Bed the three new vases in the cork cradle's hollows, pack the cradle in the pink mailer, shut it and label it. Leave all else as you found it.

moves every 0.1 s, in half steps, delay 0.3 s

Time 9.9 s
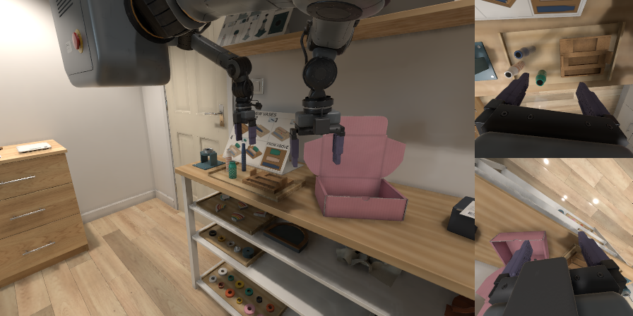C517 R547548391506600506400506503094e526469318 L506556491504600499552497414094e446447519

hold
R500496500 L500496500
R500484500e500484500 L500484500e500484500
R500470500e500468500 L500470500e500468500
R502458500e500460500 L502458500e500458500
R500450500e500458500 L500450500e498454501
R500450500e500456500 L500450500e498454501
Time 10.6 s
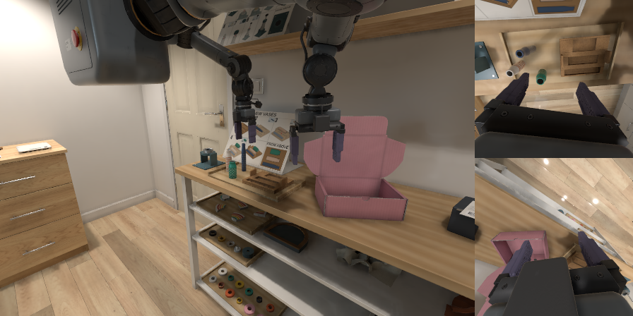C517 R547545391506600506400506503094e526468318 L506553491504600499552497414094e446446519

R500458500e500458500 L500458500e500458500
R498460500e500458500 L500460500e500458500
R500458500e500456500 L500458500e500458500
R500458500e500456500 L500458500e500458500
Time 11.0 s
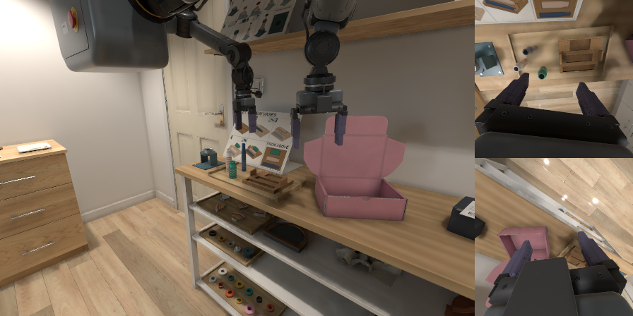C517 R547534391506600506400506503094e526459318 L506543491504600499552497414094e446436519

R500458500e500458500 L500458500e500458500
R500460500e500458500 L500460500e500460500
R500464500e500462500 L500462500e500462500
R500472500e500464500 L500472500e502468499
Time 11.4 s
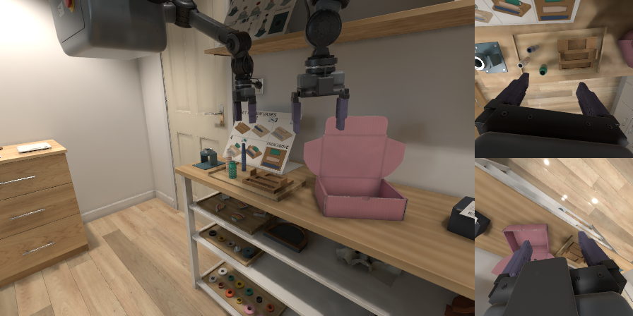C517 R547525391506600506400506503094e526449318 L506533491504600499552497414094e446426519

Re500476500 Le502482499
R500498500
L498500500
hold
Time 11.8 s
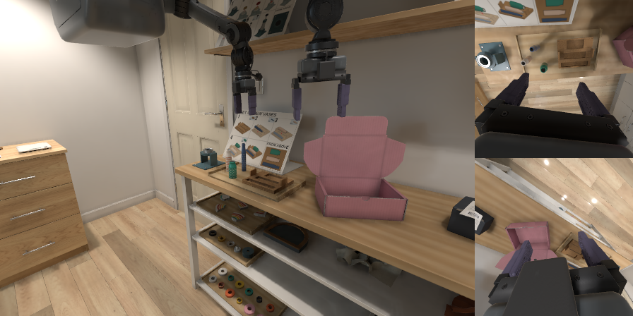C517 R547518391506600506400506503094e526441318 L506526491504600499552497414094e446418519

hold
L500500500500482500460
L500500500498462500460
L500500500498456500460
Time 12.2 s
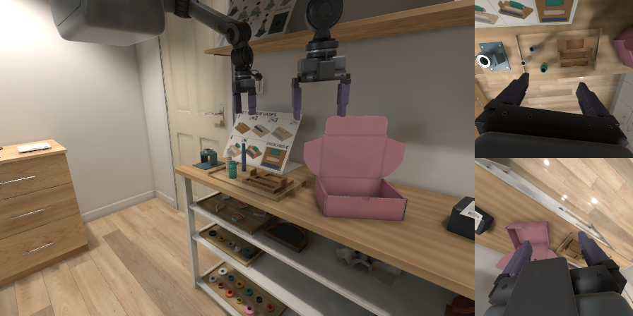C517 R547518391506600506400506503094e526439318 L506526491504600499552497414094e446417519

L500500500500460502500
L500498500500476502460
L500500500500492500460
L500500500500500500466
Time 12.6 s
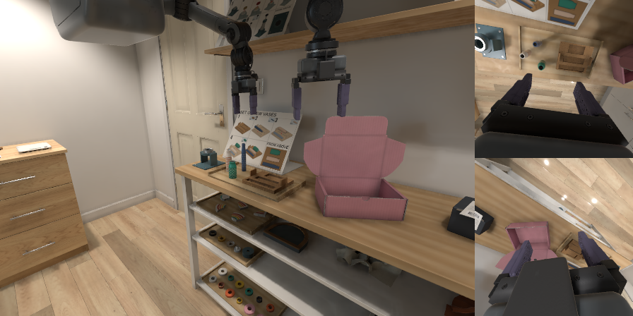C517 R547518391506600506400506503094e526439318 L506526491504600499572497431076e446420521

hold
hold
hold
hold
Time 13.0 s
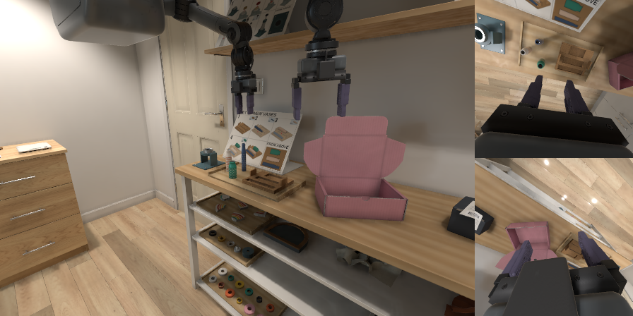C517 R547518391506600506400506503094e526439318 L506526491503600499577497436037e446421521

hold
R500500502
R501504506502500500500
R499508514506500499500
R497512522510502500500e493516496
R497516528512502501500e494518499
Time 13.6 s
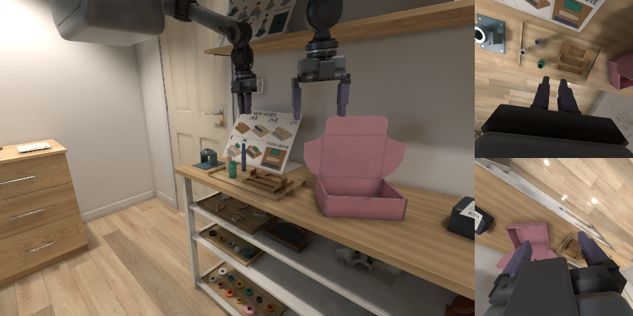C517 R547518391506600506400506503094e526439318 L506526491503600499577497436021e446421521

R499518537515502499500e498514501
R498520543517502498500e496516501
R495522548519504498500e494522501
R495524554521506499500e494526501
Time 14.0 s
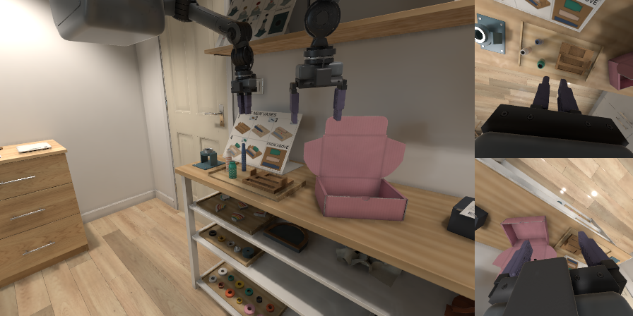C517 R547521397506599514400505505094e526441318 L506526491503600499577497436021e446421521

R496524561523506499500e495528503
R494524567525506498500e493530502
R496522569528508496500e490534506
R495520573528510496500
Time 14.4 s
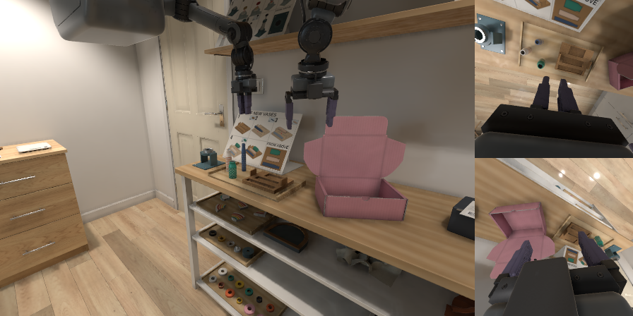C517 R546527408508596527401505509094e525445318 L506526491503600499577497436021e446421521

R496518575528510496500e495536511
R494516575527512498500e497536514
R495514573525512498500e499536514
R493512570526514496500e500532516
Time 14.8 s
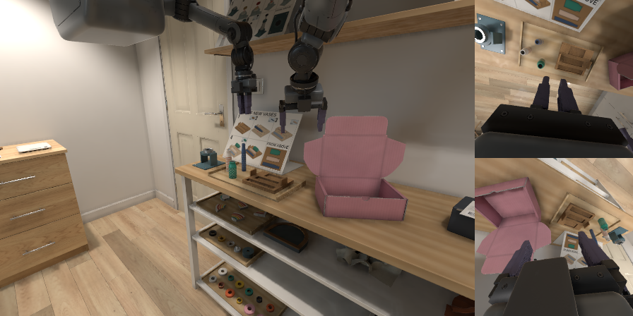C517 R545531424512589545401505516094e525452320 L506526491503600499577497436021e446421521

R494510567524514495500e504530519
R493508562521514497500e505530524
R492506560519514496500e506528526
R491506553519514496500e506526526
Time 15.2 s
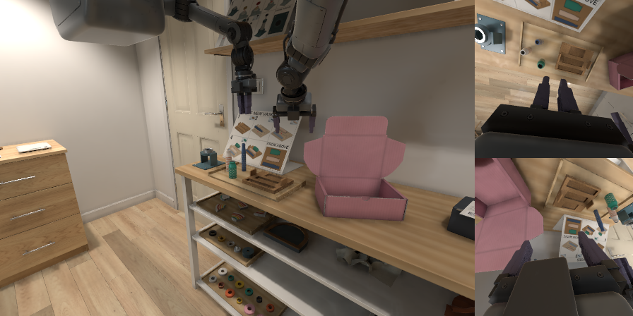C517 R544535439519578559404503527094e525460324 L506526491503600499577497436021e446421521

R491508545517514496500e508524527
R490506541513514497500e510524529
R490504535511514496500e510520529
R491506529511512496500e510518529
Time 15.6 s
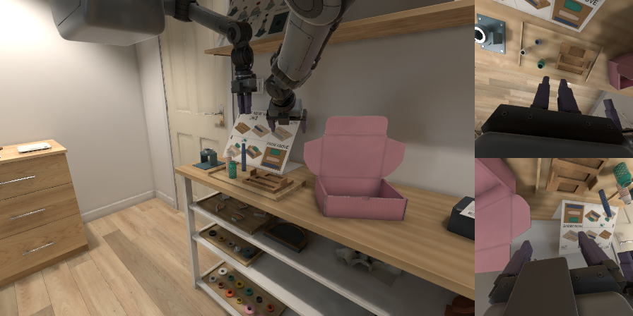C517 R542536452528569567407501537094e526466329 L506526491503600499577497436021e446421521

R492506523509512498500e510516527
R493506519507510498500e512512528
R492504517505508497500e510510527
R493504511503508497500e508508525
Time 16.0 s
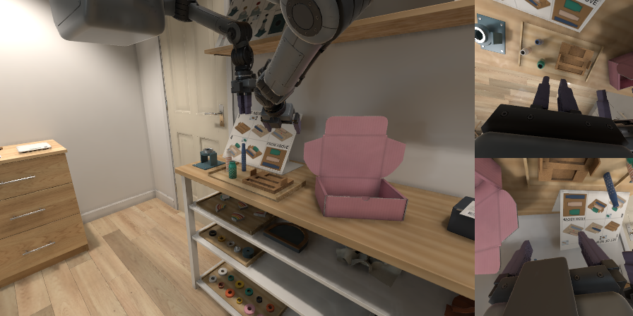C517 R540538459536562570411499546094e528471336 L506526491503600499577497436021e446421521

R494506507503508497500e509506523
R497506505502506499500e508506518
R497504503502506499500e507504514
Re505502512
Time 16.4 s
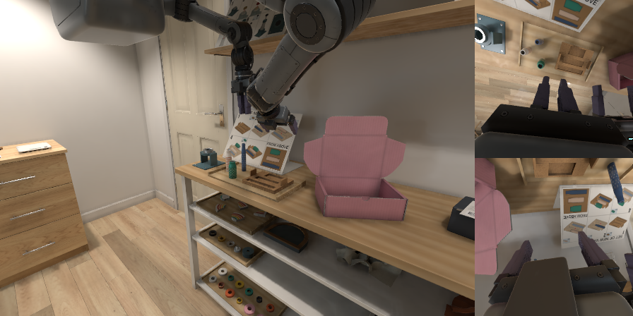C517 R539539462542559569415500552094e530473342 L506526491503600499577497436021e446421521

R498500501500502498500
hold
hold
hold
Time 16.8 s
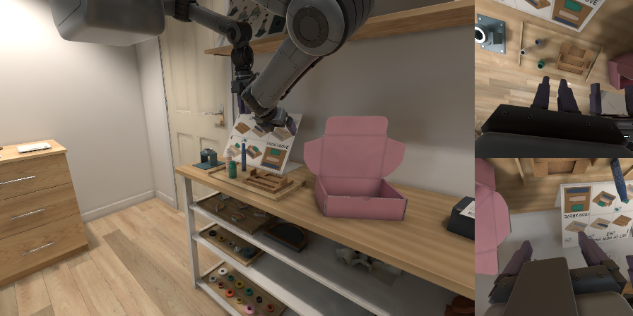C517 R538539463545557568417500555094e532474345 L506526491503600499577497436021e446421521

B498501502
B491507513
B479516531
B467524547
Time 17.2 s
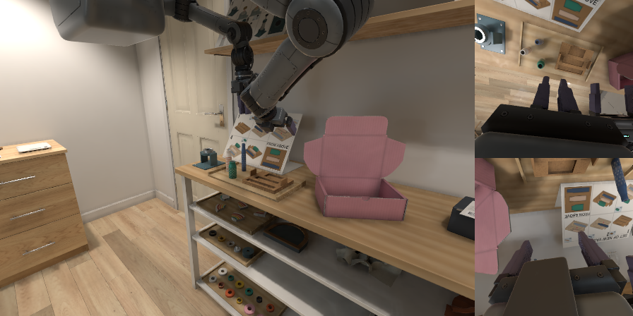C517 R538539463546557568417500555094e532474345 L506526491503600499577497436021e446421521

R494504501 B460529557
R498502500500502500500 B459530559
R500500500 B463527553
B471521541
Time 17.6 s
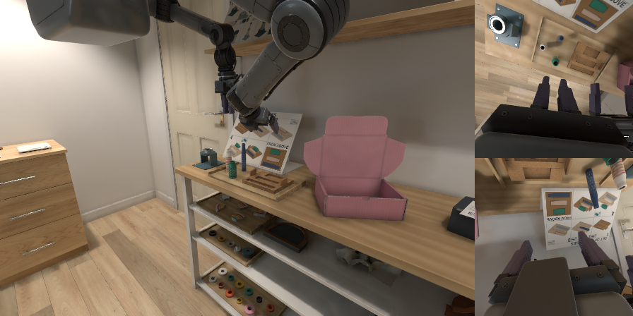C517 R519539473538557573411500546094e527474353 L484526497503600500583497445021e426421521

B483512524
hold
hold
hold
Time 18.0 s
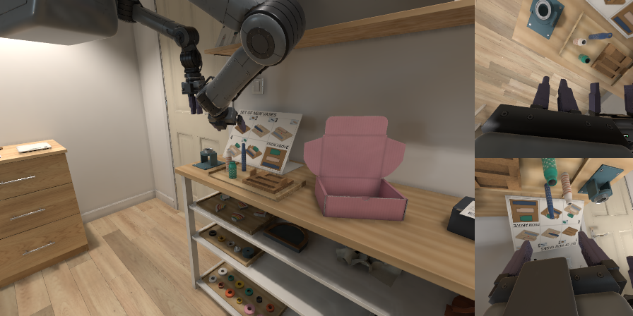C517 R491540484527557577406500533094e516475368 L452526502503600500590497457021e389421517

hold
hold
hold
R504516509500500500460
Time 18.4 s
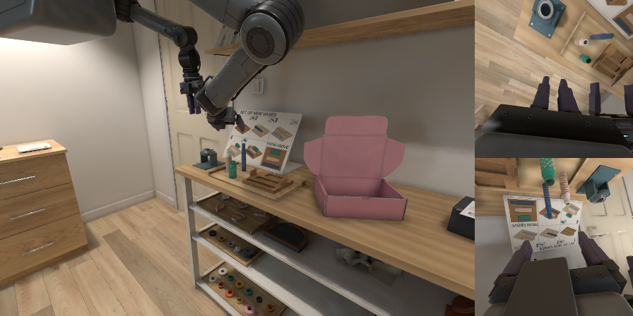C517 R491540484527557577406500533094e515475369 L453526502504600500591497458021e387421516

R510534519500500500460
R516548528500500500460
R518558535
R522564538
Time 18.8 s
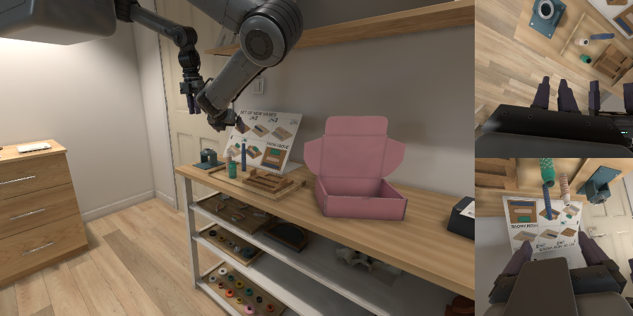C517 R492542485527557577406500533094e515476369 L453526502503600500591497458021e387421516

R522568538500500500461
R520566538
R518562535
R516550528
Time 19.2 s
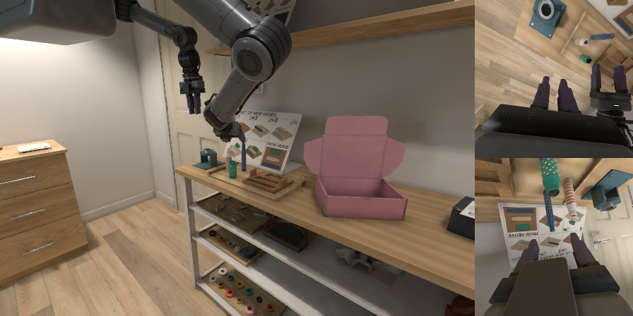C517 R496555493527557578406500533058e511482376 L453526502503600500591497458021e387421516

R511538521
R505520512
hold
R502500499
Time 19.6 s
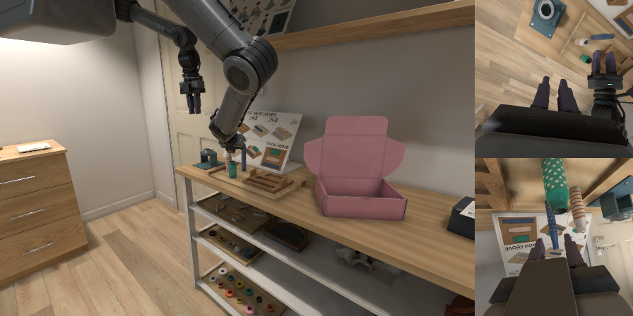C517 R500568501527557578406500533041e506489384 L453526502503600500591497458021e387421516

hold
hold
hold
hold
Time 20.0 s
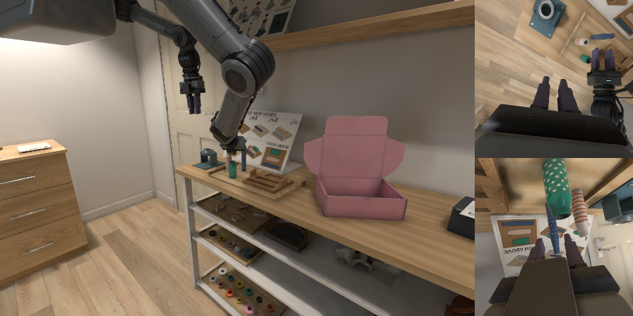C517 R500570501527557578406500533041e505490386 L453526502503600500591497458021e387421516

R502500500
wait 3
R502506509
R506512518
R508518527500498500500
R509522531
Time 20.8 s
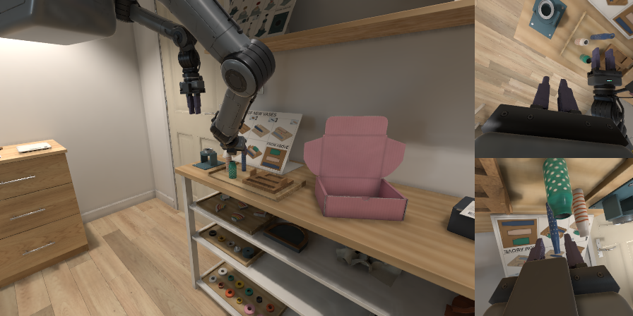C517 R500570502527557578406500533041e505490386 L453526502503600500591497458021e387421516

R510522529
R508518525
R506512518
R504508511
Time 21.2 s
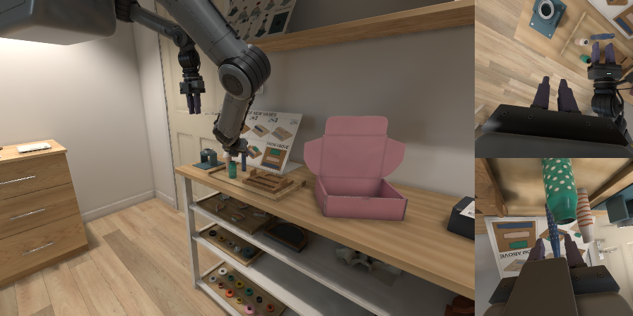C517 R502573507526557578405500532041e502492391 L453526502503600500591497458021e387421516

hold
hold
R502500499498500500471
hold
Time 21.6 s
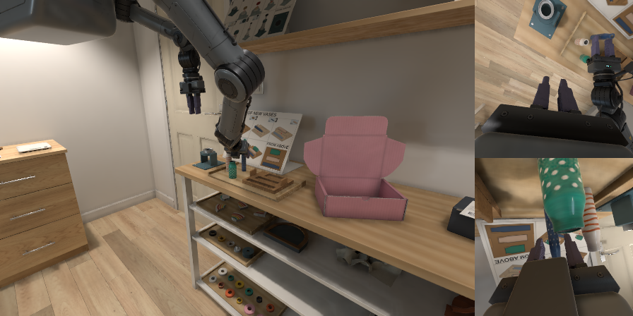C517 R504577511526557578405500532041e500493396 L453526502503600500591497458021e387421516

hold
R500500502
hold
hold
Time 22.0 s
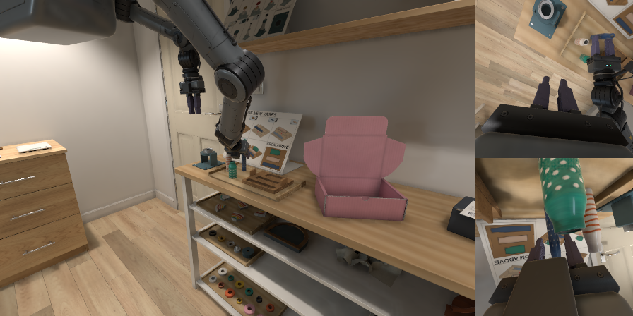C517 R504577511526558577405500532035e500493396 L453526502504600500591497458021e387421516

hold
hold
R500490498500502502500
R501480496
R504474493499506506500
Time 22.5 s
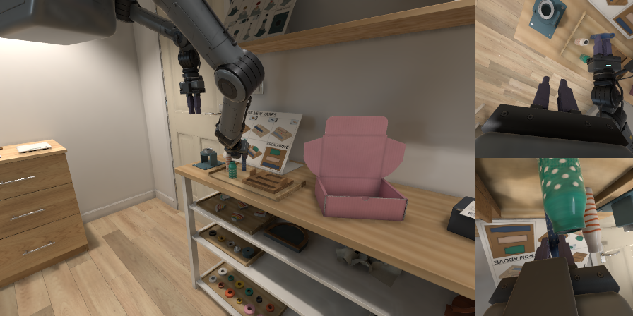C517 R504577511526558577405500532021e500493396 L453526502503600500591497458021e387421516

R505474489497510512500
R508478483496516516500
R511482480495520519500
R512486476494522523500
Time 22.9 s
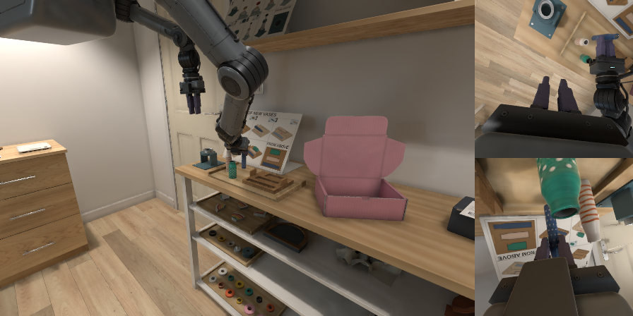C517 R504572510527559576407497536021e502492394 L453526502504600500591497458021e387421516

R512488476494524525500
R510492474494526525500
R510494474494524525500
R511496472494524525500
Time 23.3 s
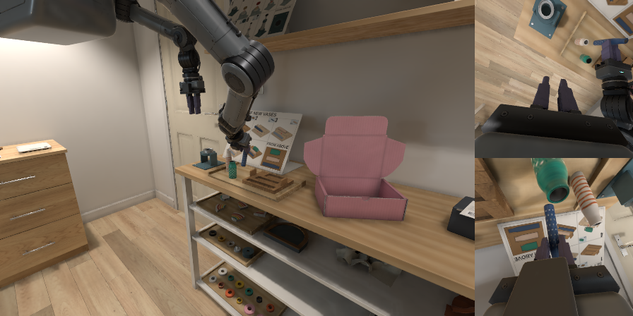C517 R507568505528567569415484550021e505490389 L453526502504600500591497458021e387421516

R513500472494524523500
R511506472494524523500
R511508472494524525500
R511508472494524525500
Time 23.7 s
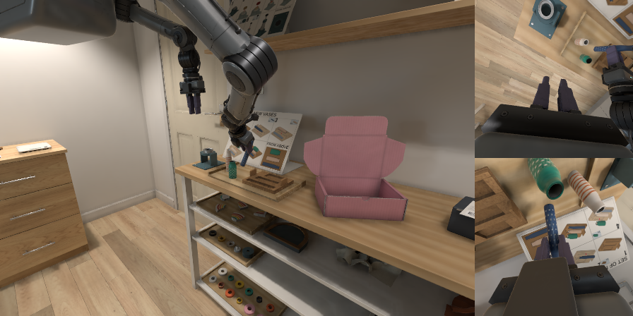C517 R509567499527575561430472566021e505489385 L453526502504600500591497458021e387421516

R511508472492524525500
R511508472492524525500
R511508472494524525500
R509508469494524525500
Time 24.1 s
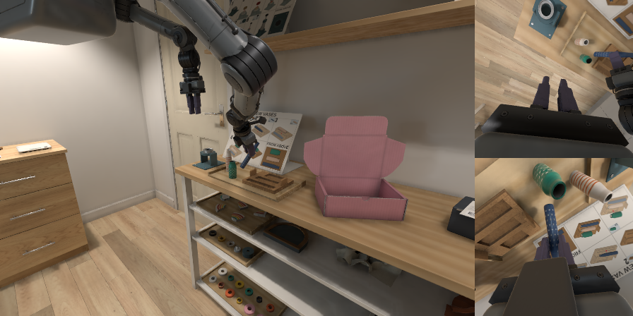C517 R511569493523582552450464579021e505489381 L453526502504600500591497458021e387421516

R509506471494524525500
R510506474494524525500
R511506472492524525500
R509506471492524525500
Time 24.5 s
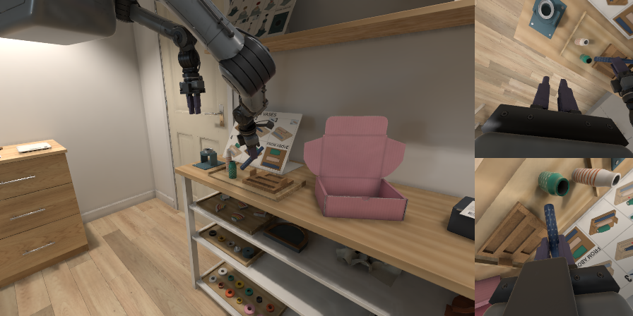C517 R514571486515588545474460588021e504490380 L453526502504600500591497458021e387421516

R508506473494524523500
R509508471494524523500
R509506471494524525500
R510506474494524525500
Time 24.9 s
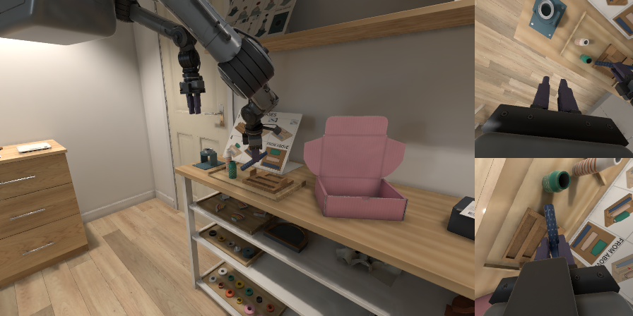C517 R516572480505592538498462592021e503491380 L453526502504600500591497458021e387421516

R508508475494524525500
R506510477492524525500
R508514477492524525500
R507516479494524525500
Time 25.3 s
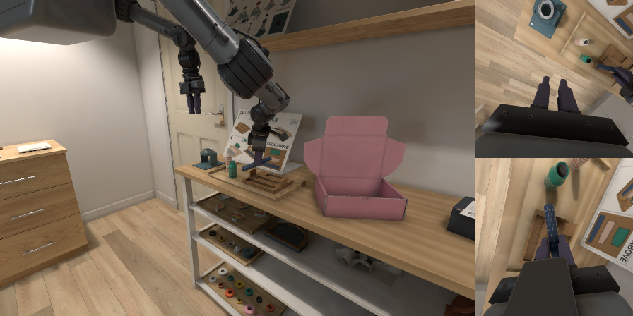C517 R518574474494594534523468592021e503491380 L453526502504600500591497458021e387421516

R507518479494524525500
R507520481494524523500
R507518481494524523500
R505516481494524523500
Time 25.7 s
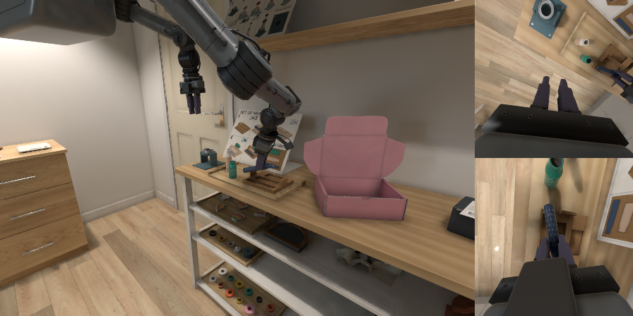C517 R519577469482593531545479587021e503491382 L453526502504600500591497458021e387421516

R504516484495522521500
R503514486494518517500
R504510491495512513500
R503504495498506508500
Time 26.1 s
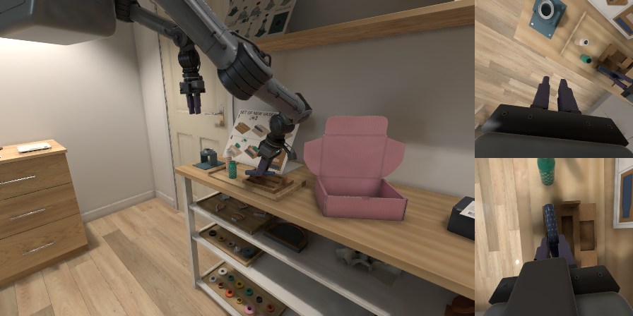C517 R521581464471590532563493577021e503492385 L453526502504600500591497458021e387421516

hold
hold
hold
R502504499
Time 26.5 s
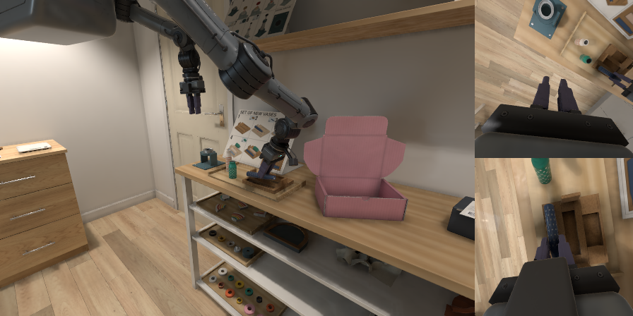C517 R521583463466588532569500572021e503491389 L453526502504600500591497458021e387421516

R502508499
R500510498
R500514498502502500500
R500516498
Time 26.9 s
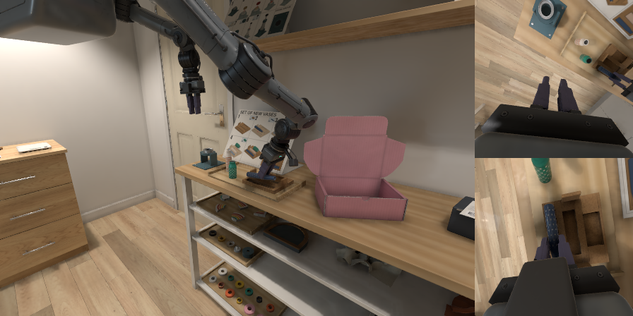C517 R521583462466588532569500572021e503491389 L453526502504600500591497458021e387421516

R500514500502500500500
R500512502503500503500
R498512501505500505500
R497508503505500505500
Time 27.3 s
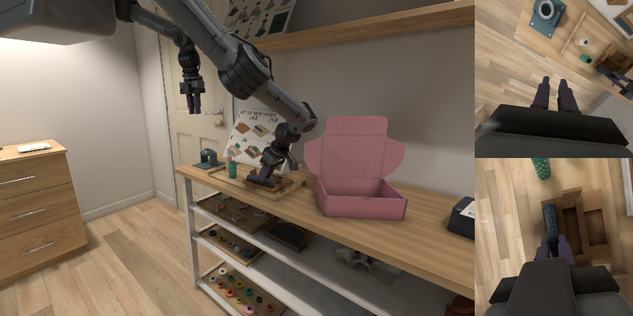C517 R521586462466588533570500572021e503492390 L453526502503600500591497458021e387421516

R499506504503500503500
R498506501503500503500
R498506501
R500506502
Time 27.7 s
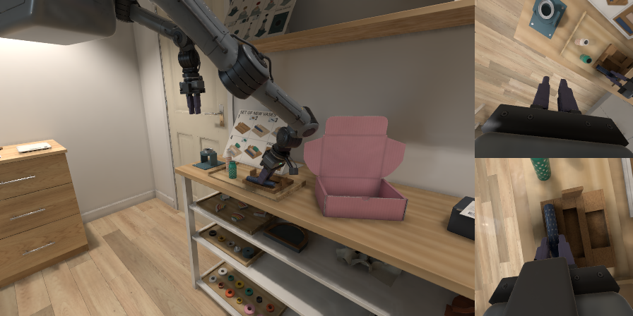C517 R521589463463586536570500572021e503491393 L453526502503600500591497458021e387421516

R500504502502500500510
R500502498500500502507
R500502498
R500500500500500500500
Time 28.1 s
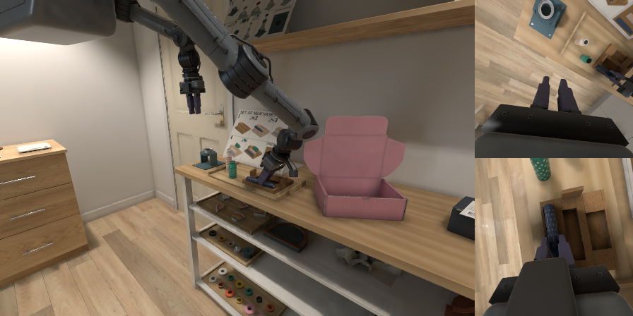C517 R521590463462585537569499572021e502491395 L453526502503600500591497458021e387421516

R500500500
hold
hold
hold
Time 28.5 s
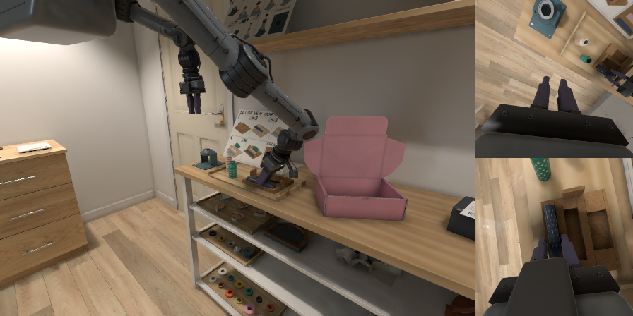C517 R521590463461584537569500572029e503491396 L453526502503600500591497458021e387421516

hold
R500488500
R498474500500498498519
R494468499499496494500
R487468501498494489500
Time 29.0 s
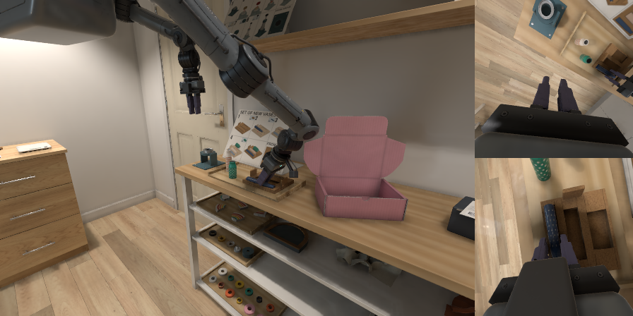C517 R521590463461584537570500572028e503491396 L453526502503600500591497458021e387421516

R479472503500490484500
R474478504501486478500
R470482503500484473500
R466484504499482471500e481510458
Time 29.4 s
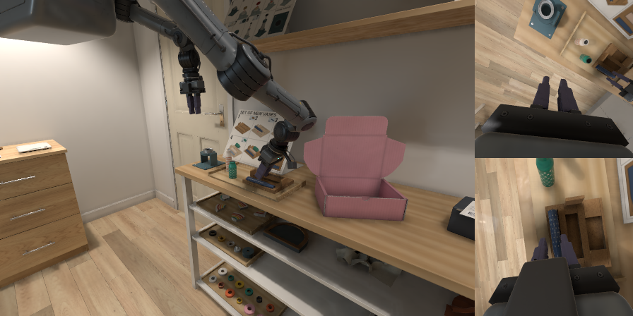C517 R519583463466587535567496575036e502492387 L453526502504600500591497458021e387421516

R466486504499482469500
R468486505499482471500
R470486505499482471500
R469488511501482469500
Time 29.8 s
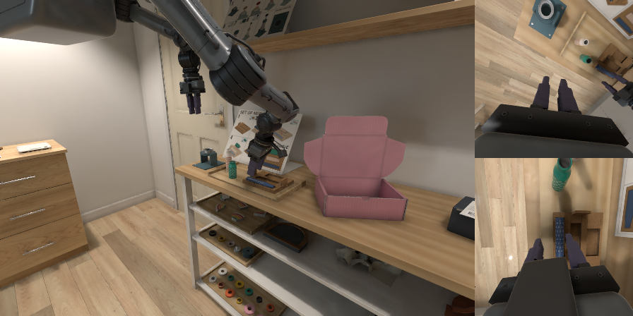C517 R512579464481593532554483582047e499494377 L453526502503600500591497458021e387421516

R468492515501482471500
R469494519499484471500
R472496524499484469500
R471498526499482469500
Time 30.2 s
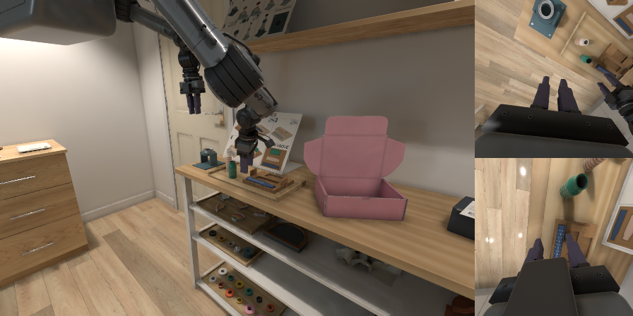C517 R505576466498595530537473589047e497494371 L453526502503600500591497458021e387421516

R473498526499482471500
R473496526501482471500
R471496528501482469500
R471496526499482469500
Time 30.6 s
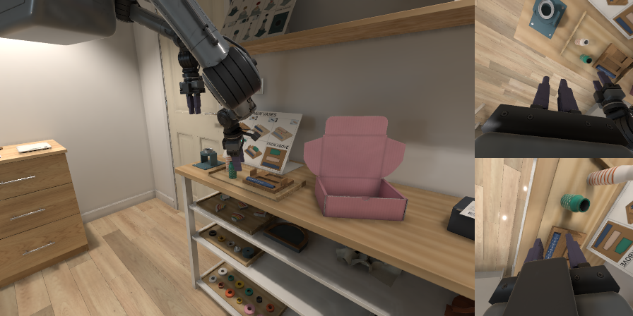C517 R498575471517594530518467593047e496495372 L453526502503600500591497458021e387421516

R473494528499482469500
R473496526499482469500
R471496526501484471500
R471496526501484471500
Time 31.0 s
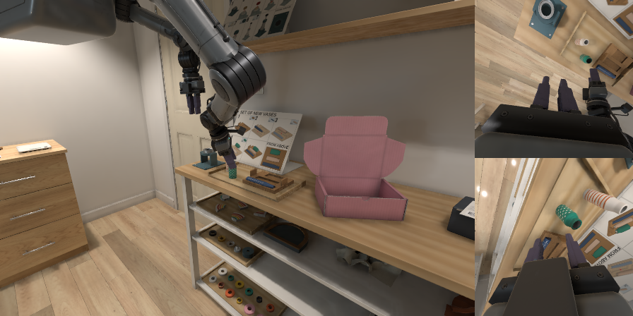C517 R492574477533588533497466594047e499494378 L453526502503600500591497458021e387421516

R471496526499482471500
R471496528499482471500
R473498528499482469500
R475500529499482469500
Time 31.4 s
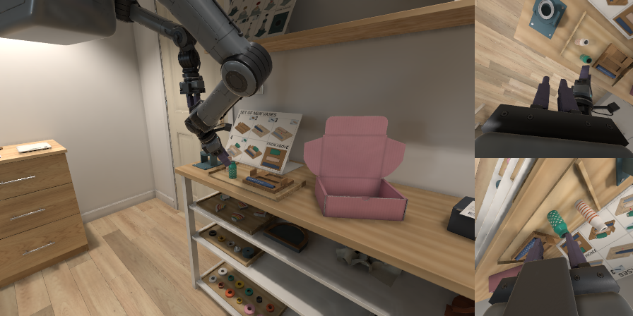C517 R486573483548579538477470592047e504490393 L453526502503600500591497458021e387421516

R480504530499482471500
R486508534497482470500
R491510537499482469500
R493512537499482471500
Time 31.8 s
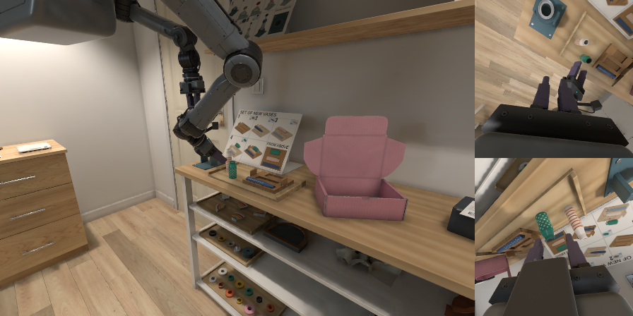C517 R480573490559567546458478588047e503485414 L453526502503600500591497458021e387421516

R496514536498484473500
R496512534498486473500
R495508530499488477500
R497506522499490485500
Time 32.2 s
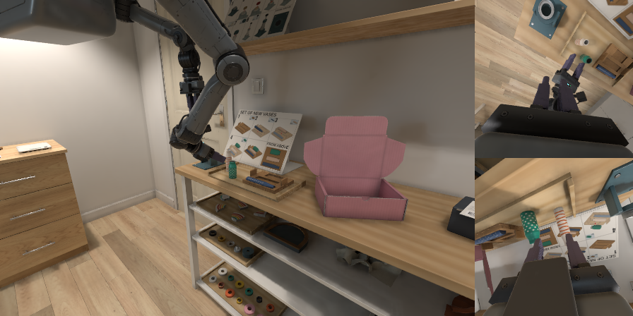C517 R479575498566552554442490581047e494483430 L453526502503600500591497458021e387421516

R500504510500494492500
hold
hold
R500500500
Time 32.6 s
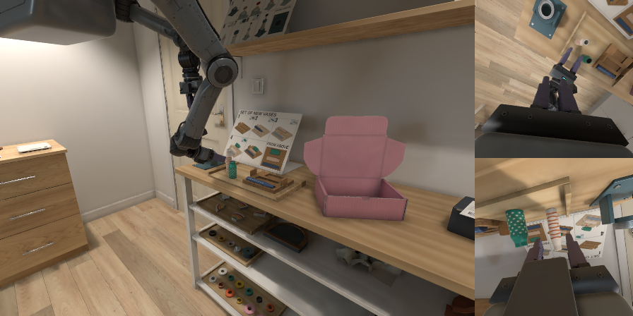C517 R478577504569542559435500576047e485485436 L453526502503600500591497458021e387421516

R501502502
R506506508
R513510513500500502500
R522514518
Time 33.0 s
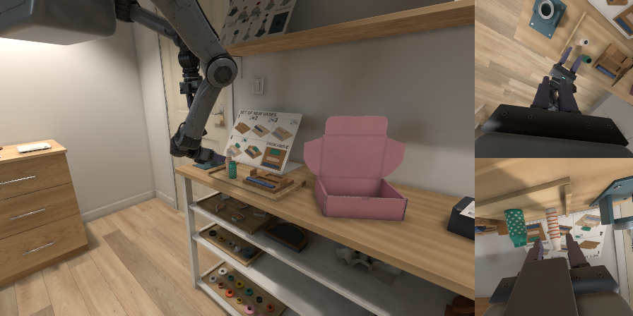C517 R478577504569542560434500576047e485485437 L453526502503600500591497458021e387421516

R528518521
R524516522
R520512519
R516510512
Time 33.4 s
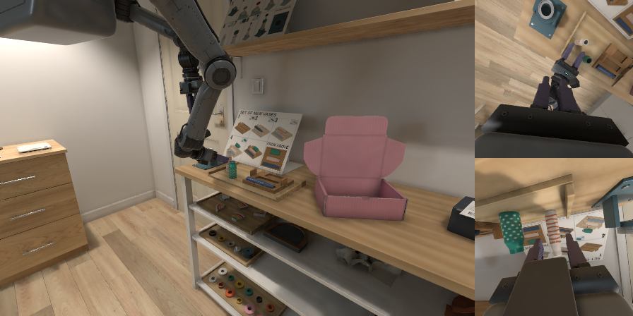C517 R482580507568542559435500576047e484486436 L453526502504600500591497458021e387421516

R509506506
R503502505
hold
R500500500
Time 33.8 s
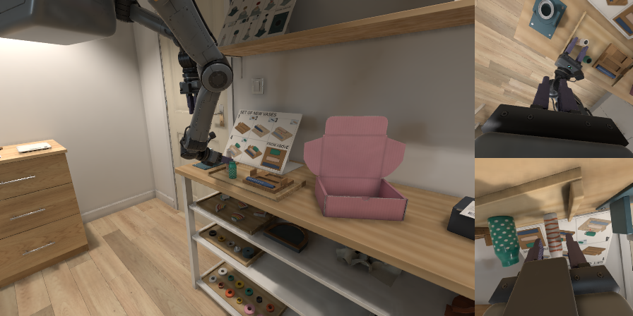C517 R486582511568542559435500576047e482488435 L453526502503600500591497458021e387421516

R500500500500500500471
hold
hold
hold
hold
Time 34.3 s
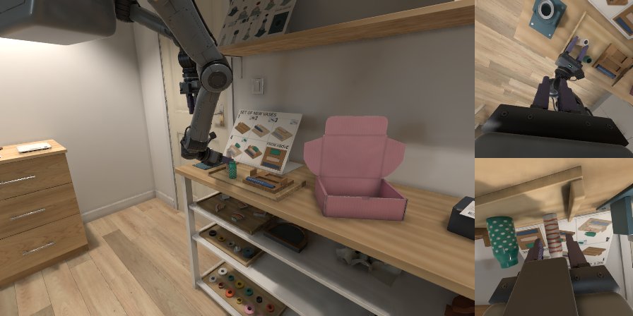C517 R486582512568542559435500576047e482488435 L453526502503600500591497458021e387421516

hold
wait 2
R500490498500500502500
R502476499499502504500
R509464496501506506500
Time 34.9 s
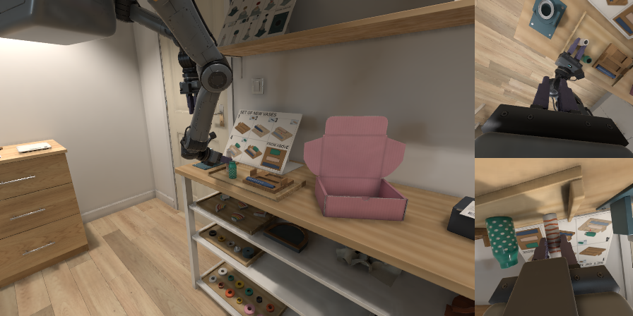C517 R486582512568542559435500576027e482488435 L453526502503600500591497458021e387421516

R510458492501510513500
R514456485500516518500
R519452482501520523500
R519452482502520527500
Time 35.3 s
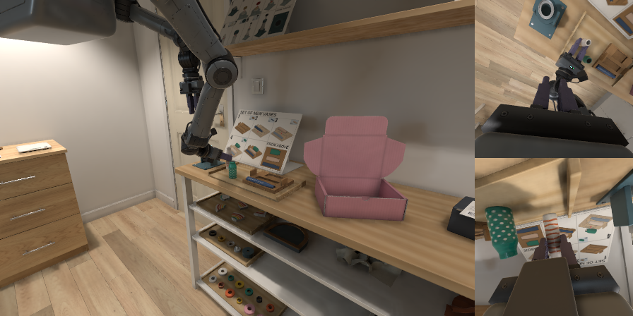C517 R487578511568545558436498577027e487485435 L453526502504600500591497458021e387421516

R519452482501522529500
R519454480499522529500
R521456480501522529500
R526464477502522527500
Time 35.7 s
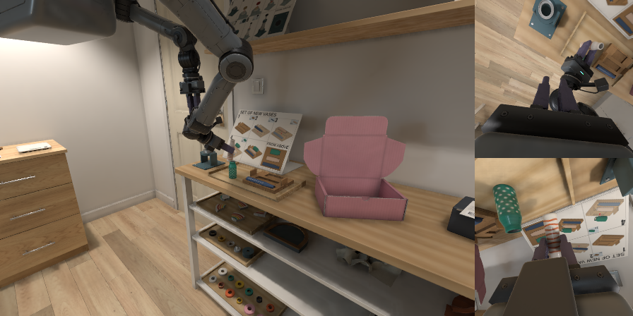C517 R490567507566557549449487585027e499481426 L453526502504600500591497458021e387421516

R529474474502522527500
R534486471501522529500
R539494466501524529500
R543500465502524527500
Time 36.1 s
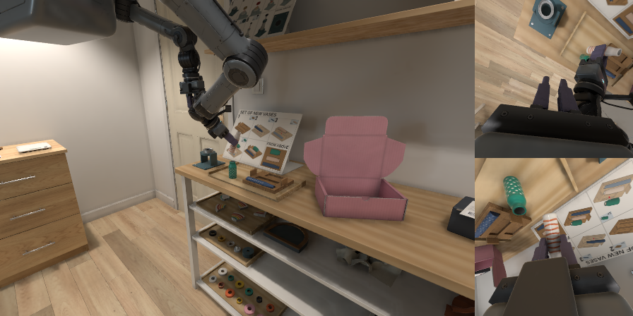C517 R495558503560571538468478592027e504487408 L453526502504600500591497458021e387421516

R543502465502522527500
R546504464501522529500e415552459
R546504462501524529500e407548478
R545504459502524527500e410540499
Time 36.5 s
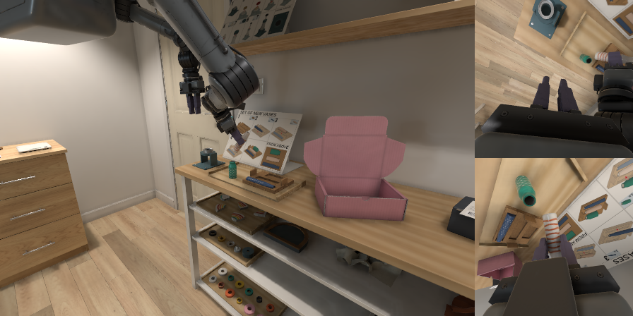C517 R503556495548583529490472596027e495498392 L453526502504600500591497458021e387421516

R546504462500524527500
R542510463500524527500
R537514466500524527500
R532524471499524529500
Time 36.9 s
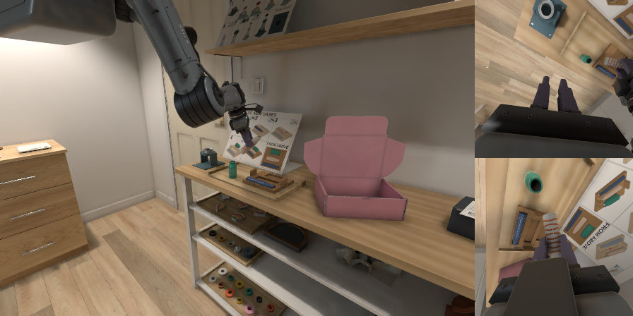C517 R512557487532592523512472595027e475508386 L453526502503600500591497458021e387421516

R526534477501522529500
R519542482501522529500
R517548481500522527500
R514552485500522527500
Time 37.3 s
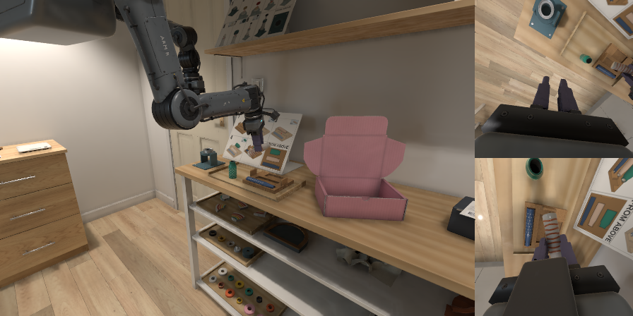C517 R520561479515597519535477591027e460512396 L453526502503600500591497458021e387421516

R514552485499522529500
R514548485500522527500
R513544487500520525500
R511536490501516521500
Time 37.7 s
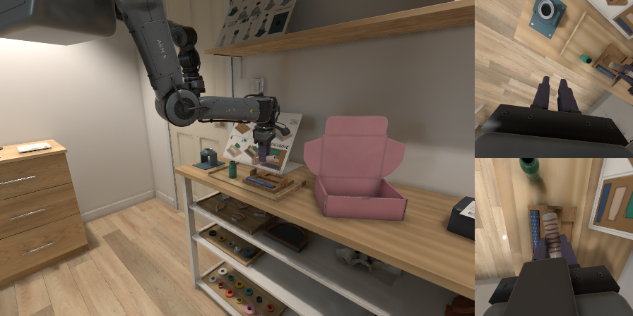C517 R524572475496598518554487583027e460510407 L453526502503600500591497458021e387421516

R508526494501512515500
R503514495501508506500
R501504496500502502500
R500500500
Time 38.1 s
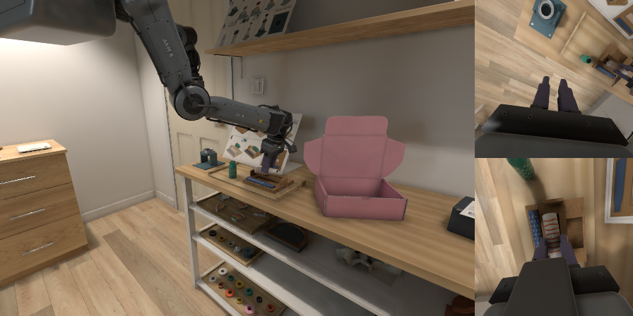C517 R527582472480596521567498574027e467506414 L453526502504600500591497458021e387421516

hold
hold
R502502500
R501504502
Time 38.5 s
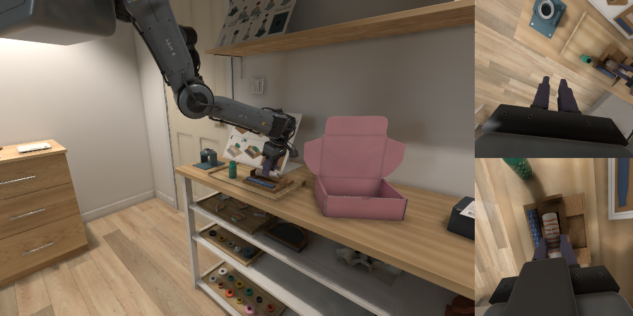C517 R527584471477595521569501572027e468506414 L453526502504600500591497458021e387421516

R503506503502500499500
R501508502
R500512500502500500500
R500514502503500503500
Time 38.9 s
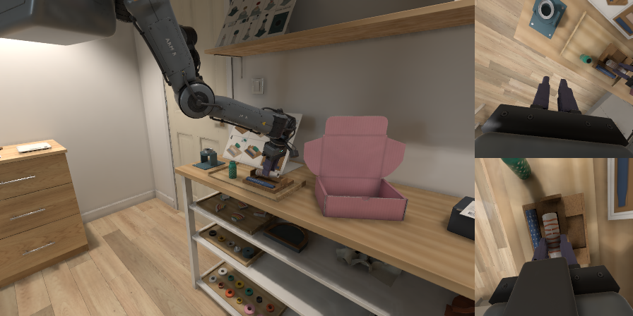C517 R527585472477595521569501572027e469505414 L453526502504600500591497458021e387421516

R500512502503500505500
R499508504505500505500
R497506503505500503500
R496506501505500503500
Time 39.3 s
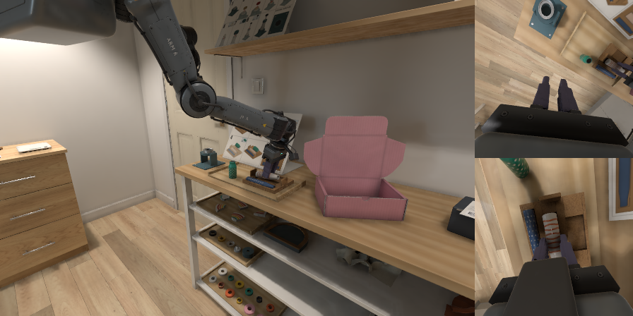C517 R527587472477594523569500572027e470505414 L453526502503600500591497458021e387421516

R498506501503500505500
R501506502503500505500
R502504500503500503500
R500506498501500502510
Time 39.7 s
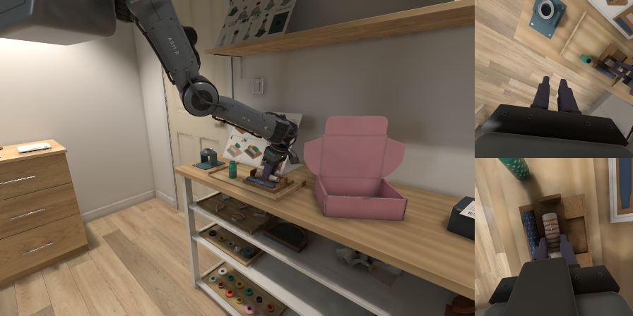C517 R527589473474593526569499572027e472504415 L453526502503600500591497458021e387421516

R498504500500500500507
R500500500500500500500
hold
hold
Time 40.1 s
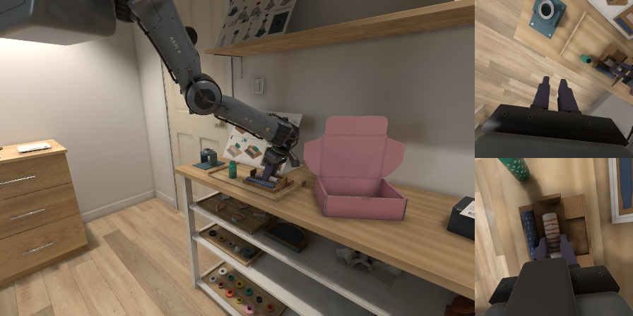C517 R527590473471591528569500572027e474503415 L453526502503600500591497458021e387421516

hold
hold
hold
R500488500
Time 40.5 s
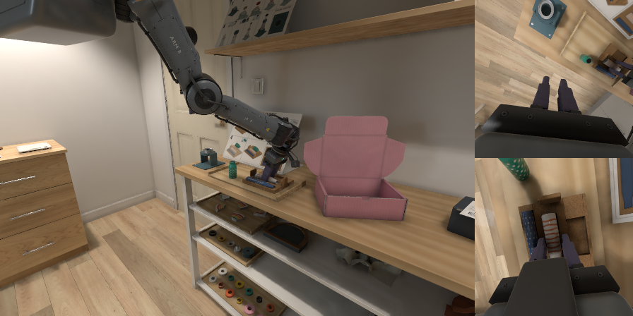C517 R527590473471591528569500572034e474503415 L453526502504600500591497458021e387421516

R498474500500500498521
R494468501501496494500
R488470499501492488500
R484476498500488482500
R478484499499486477500
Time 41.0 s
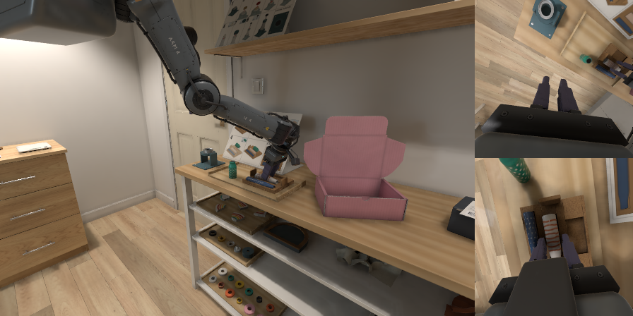C517 R527587473472592528569499572034e472504416 L453526502504600500591497458021e387421516

R476486498500484473500
R474488498501482469500
R474490498501482469500
R473490500501482469500e471514431
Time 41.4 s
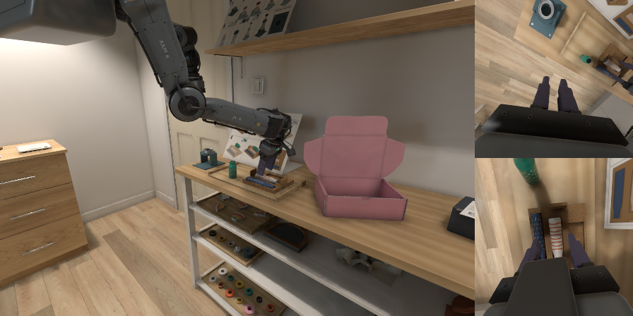C517 R523582472482595526562490578055e462508412 L453526502503600500591497458021e387421516

R475488500501482469500
R473488502501482469500
R473488500501482469500
R473488500501482469500
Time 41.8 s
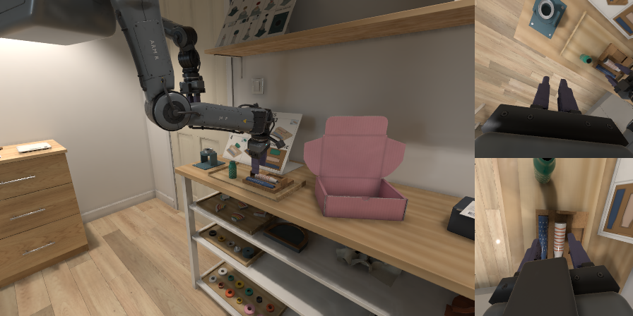C517 R518579472501597525547477585055e453512398 L453526502503600500591497458021e387421516

R473488502501480469500
R471488501501480471500
R471486501501482471500
R471486501501482469500
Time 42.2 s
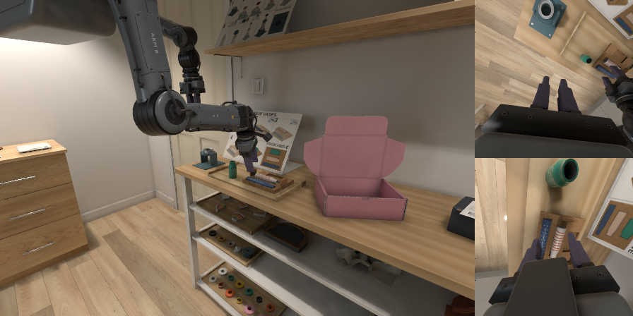C517 R512576472521594527528468590055e457512379 L453526502503600500591497458021e387421516

R471488501501480469500
R470488503501482469500
R472494504501482469500
R474500504499482469500
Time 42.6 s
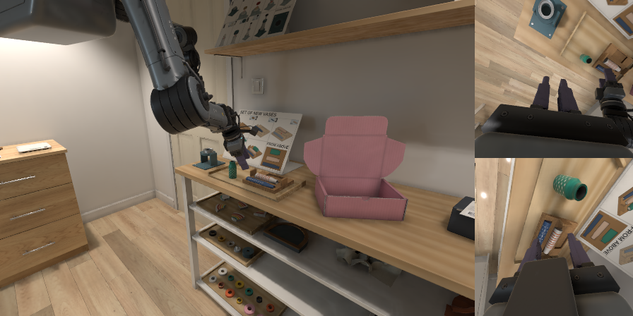C517 R505573472537587532506463593055e473506367 L453526502504600500591497458021e387421516

R476508507499482469500
R479512511501482469500
R480516514501482469500
R480518514499482469500
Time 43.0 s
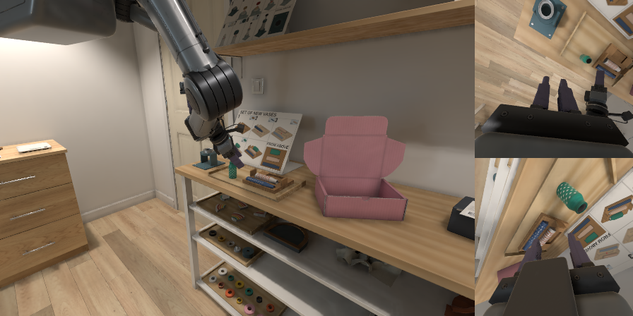C517 R499572473552576539484464592055e487501371 L453526502504600500591497458021e387421516

R480520516499482469500
R480520516501482469500
R478520515501482469500
R478520515501482469500
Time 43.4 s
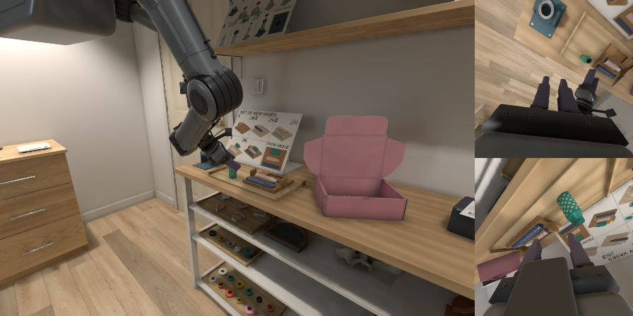C517 R495575476562563547463470588055e486503381 L453526502503600500591497458021e387421516

R478520515501482469500
R478520513501482469500
R478518513501482471500
R478516513500484473500
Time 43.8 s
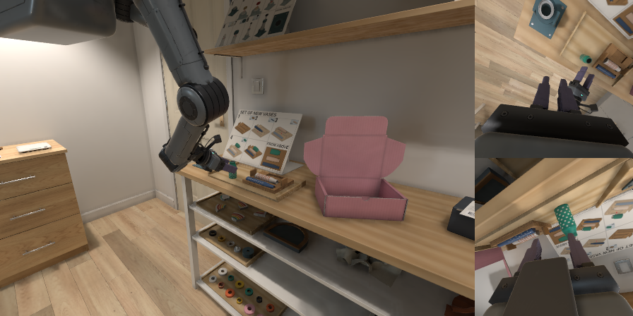C517 R490580479568546557445481581055e478507388 L453526502503600500591497458021e387421516

R483512512499488477500
R486510509500490484500
hold
hold
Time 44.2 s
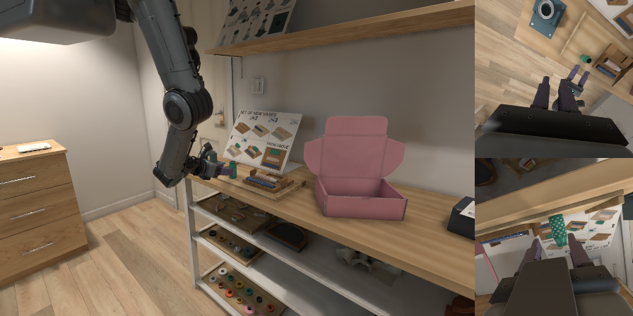C517 R485584482568531566432495573055e467510395 L453526502503600500591497458021e387421516

R500500500500500500500
hold
hold
R508504508
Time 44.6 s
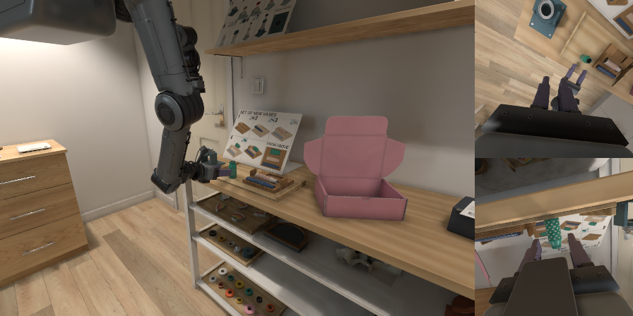C517 R483585484567525569428500570055e463511397 L453526502503600500591497458021e387421516

R517508516
R523510524498500501500
R527512525
R527510523
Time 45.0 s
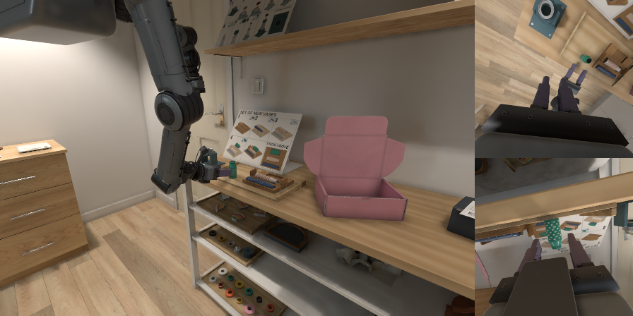C517 R484585484567525569428500570055e462511398 L453526502503600500591497458021e387421516

R520508521
R513506515
R508504510
R505502503
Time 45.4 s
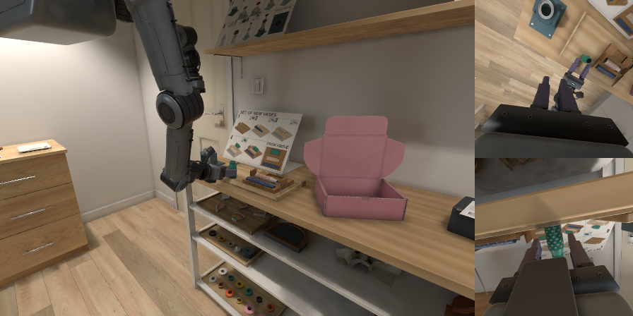C517 R490587489567526569428500570055e462510402 L453526502504600500591497458021e387421516

hold
hold
R500500500500500500471
hold
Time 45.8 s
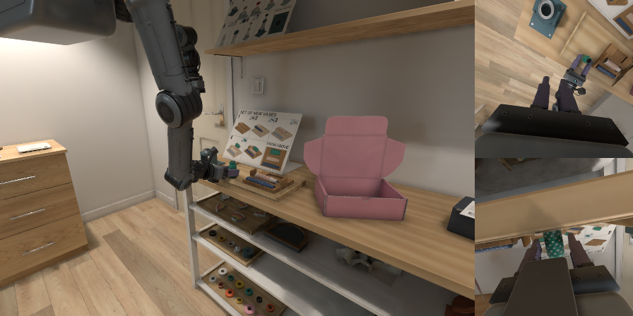C517 R492588492567527569428500570055e461510405 L453526502503600500591497458021e387421516

hold
hold
hold
hold
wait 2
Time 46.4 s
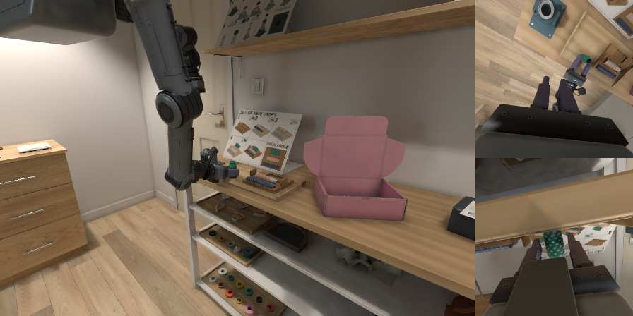C517 R492588492567527569428500570046e461510404 L453526502503600500591497458021e387421516

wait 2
R502490500
R504480501500502502500
R509474498501506506500
R513472497502510511500
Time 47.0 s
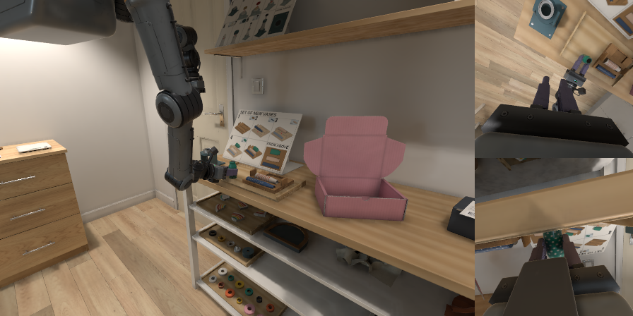C517 R492588492567527569428500570035e461510404 L453526502503600500591497458021e387421516

R519476496500514516500
R526480496499518522500
R528482494500520527500
R529484492500520527500
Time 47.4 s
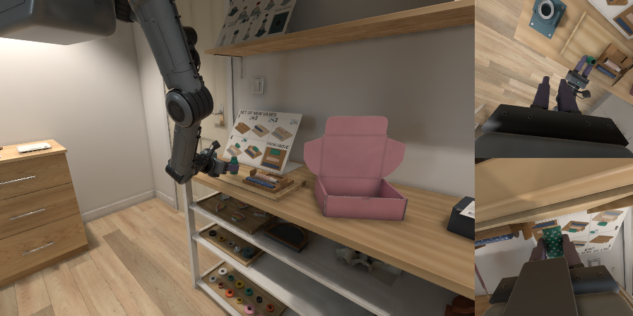C517 R494583491569531565433496574035e468509400 L453526502504600500591497458021e387421516

R529486492500522527500
R526486494500522527500
R526486494500522527500
R527486492500522527500
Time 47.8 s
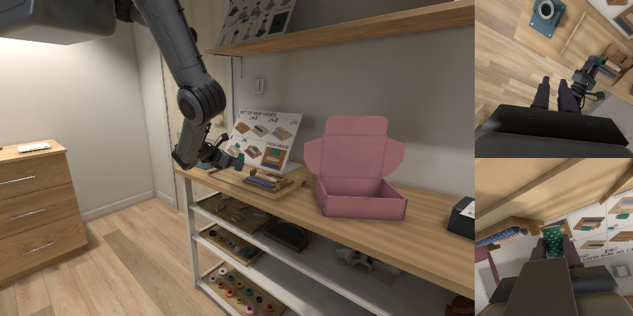C517 R500579490571545554447484583035e477507396 L453526502504600500591497458021e387421516

R527486492499522529500
R526484494499522529500
R526484494500522527500
R526486494500522527500
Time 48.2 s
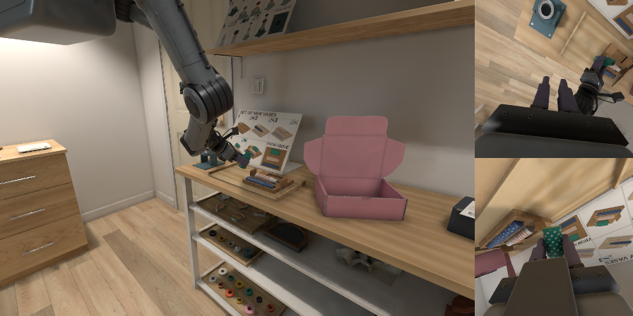C517 R506576488568560542466475591035e481505392 L453526502504600500591497458021e387421516

R526488494500522527500
R524490493500522527500
R524496493499522529500
R526504494499522529500
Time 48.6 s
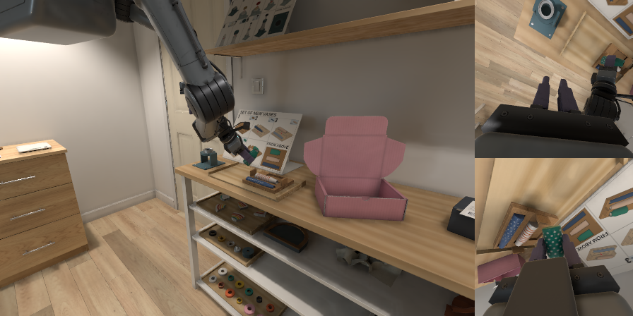C517 R512572487560574531489470595035e483505388 L453526502504600500591497458021e387421516

R526512494500522527500
R526516494500522527500
R524518493500520527500
R524518493500522527500
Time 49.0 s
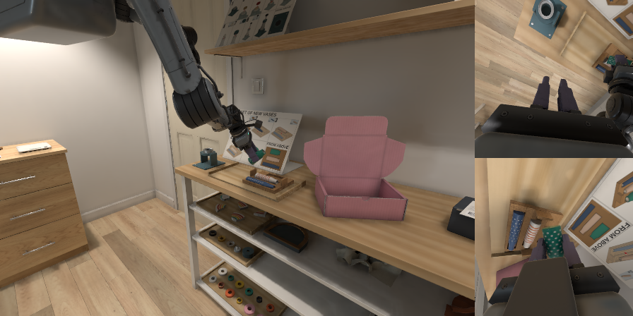C517 R518572486547586521511471595035e476508387 L453526502503600500591497458021e387421516

R526518494500522527500
R526516496500522527500
R524516495498522526500
R524516495498522526500
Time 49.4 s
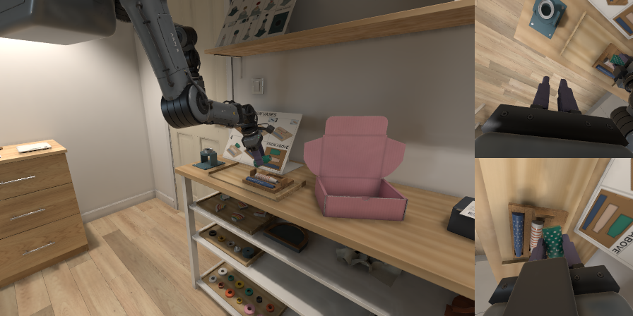C517 R523577484531594514533475591035e467510395 L453526502503600500591497458021e387421516

R524516495500522527500
R524516495500522527500
R523516497500520527500
R521512497498518524500
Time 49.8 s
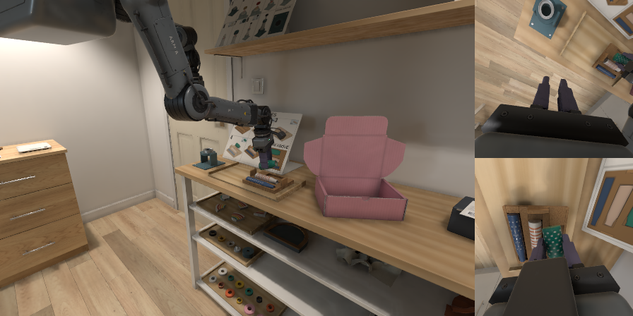C517 R529581483512599510552485584035e466508407 L453526502503600500591497458021e387421516

R517510498500516518500
R513508499499512514500
R507504498500506508500
hold
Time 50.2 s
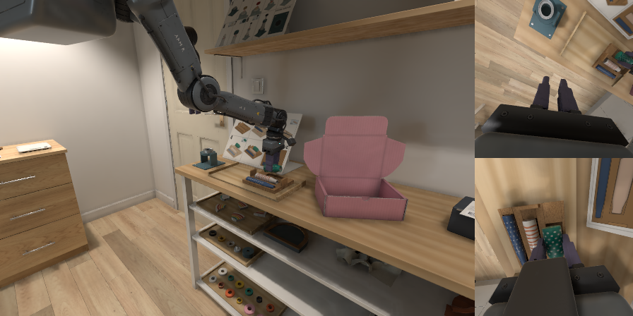C517 R533584482494599509566497575035e472503419 L453526502504600500591497458021e387421516

hold
hold
R500502502
R500506502500502500500
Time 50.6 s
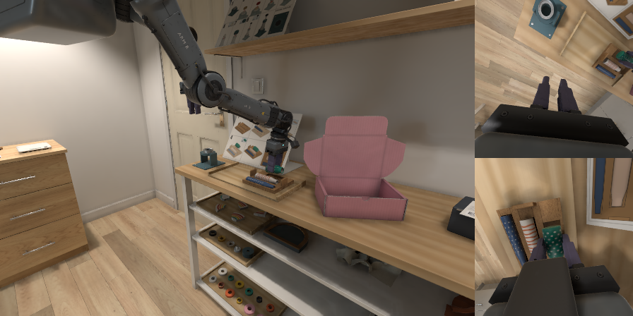C517 R535585482489599509569500572035e476500422 L453526502503600500591497458021e387421516

R500508502
R500510502
R500512500502500500500
R500512500504500501500
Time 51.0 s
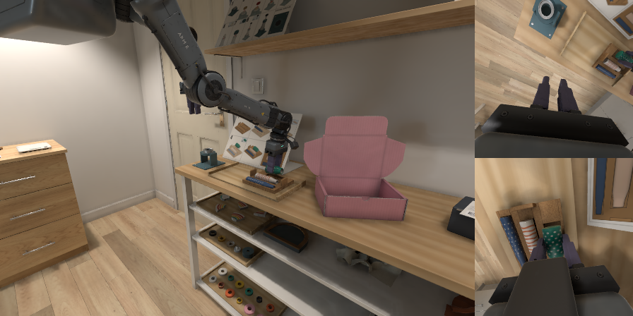C517 R534586482490599509570501572035e476499422 L453526502503600500591497458021e387421516

R500510502503500503500
R497508503503500505500
R497506503505500505500
R498506501507500506500
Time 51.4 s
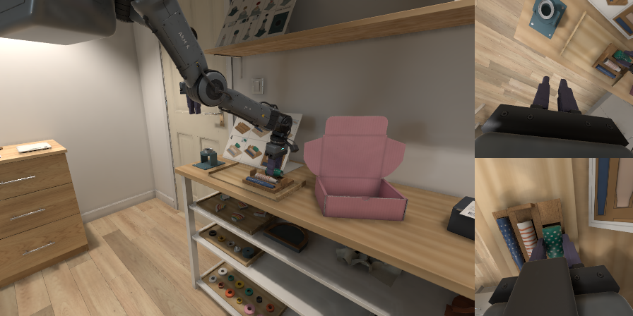C517 R534588482489599511570500572035e477499422 L453526502503600500591497458021e387421516

R500506502507500506500
R500506500505500505500
R500504500503500505500
R500504500503500503510
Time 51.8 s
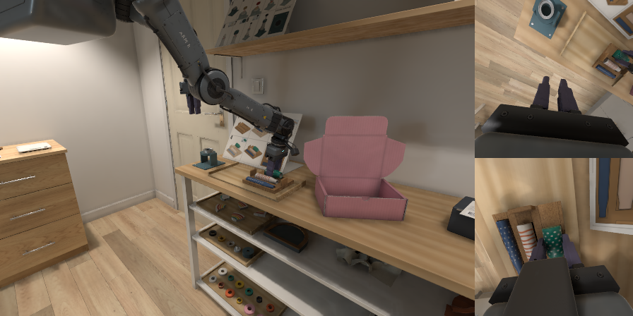C517 R534590483485598515570500572035e478498423 L453526502503600500591497458021e387421516

R500502500502500500507
hold
hold
hold
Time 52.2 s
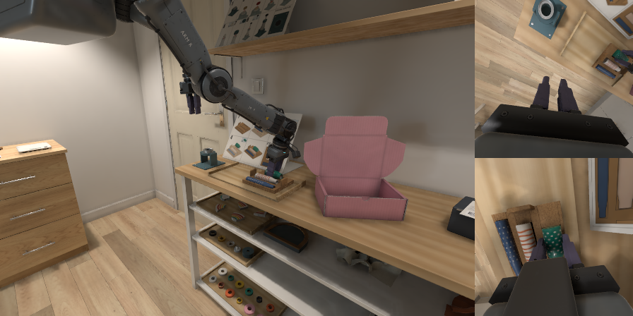C517 R534591483482597518570500572035e480496424 L453526502504600500591497458021e387421516

hold
hold
hold
hold
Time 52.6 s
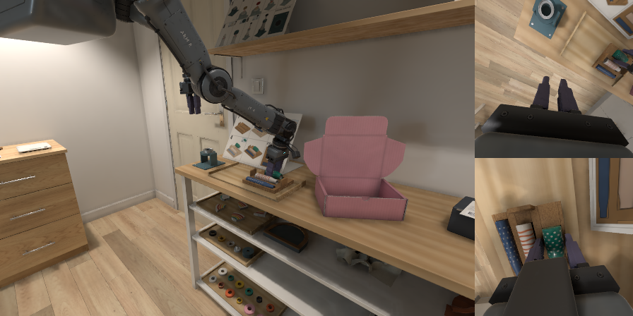C517 R534591483482597518570500572044e480496424 L453526502503600500591497458021e387421516

hold
R500482500
R500460500
R500446500
R500440500
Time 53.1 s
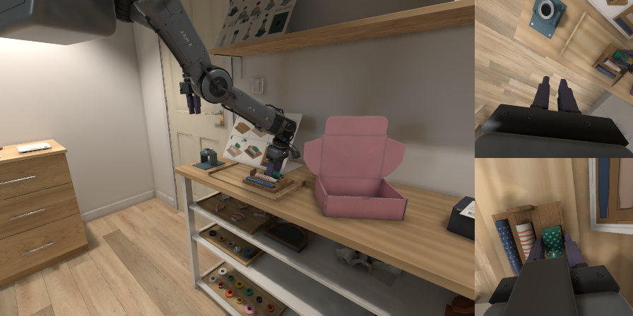C517 R534591483482597518570500572042e480496424 L453526502504600500591497458021e387421516

R500444500
R500454500
R500474500500500502500
hold
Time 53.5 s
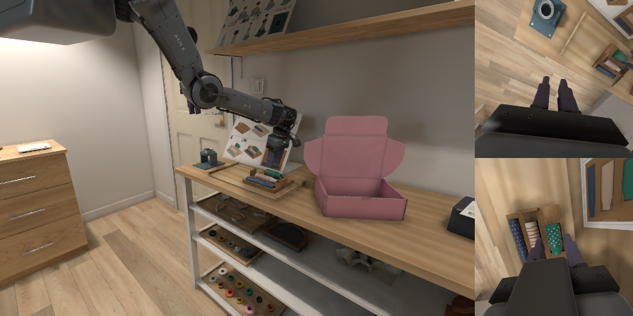C517 R534578483482597518570499572042e474500422 L453526502503600500591497458021e387421516

hold
hold
hold
L500502498
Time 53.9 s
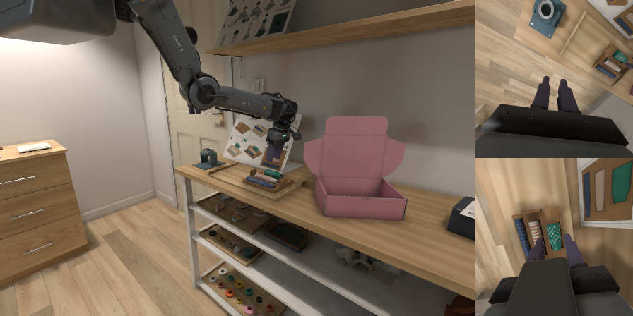C517 R534574483482597518570500572042e472501422 L453526502503600500591497458021e387421516

L502504492497502497500
L504510484495504497500
L507514479491506494500e490526508
L511518470490508491500e487532513
L509520463486508488500e480536514
L513522456485508486500e480542514
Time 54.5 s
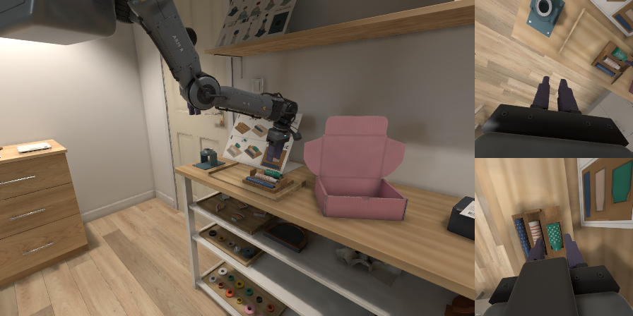C517 R534574483482597518570500572042e472501422 L453527501505600498590495457021e386422516

L513524454483510486500e474550512
L516522450481510483500e471556511
L516522450480508479500e466562512
L516520448481506477500e458568511
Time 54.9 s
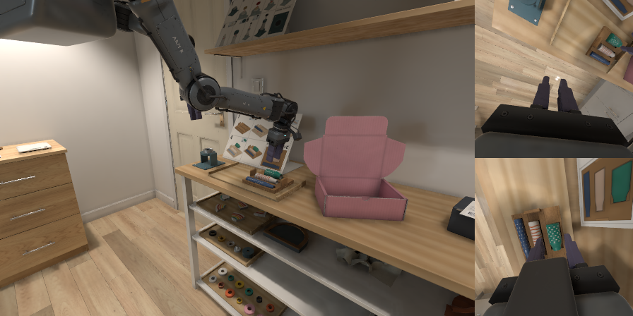C517 R534574483481597518570500572042e472501422 L455532493513598488586483452021e383430519

L517518453481506475500e453574507
L518516459484504472500e448578502
L514516466486500472500e441578498
L510514474486496472500e436580493
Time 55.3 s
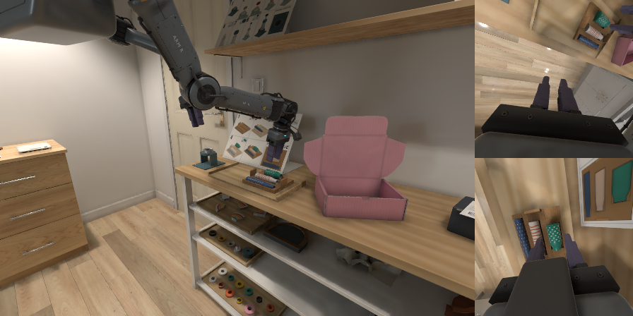C517 R534574483482597518570500572042e472501422 L459537481526593473579463451021e375444521

L508514485490492471500e429582487
L501516496494488472500e425580480
L494520509496486474500e422576473
L485526521499484477500e418570466
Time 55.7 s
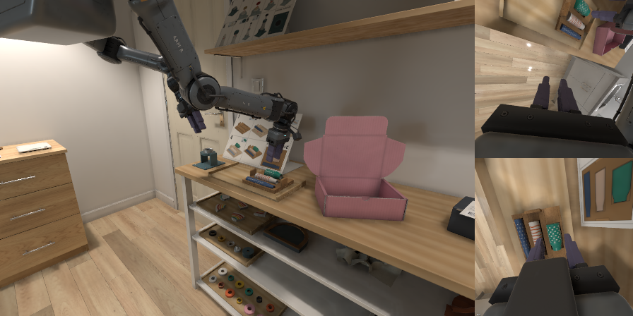C517 R534574483482597518570500572042e472501422 L462540474544581462569442455021e363461521

L474532531505480481500e413564461
L460536540508478485500e410558456
L448542547511478490500e408552453
L434548552515476495500e407542449
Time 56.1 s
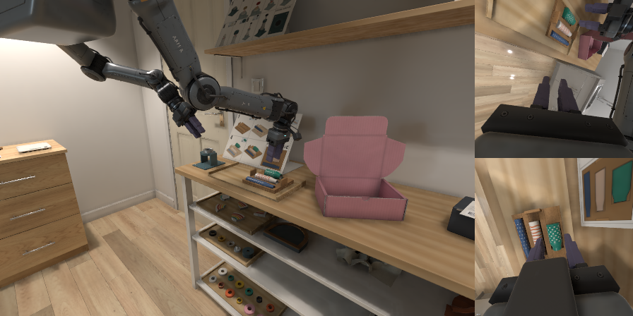C517 R534574483481597518570500572042e472501422 L461544476563570466560429464021e346478515

L421554555518476500500e406532445
L408556556519478505500e408522445
L396556555520480509500e412512446
L385554551521482513500e414502447
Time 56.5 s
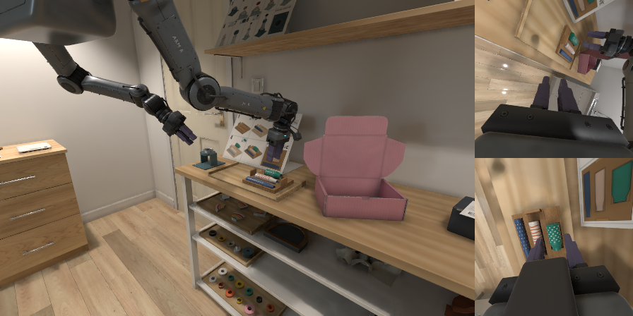C517 R534574483482597518570500572042e472501422 L450554486572567484561427468021e326489505

L378552547521484517500e418494449
L375548542520486521500e425490453
L374542538521488524500e430484457
L373534531521492526500e436478460
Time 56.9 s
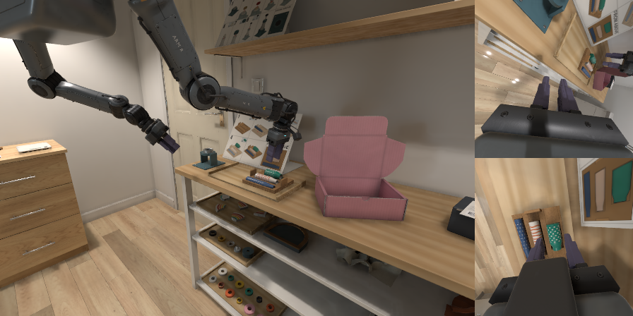C517 R534574483481597518570500572042e472501422 L427566498568573506570437467021e306492493

L374530527519494525500e441472463
L381522525517496525500e448470469
R500500500 L388516521514498526500e453470472
L395510516515498524500e458470478
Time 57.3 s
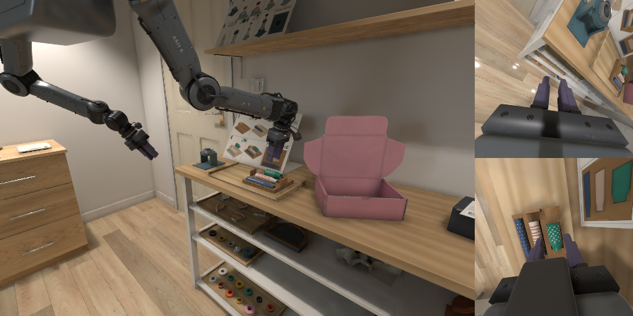C517 R534574483481597518570500572042e472501422 L398575506553582523583456465021e290488483

L406506515513500522500e463472481
L415504512509502521500e471474485
L428500509507502520500e476476488
L438498508508500516500e481478491
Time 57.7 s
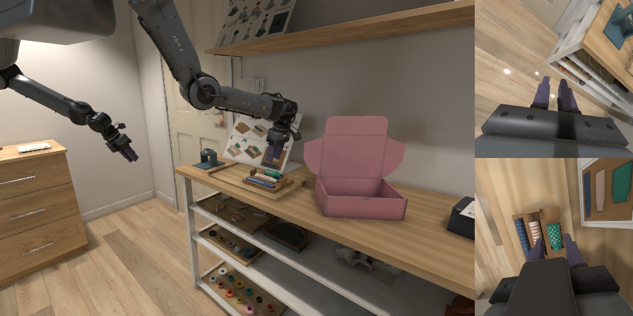C517 R534574483481597518570500572042e472501422 L373579511537587534590477463021e279481477

L449498506507500514500e483482494
L460498505504502511500e487486495
L472498504502502509500e491490496
L483498502
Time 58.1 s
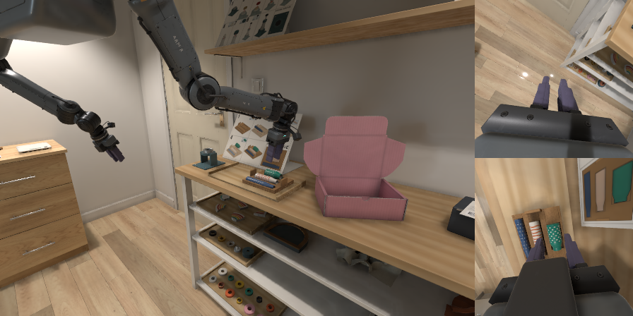C517 R534574483481597518570500572042e472501422 L356579513524589539592493461021e273475474

L494500501501500502500
hold
hold
hold
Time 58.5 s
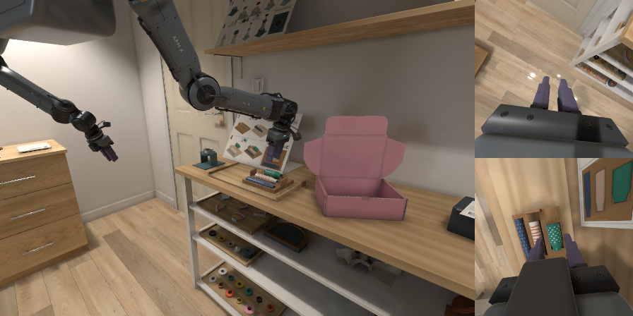C517 R534574483482597518570500572042e472501422 L349579514519589541591499459021e271472474

hold
R501498502500500498500
R504494509501500496500
R506488516499498494500
R508480525498498489500
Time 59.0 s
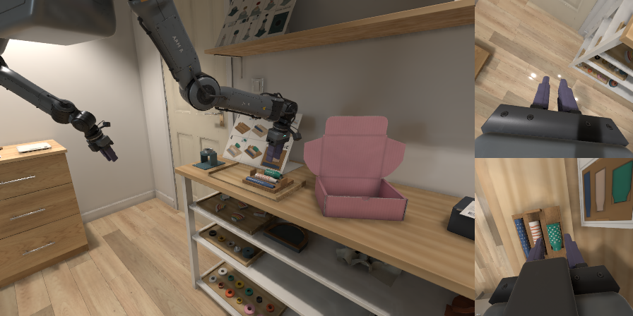C517 R534574483482597518570500572042e472501422 L349579514518589541591500459021e271472474

R511474533499498485500
R509468541500496484500
R505464548500494482500e515494499
R499462555501494480500e517494496
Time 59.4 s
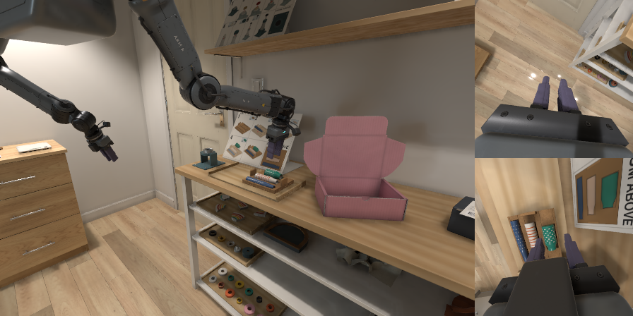C517 R535570488488598517569496572042e472501423 L349579514518589541591500459021e271472474

R490460559503492480500e515496499
R478460567505490479500e512496501
R467462568505490479500e513496499
R454468565505488481500e515494497
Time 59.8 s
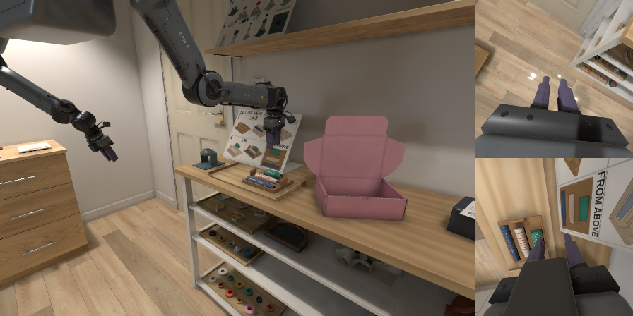C517 R536562499502599517564486575042e474500423 L349579514518589541591500459021e271472474

R438474563506486483500e515496497
R425484556506484485500e514496495
R411496545505482487500e514496495
R398510529504482491500e514496491
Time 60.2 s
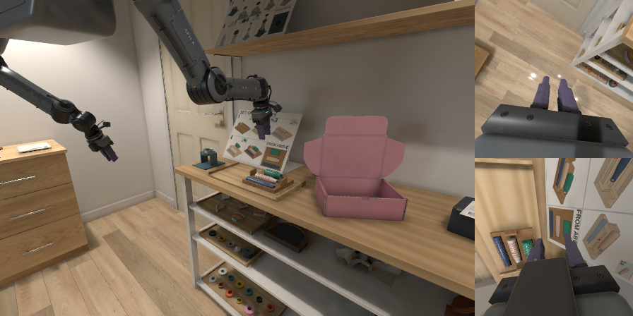C517 R527554514516596521554474580042e477499422 L349579514518589541591500459021e271472474

R390524511499482494500e514496491
R388534494497480495500e514496493
R393530483493472494500e519492496
R395502485494452492500e527482508
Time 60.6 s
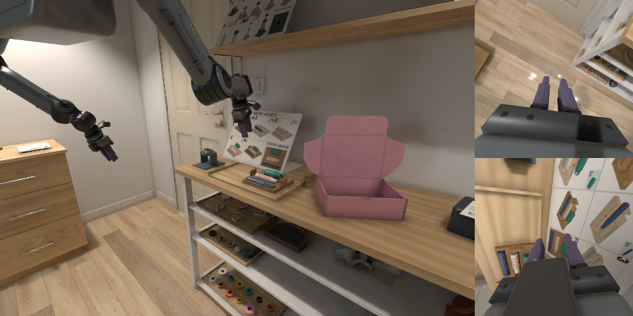C517 R506554522522594527540466585042e481498421 L349579514518589541591500459021e271472474

R368482485502446500500e526482504
R322490463507454522500e517494490
R291508427503464540500e509504478
R293512395494470544500e508508473
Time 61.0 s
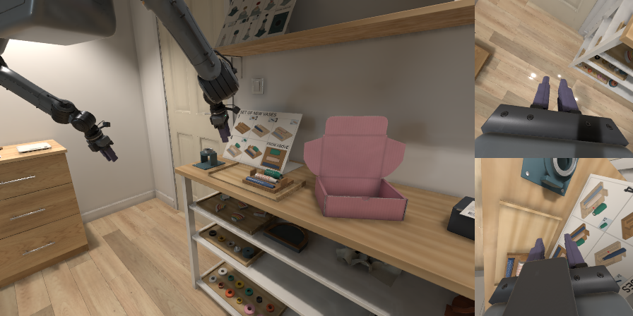C517 R481557519520593530513467594042e486495421 L349579514518589541591500459021e271473474

R311508368485474544500e508506473
R334502351478476540500e508506475
R360498345473478535500e508504477
R386492349472480530500e507504479
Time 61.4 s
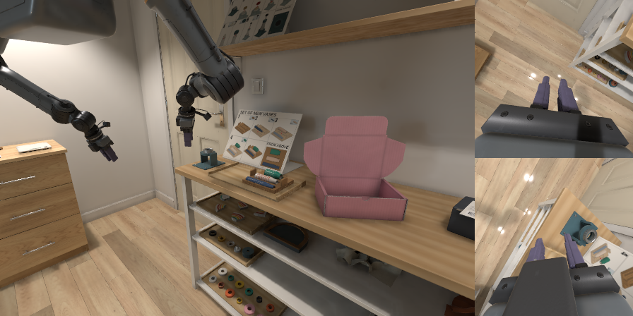C517 R438559501486594531497468595042e488495417 L349579514518589541591500459021e271472474

R410488359471482526500e507504481
R431486375473486520500e503502486
R450484400478488515500e503502488
R468486427483492510500e504502493
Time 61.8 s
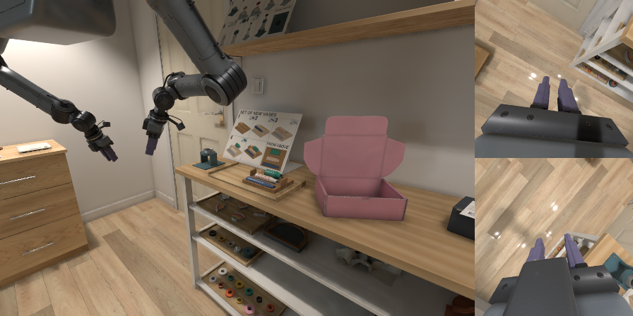C517 R409558467460591508488486598042e490496411 L349579514518589541591500459021e271472474

R482490455490494506500e503500497
R490494481495496503500
R497498495
hold
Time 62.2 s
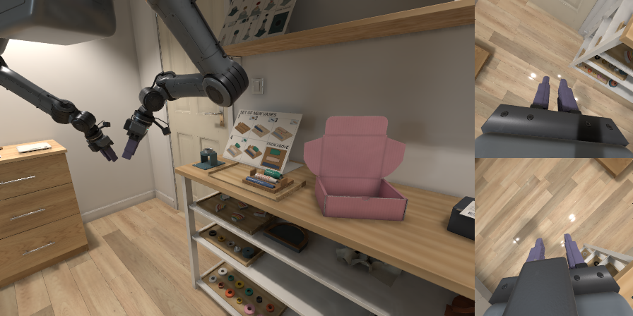C517 R399555446452587492481499598042e491497408 L349579514518589541591500459021e271473474

hold
hold
B501498499
B502492497
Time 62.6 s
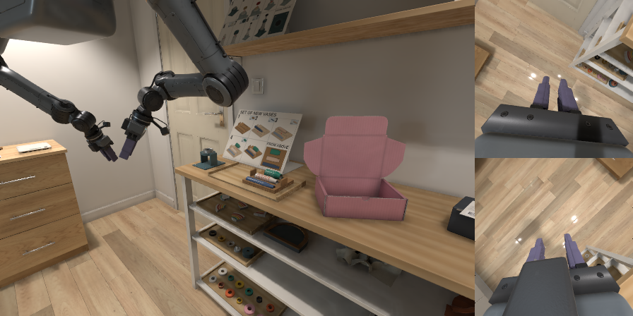C517 R399555445451587490480500598042e491497408 L349579514518589541591500459021e271472474

B504485495
B506477492
B508470489
B509464487
B510458485
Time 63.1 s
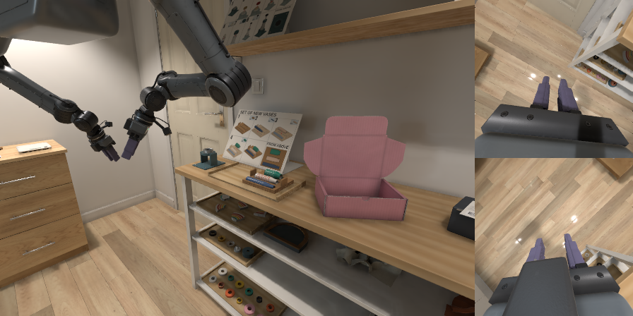C517 R402555444451587490481500598042e494497407 L353579514519589541591500459021e275472474

B512452483
B513447481
B514443480
L500500498 B515440478
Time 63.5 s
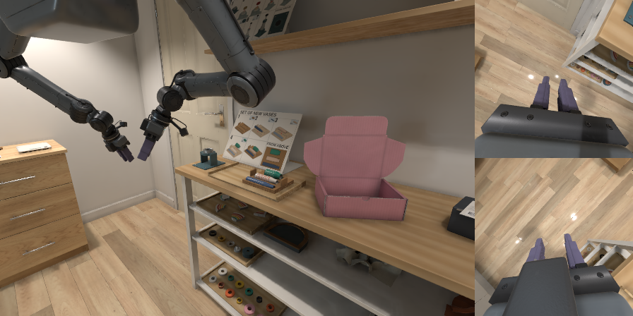C517 R419555439451587492485500599042e510497398 L373579511520589541589500455021e293472474

B515437477
B516434476
B516433476
B516432476
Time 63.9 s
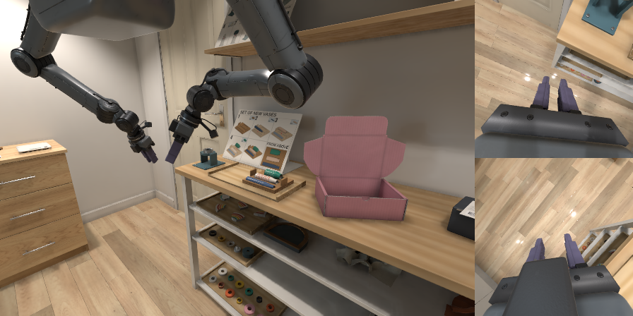C517 R446555430450587495491500600042e534497383 L404579504523589539586500450021e322472472

B516432476
B516434476
B516436477
B515438478
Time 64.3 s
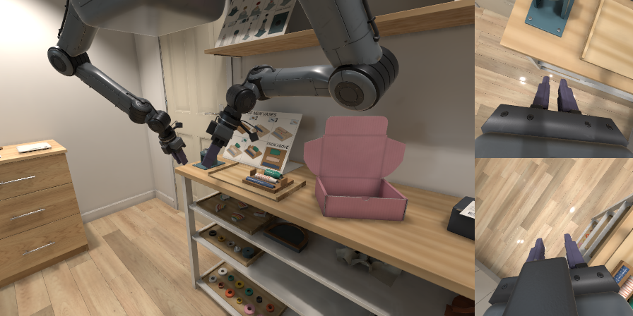C517 R477555417450587499498500600042e561497364 L441579494526589537582500443021e357472468

B514442479
B513446480
B512451482
B511456484
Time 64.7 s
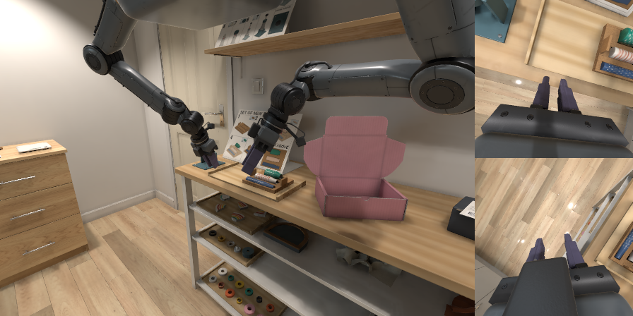C517 R507555402450587503506500600042e586497343 L476579481528589535578500437021e390472462

B510462487
B508469489
R498500501 B506476491
B505483494
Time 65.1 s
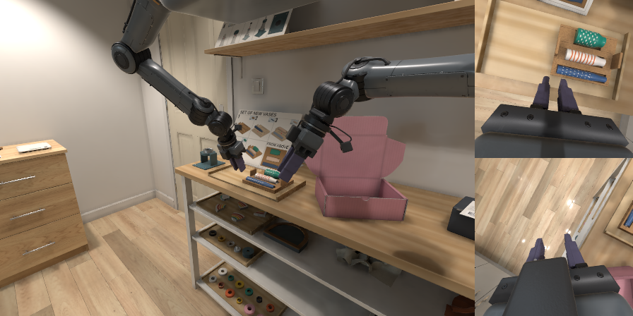C517 R528555389451587505511500599042e604497325 L502579470530589534574500433021e415472455

B503490496
hold
hold
hold
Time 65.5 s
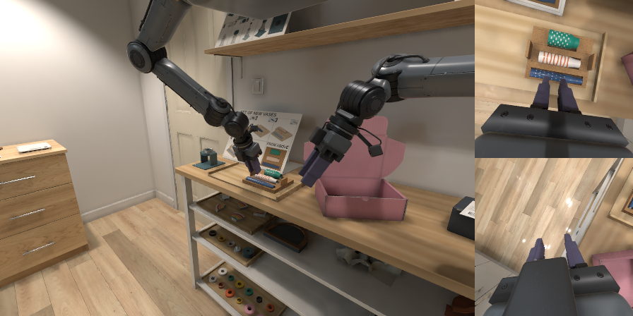C517 R539555382451587507514500599042e613497316 L515579463531589533572500431021e428472452

hold
hold
hold
R520506509500500500486e518488504
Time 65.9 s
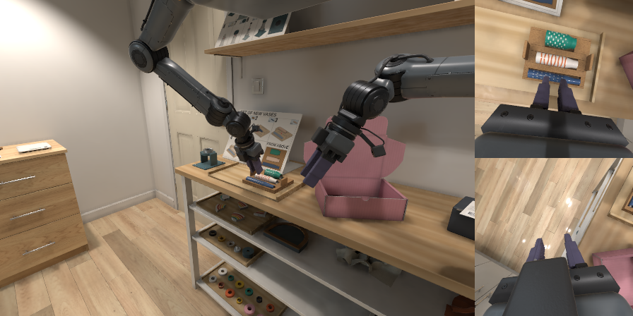C517 R539555381451587507514500599042e614497316 L516579463531589533572500431021e429472451

R543514517e533474510
R564520526e531474507
R573526530
R582530534
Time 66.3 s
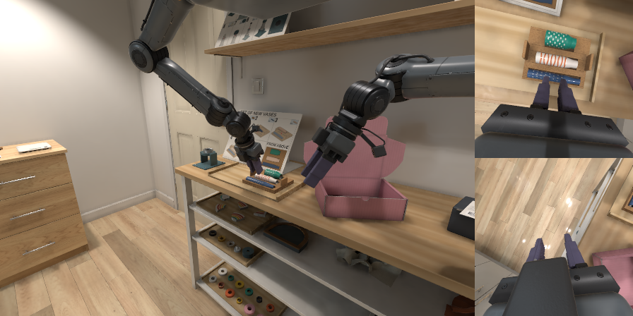C517 R541556382451587507514500599042e615496316 L516579463531589533572500431021e429472451

R588530537
R590530538
R588530536
R588530536
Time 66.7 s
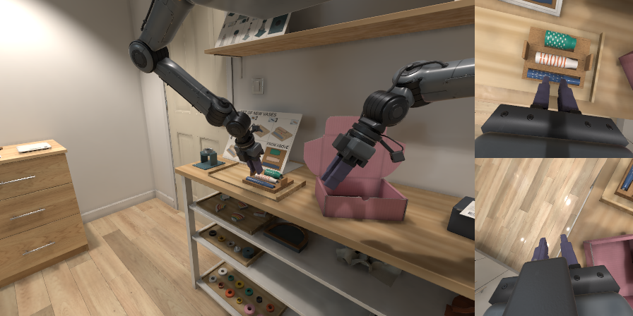C517 R557561388450587507514500599028e621491318 L516579463531589533572500431021e429472451

R590530538
R586528537
R578526533
R564522526
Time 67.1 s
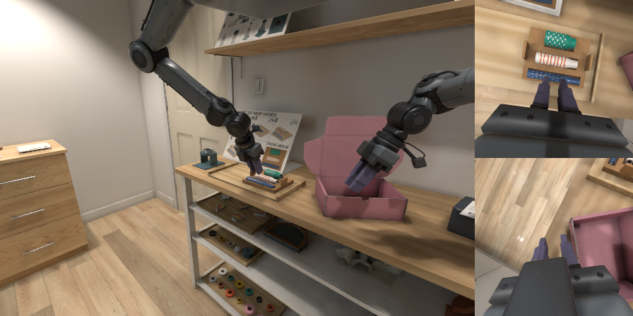C517 R577568397450587507514500599028e624487323 L516579463531589533572500431021e429472451

R549518520
R526510510
hold
R500500498500502500500
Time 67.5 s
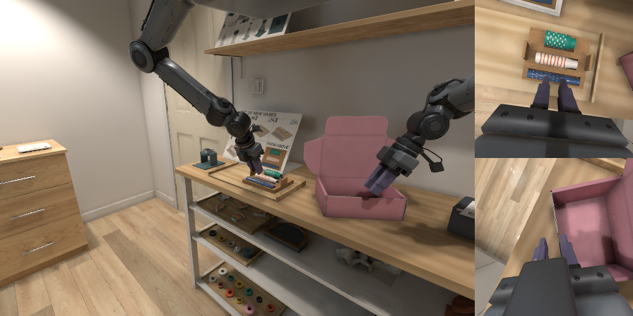C517 R594574404450586507514500599028e624484333 L516579463531589533572500431021e429472451

hold
R498502500
R492514500
R485526501
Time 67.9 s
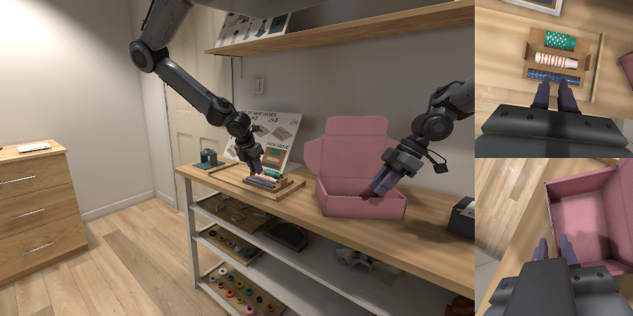C517 R597575405450586507515500599028e624483335 L516579463531589533572500431021e429472451

R481532502
R481534504
R483530502
R485524501
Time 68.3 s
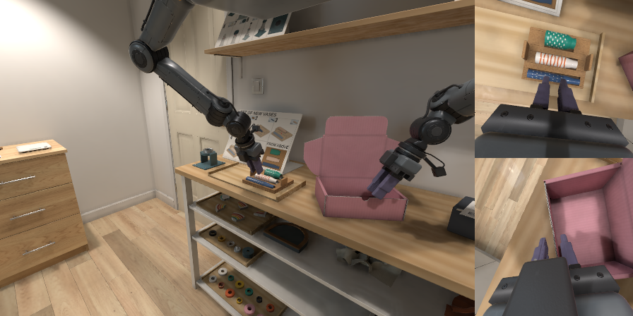C517 R596578405450586507515500599028e623484336 L516579463531589533572500431021e429472451

R492514500
hold
hold
R502498500500500498472
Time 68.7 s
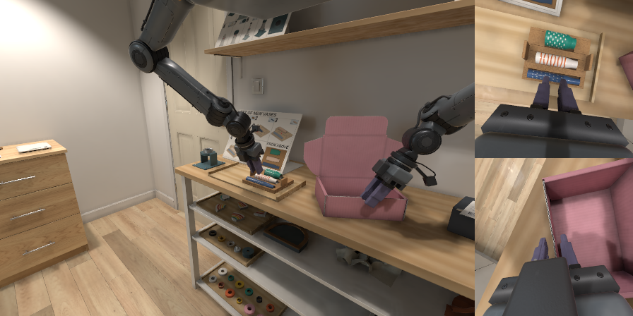C517 R592584406450586507515500599028e619487338 L516579463531589533572500431021e429472451

hold
R500500500
hold
hold
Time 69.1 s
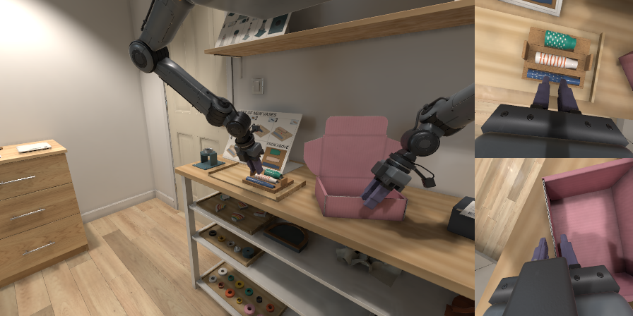C517 R592585406451587507515500599028e619487338 L516579463531589533572500431021e429472451

hold
hold
hold
hold
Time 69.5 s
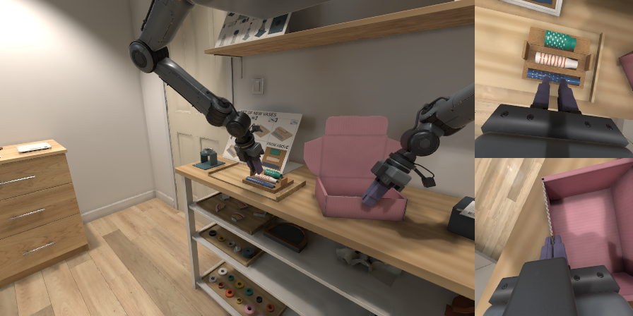C517 R592585406451587508515500599006e619487338 L516579463531589533572500431021e429472451

hold
R498500501
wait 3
R495502503500506500500
R491500504500514500500
R485500503500522500500
R483500504500526502500
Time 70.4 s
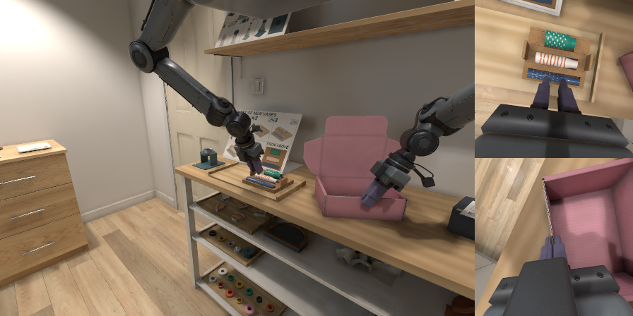C517 R592585406451587508515500599006e619487338 L516579463531589533572500431021e429472451

R482500506500530502500
R481500510502532500500
R480500507500532500500
R481500510500530500500
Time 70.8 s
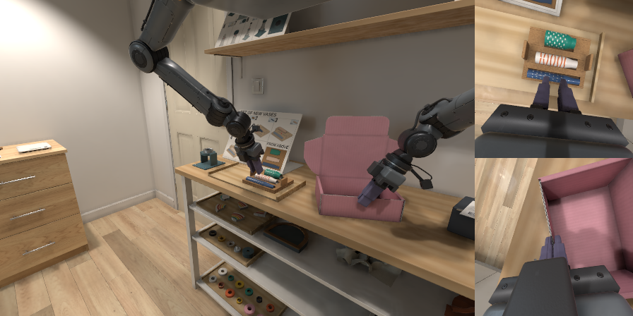C517 R589585407452587514530500596006e618490332 L516579463531589533572500431021e429472451

R483502512500528500500
R485500511500528500500
R486500509502524500500
R490500506502518500522
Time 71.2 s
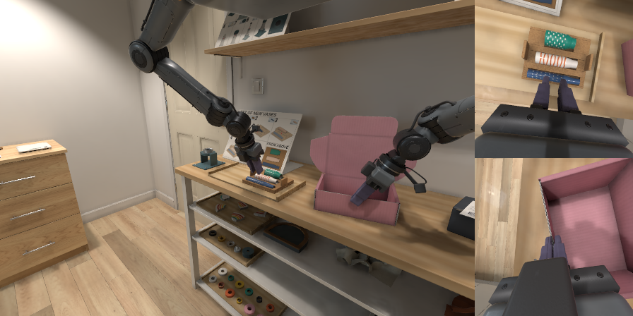C517 R585585409457587525551500586006e616494324 L516579463531589533572500431021e429472451

R495500503
R500502502500502500500
R500502502
hold
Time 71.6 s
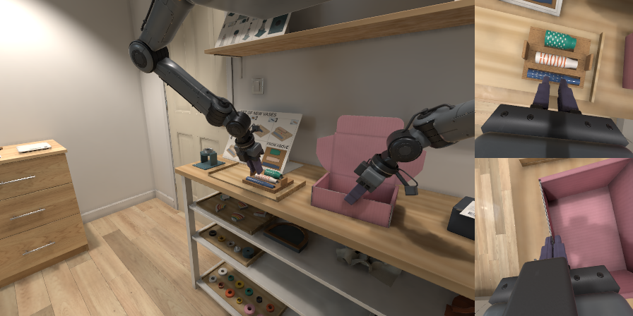C517 R582585411462587533566500575006e613497319 L516579463531589533572500431021e429472451

hold
hold
hold
R505486495 L496500516
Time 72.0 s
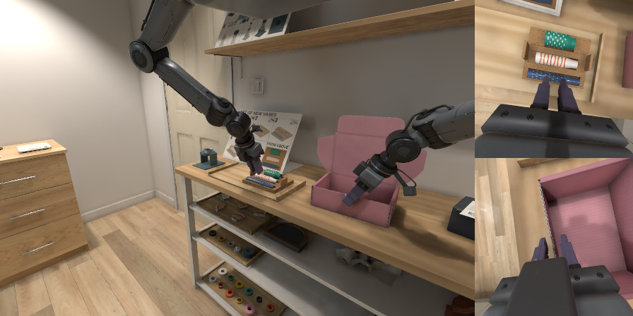C517 R581585411463587533567500574028e613497319 L516579463531589533572500431021e429472451

R511472488500500500506 L492500533
R515456487 L488500549
R516442485501500502500 L485500556
R516426483 L484500560
R516418483503498503500 L484500560
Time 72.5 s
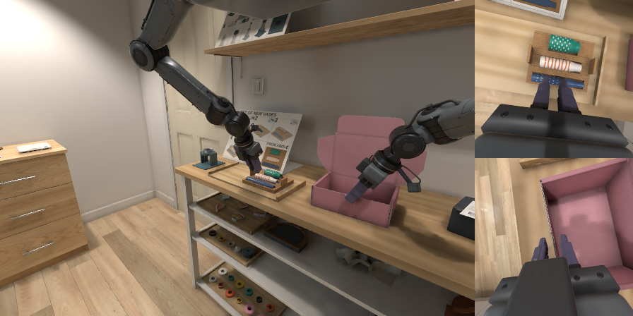C517 R583581409463587533567500574028e614496317 L515579468531589533572500431021e429471453

R522416487503498505500 L486500550
R529420490503498505500 L489498536
R546426497503498505500 L495498519
R559436502502498507500 L499500506
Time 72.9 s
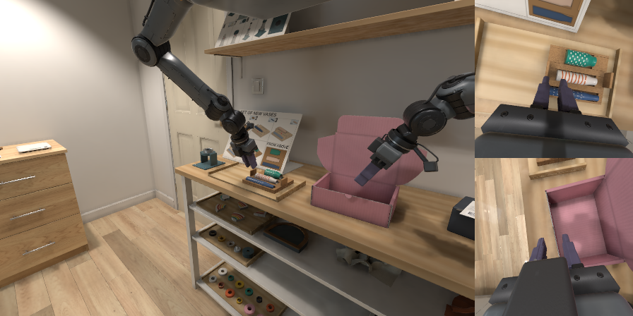C517 R587564406461585535566499575034e620492310 L511579481531589533572500431021e430467456

R572442507505498505500
R582448511505498505500
R584454512503498505500
R583462514503498505500
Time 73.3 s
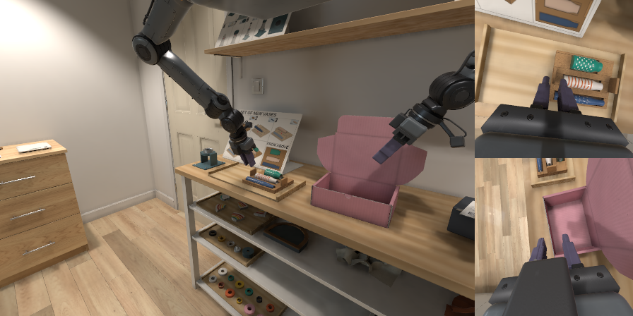C517 R598548405458583537566500575034e627485307 L510579484531589533572500431021e430465458

R583478516505498505500e529458523
R584494520503498505500e529452532
R583510522503500505500e522460544
R574522524503500503500e514468553
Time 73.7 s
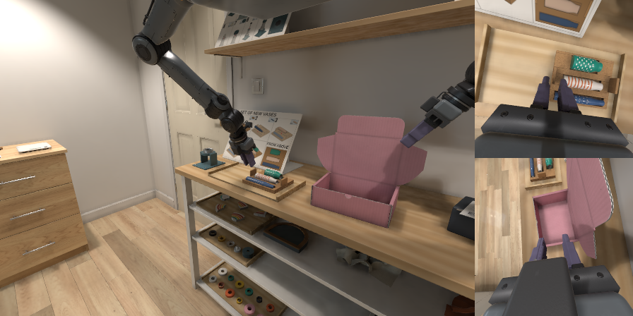C517 R617539408454580539565500576034e633478310 L510579484531589533572500431021e430465458

R561526519503500503500
R548520516
R525512508500500500500
hold
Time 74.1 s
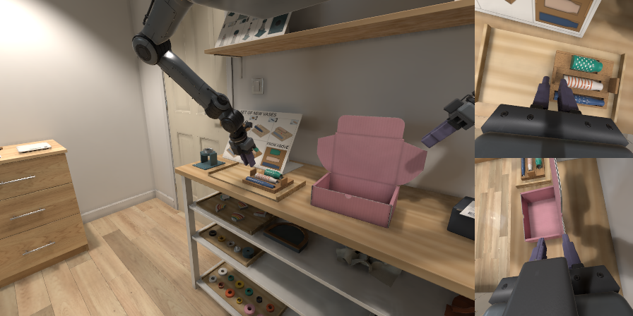C517 R634542413451577540564500577034e638469319 L510579484531589533572500431021e430465458

hold
R500500500
L501502502
L503510505
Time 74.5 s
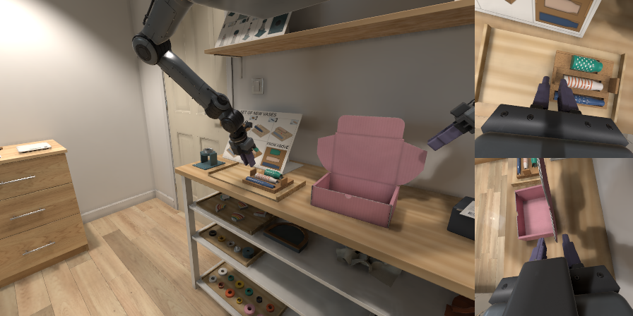C517 R639544414450577541564500577034e638467326 L510579484531589533572500431021e430465458

L506520508
L512528511500502500500
L515532514
L511532513
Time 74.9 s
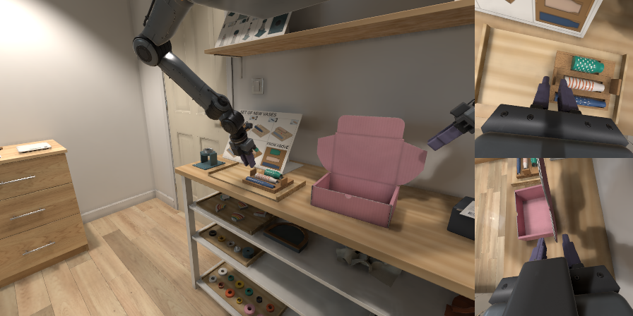C517 R639544415451577541564500577034e638467326 L511580485531589533572500431021e430466457

L510530511
L506522508
L505512505
L501506502
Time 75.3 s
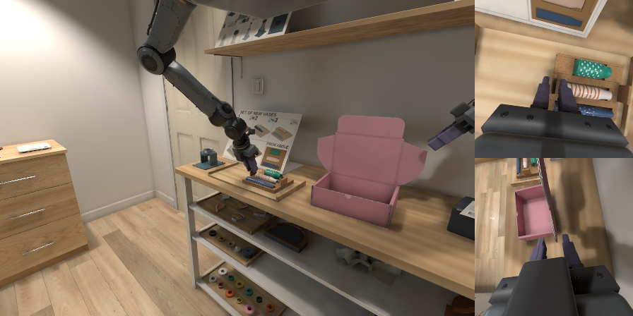C517 R639544415451577541564500577034e638467326 L514587488531589533572500430021e434473455

hold
hold
L500498500500500500480
hold
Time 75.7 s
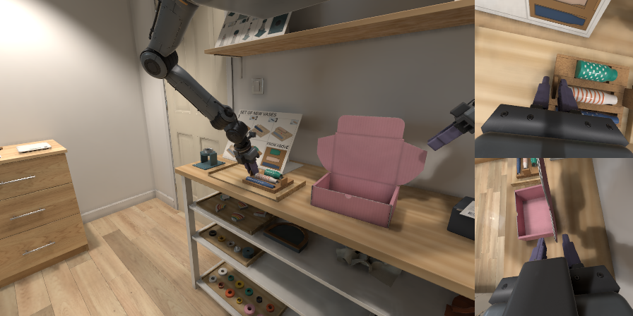C517 R639544415451577541564500577034e638467326 L514590489531589533572500430021e436477454

L500500500
hold
hold
hold
hold
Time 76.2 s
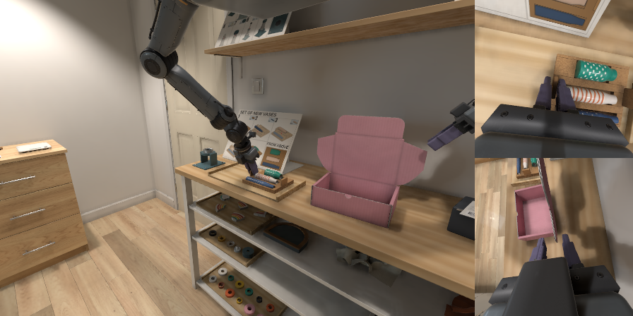C517 R639544415451577541564500577034e638467326 L514590489531589533572500430008e436476454

hold
L500488500
L502474499
L508460492
L513450479
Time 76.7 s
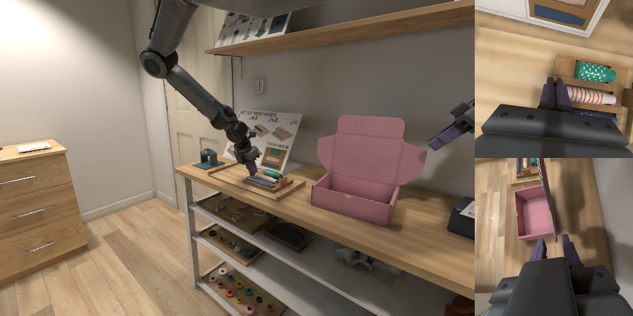C517 R639544415451577541564500577034e638467326 L514590489531589533572500430006e436476454

L523442464499498498500
L534442453
L548452444500498500500
L562464437500496500500
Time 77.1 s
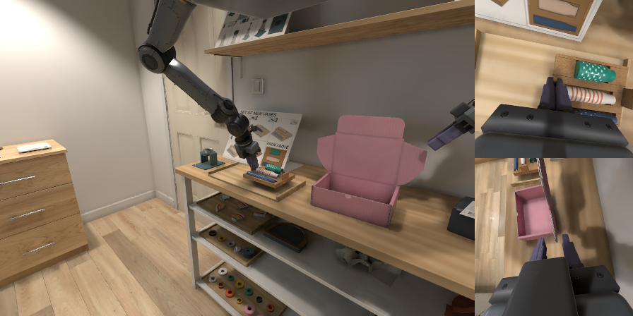C517 R639544415451577541564500577034e638467326 L516582486531589533572501430006e433471456

L576478434
L581490435e537570468
L585496436498498500500
L586500434499496498500
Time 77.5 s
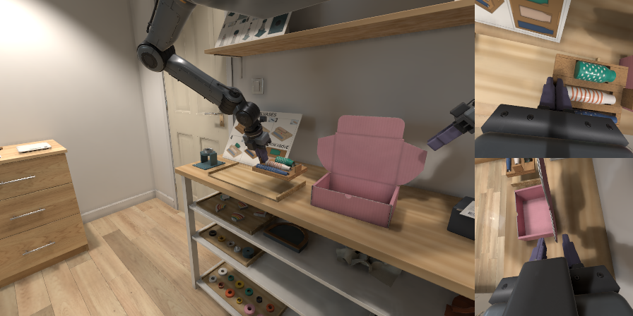C517 R639544415451577541564500577034e638467326 L526571474530589534573501432006e434472456

L587498439
L587500439500498500500
L590498441498498500500
L591498446499498498500
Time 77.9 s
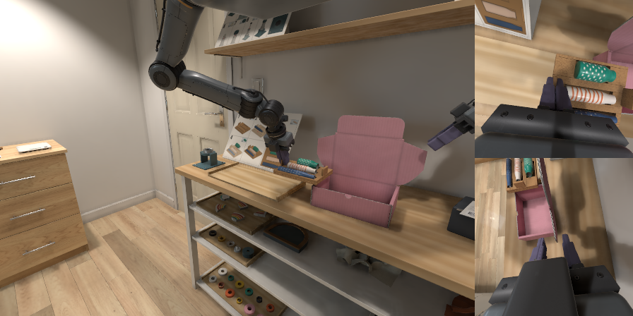C517 R639544414451577541564500577034e638467326 L545570460530589534575500433006e444488449

L587500453500498498500
L584500458
L570498465498498500500
L552498473
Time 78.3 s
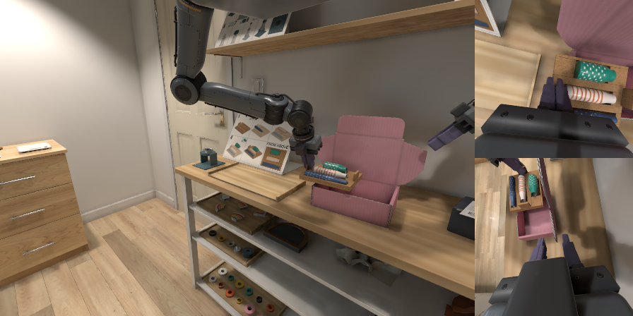C517 R639544414451577541564500577034e638467326 L565570447529589534576500435006e462499446

L526498486
L509498496
hold
hold
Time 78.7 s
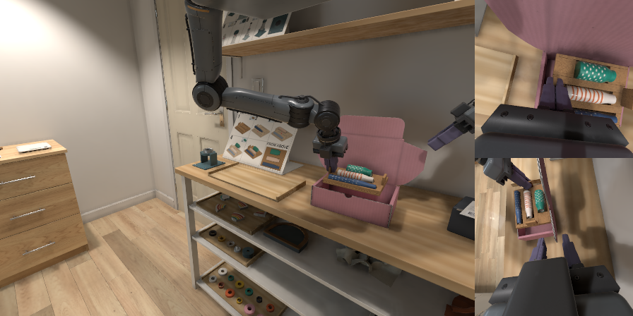C517 R639544414451577541564500577034e638467326 L580570439529589535577500436006e478503443

L500504500500498498500
L500510502
L500520502e502504492
L500532502498498500500
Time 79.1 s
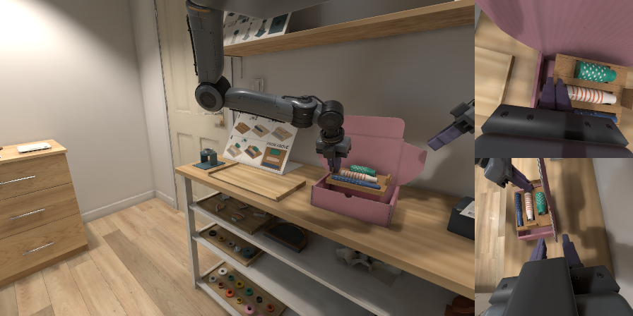C517 R639544414451577541564500577034e638467326 L581570439529589535577500436006e479503442

L498542500
L500546502
L500550500
L500550498
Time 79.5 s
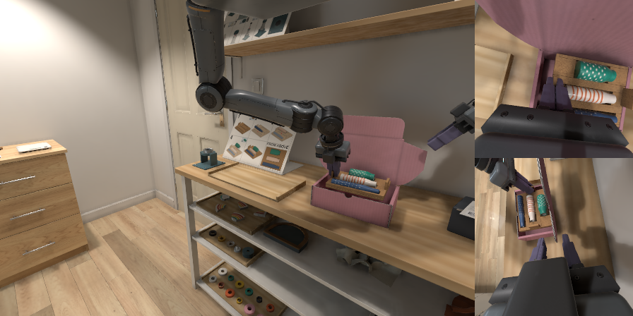C517 R639544414451577541564500577034e638467326 L581575439528589535578500437006e480504441

L500540498
L500530500
L500520500
L500512500500500500510
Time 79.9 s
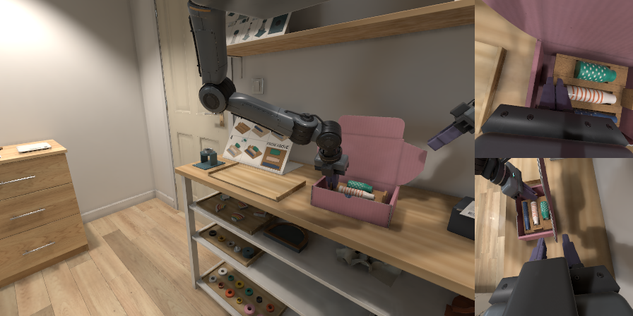C517 R639544414451577541564500577034e638467326 L581586439528589535578500437006e483505440

L500506500
hold
hold
hold
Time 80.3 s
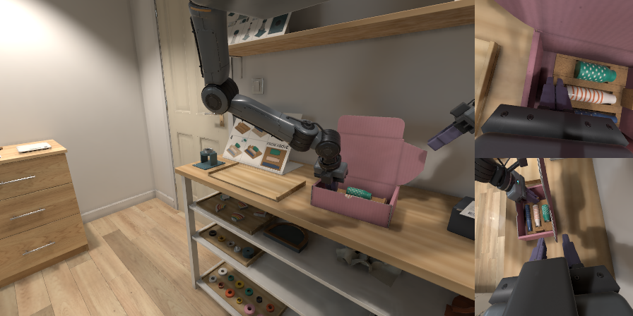C517 R639544414451577541564500577034e638467326 L581591439528589535578500437006e485505439

L500500502
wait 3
L500482500
L500464500
L500448500500502500500
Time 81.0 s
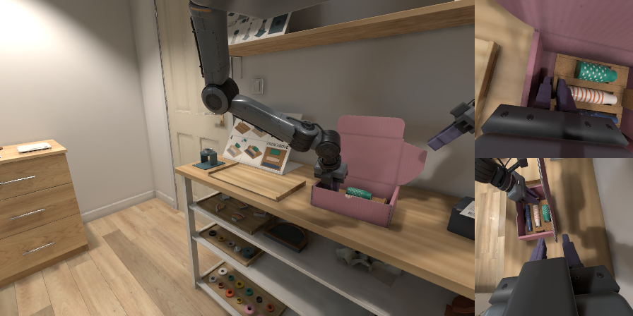C517 R639544415451577541564500577034e638467326 L581591439528589535578500437016e485505439

L499440498500502500518
L498436500500506498500
L497436497501514496500
L493442496501522496500e460490513
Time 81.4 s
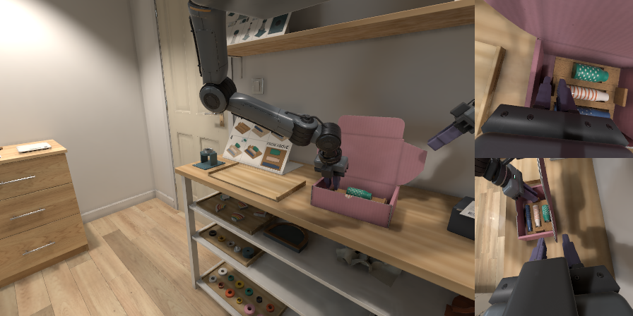C517 R639544415451577541564500577034e638467326 L581584439529589535577500437016e483504441

L489446495501528494500e454490510
L487448493502530492500e452486513
L489450493500532492500e454484514
L491452496500534492500e456484510
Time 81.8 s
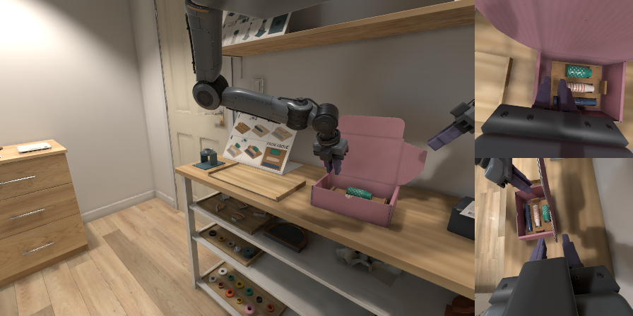C517 R639544415451577541564500577034e638467326 L580570439534588532571498429025e476502444

L488454499500534492500
L488458505500534492500
L490460514500534492500
L491464522500534492500
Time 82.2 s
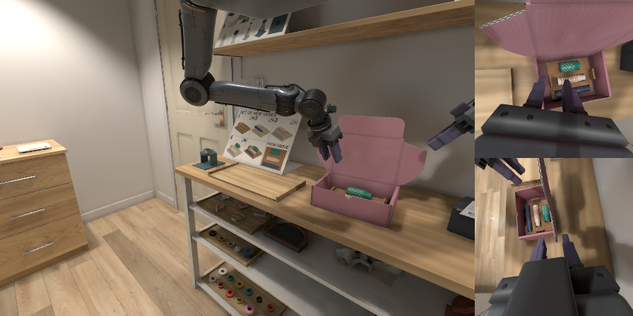C517 R639544415451577541564500577034e638467326 L578558437547585523551495414034e466499447

L489466528502534492500
L490468533502534492500
L492468535499534494500
L491468537499534494500
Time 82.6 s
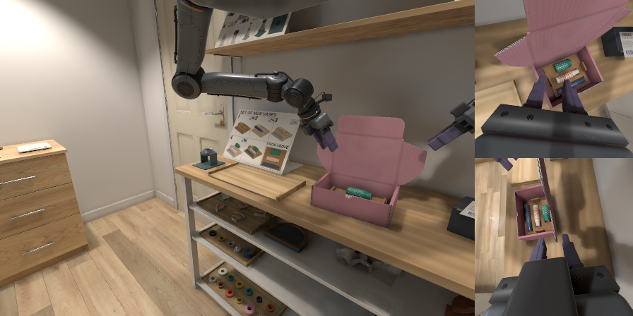C517 R639544414451577541564500577034e638467326 L575550440556582510526493404034e458492453

L490470535500534492500
L490474535500534492500
L492478535500534492500
L497488536500534492500
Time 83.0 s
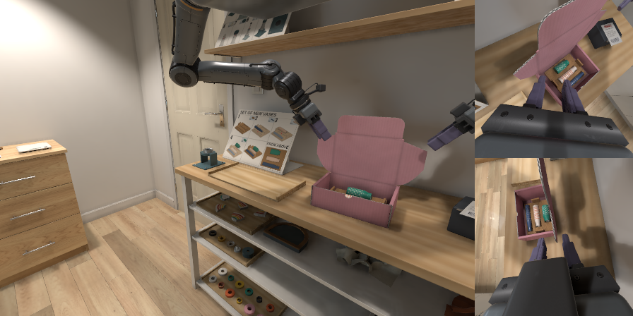C517 R639544415451577541564500577034e638467326 L573542448561579495500494400034e455483462

L501502537500534492500
L503514538502534492500
L505520538502534492500
L506522536500532492500
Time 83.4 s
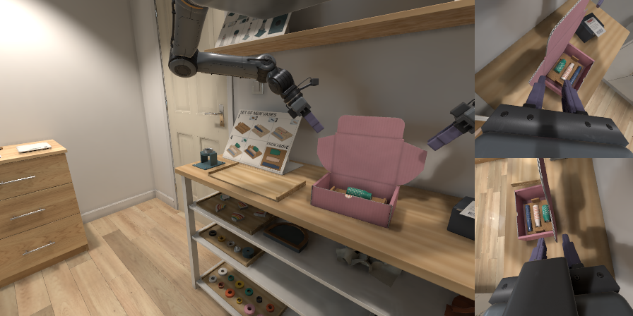C517 R639544415451577541564500577034e638467326 L571538455563575479473495404034e453475467

L504522534499530494500
L504518528501524496500
L505514522501518496500
L502508511500510498500
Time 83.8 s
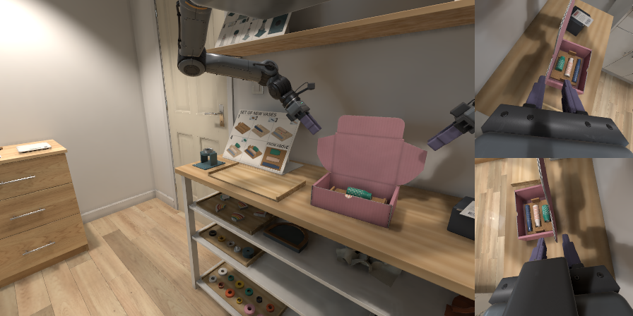C517 R639544415451577541564500577034e638467326 L572541464560571463449498414034e461475470

hold
L500500500500500500500
hold
R500500502 L500502498
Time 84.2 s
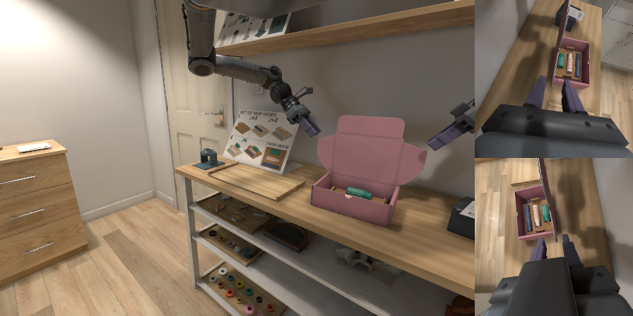C517 R639544415451577541564500577034e638467326 L573544469556569455437500422034e468475472

R495506505 L505506495
R492514508500498500500 L510512492
R487522511 L517520488500502500500
R484526517 L522524485
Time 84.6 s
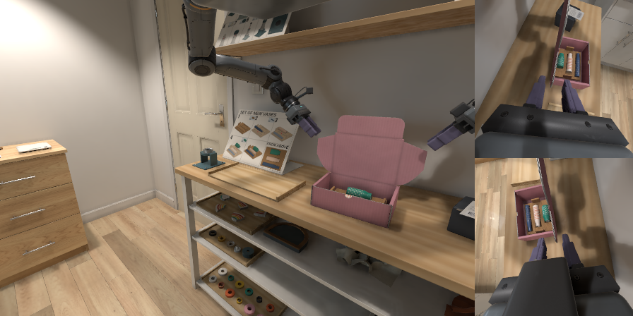C517 R639544415451577541564500577034e638467326 L573545468556569455437500422034e468475472

R480530516 L523528481
R480530516 L521528480
R485526513 L518524484
R489518510 L514518491
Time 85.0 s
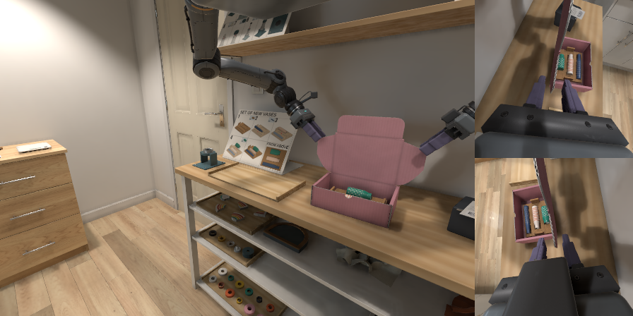C517 R635549418450577540563500578034e636469329 L577549465556569454437500423034e472478471

R493510504 L508510494
hold
L500500500
R502500500502500500466 L502500500500500500466
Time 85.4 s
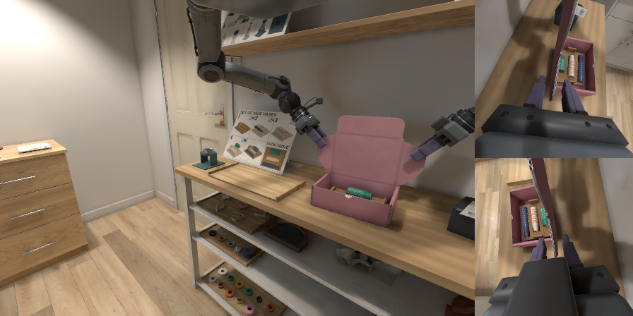C517 R632554420450577540563500578034e634471333 L581554462556569454437500423034e476481469

hold
R500500500
hold
hold
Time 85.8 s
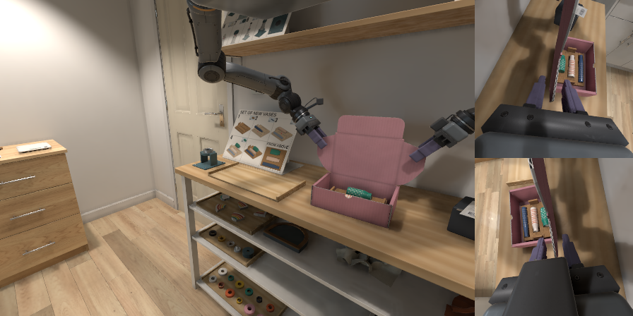C517 R632554420450576541563500578034e633472333 L581554462556569454437500423034e477481469

hold
hold
hold
hold
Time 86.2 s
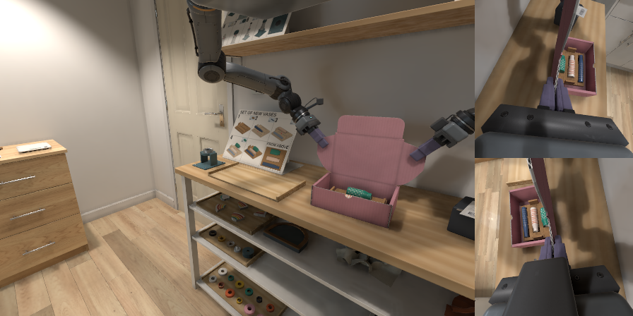C517 R632554420450576541563500577007e633472333 L581554462556569454437500423007e477481469

hold
R499500498500506498500 L498500500502492500500e482510490
R495500495500516498500 L495500497502484499500
R492502490502524499500 L492502490503476497500
R492502492505528497500 L492500490505472497500
R490502491505532497500 L493500488503468497500
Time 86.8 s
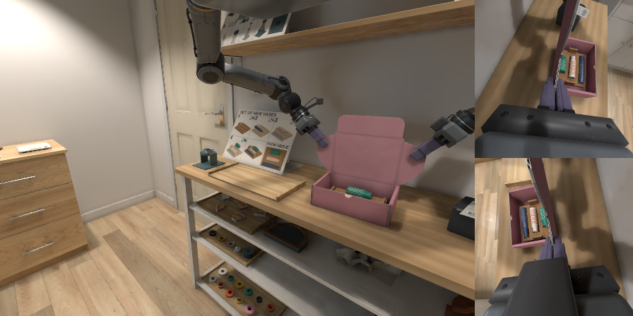C517 R632554420452576543566499575006e634473331 L581554462558569457440501420007e475482468

R488502489506534499500 L493502488503466495500
R488502491506536499500 L495502486503464495500
R490502491506536499500 L495502486501464494500
R487502493508534500500 L495502485504466493500
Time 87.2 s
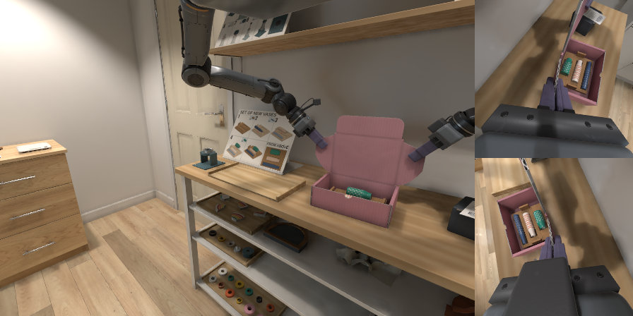C517 R630554418465576554581495559006e632479315 L579554460567569473459504409007e464484464

R487504493509534498500 L497502485504466493500
R487504493509534498500 L497504485502466492500
R487504495508534500500 L497504485502466490500
R487504495510534500500 L497504485504466491500
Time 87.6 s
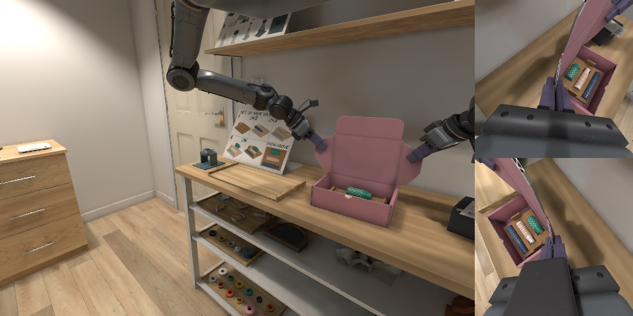C517 R627554416482573565593492535006e627484301 L578555457575566494485508402007e454487457

R487504495511534498500e467520467 L500504484504466491500
R486504497511534498500e465520473 L500504484502466490500
R486506497510532500500 L500506484502468490500
R484506496512532501500 L499506485503468488500
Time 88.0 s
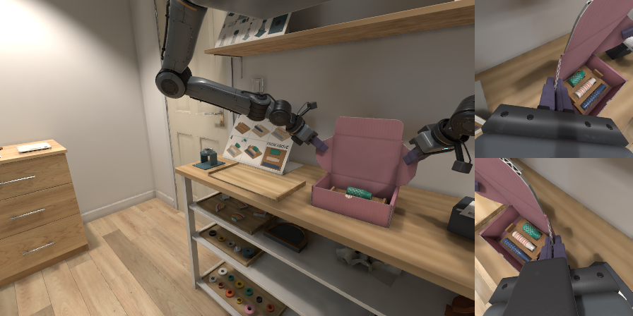C517 R624555415501569573599489509006e620489291 L577555454578561516512511401007e448492447

R484506496513532499500 L502506484503466488500
R484506496513532499500 L500508484503466488500
R484506498515532499500 L500508484503468486500e530528445
R486506499515532499500 L499508485503470486500e535526449
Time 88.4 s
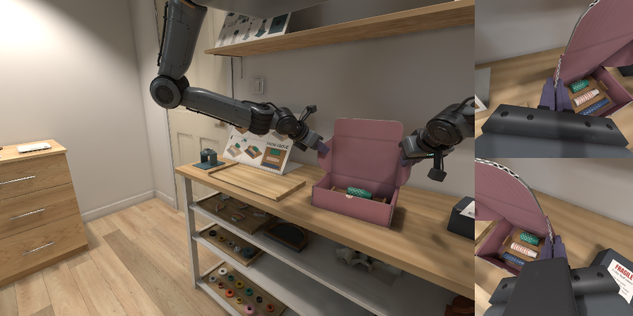C517 R622556413521563575598490482006e612494286 L576556451576554537537510408007e448500432

R486508499515530499500 L499508485503470486500e536526437
R486508497516530500500 L500510484504470484500
R484510496518528500500 L500512484504470482500
R485510494519526498500 L498514483507474481500
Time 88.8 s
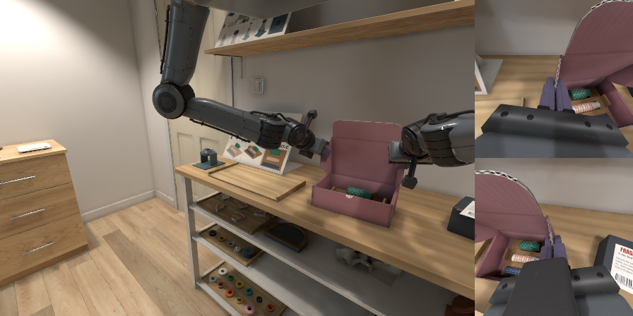C517 R618557413539554574590493457006e600501286 L576557448569545556560507420007e454506419

R485512492520522494500 L496516483509480481500
R486516490523514491500 L492518484513486480500
R486520488524508487500 L490522483517492479500
R487522485525504483500 L490524483519496480500
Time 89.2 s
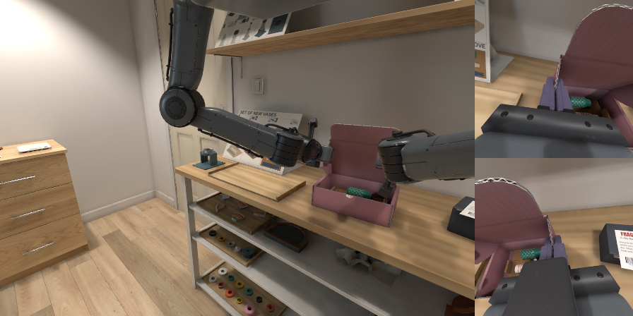C517 R615560411556542571579499439006e587508289 L575560444561532572576501435007e463511404

R487522487523502483500 L489526485519498480500
R490518489518500486500 L493522488516500483500
R494516492513500491524 L494518490513502489500
R497508495507500496500 L498512493
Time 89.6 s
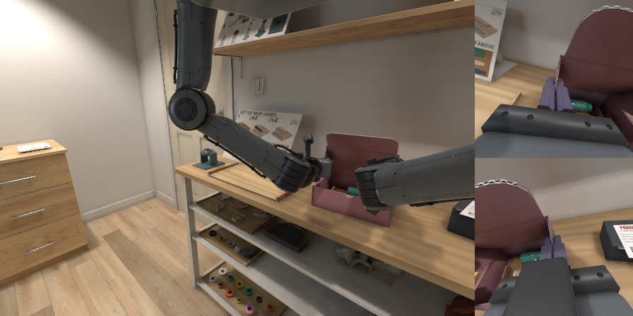C517 R612564409563521574576502435006e577510293 L573564441561511579579498439007e471512396

L500506498500500498500
R500500500
hold
L500504500
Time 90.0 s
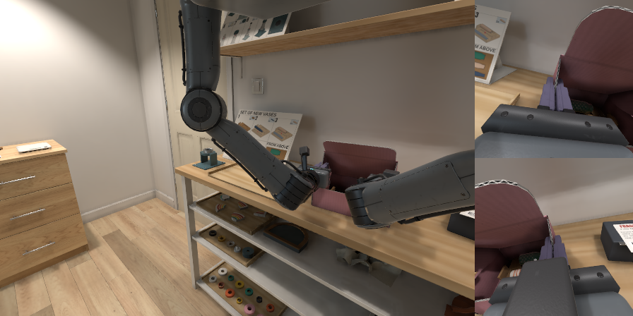C517 R611567407565510576576502435006e573512297 L572566439561499579579498439007e479512392

hold
hold
R489500487
R477498476e501496480
R469494466498498500500
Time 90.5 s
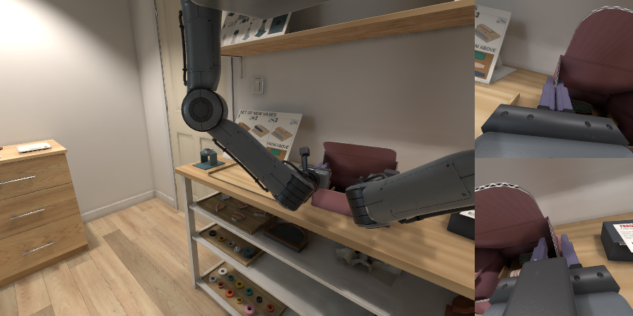C517 R611566407565510576576503435030e573512297 L572566439561499579579498439007e479512391

R464486463497496497523
R455480465493492496500
R453472472489486493500
R454464479484482488500
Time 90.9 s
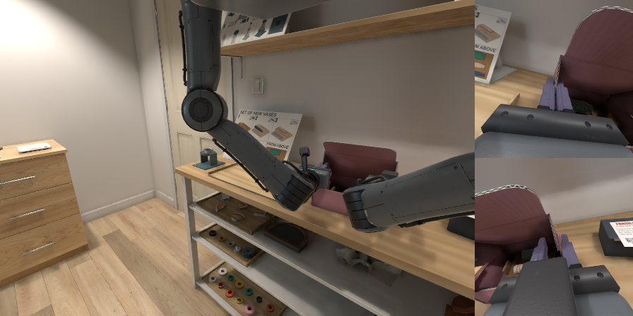C517 R607566403564511576576502435030e573511293 L572566439561499579579498439007e479512391

R451460482480478487500
R450456486480474487500
R452454486479474487500
R451456488479476487500
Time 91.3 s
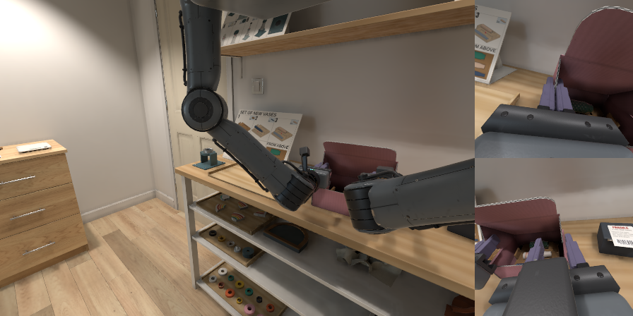C517 R597560396557514581582492443052e576508282 L572566439561499579579498439007e479512391

R452456493479476487500
R456456502479474487500e541478485
R462456513480474487500
R465458525480474487500
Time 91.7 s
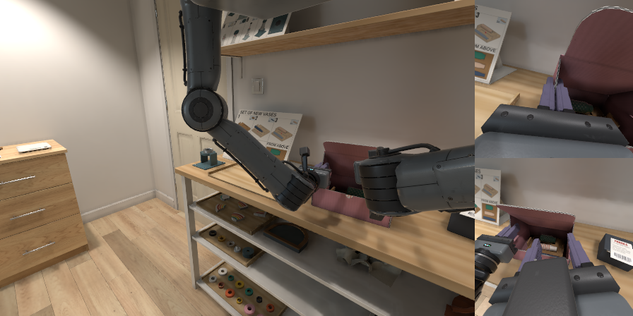C517 R586550393543524587589476462053e585501272 L572566439561499579579498439007e479512391

R467458533479476487500
R472456541479476487500
R471456542479474487500
R474458541479474487500
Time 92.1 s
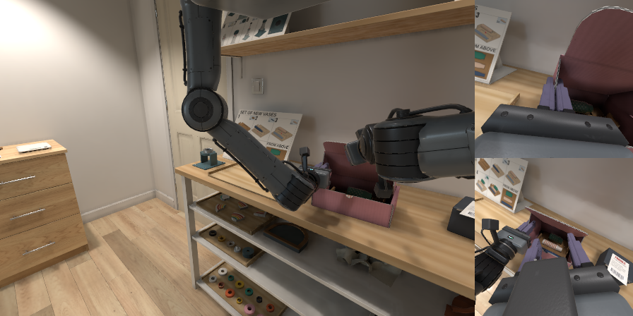C517 R577540395528535589591462486053e592498270 L572566439561499579579498439007e479512391

R476460541478476489500
R482468543478476489500
R489478545479474487500
R503492546480474487500
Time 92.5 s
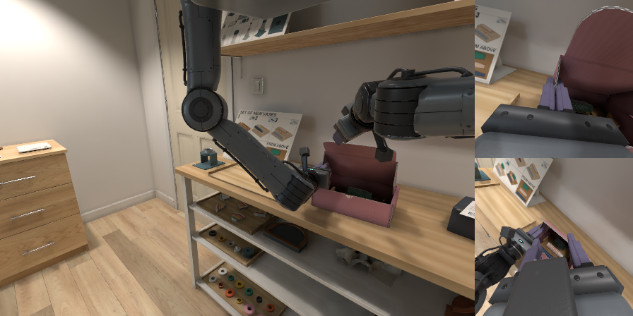C517 R571530404516547587587452510053e597499277 L572566439561499579579498439007e479512391

R516504547480476489500e559484563
R522514544480478489500e548486565
R527520541480478489500
R530524540480478489500
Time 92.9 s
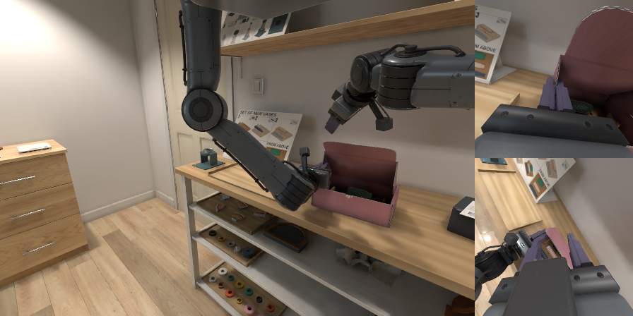C517 R569525414505560580577447534053e604500289 L572566439561499579579498439007e479512391

R530522540480480489500
R523520534481482491500
R516518527485486494500
R509520514491490496500
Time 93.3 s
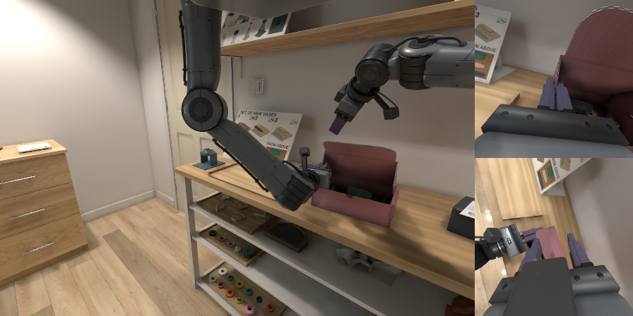C517 R575529424499571571565446554053e610499304 L572566439561499579579498439007e479512391

R503524505
R495528495498498500500
R489528487
R485530484
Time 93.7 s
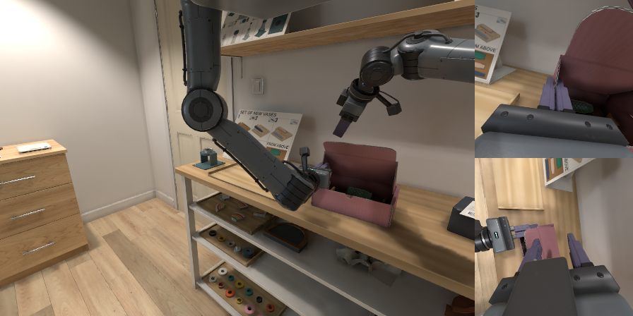C517 R579533430496578563555449566053e610499316 L572566439561499579579498439007e479512391

R484530482
R486534482
R488540483
R492544490
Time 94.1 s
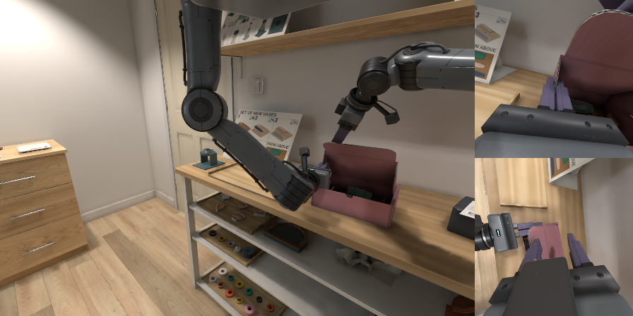C517 R577539428496578562555450567053e610500313 L572567439561498579579498439007e480512391

R497542495 L502500500498500501510
R500538498
R502532500
R502522500
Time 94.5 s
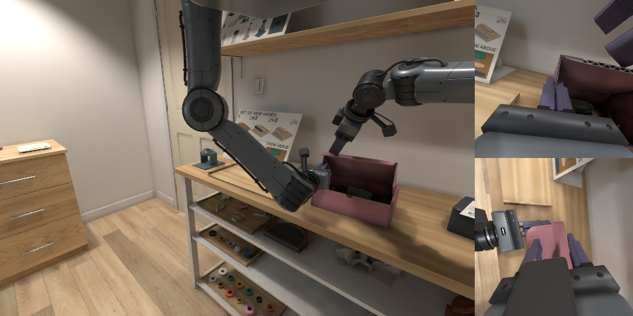C517 R575546426496578563555449567053e610500309 L572567439561498579579498439007e480512391

L501500502
hold
L500500500
hold
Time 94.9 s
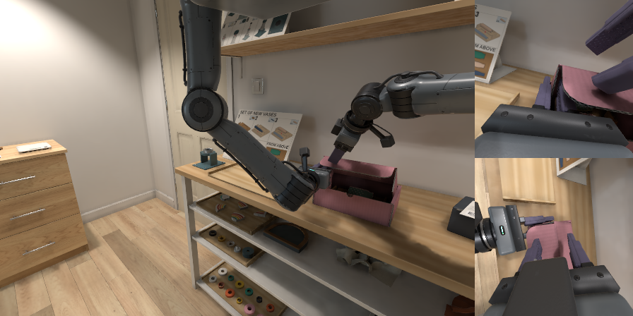C517 R575553426495578562555450567053e609500309 L572567439561499579579498439017e479512391

hold
L499500498
L491500487
L481500477
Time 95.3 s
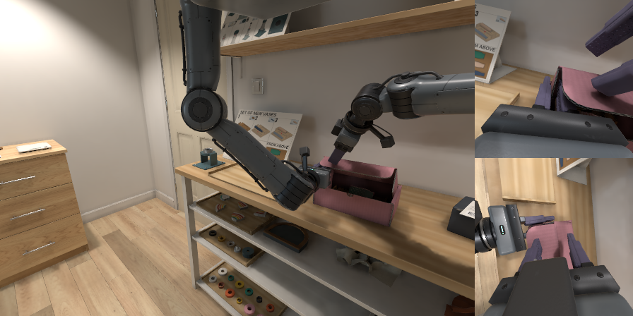C517 R575553426495578562555450567053e609500309 L572567439561499579579498439017e479512391

L471502466498502500500
L465502465496504501500
L465502475491508502500
L465502490487512503500
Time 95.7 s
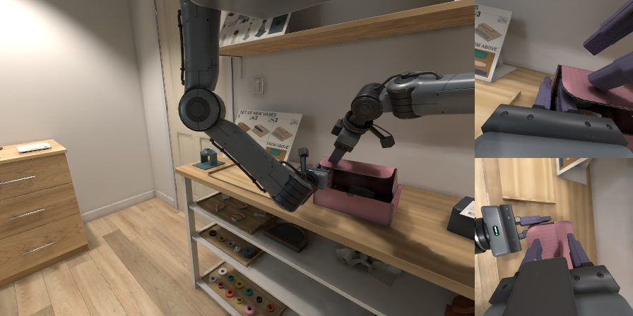C517 R575553426495578562555450567053e609500309 L570567436561500579579498439017e477512390

L472506504482516506500
L484508517478522507484
L498510524476524507500
L508512525474524506500
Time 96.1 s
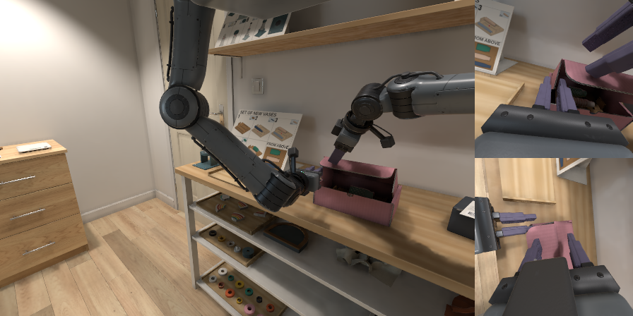C517 R575553426495578562555450567053e609500309 L562567431566506575575495434017e465511392

L521512524474524506500
L526514527476524507500
L525514523478522507500
L521512517482516506500
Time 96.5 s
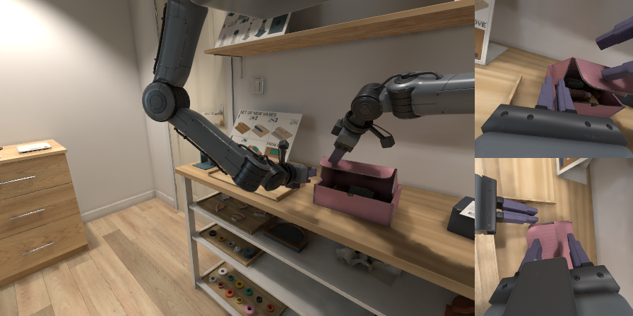C517 R575553426495578562555450567053e609500309 L561570435577522560564485424004e452507407

L514516512487512503500
L509520506491508502500
L503524503
L502524500
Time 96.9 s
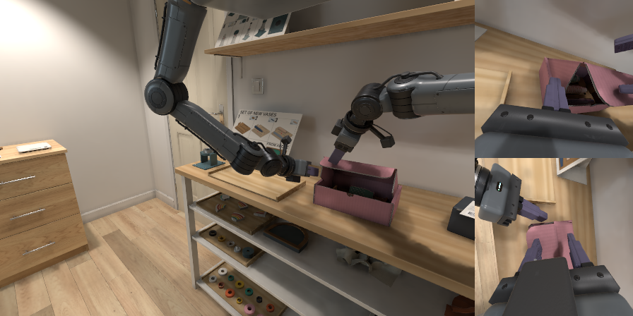C517 R575553426496578562555450567053e609500309 L566573440583535543553475419000e449504421

L500520500
L500516500
L500516500
hold
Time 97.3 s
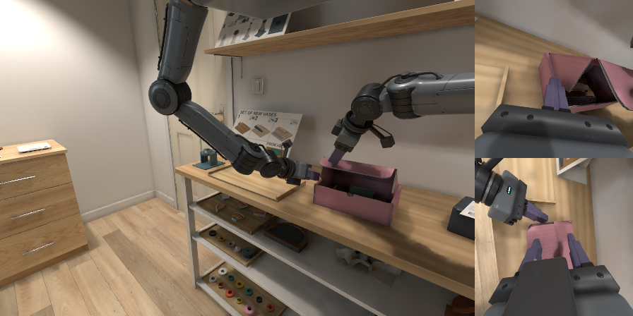C517 R575553426495578562555450567053e609500309 L568577441585537539550472418000e451504422

L498516501
hold
R503502503
R513512513
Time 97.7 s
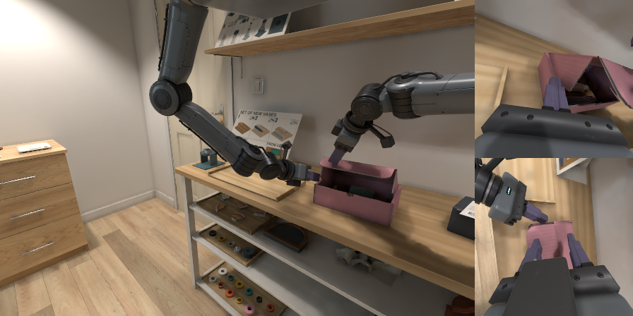C517 R575553426496578562555450567053e609500309 L568578441585535539549471418000e451505422

R523524526
R523528526
R516530518
R510534511 L498516500
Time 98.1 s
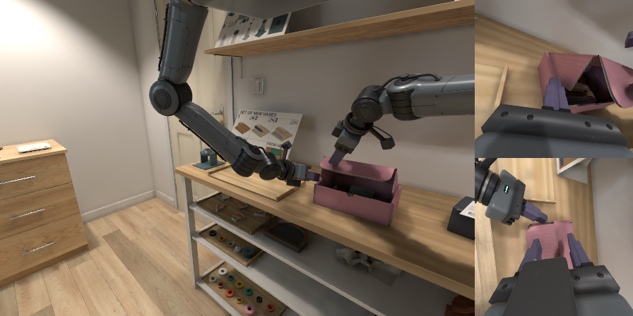C517 R576555427495579562555451567054e609500310 L568578441585535539549471418000e451505422

R505536505
R503536503
R503534503
R501532502
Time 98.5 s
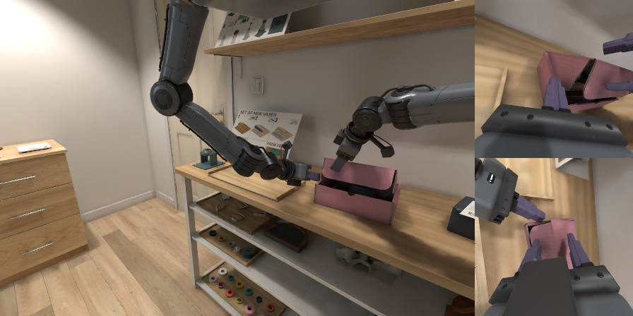C517 R579562430495579562555450567054e608501313 L568578442585535539549471418000e452505422

R501532502
R500526500
R497518497500502498503
R490510489
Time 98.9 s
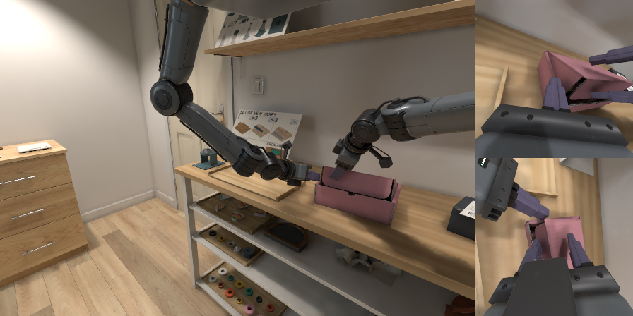C517 R579569431495579562555451567054e607502313 L568578442585535539549471418000e452505422

R484504482
R479502474
R474508469
R476518472
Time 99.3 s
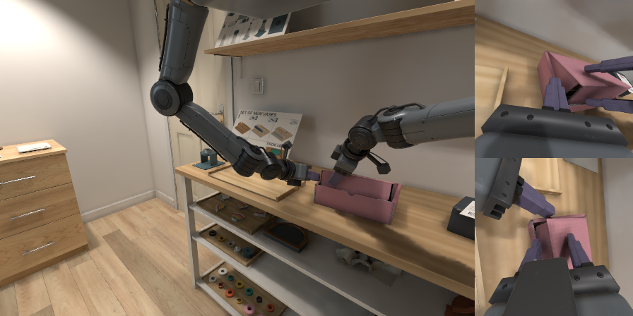C517 R578572429496579562555450567053e606502313 L568578442585535539549471418000e452505422

R481526477
R487534485
R491538487
R494534492
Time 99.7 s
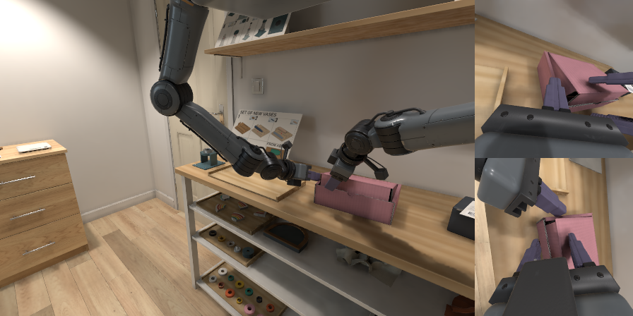C517 R573574424497578562555450567057e605503309 L568578442585535539549471418000e452505422

R497528495
R497518497
R497510497
hold
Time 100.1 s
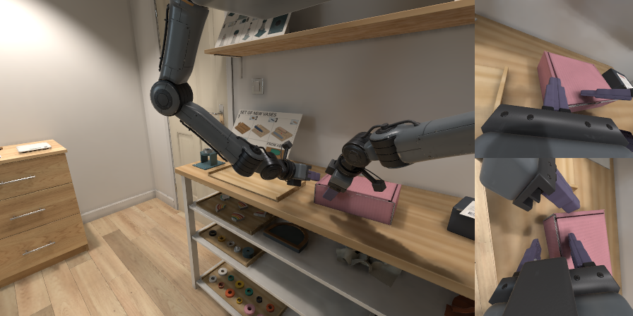C517 R572582422496578562555450567057e602504308 L568578442585535539549471418000e452505422

hold
R497490495 L493500496
R500474492500500500500 L488484497500500508540
R512462486503502497500 L477466501500500510540
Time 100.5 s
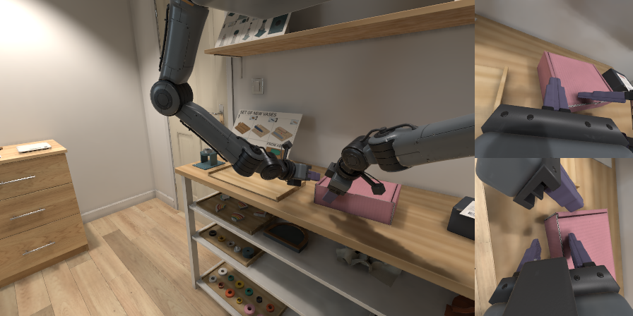C517 R572583422497578562555449567057e601505309 L568578442585535539549471418000e452505422

R526462477504506493500e524484469 L466452512497498514540
R546468464508512485500 L446450518495496519540
R565474454511514480500 L427452522496496526534
R576482442511516478500 L414454525494496532500
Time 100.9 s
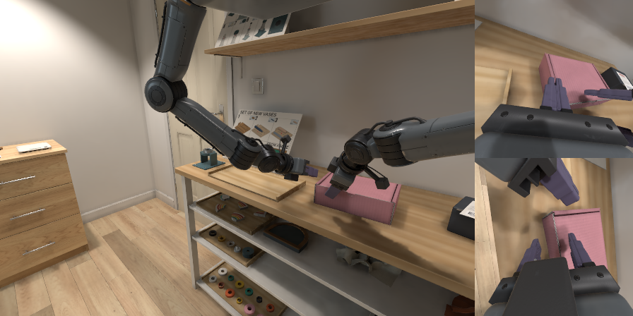C517 R574577419499578563555448565057e603504306 L564572442583540539551474418009e447502424

R582484440512520474469 L411456528494496534500
R585484436515520473500 L413458527494496532500
R586484434515520473500 L418462524495496530500
R588486435515520473500 L431470521496496526500
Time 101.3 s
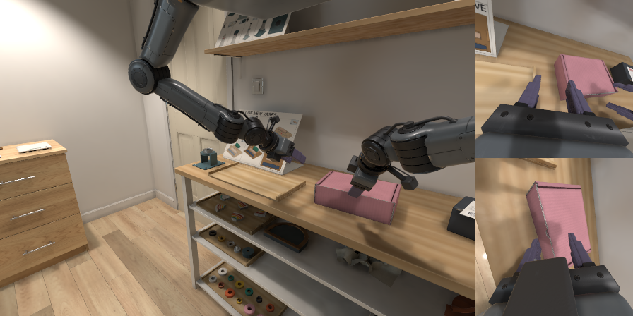C517 R588571408518571568553435555057e609499295 L548561447571558539558482421050e433490434

R587484437515520473500e498488467 L449478517497496520500
R588484433515522473500e499488471 L473488510
R586484432512522474500
R584484434512520474500
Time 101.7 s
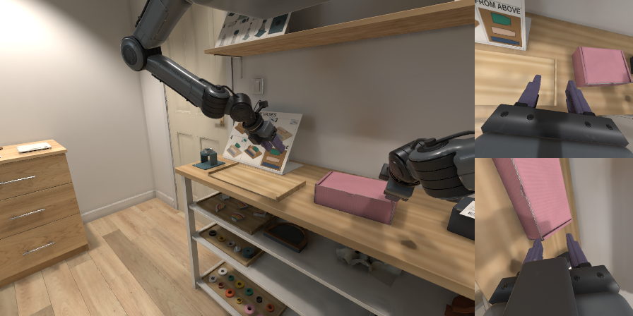C517 R607568394541558571545420540041e609495284 L531553452556573538563492423050e425472446

R581486437515520473500
R571500443515520473500 L500500500
R556516454514520475500
R540536469512520474500
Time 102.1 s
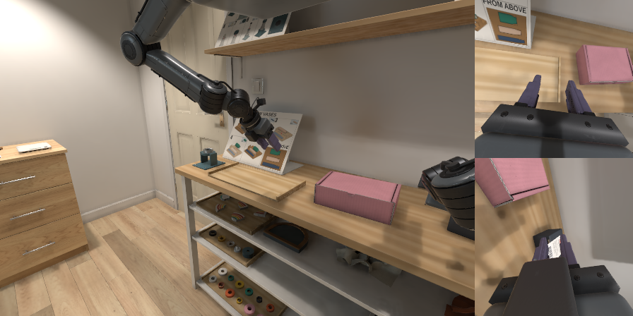C517 R626564379561541568533409525026e608493277 L529552452554575538564493423050e424468449

R525552481512518476500e423560554
R510554492510516482500e412558559
R501550494507512487500e418546559
R499532498504506493500e449526539
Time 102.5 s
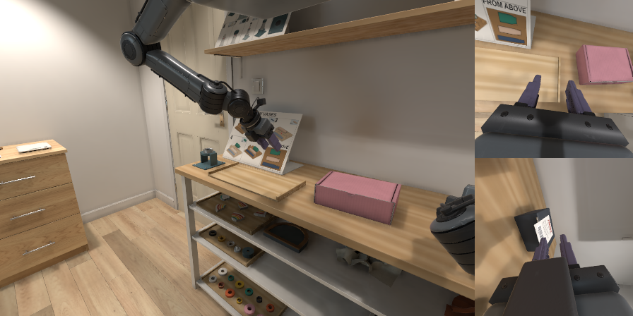C517 R638569370577520561517402511026e601499280 L529552452554575539564493423050e424468449

hold
hold
hold
hold
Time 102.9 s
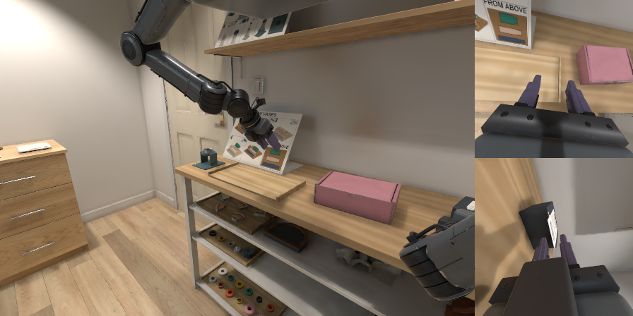C517 R638577369582510556509401505026e585508291 L529552452554575539564493423050e424468449

hold
L500500502
L498502501
hold
L500500500500500502500
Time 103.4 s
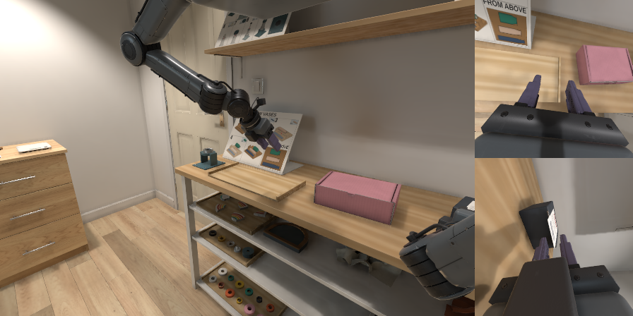C517 R638577369582510556509401506026e585508291 L529552452554575539564493423050e424468449

hold
hold
R508502508500502500500
R519502515
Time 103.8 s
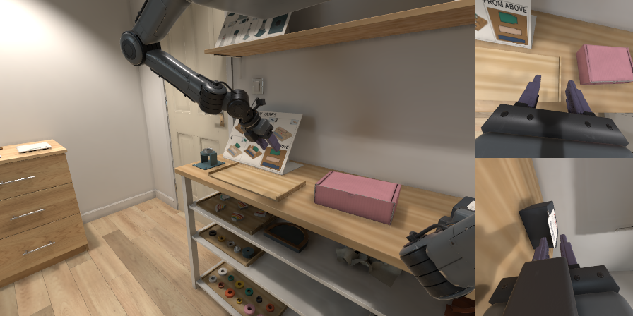C517 R638577369582510556509401506026e585508291 L528553452554575538564494423050e424468449

R527502523500502500500
R530504522
R524504518
R520502513
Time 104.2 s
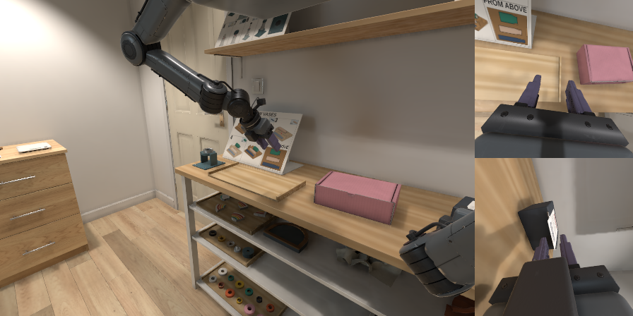C517 R640578370583510555509401505026e585509293 L528553453553575539564494423050e424468449

R509502506
hold
R500500500
R500500500498500500474
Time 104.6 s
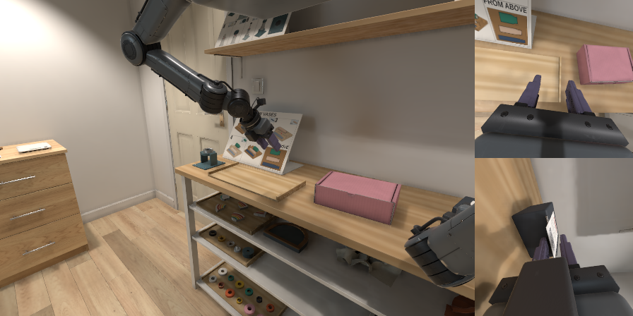C517 R646578374583510555509401505026e586509297 L529553453554575539564494423050e424468449

hold
R500500500500500500500
hold
hold
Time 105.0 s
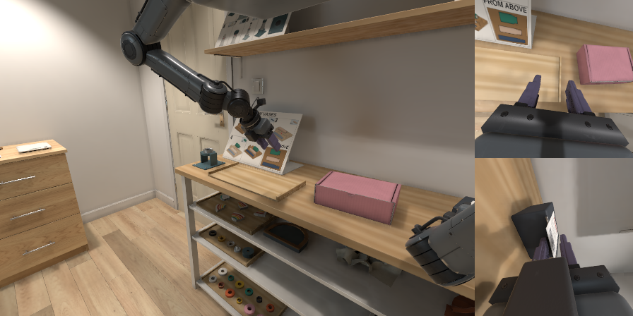C517 R646578375583511555509401506026e587509297 L529553453554575538564494423050e424468449

hold
hold
hold
hold
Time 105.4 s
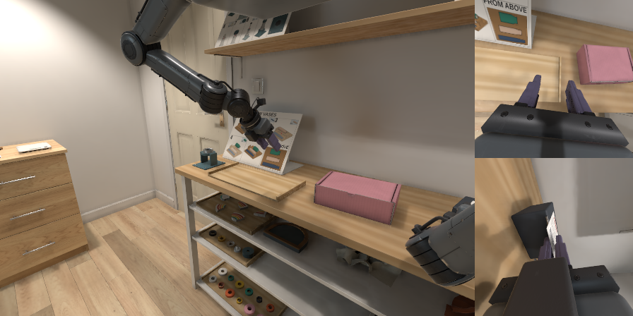C517 R646578375583511555509401506003e587509297 L529553453554575538564494423050e424468449

hold
R495496497
R489488493
R482478490
R482468488
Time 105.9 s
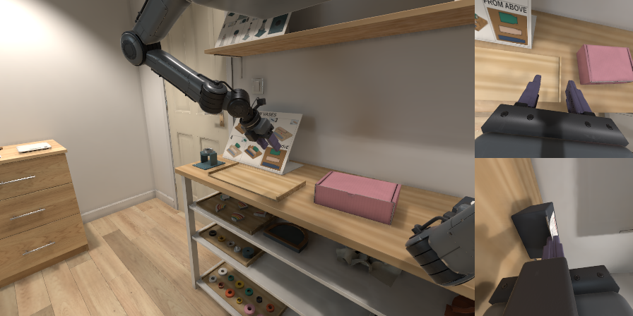C517 R646578375583511555509401506000e587509297 L529553453554575538564494423050e424468449

R485456492
R484448500500498500500
R473454516500496502500e506488466
R463464532498494501500
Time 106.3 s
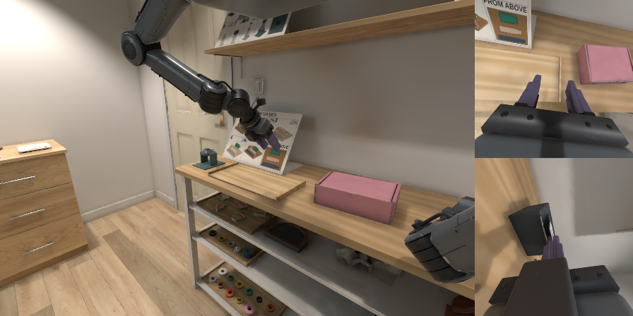C517 R643574373583511555509401506000e588507291 L529553453554575538564494423050e424468449

R448478553497492503500
R440490570495488505500
R431498580494486507500
R429500582494486507500
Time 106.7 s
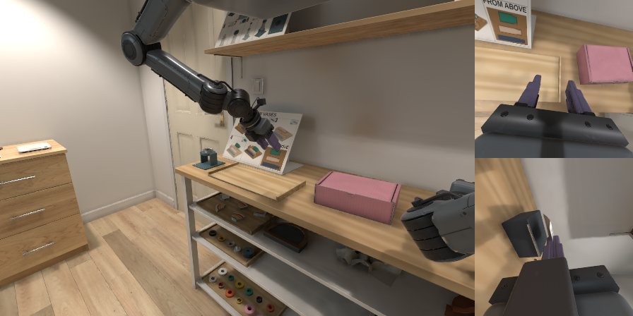C517 R637564376581512557510401508000e590505284 L529553453554575538564494423050e424468449

R429502582494486507500e485516544
R431502582494486507500e484514548
R430504584494486507500e480514549
R429504582494486507500e478512550
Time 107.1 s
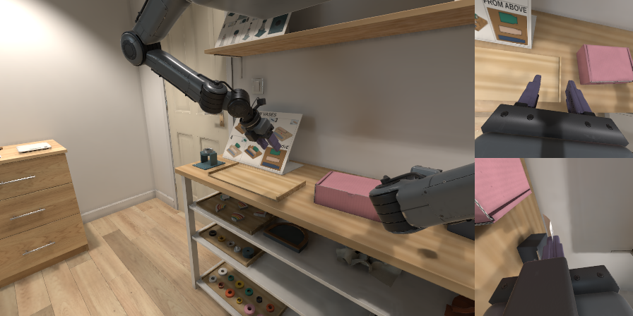C517 R623563393575519564514402513000e587508291 L529553453553575539564494423050e424468449

R430502578494488507500e476510550
R438502571494488507500
R449502560495490505500
R461502544497492503500
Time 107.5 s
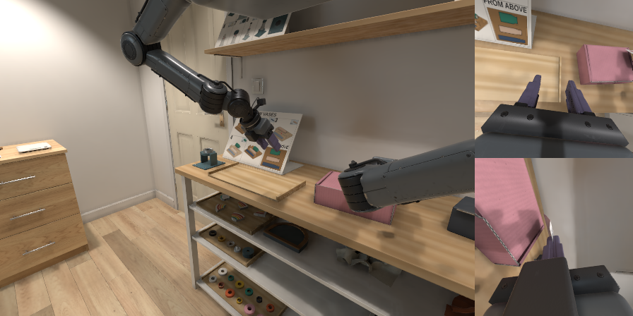C517 R607563411567525570517403519000e583511302 L529553453553575539564494423050e424468449

R478500524
R494500507498498501500
hold
hold
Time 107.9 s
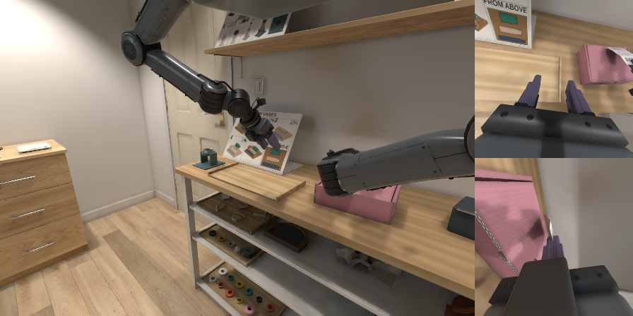C517 R595564425561530574519405523000e578512311 L529553453553575539564494423050e424468449

R499508498
R497518495
R494526492
R492530492502502500500
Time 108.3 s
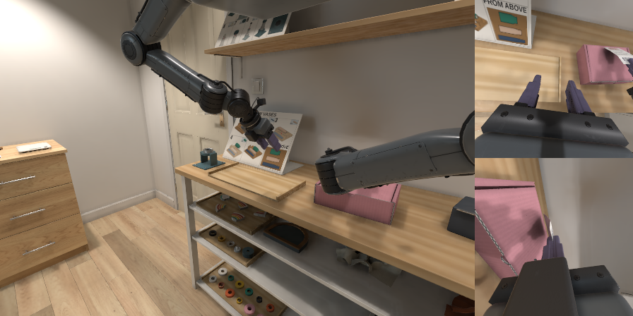C517 R595564425560531574519405525000e578512311 L529553453554575538564494423050e424468449

R492532490
R492530490500500500500
R494530490
R494528492
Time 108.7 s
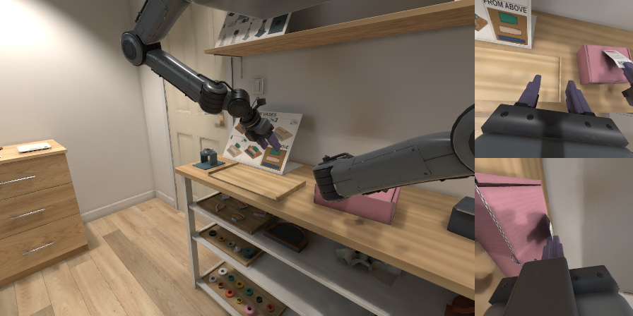C517 R593569424560531574519405524000e575513312 L529553453553575538564494423050e424468449

R495518497
R498508500
R500502498
R500496498500500500510
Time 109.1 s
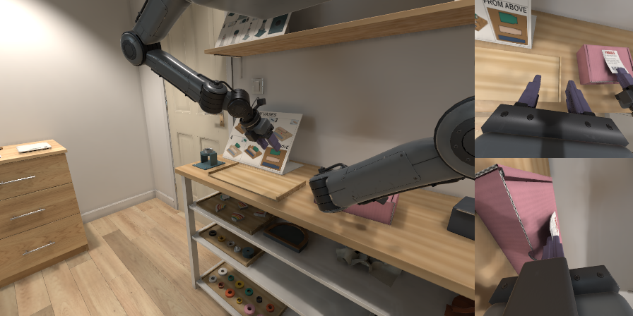C517 R592576422560531574519405524000e571513314 L529553453553575539564494423050e424468449

hold
hold
hold
R500500500
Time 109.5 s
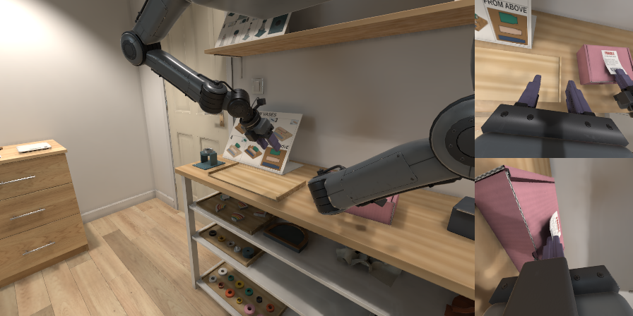C517 R592576422560531574519405524000e571513314 L529553453554575539564494423050e424468449

hold
hold
R490500489
R481498477
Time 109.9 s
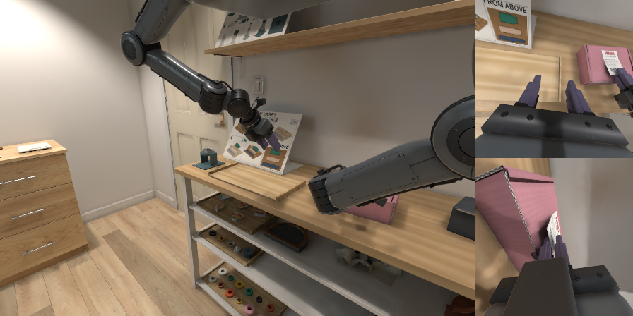C517 R592576422560531574519405524010e571513314 L529553453554575538564494423050e424468449

R473496467
R473494467
R479492474e502500482
R489488485
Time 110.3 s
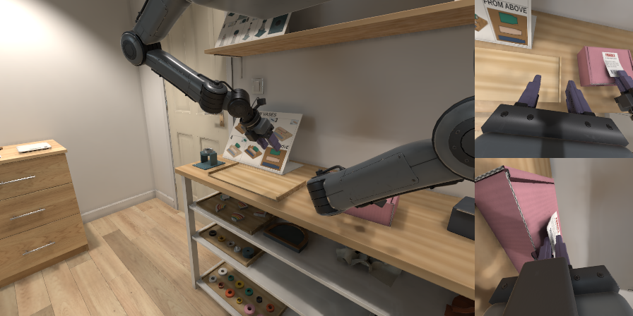C517 R590576419560531574519405524010e570513312 L529553453554575538564494423050e424468449

R497488495
R498490500498500501490
R509494513493500504500
R526498531489500510500
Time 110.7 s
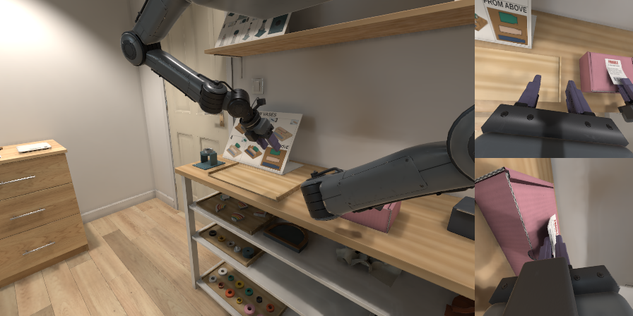C517 R585574414560531574519405524010e571513307 L529553453554575538564494423050e424468449

R540500549484500515500
R546502556479500518500
R549500561477500519500
R548500559477500519500
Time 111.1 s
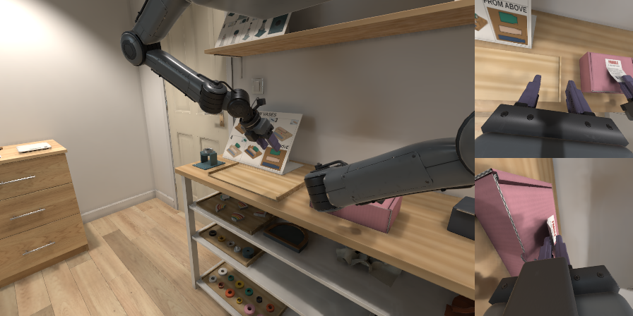C517 R587573417559536572523407528010e573513307 L528553453554575538564494423050e424468449

R545502554480500516500
R540508547483500512500
R528510536490498508500
R519512525495498505500
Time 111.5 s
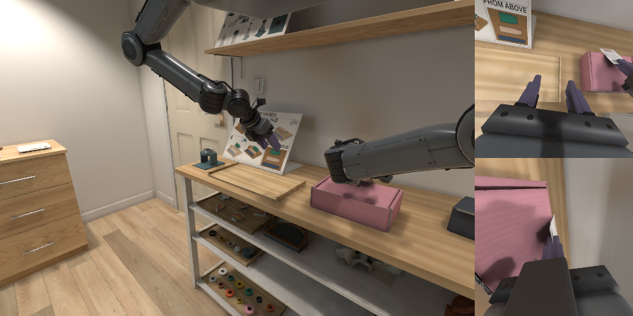C517 R598573430553556564535417543000e580512315 L529553453554575539564494423050e424468449

R509514513
R503514503
R499516498
R497518495
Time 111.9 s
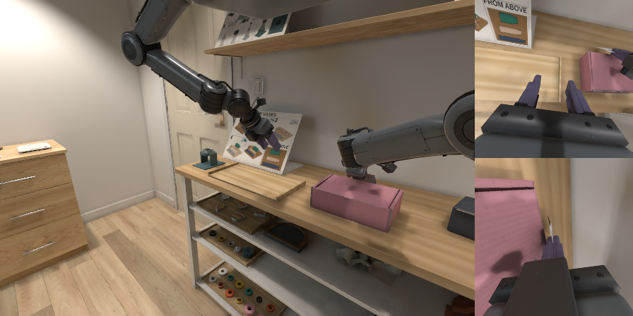C517 R605575438549564559540423550000e582510323 L529553453554575539564494423050e424468449

R498512500
R497508497
R495500495
R491492487
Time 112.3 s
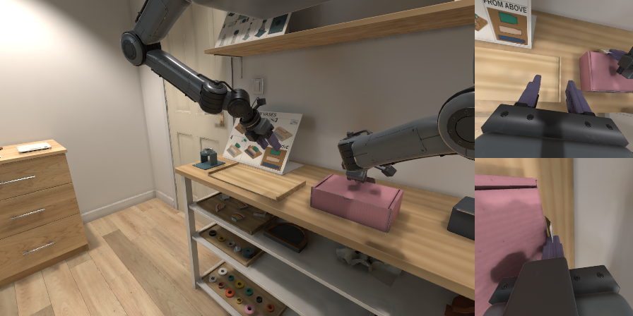C517 R605578439548564559540423550000e582510324 L529553453554575539564494423050e424468449

R474492469
R463498456
R471510466
R489518485
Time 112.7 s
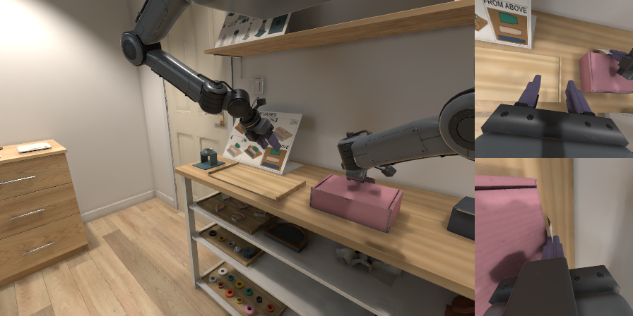C517 R604577438548564559540423550000e582510323 L529553453554575538564494423050e424468449

R498520493
R498518493
R496510491
R491500486
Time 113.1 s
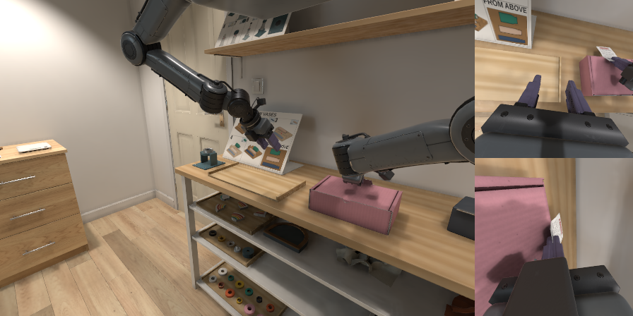C517 R599577432549563560540422549000e580511317 L529553453554575539564494423050e424468449

R475500465
R464502454
R472512464
R487520485
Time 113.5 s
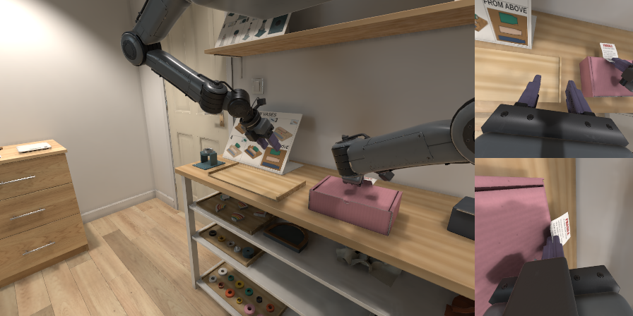C517 R599577430549564560540423549000e580512316 L529553453554575539564494423050e424468449

R494522492
hold
R492512490
R491502487
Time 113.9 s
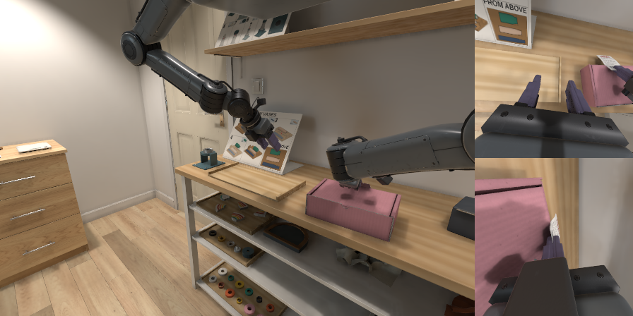C517 R594577425549563561540422548000e579512311 L529552453554575539564494423050e424468449

R491488486e513498491
R497474487495500503540
R502460482496500501540
R500454467496498499540
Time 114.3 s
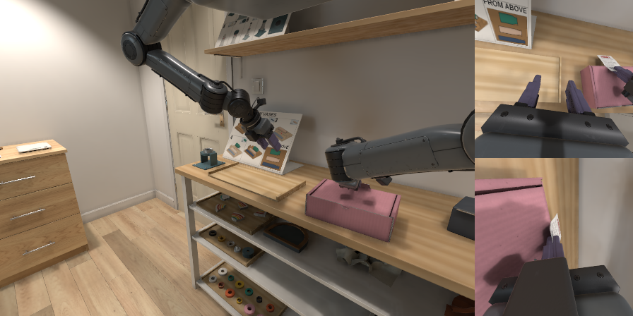C517 R593577424549563560539422549000e578512311 L529553453554575539564494423050e424468449

R496452450494496499540
R496452437492496498540
R495454433492496498534
R494454431492498498500
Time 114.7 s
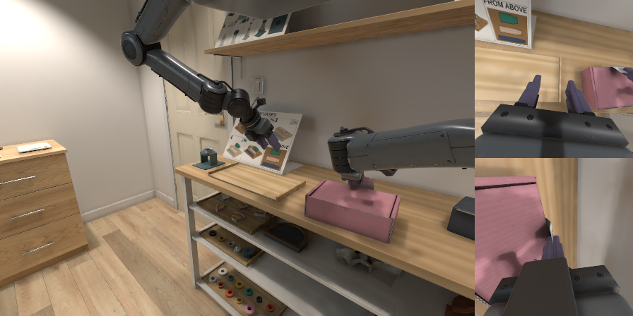C517 R592569418548565559540424552001e582511305 L528553453554575538564494423050e424468449

R496456431492498498500
R495460435492496498500
R498468448494498499500
R497476460496498499500
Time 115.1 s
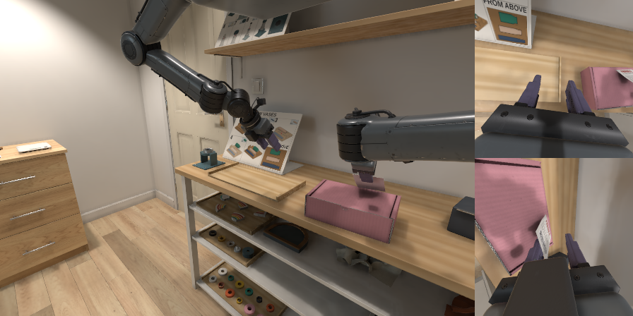C517 R591558404547568556537427557050e586509294 L529553453554575538564494423050e424468450

R499486479
hold
hold
hold
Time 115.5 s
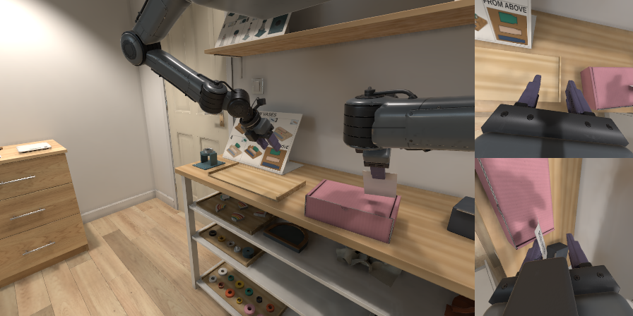C517 R590551392546570554535430562050e588506285 L529553453554575538564494423050e424468449

hold
R500502502500500500470 L502500499500500500460
R496506507505502497500 L514504491492500500460
R492510515512502493500 L531508483484498500460
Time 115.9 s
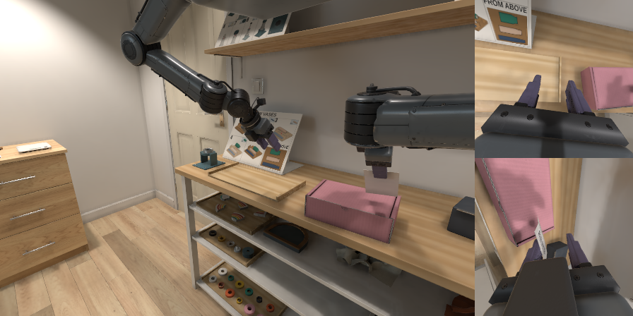C517 R590550391546570554535430562050e588506285 L529553453553575538564494423050e424468449

R487516521516502492500 L547510474478498499500
R484518525521502491500 L558512464469498499464
R483518527523502489500 L563512462465498500500
R483518527523502489500 L567512461465500502500
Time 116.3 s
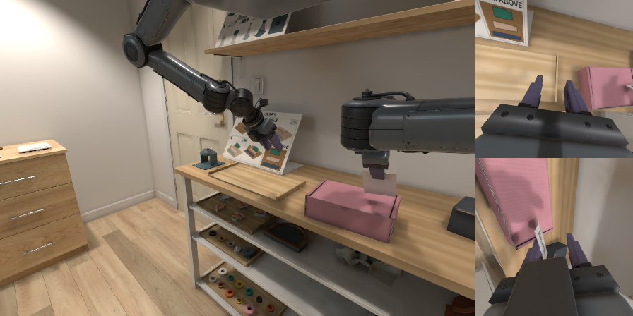C517 R589551393548567557534426558050e587506285 L532553451553577534565489424036e426470450

R484520525523502489500 L568512459465500502500
R484518525521502489500 L568512459463498501500
R482518524521502491500e481510528 L568512459463498501500
R484518523521500491500 L569512459463498501500
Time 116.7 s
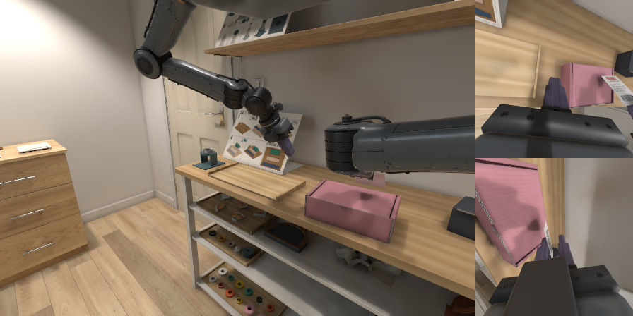C517 R586556398554552566528415544020e582509288 L546556442553583515565471430000e434478450

R490516518516500492500 L569510459463498499500
R489516510512500495500 L569510459465498500500
R491522502 L565512460467500500500
R495528497 L560514463471500499500
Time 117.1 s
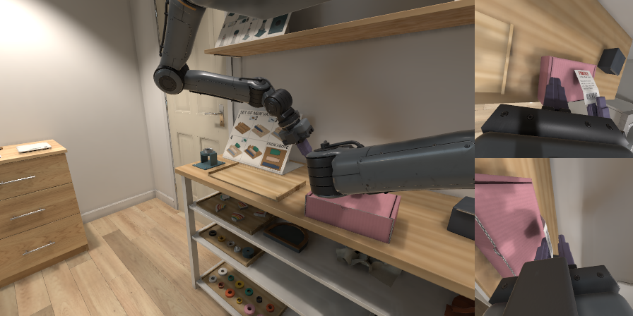C517 R582560404559536572522407529020e577511295 L561559433553585493567454442000e448491449

R494530492 L551520467481498502500
R490532489 L544526471487498501500
R491534487 L539528474
R492532490 L534532477
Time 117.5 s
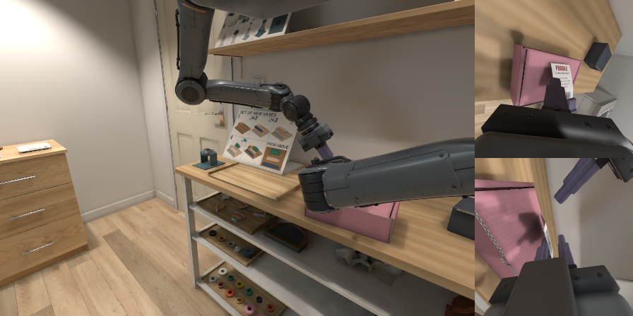C517 R580564405560531574519405524020e573512297 L576562425553580473567440456000e464499446

R495528495 L531530481e532516477
R497522495 L527528482e528514476
R499512496 L522524485
L517518488
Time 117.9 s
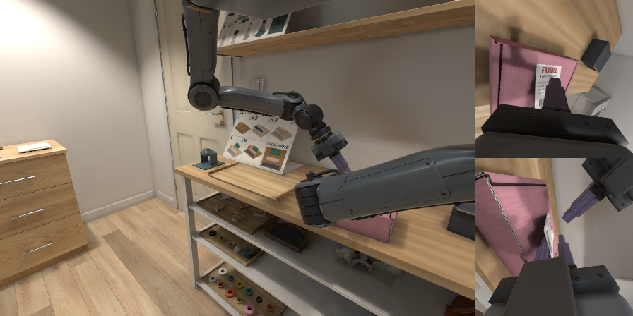C517 R578572403560531574519405524020e570512298 L585568419553579469568438460000e473503442

L512510495
hold
R500500500
hold
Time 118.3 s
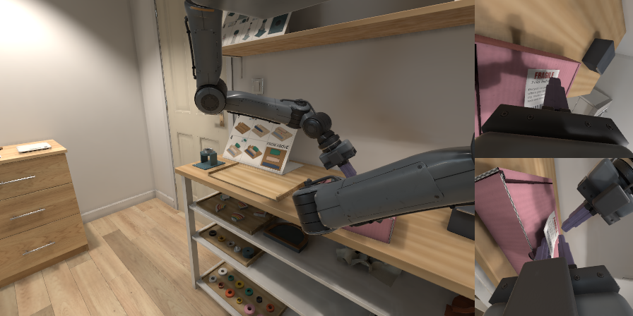C517 R578575402560531574519405524020e569512299 L590573415553579469568438460000e479505438

hold
L500510500
L500524500
L502526500
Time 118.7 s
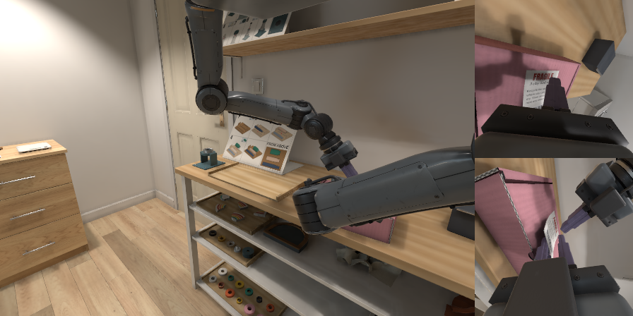C517 R578575402560531574519405524020e569512299 L591574415553579469568438460000e479505438

L502522500
L500514502
hold
L496502499
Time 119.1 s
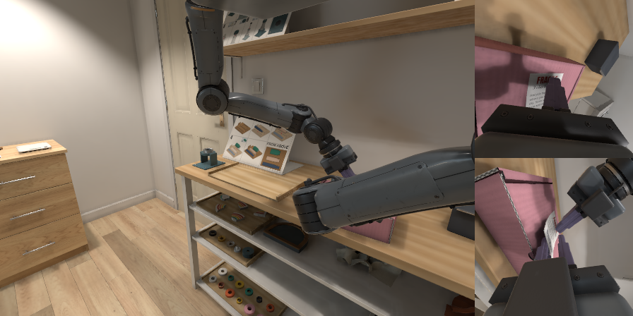C517 R578575402560531574519405524020e569512299 L591578415553579469568439460000e480506437

L493490494
L482488479
L472492464
L473506467
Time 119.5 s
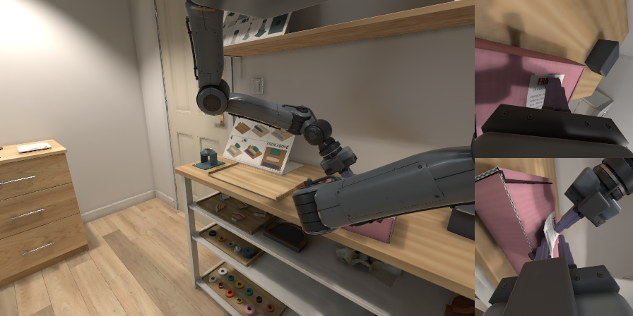C517 R578575402560531574519405524020e569512299 L591578415554578469567438460000e480506437

L485520484
L497518495
L500510498
R495500495
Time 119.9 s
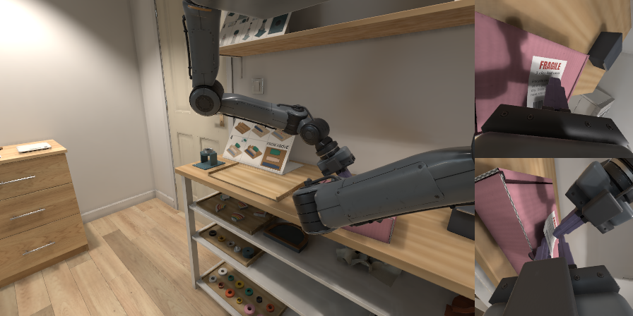C517 R578575402560531574519405524020e569512299 L586577409553579469568439460000e475506436

R491500487
R484498480
R480498473
R480496473
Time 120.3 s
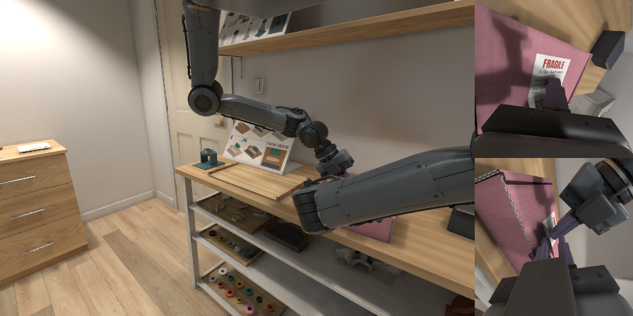C517 R578575402560531574519405524020e568512299 L586579409553579469567438460000e474506435

R480492473
R482490479
R489488485e486496480
R496490491e486498482
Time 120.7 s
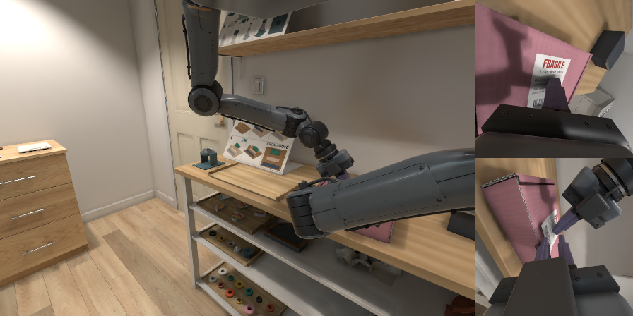C517 R574574397560531574519405524020e567512295 L586579409554579469567438460000e474506435

R497496495e494500492
hold
hold
R503490488 L497500497
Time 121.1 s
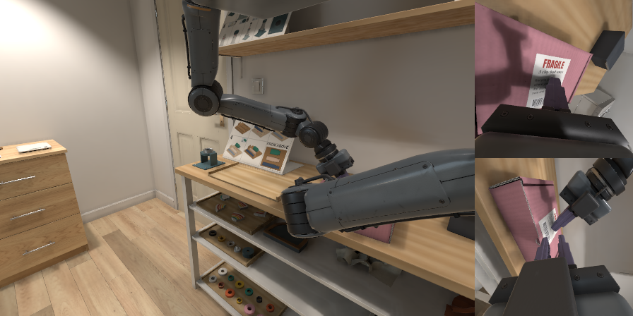C517 R571572393560531574519405524020e564511291 L586579409554579469567438460000e474506435

R506480477 L492492490
R508474467498500501500e511486455 L475494467
R515468462493500502530e515482444 L462498452
R527462457486498505500e537476439 L470510462
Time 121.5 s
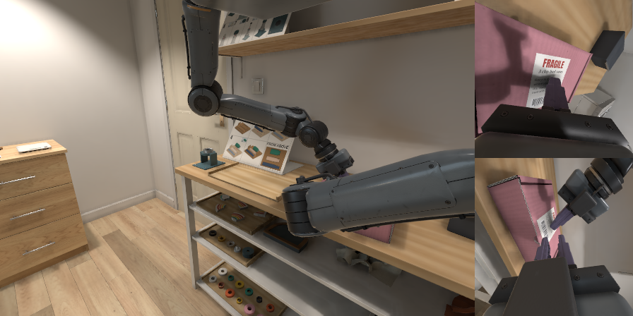C517 R571570392560531574519405524020e565511290 L585578408553579469568438460000e474506435

R540458454482496508500e556470439 L489516485
R546458453479496511500 L502510499
R549460452475496510500
R548460454473494510500 L500500500
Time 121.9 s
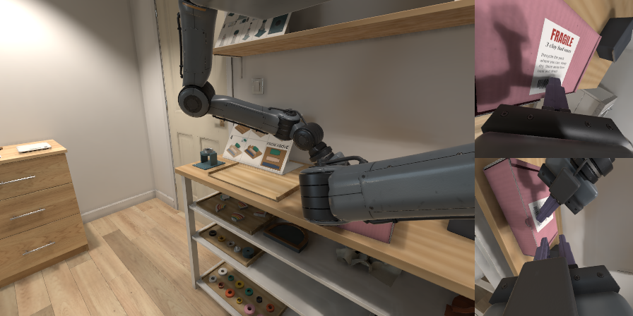C517 R576562383558539572522408532029e570507278 L579579401553579469568438460000e468507433

R545462457475496510500 L500490500
R536468463481498510500 L498476501
R525476473486498507500 L492466508500500500540
R515488487491498504500 L482460516500500500540e479490511
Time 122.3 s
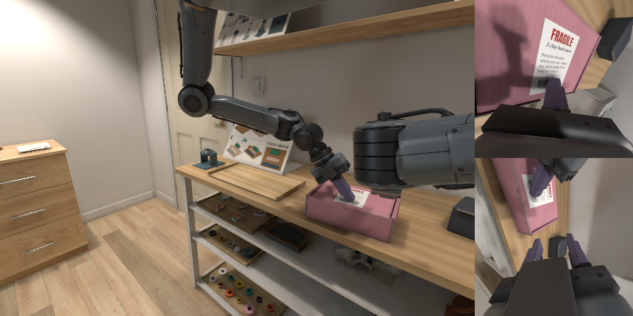C517 R586553372551557564528418550050e584498266 L579579401553579469568438460000e468506432

L469454526500502500540
L456452537500502500540
L448452547500500500540
R500500500 L443452548
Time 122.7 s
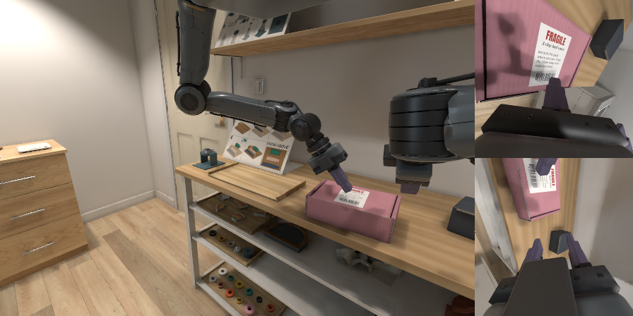C517 R591549367547565559531425558050e591492261 L576571403553579469568438460003e465505434

L443454550
L443456548
L448458545
L456466537
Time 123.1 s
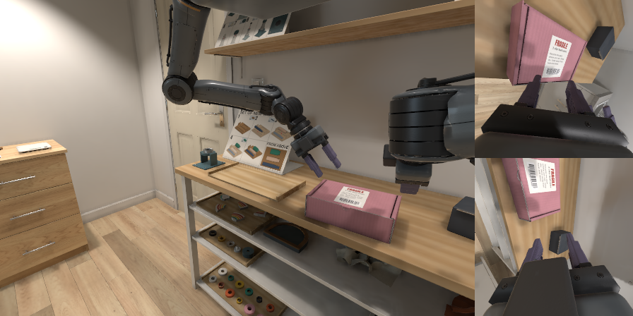C517 R591549368547565559531425558050e592492261 L564560413553579469568438459051e454497443

L469476527
L484488515
hold
hold
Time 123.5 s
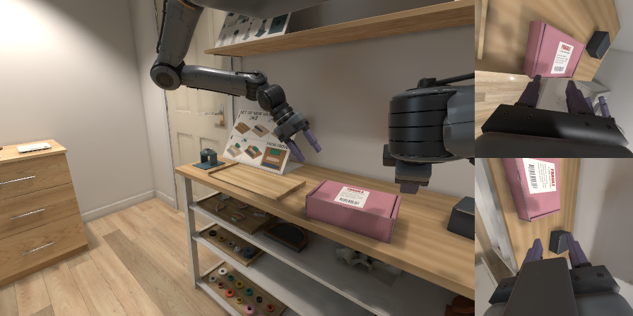C517 R591549368547565560531425558050e591492261 L553551422553579469568439459051e443486451

hold
hold
hold
hold
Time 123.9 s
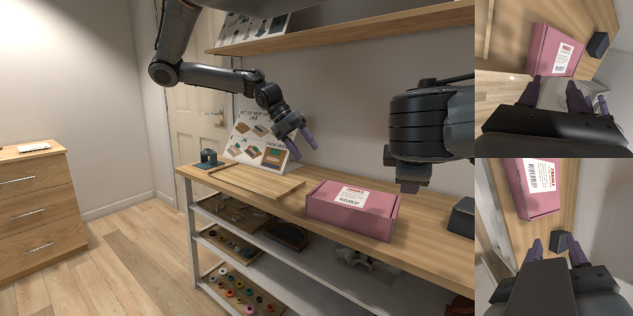C517 R591549368547565559531425558050e591492261 L552550424553579469567438459051e441483452

hold
hold
hold
hold
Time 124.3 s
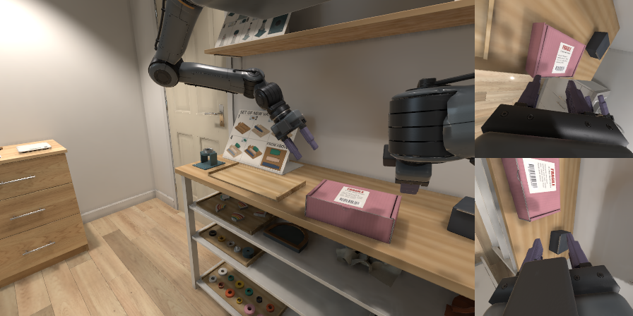C517 R591549368547565559531425558050e591492261 L552550424553579469567438459051e441483452

hold
hold
hold
hold
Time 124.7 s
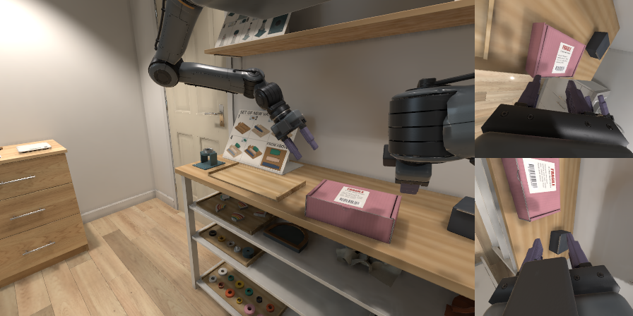C517 R591549368547565559531425558050e591492261 L552550424553579469567438459051e441483452

done
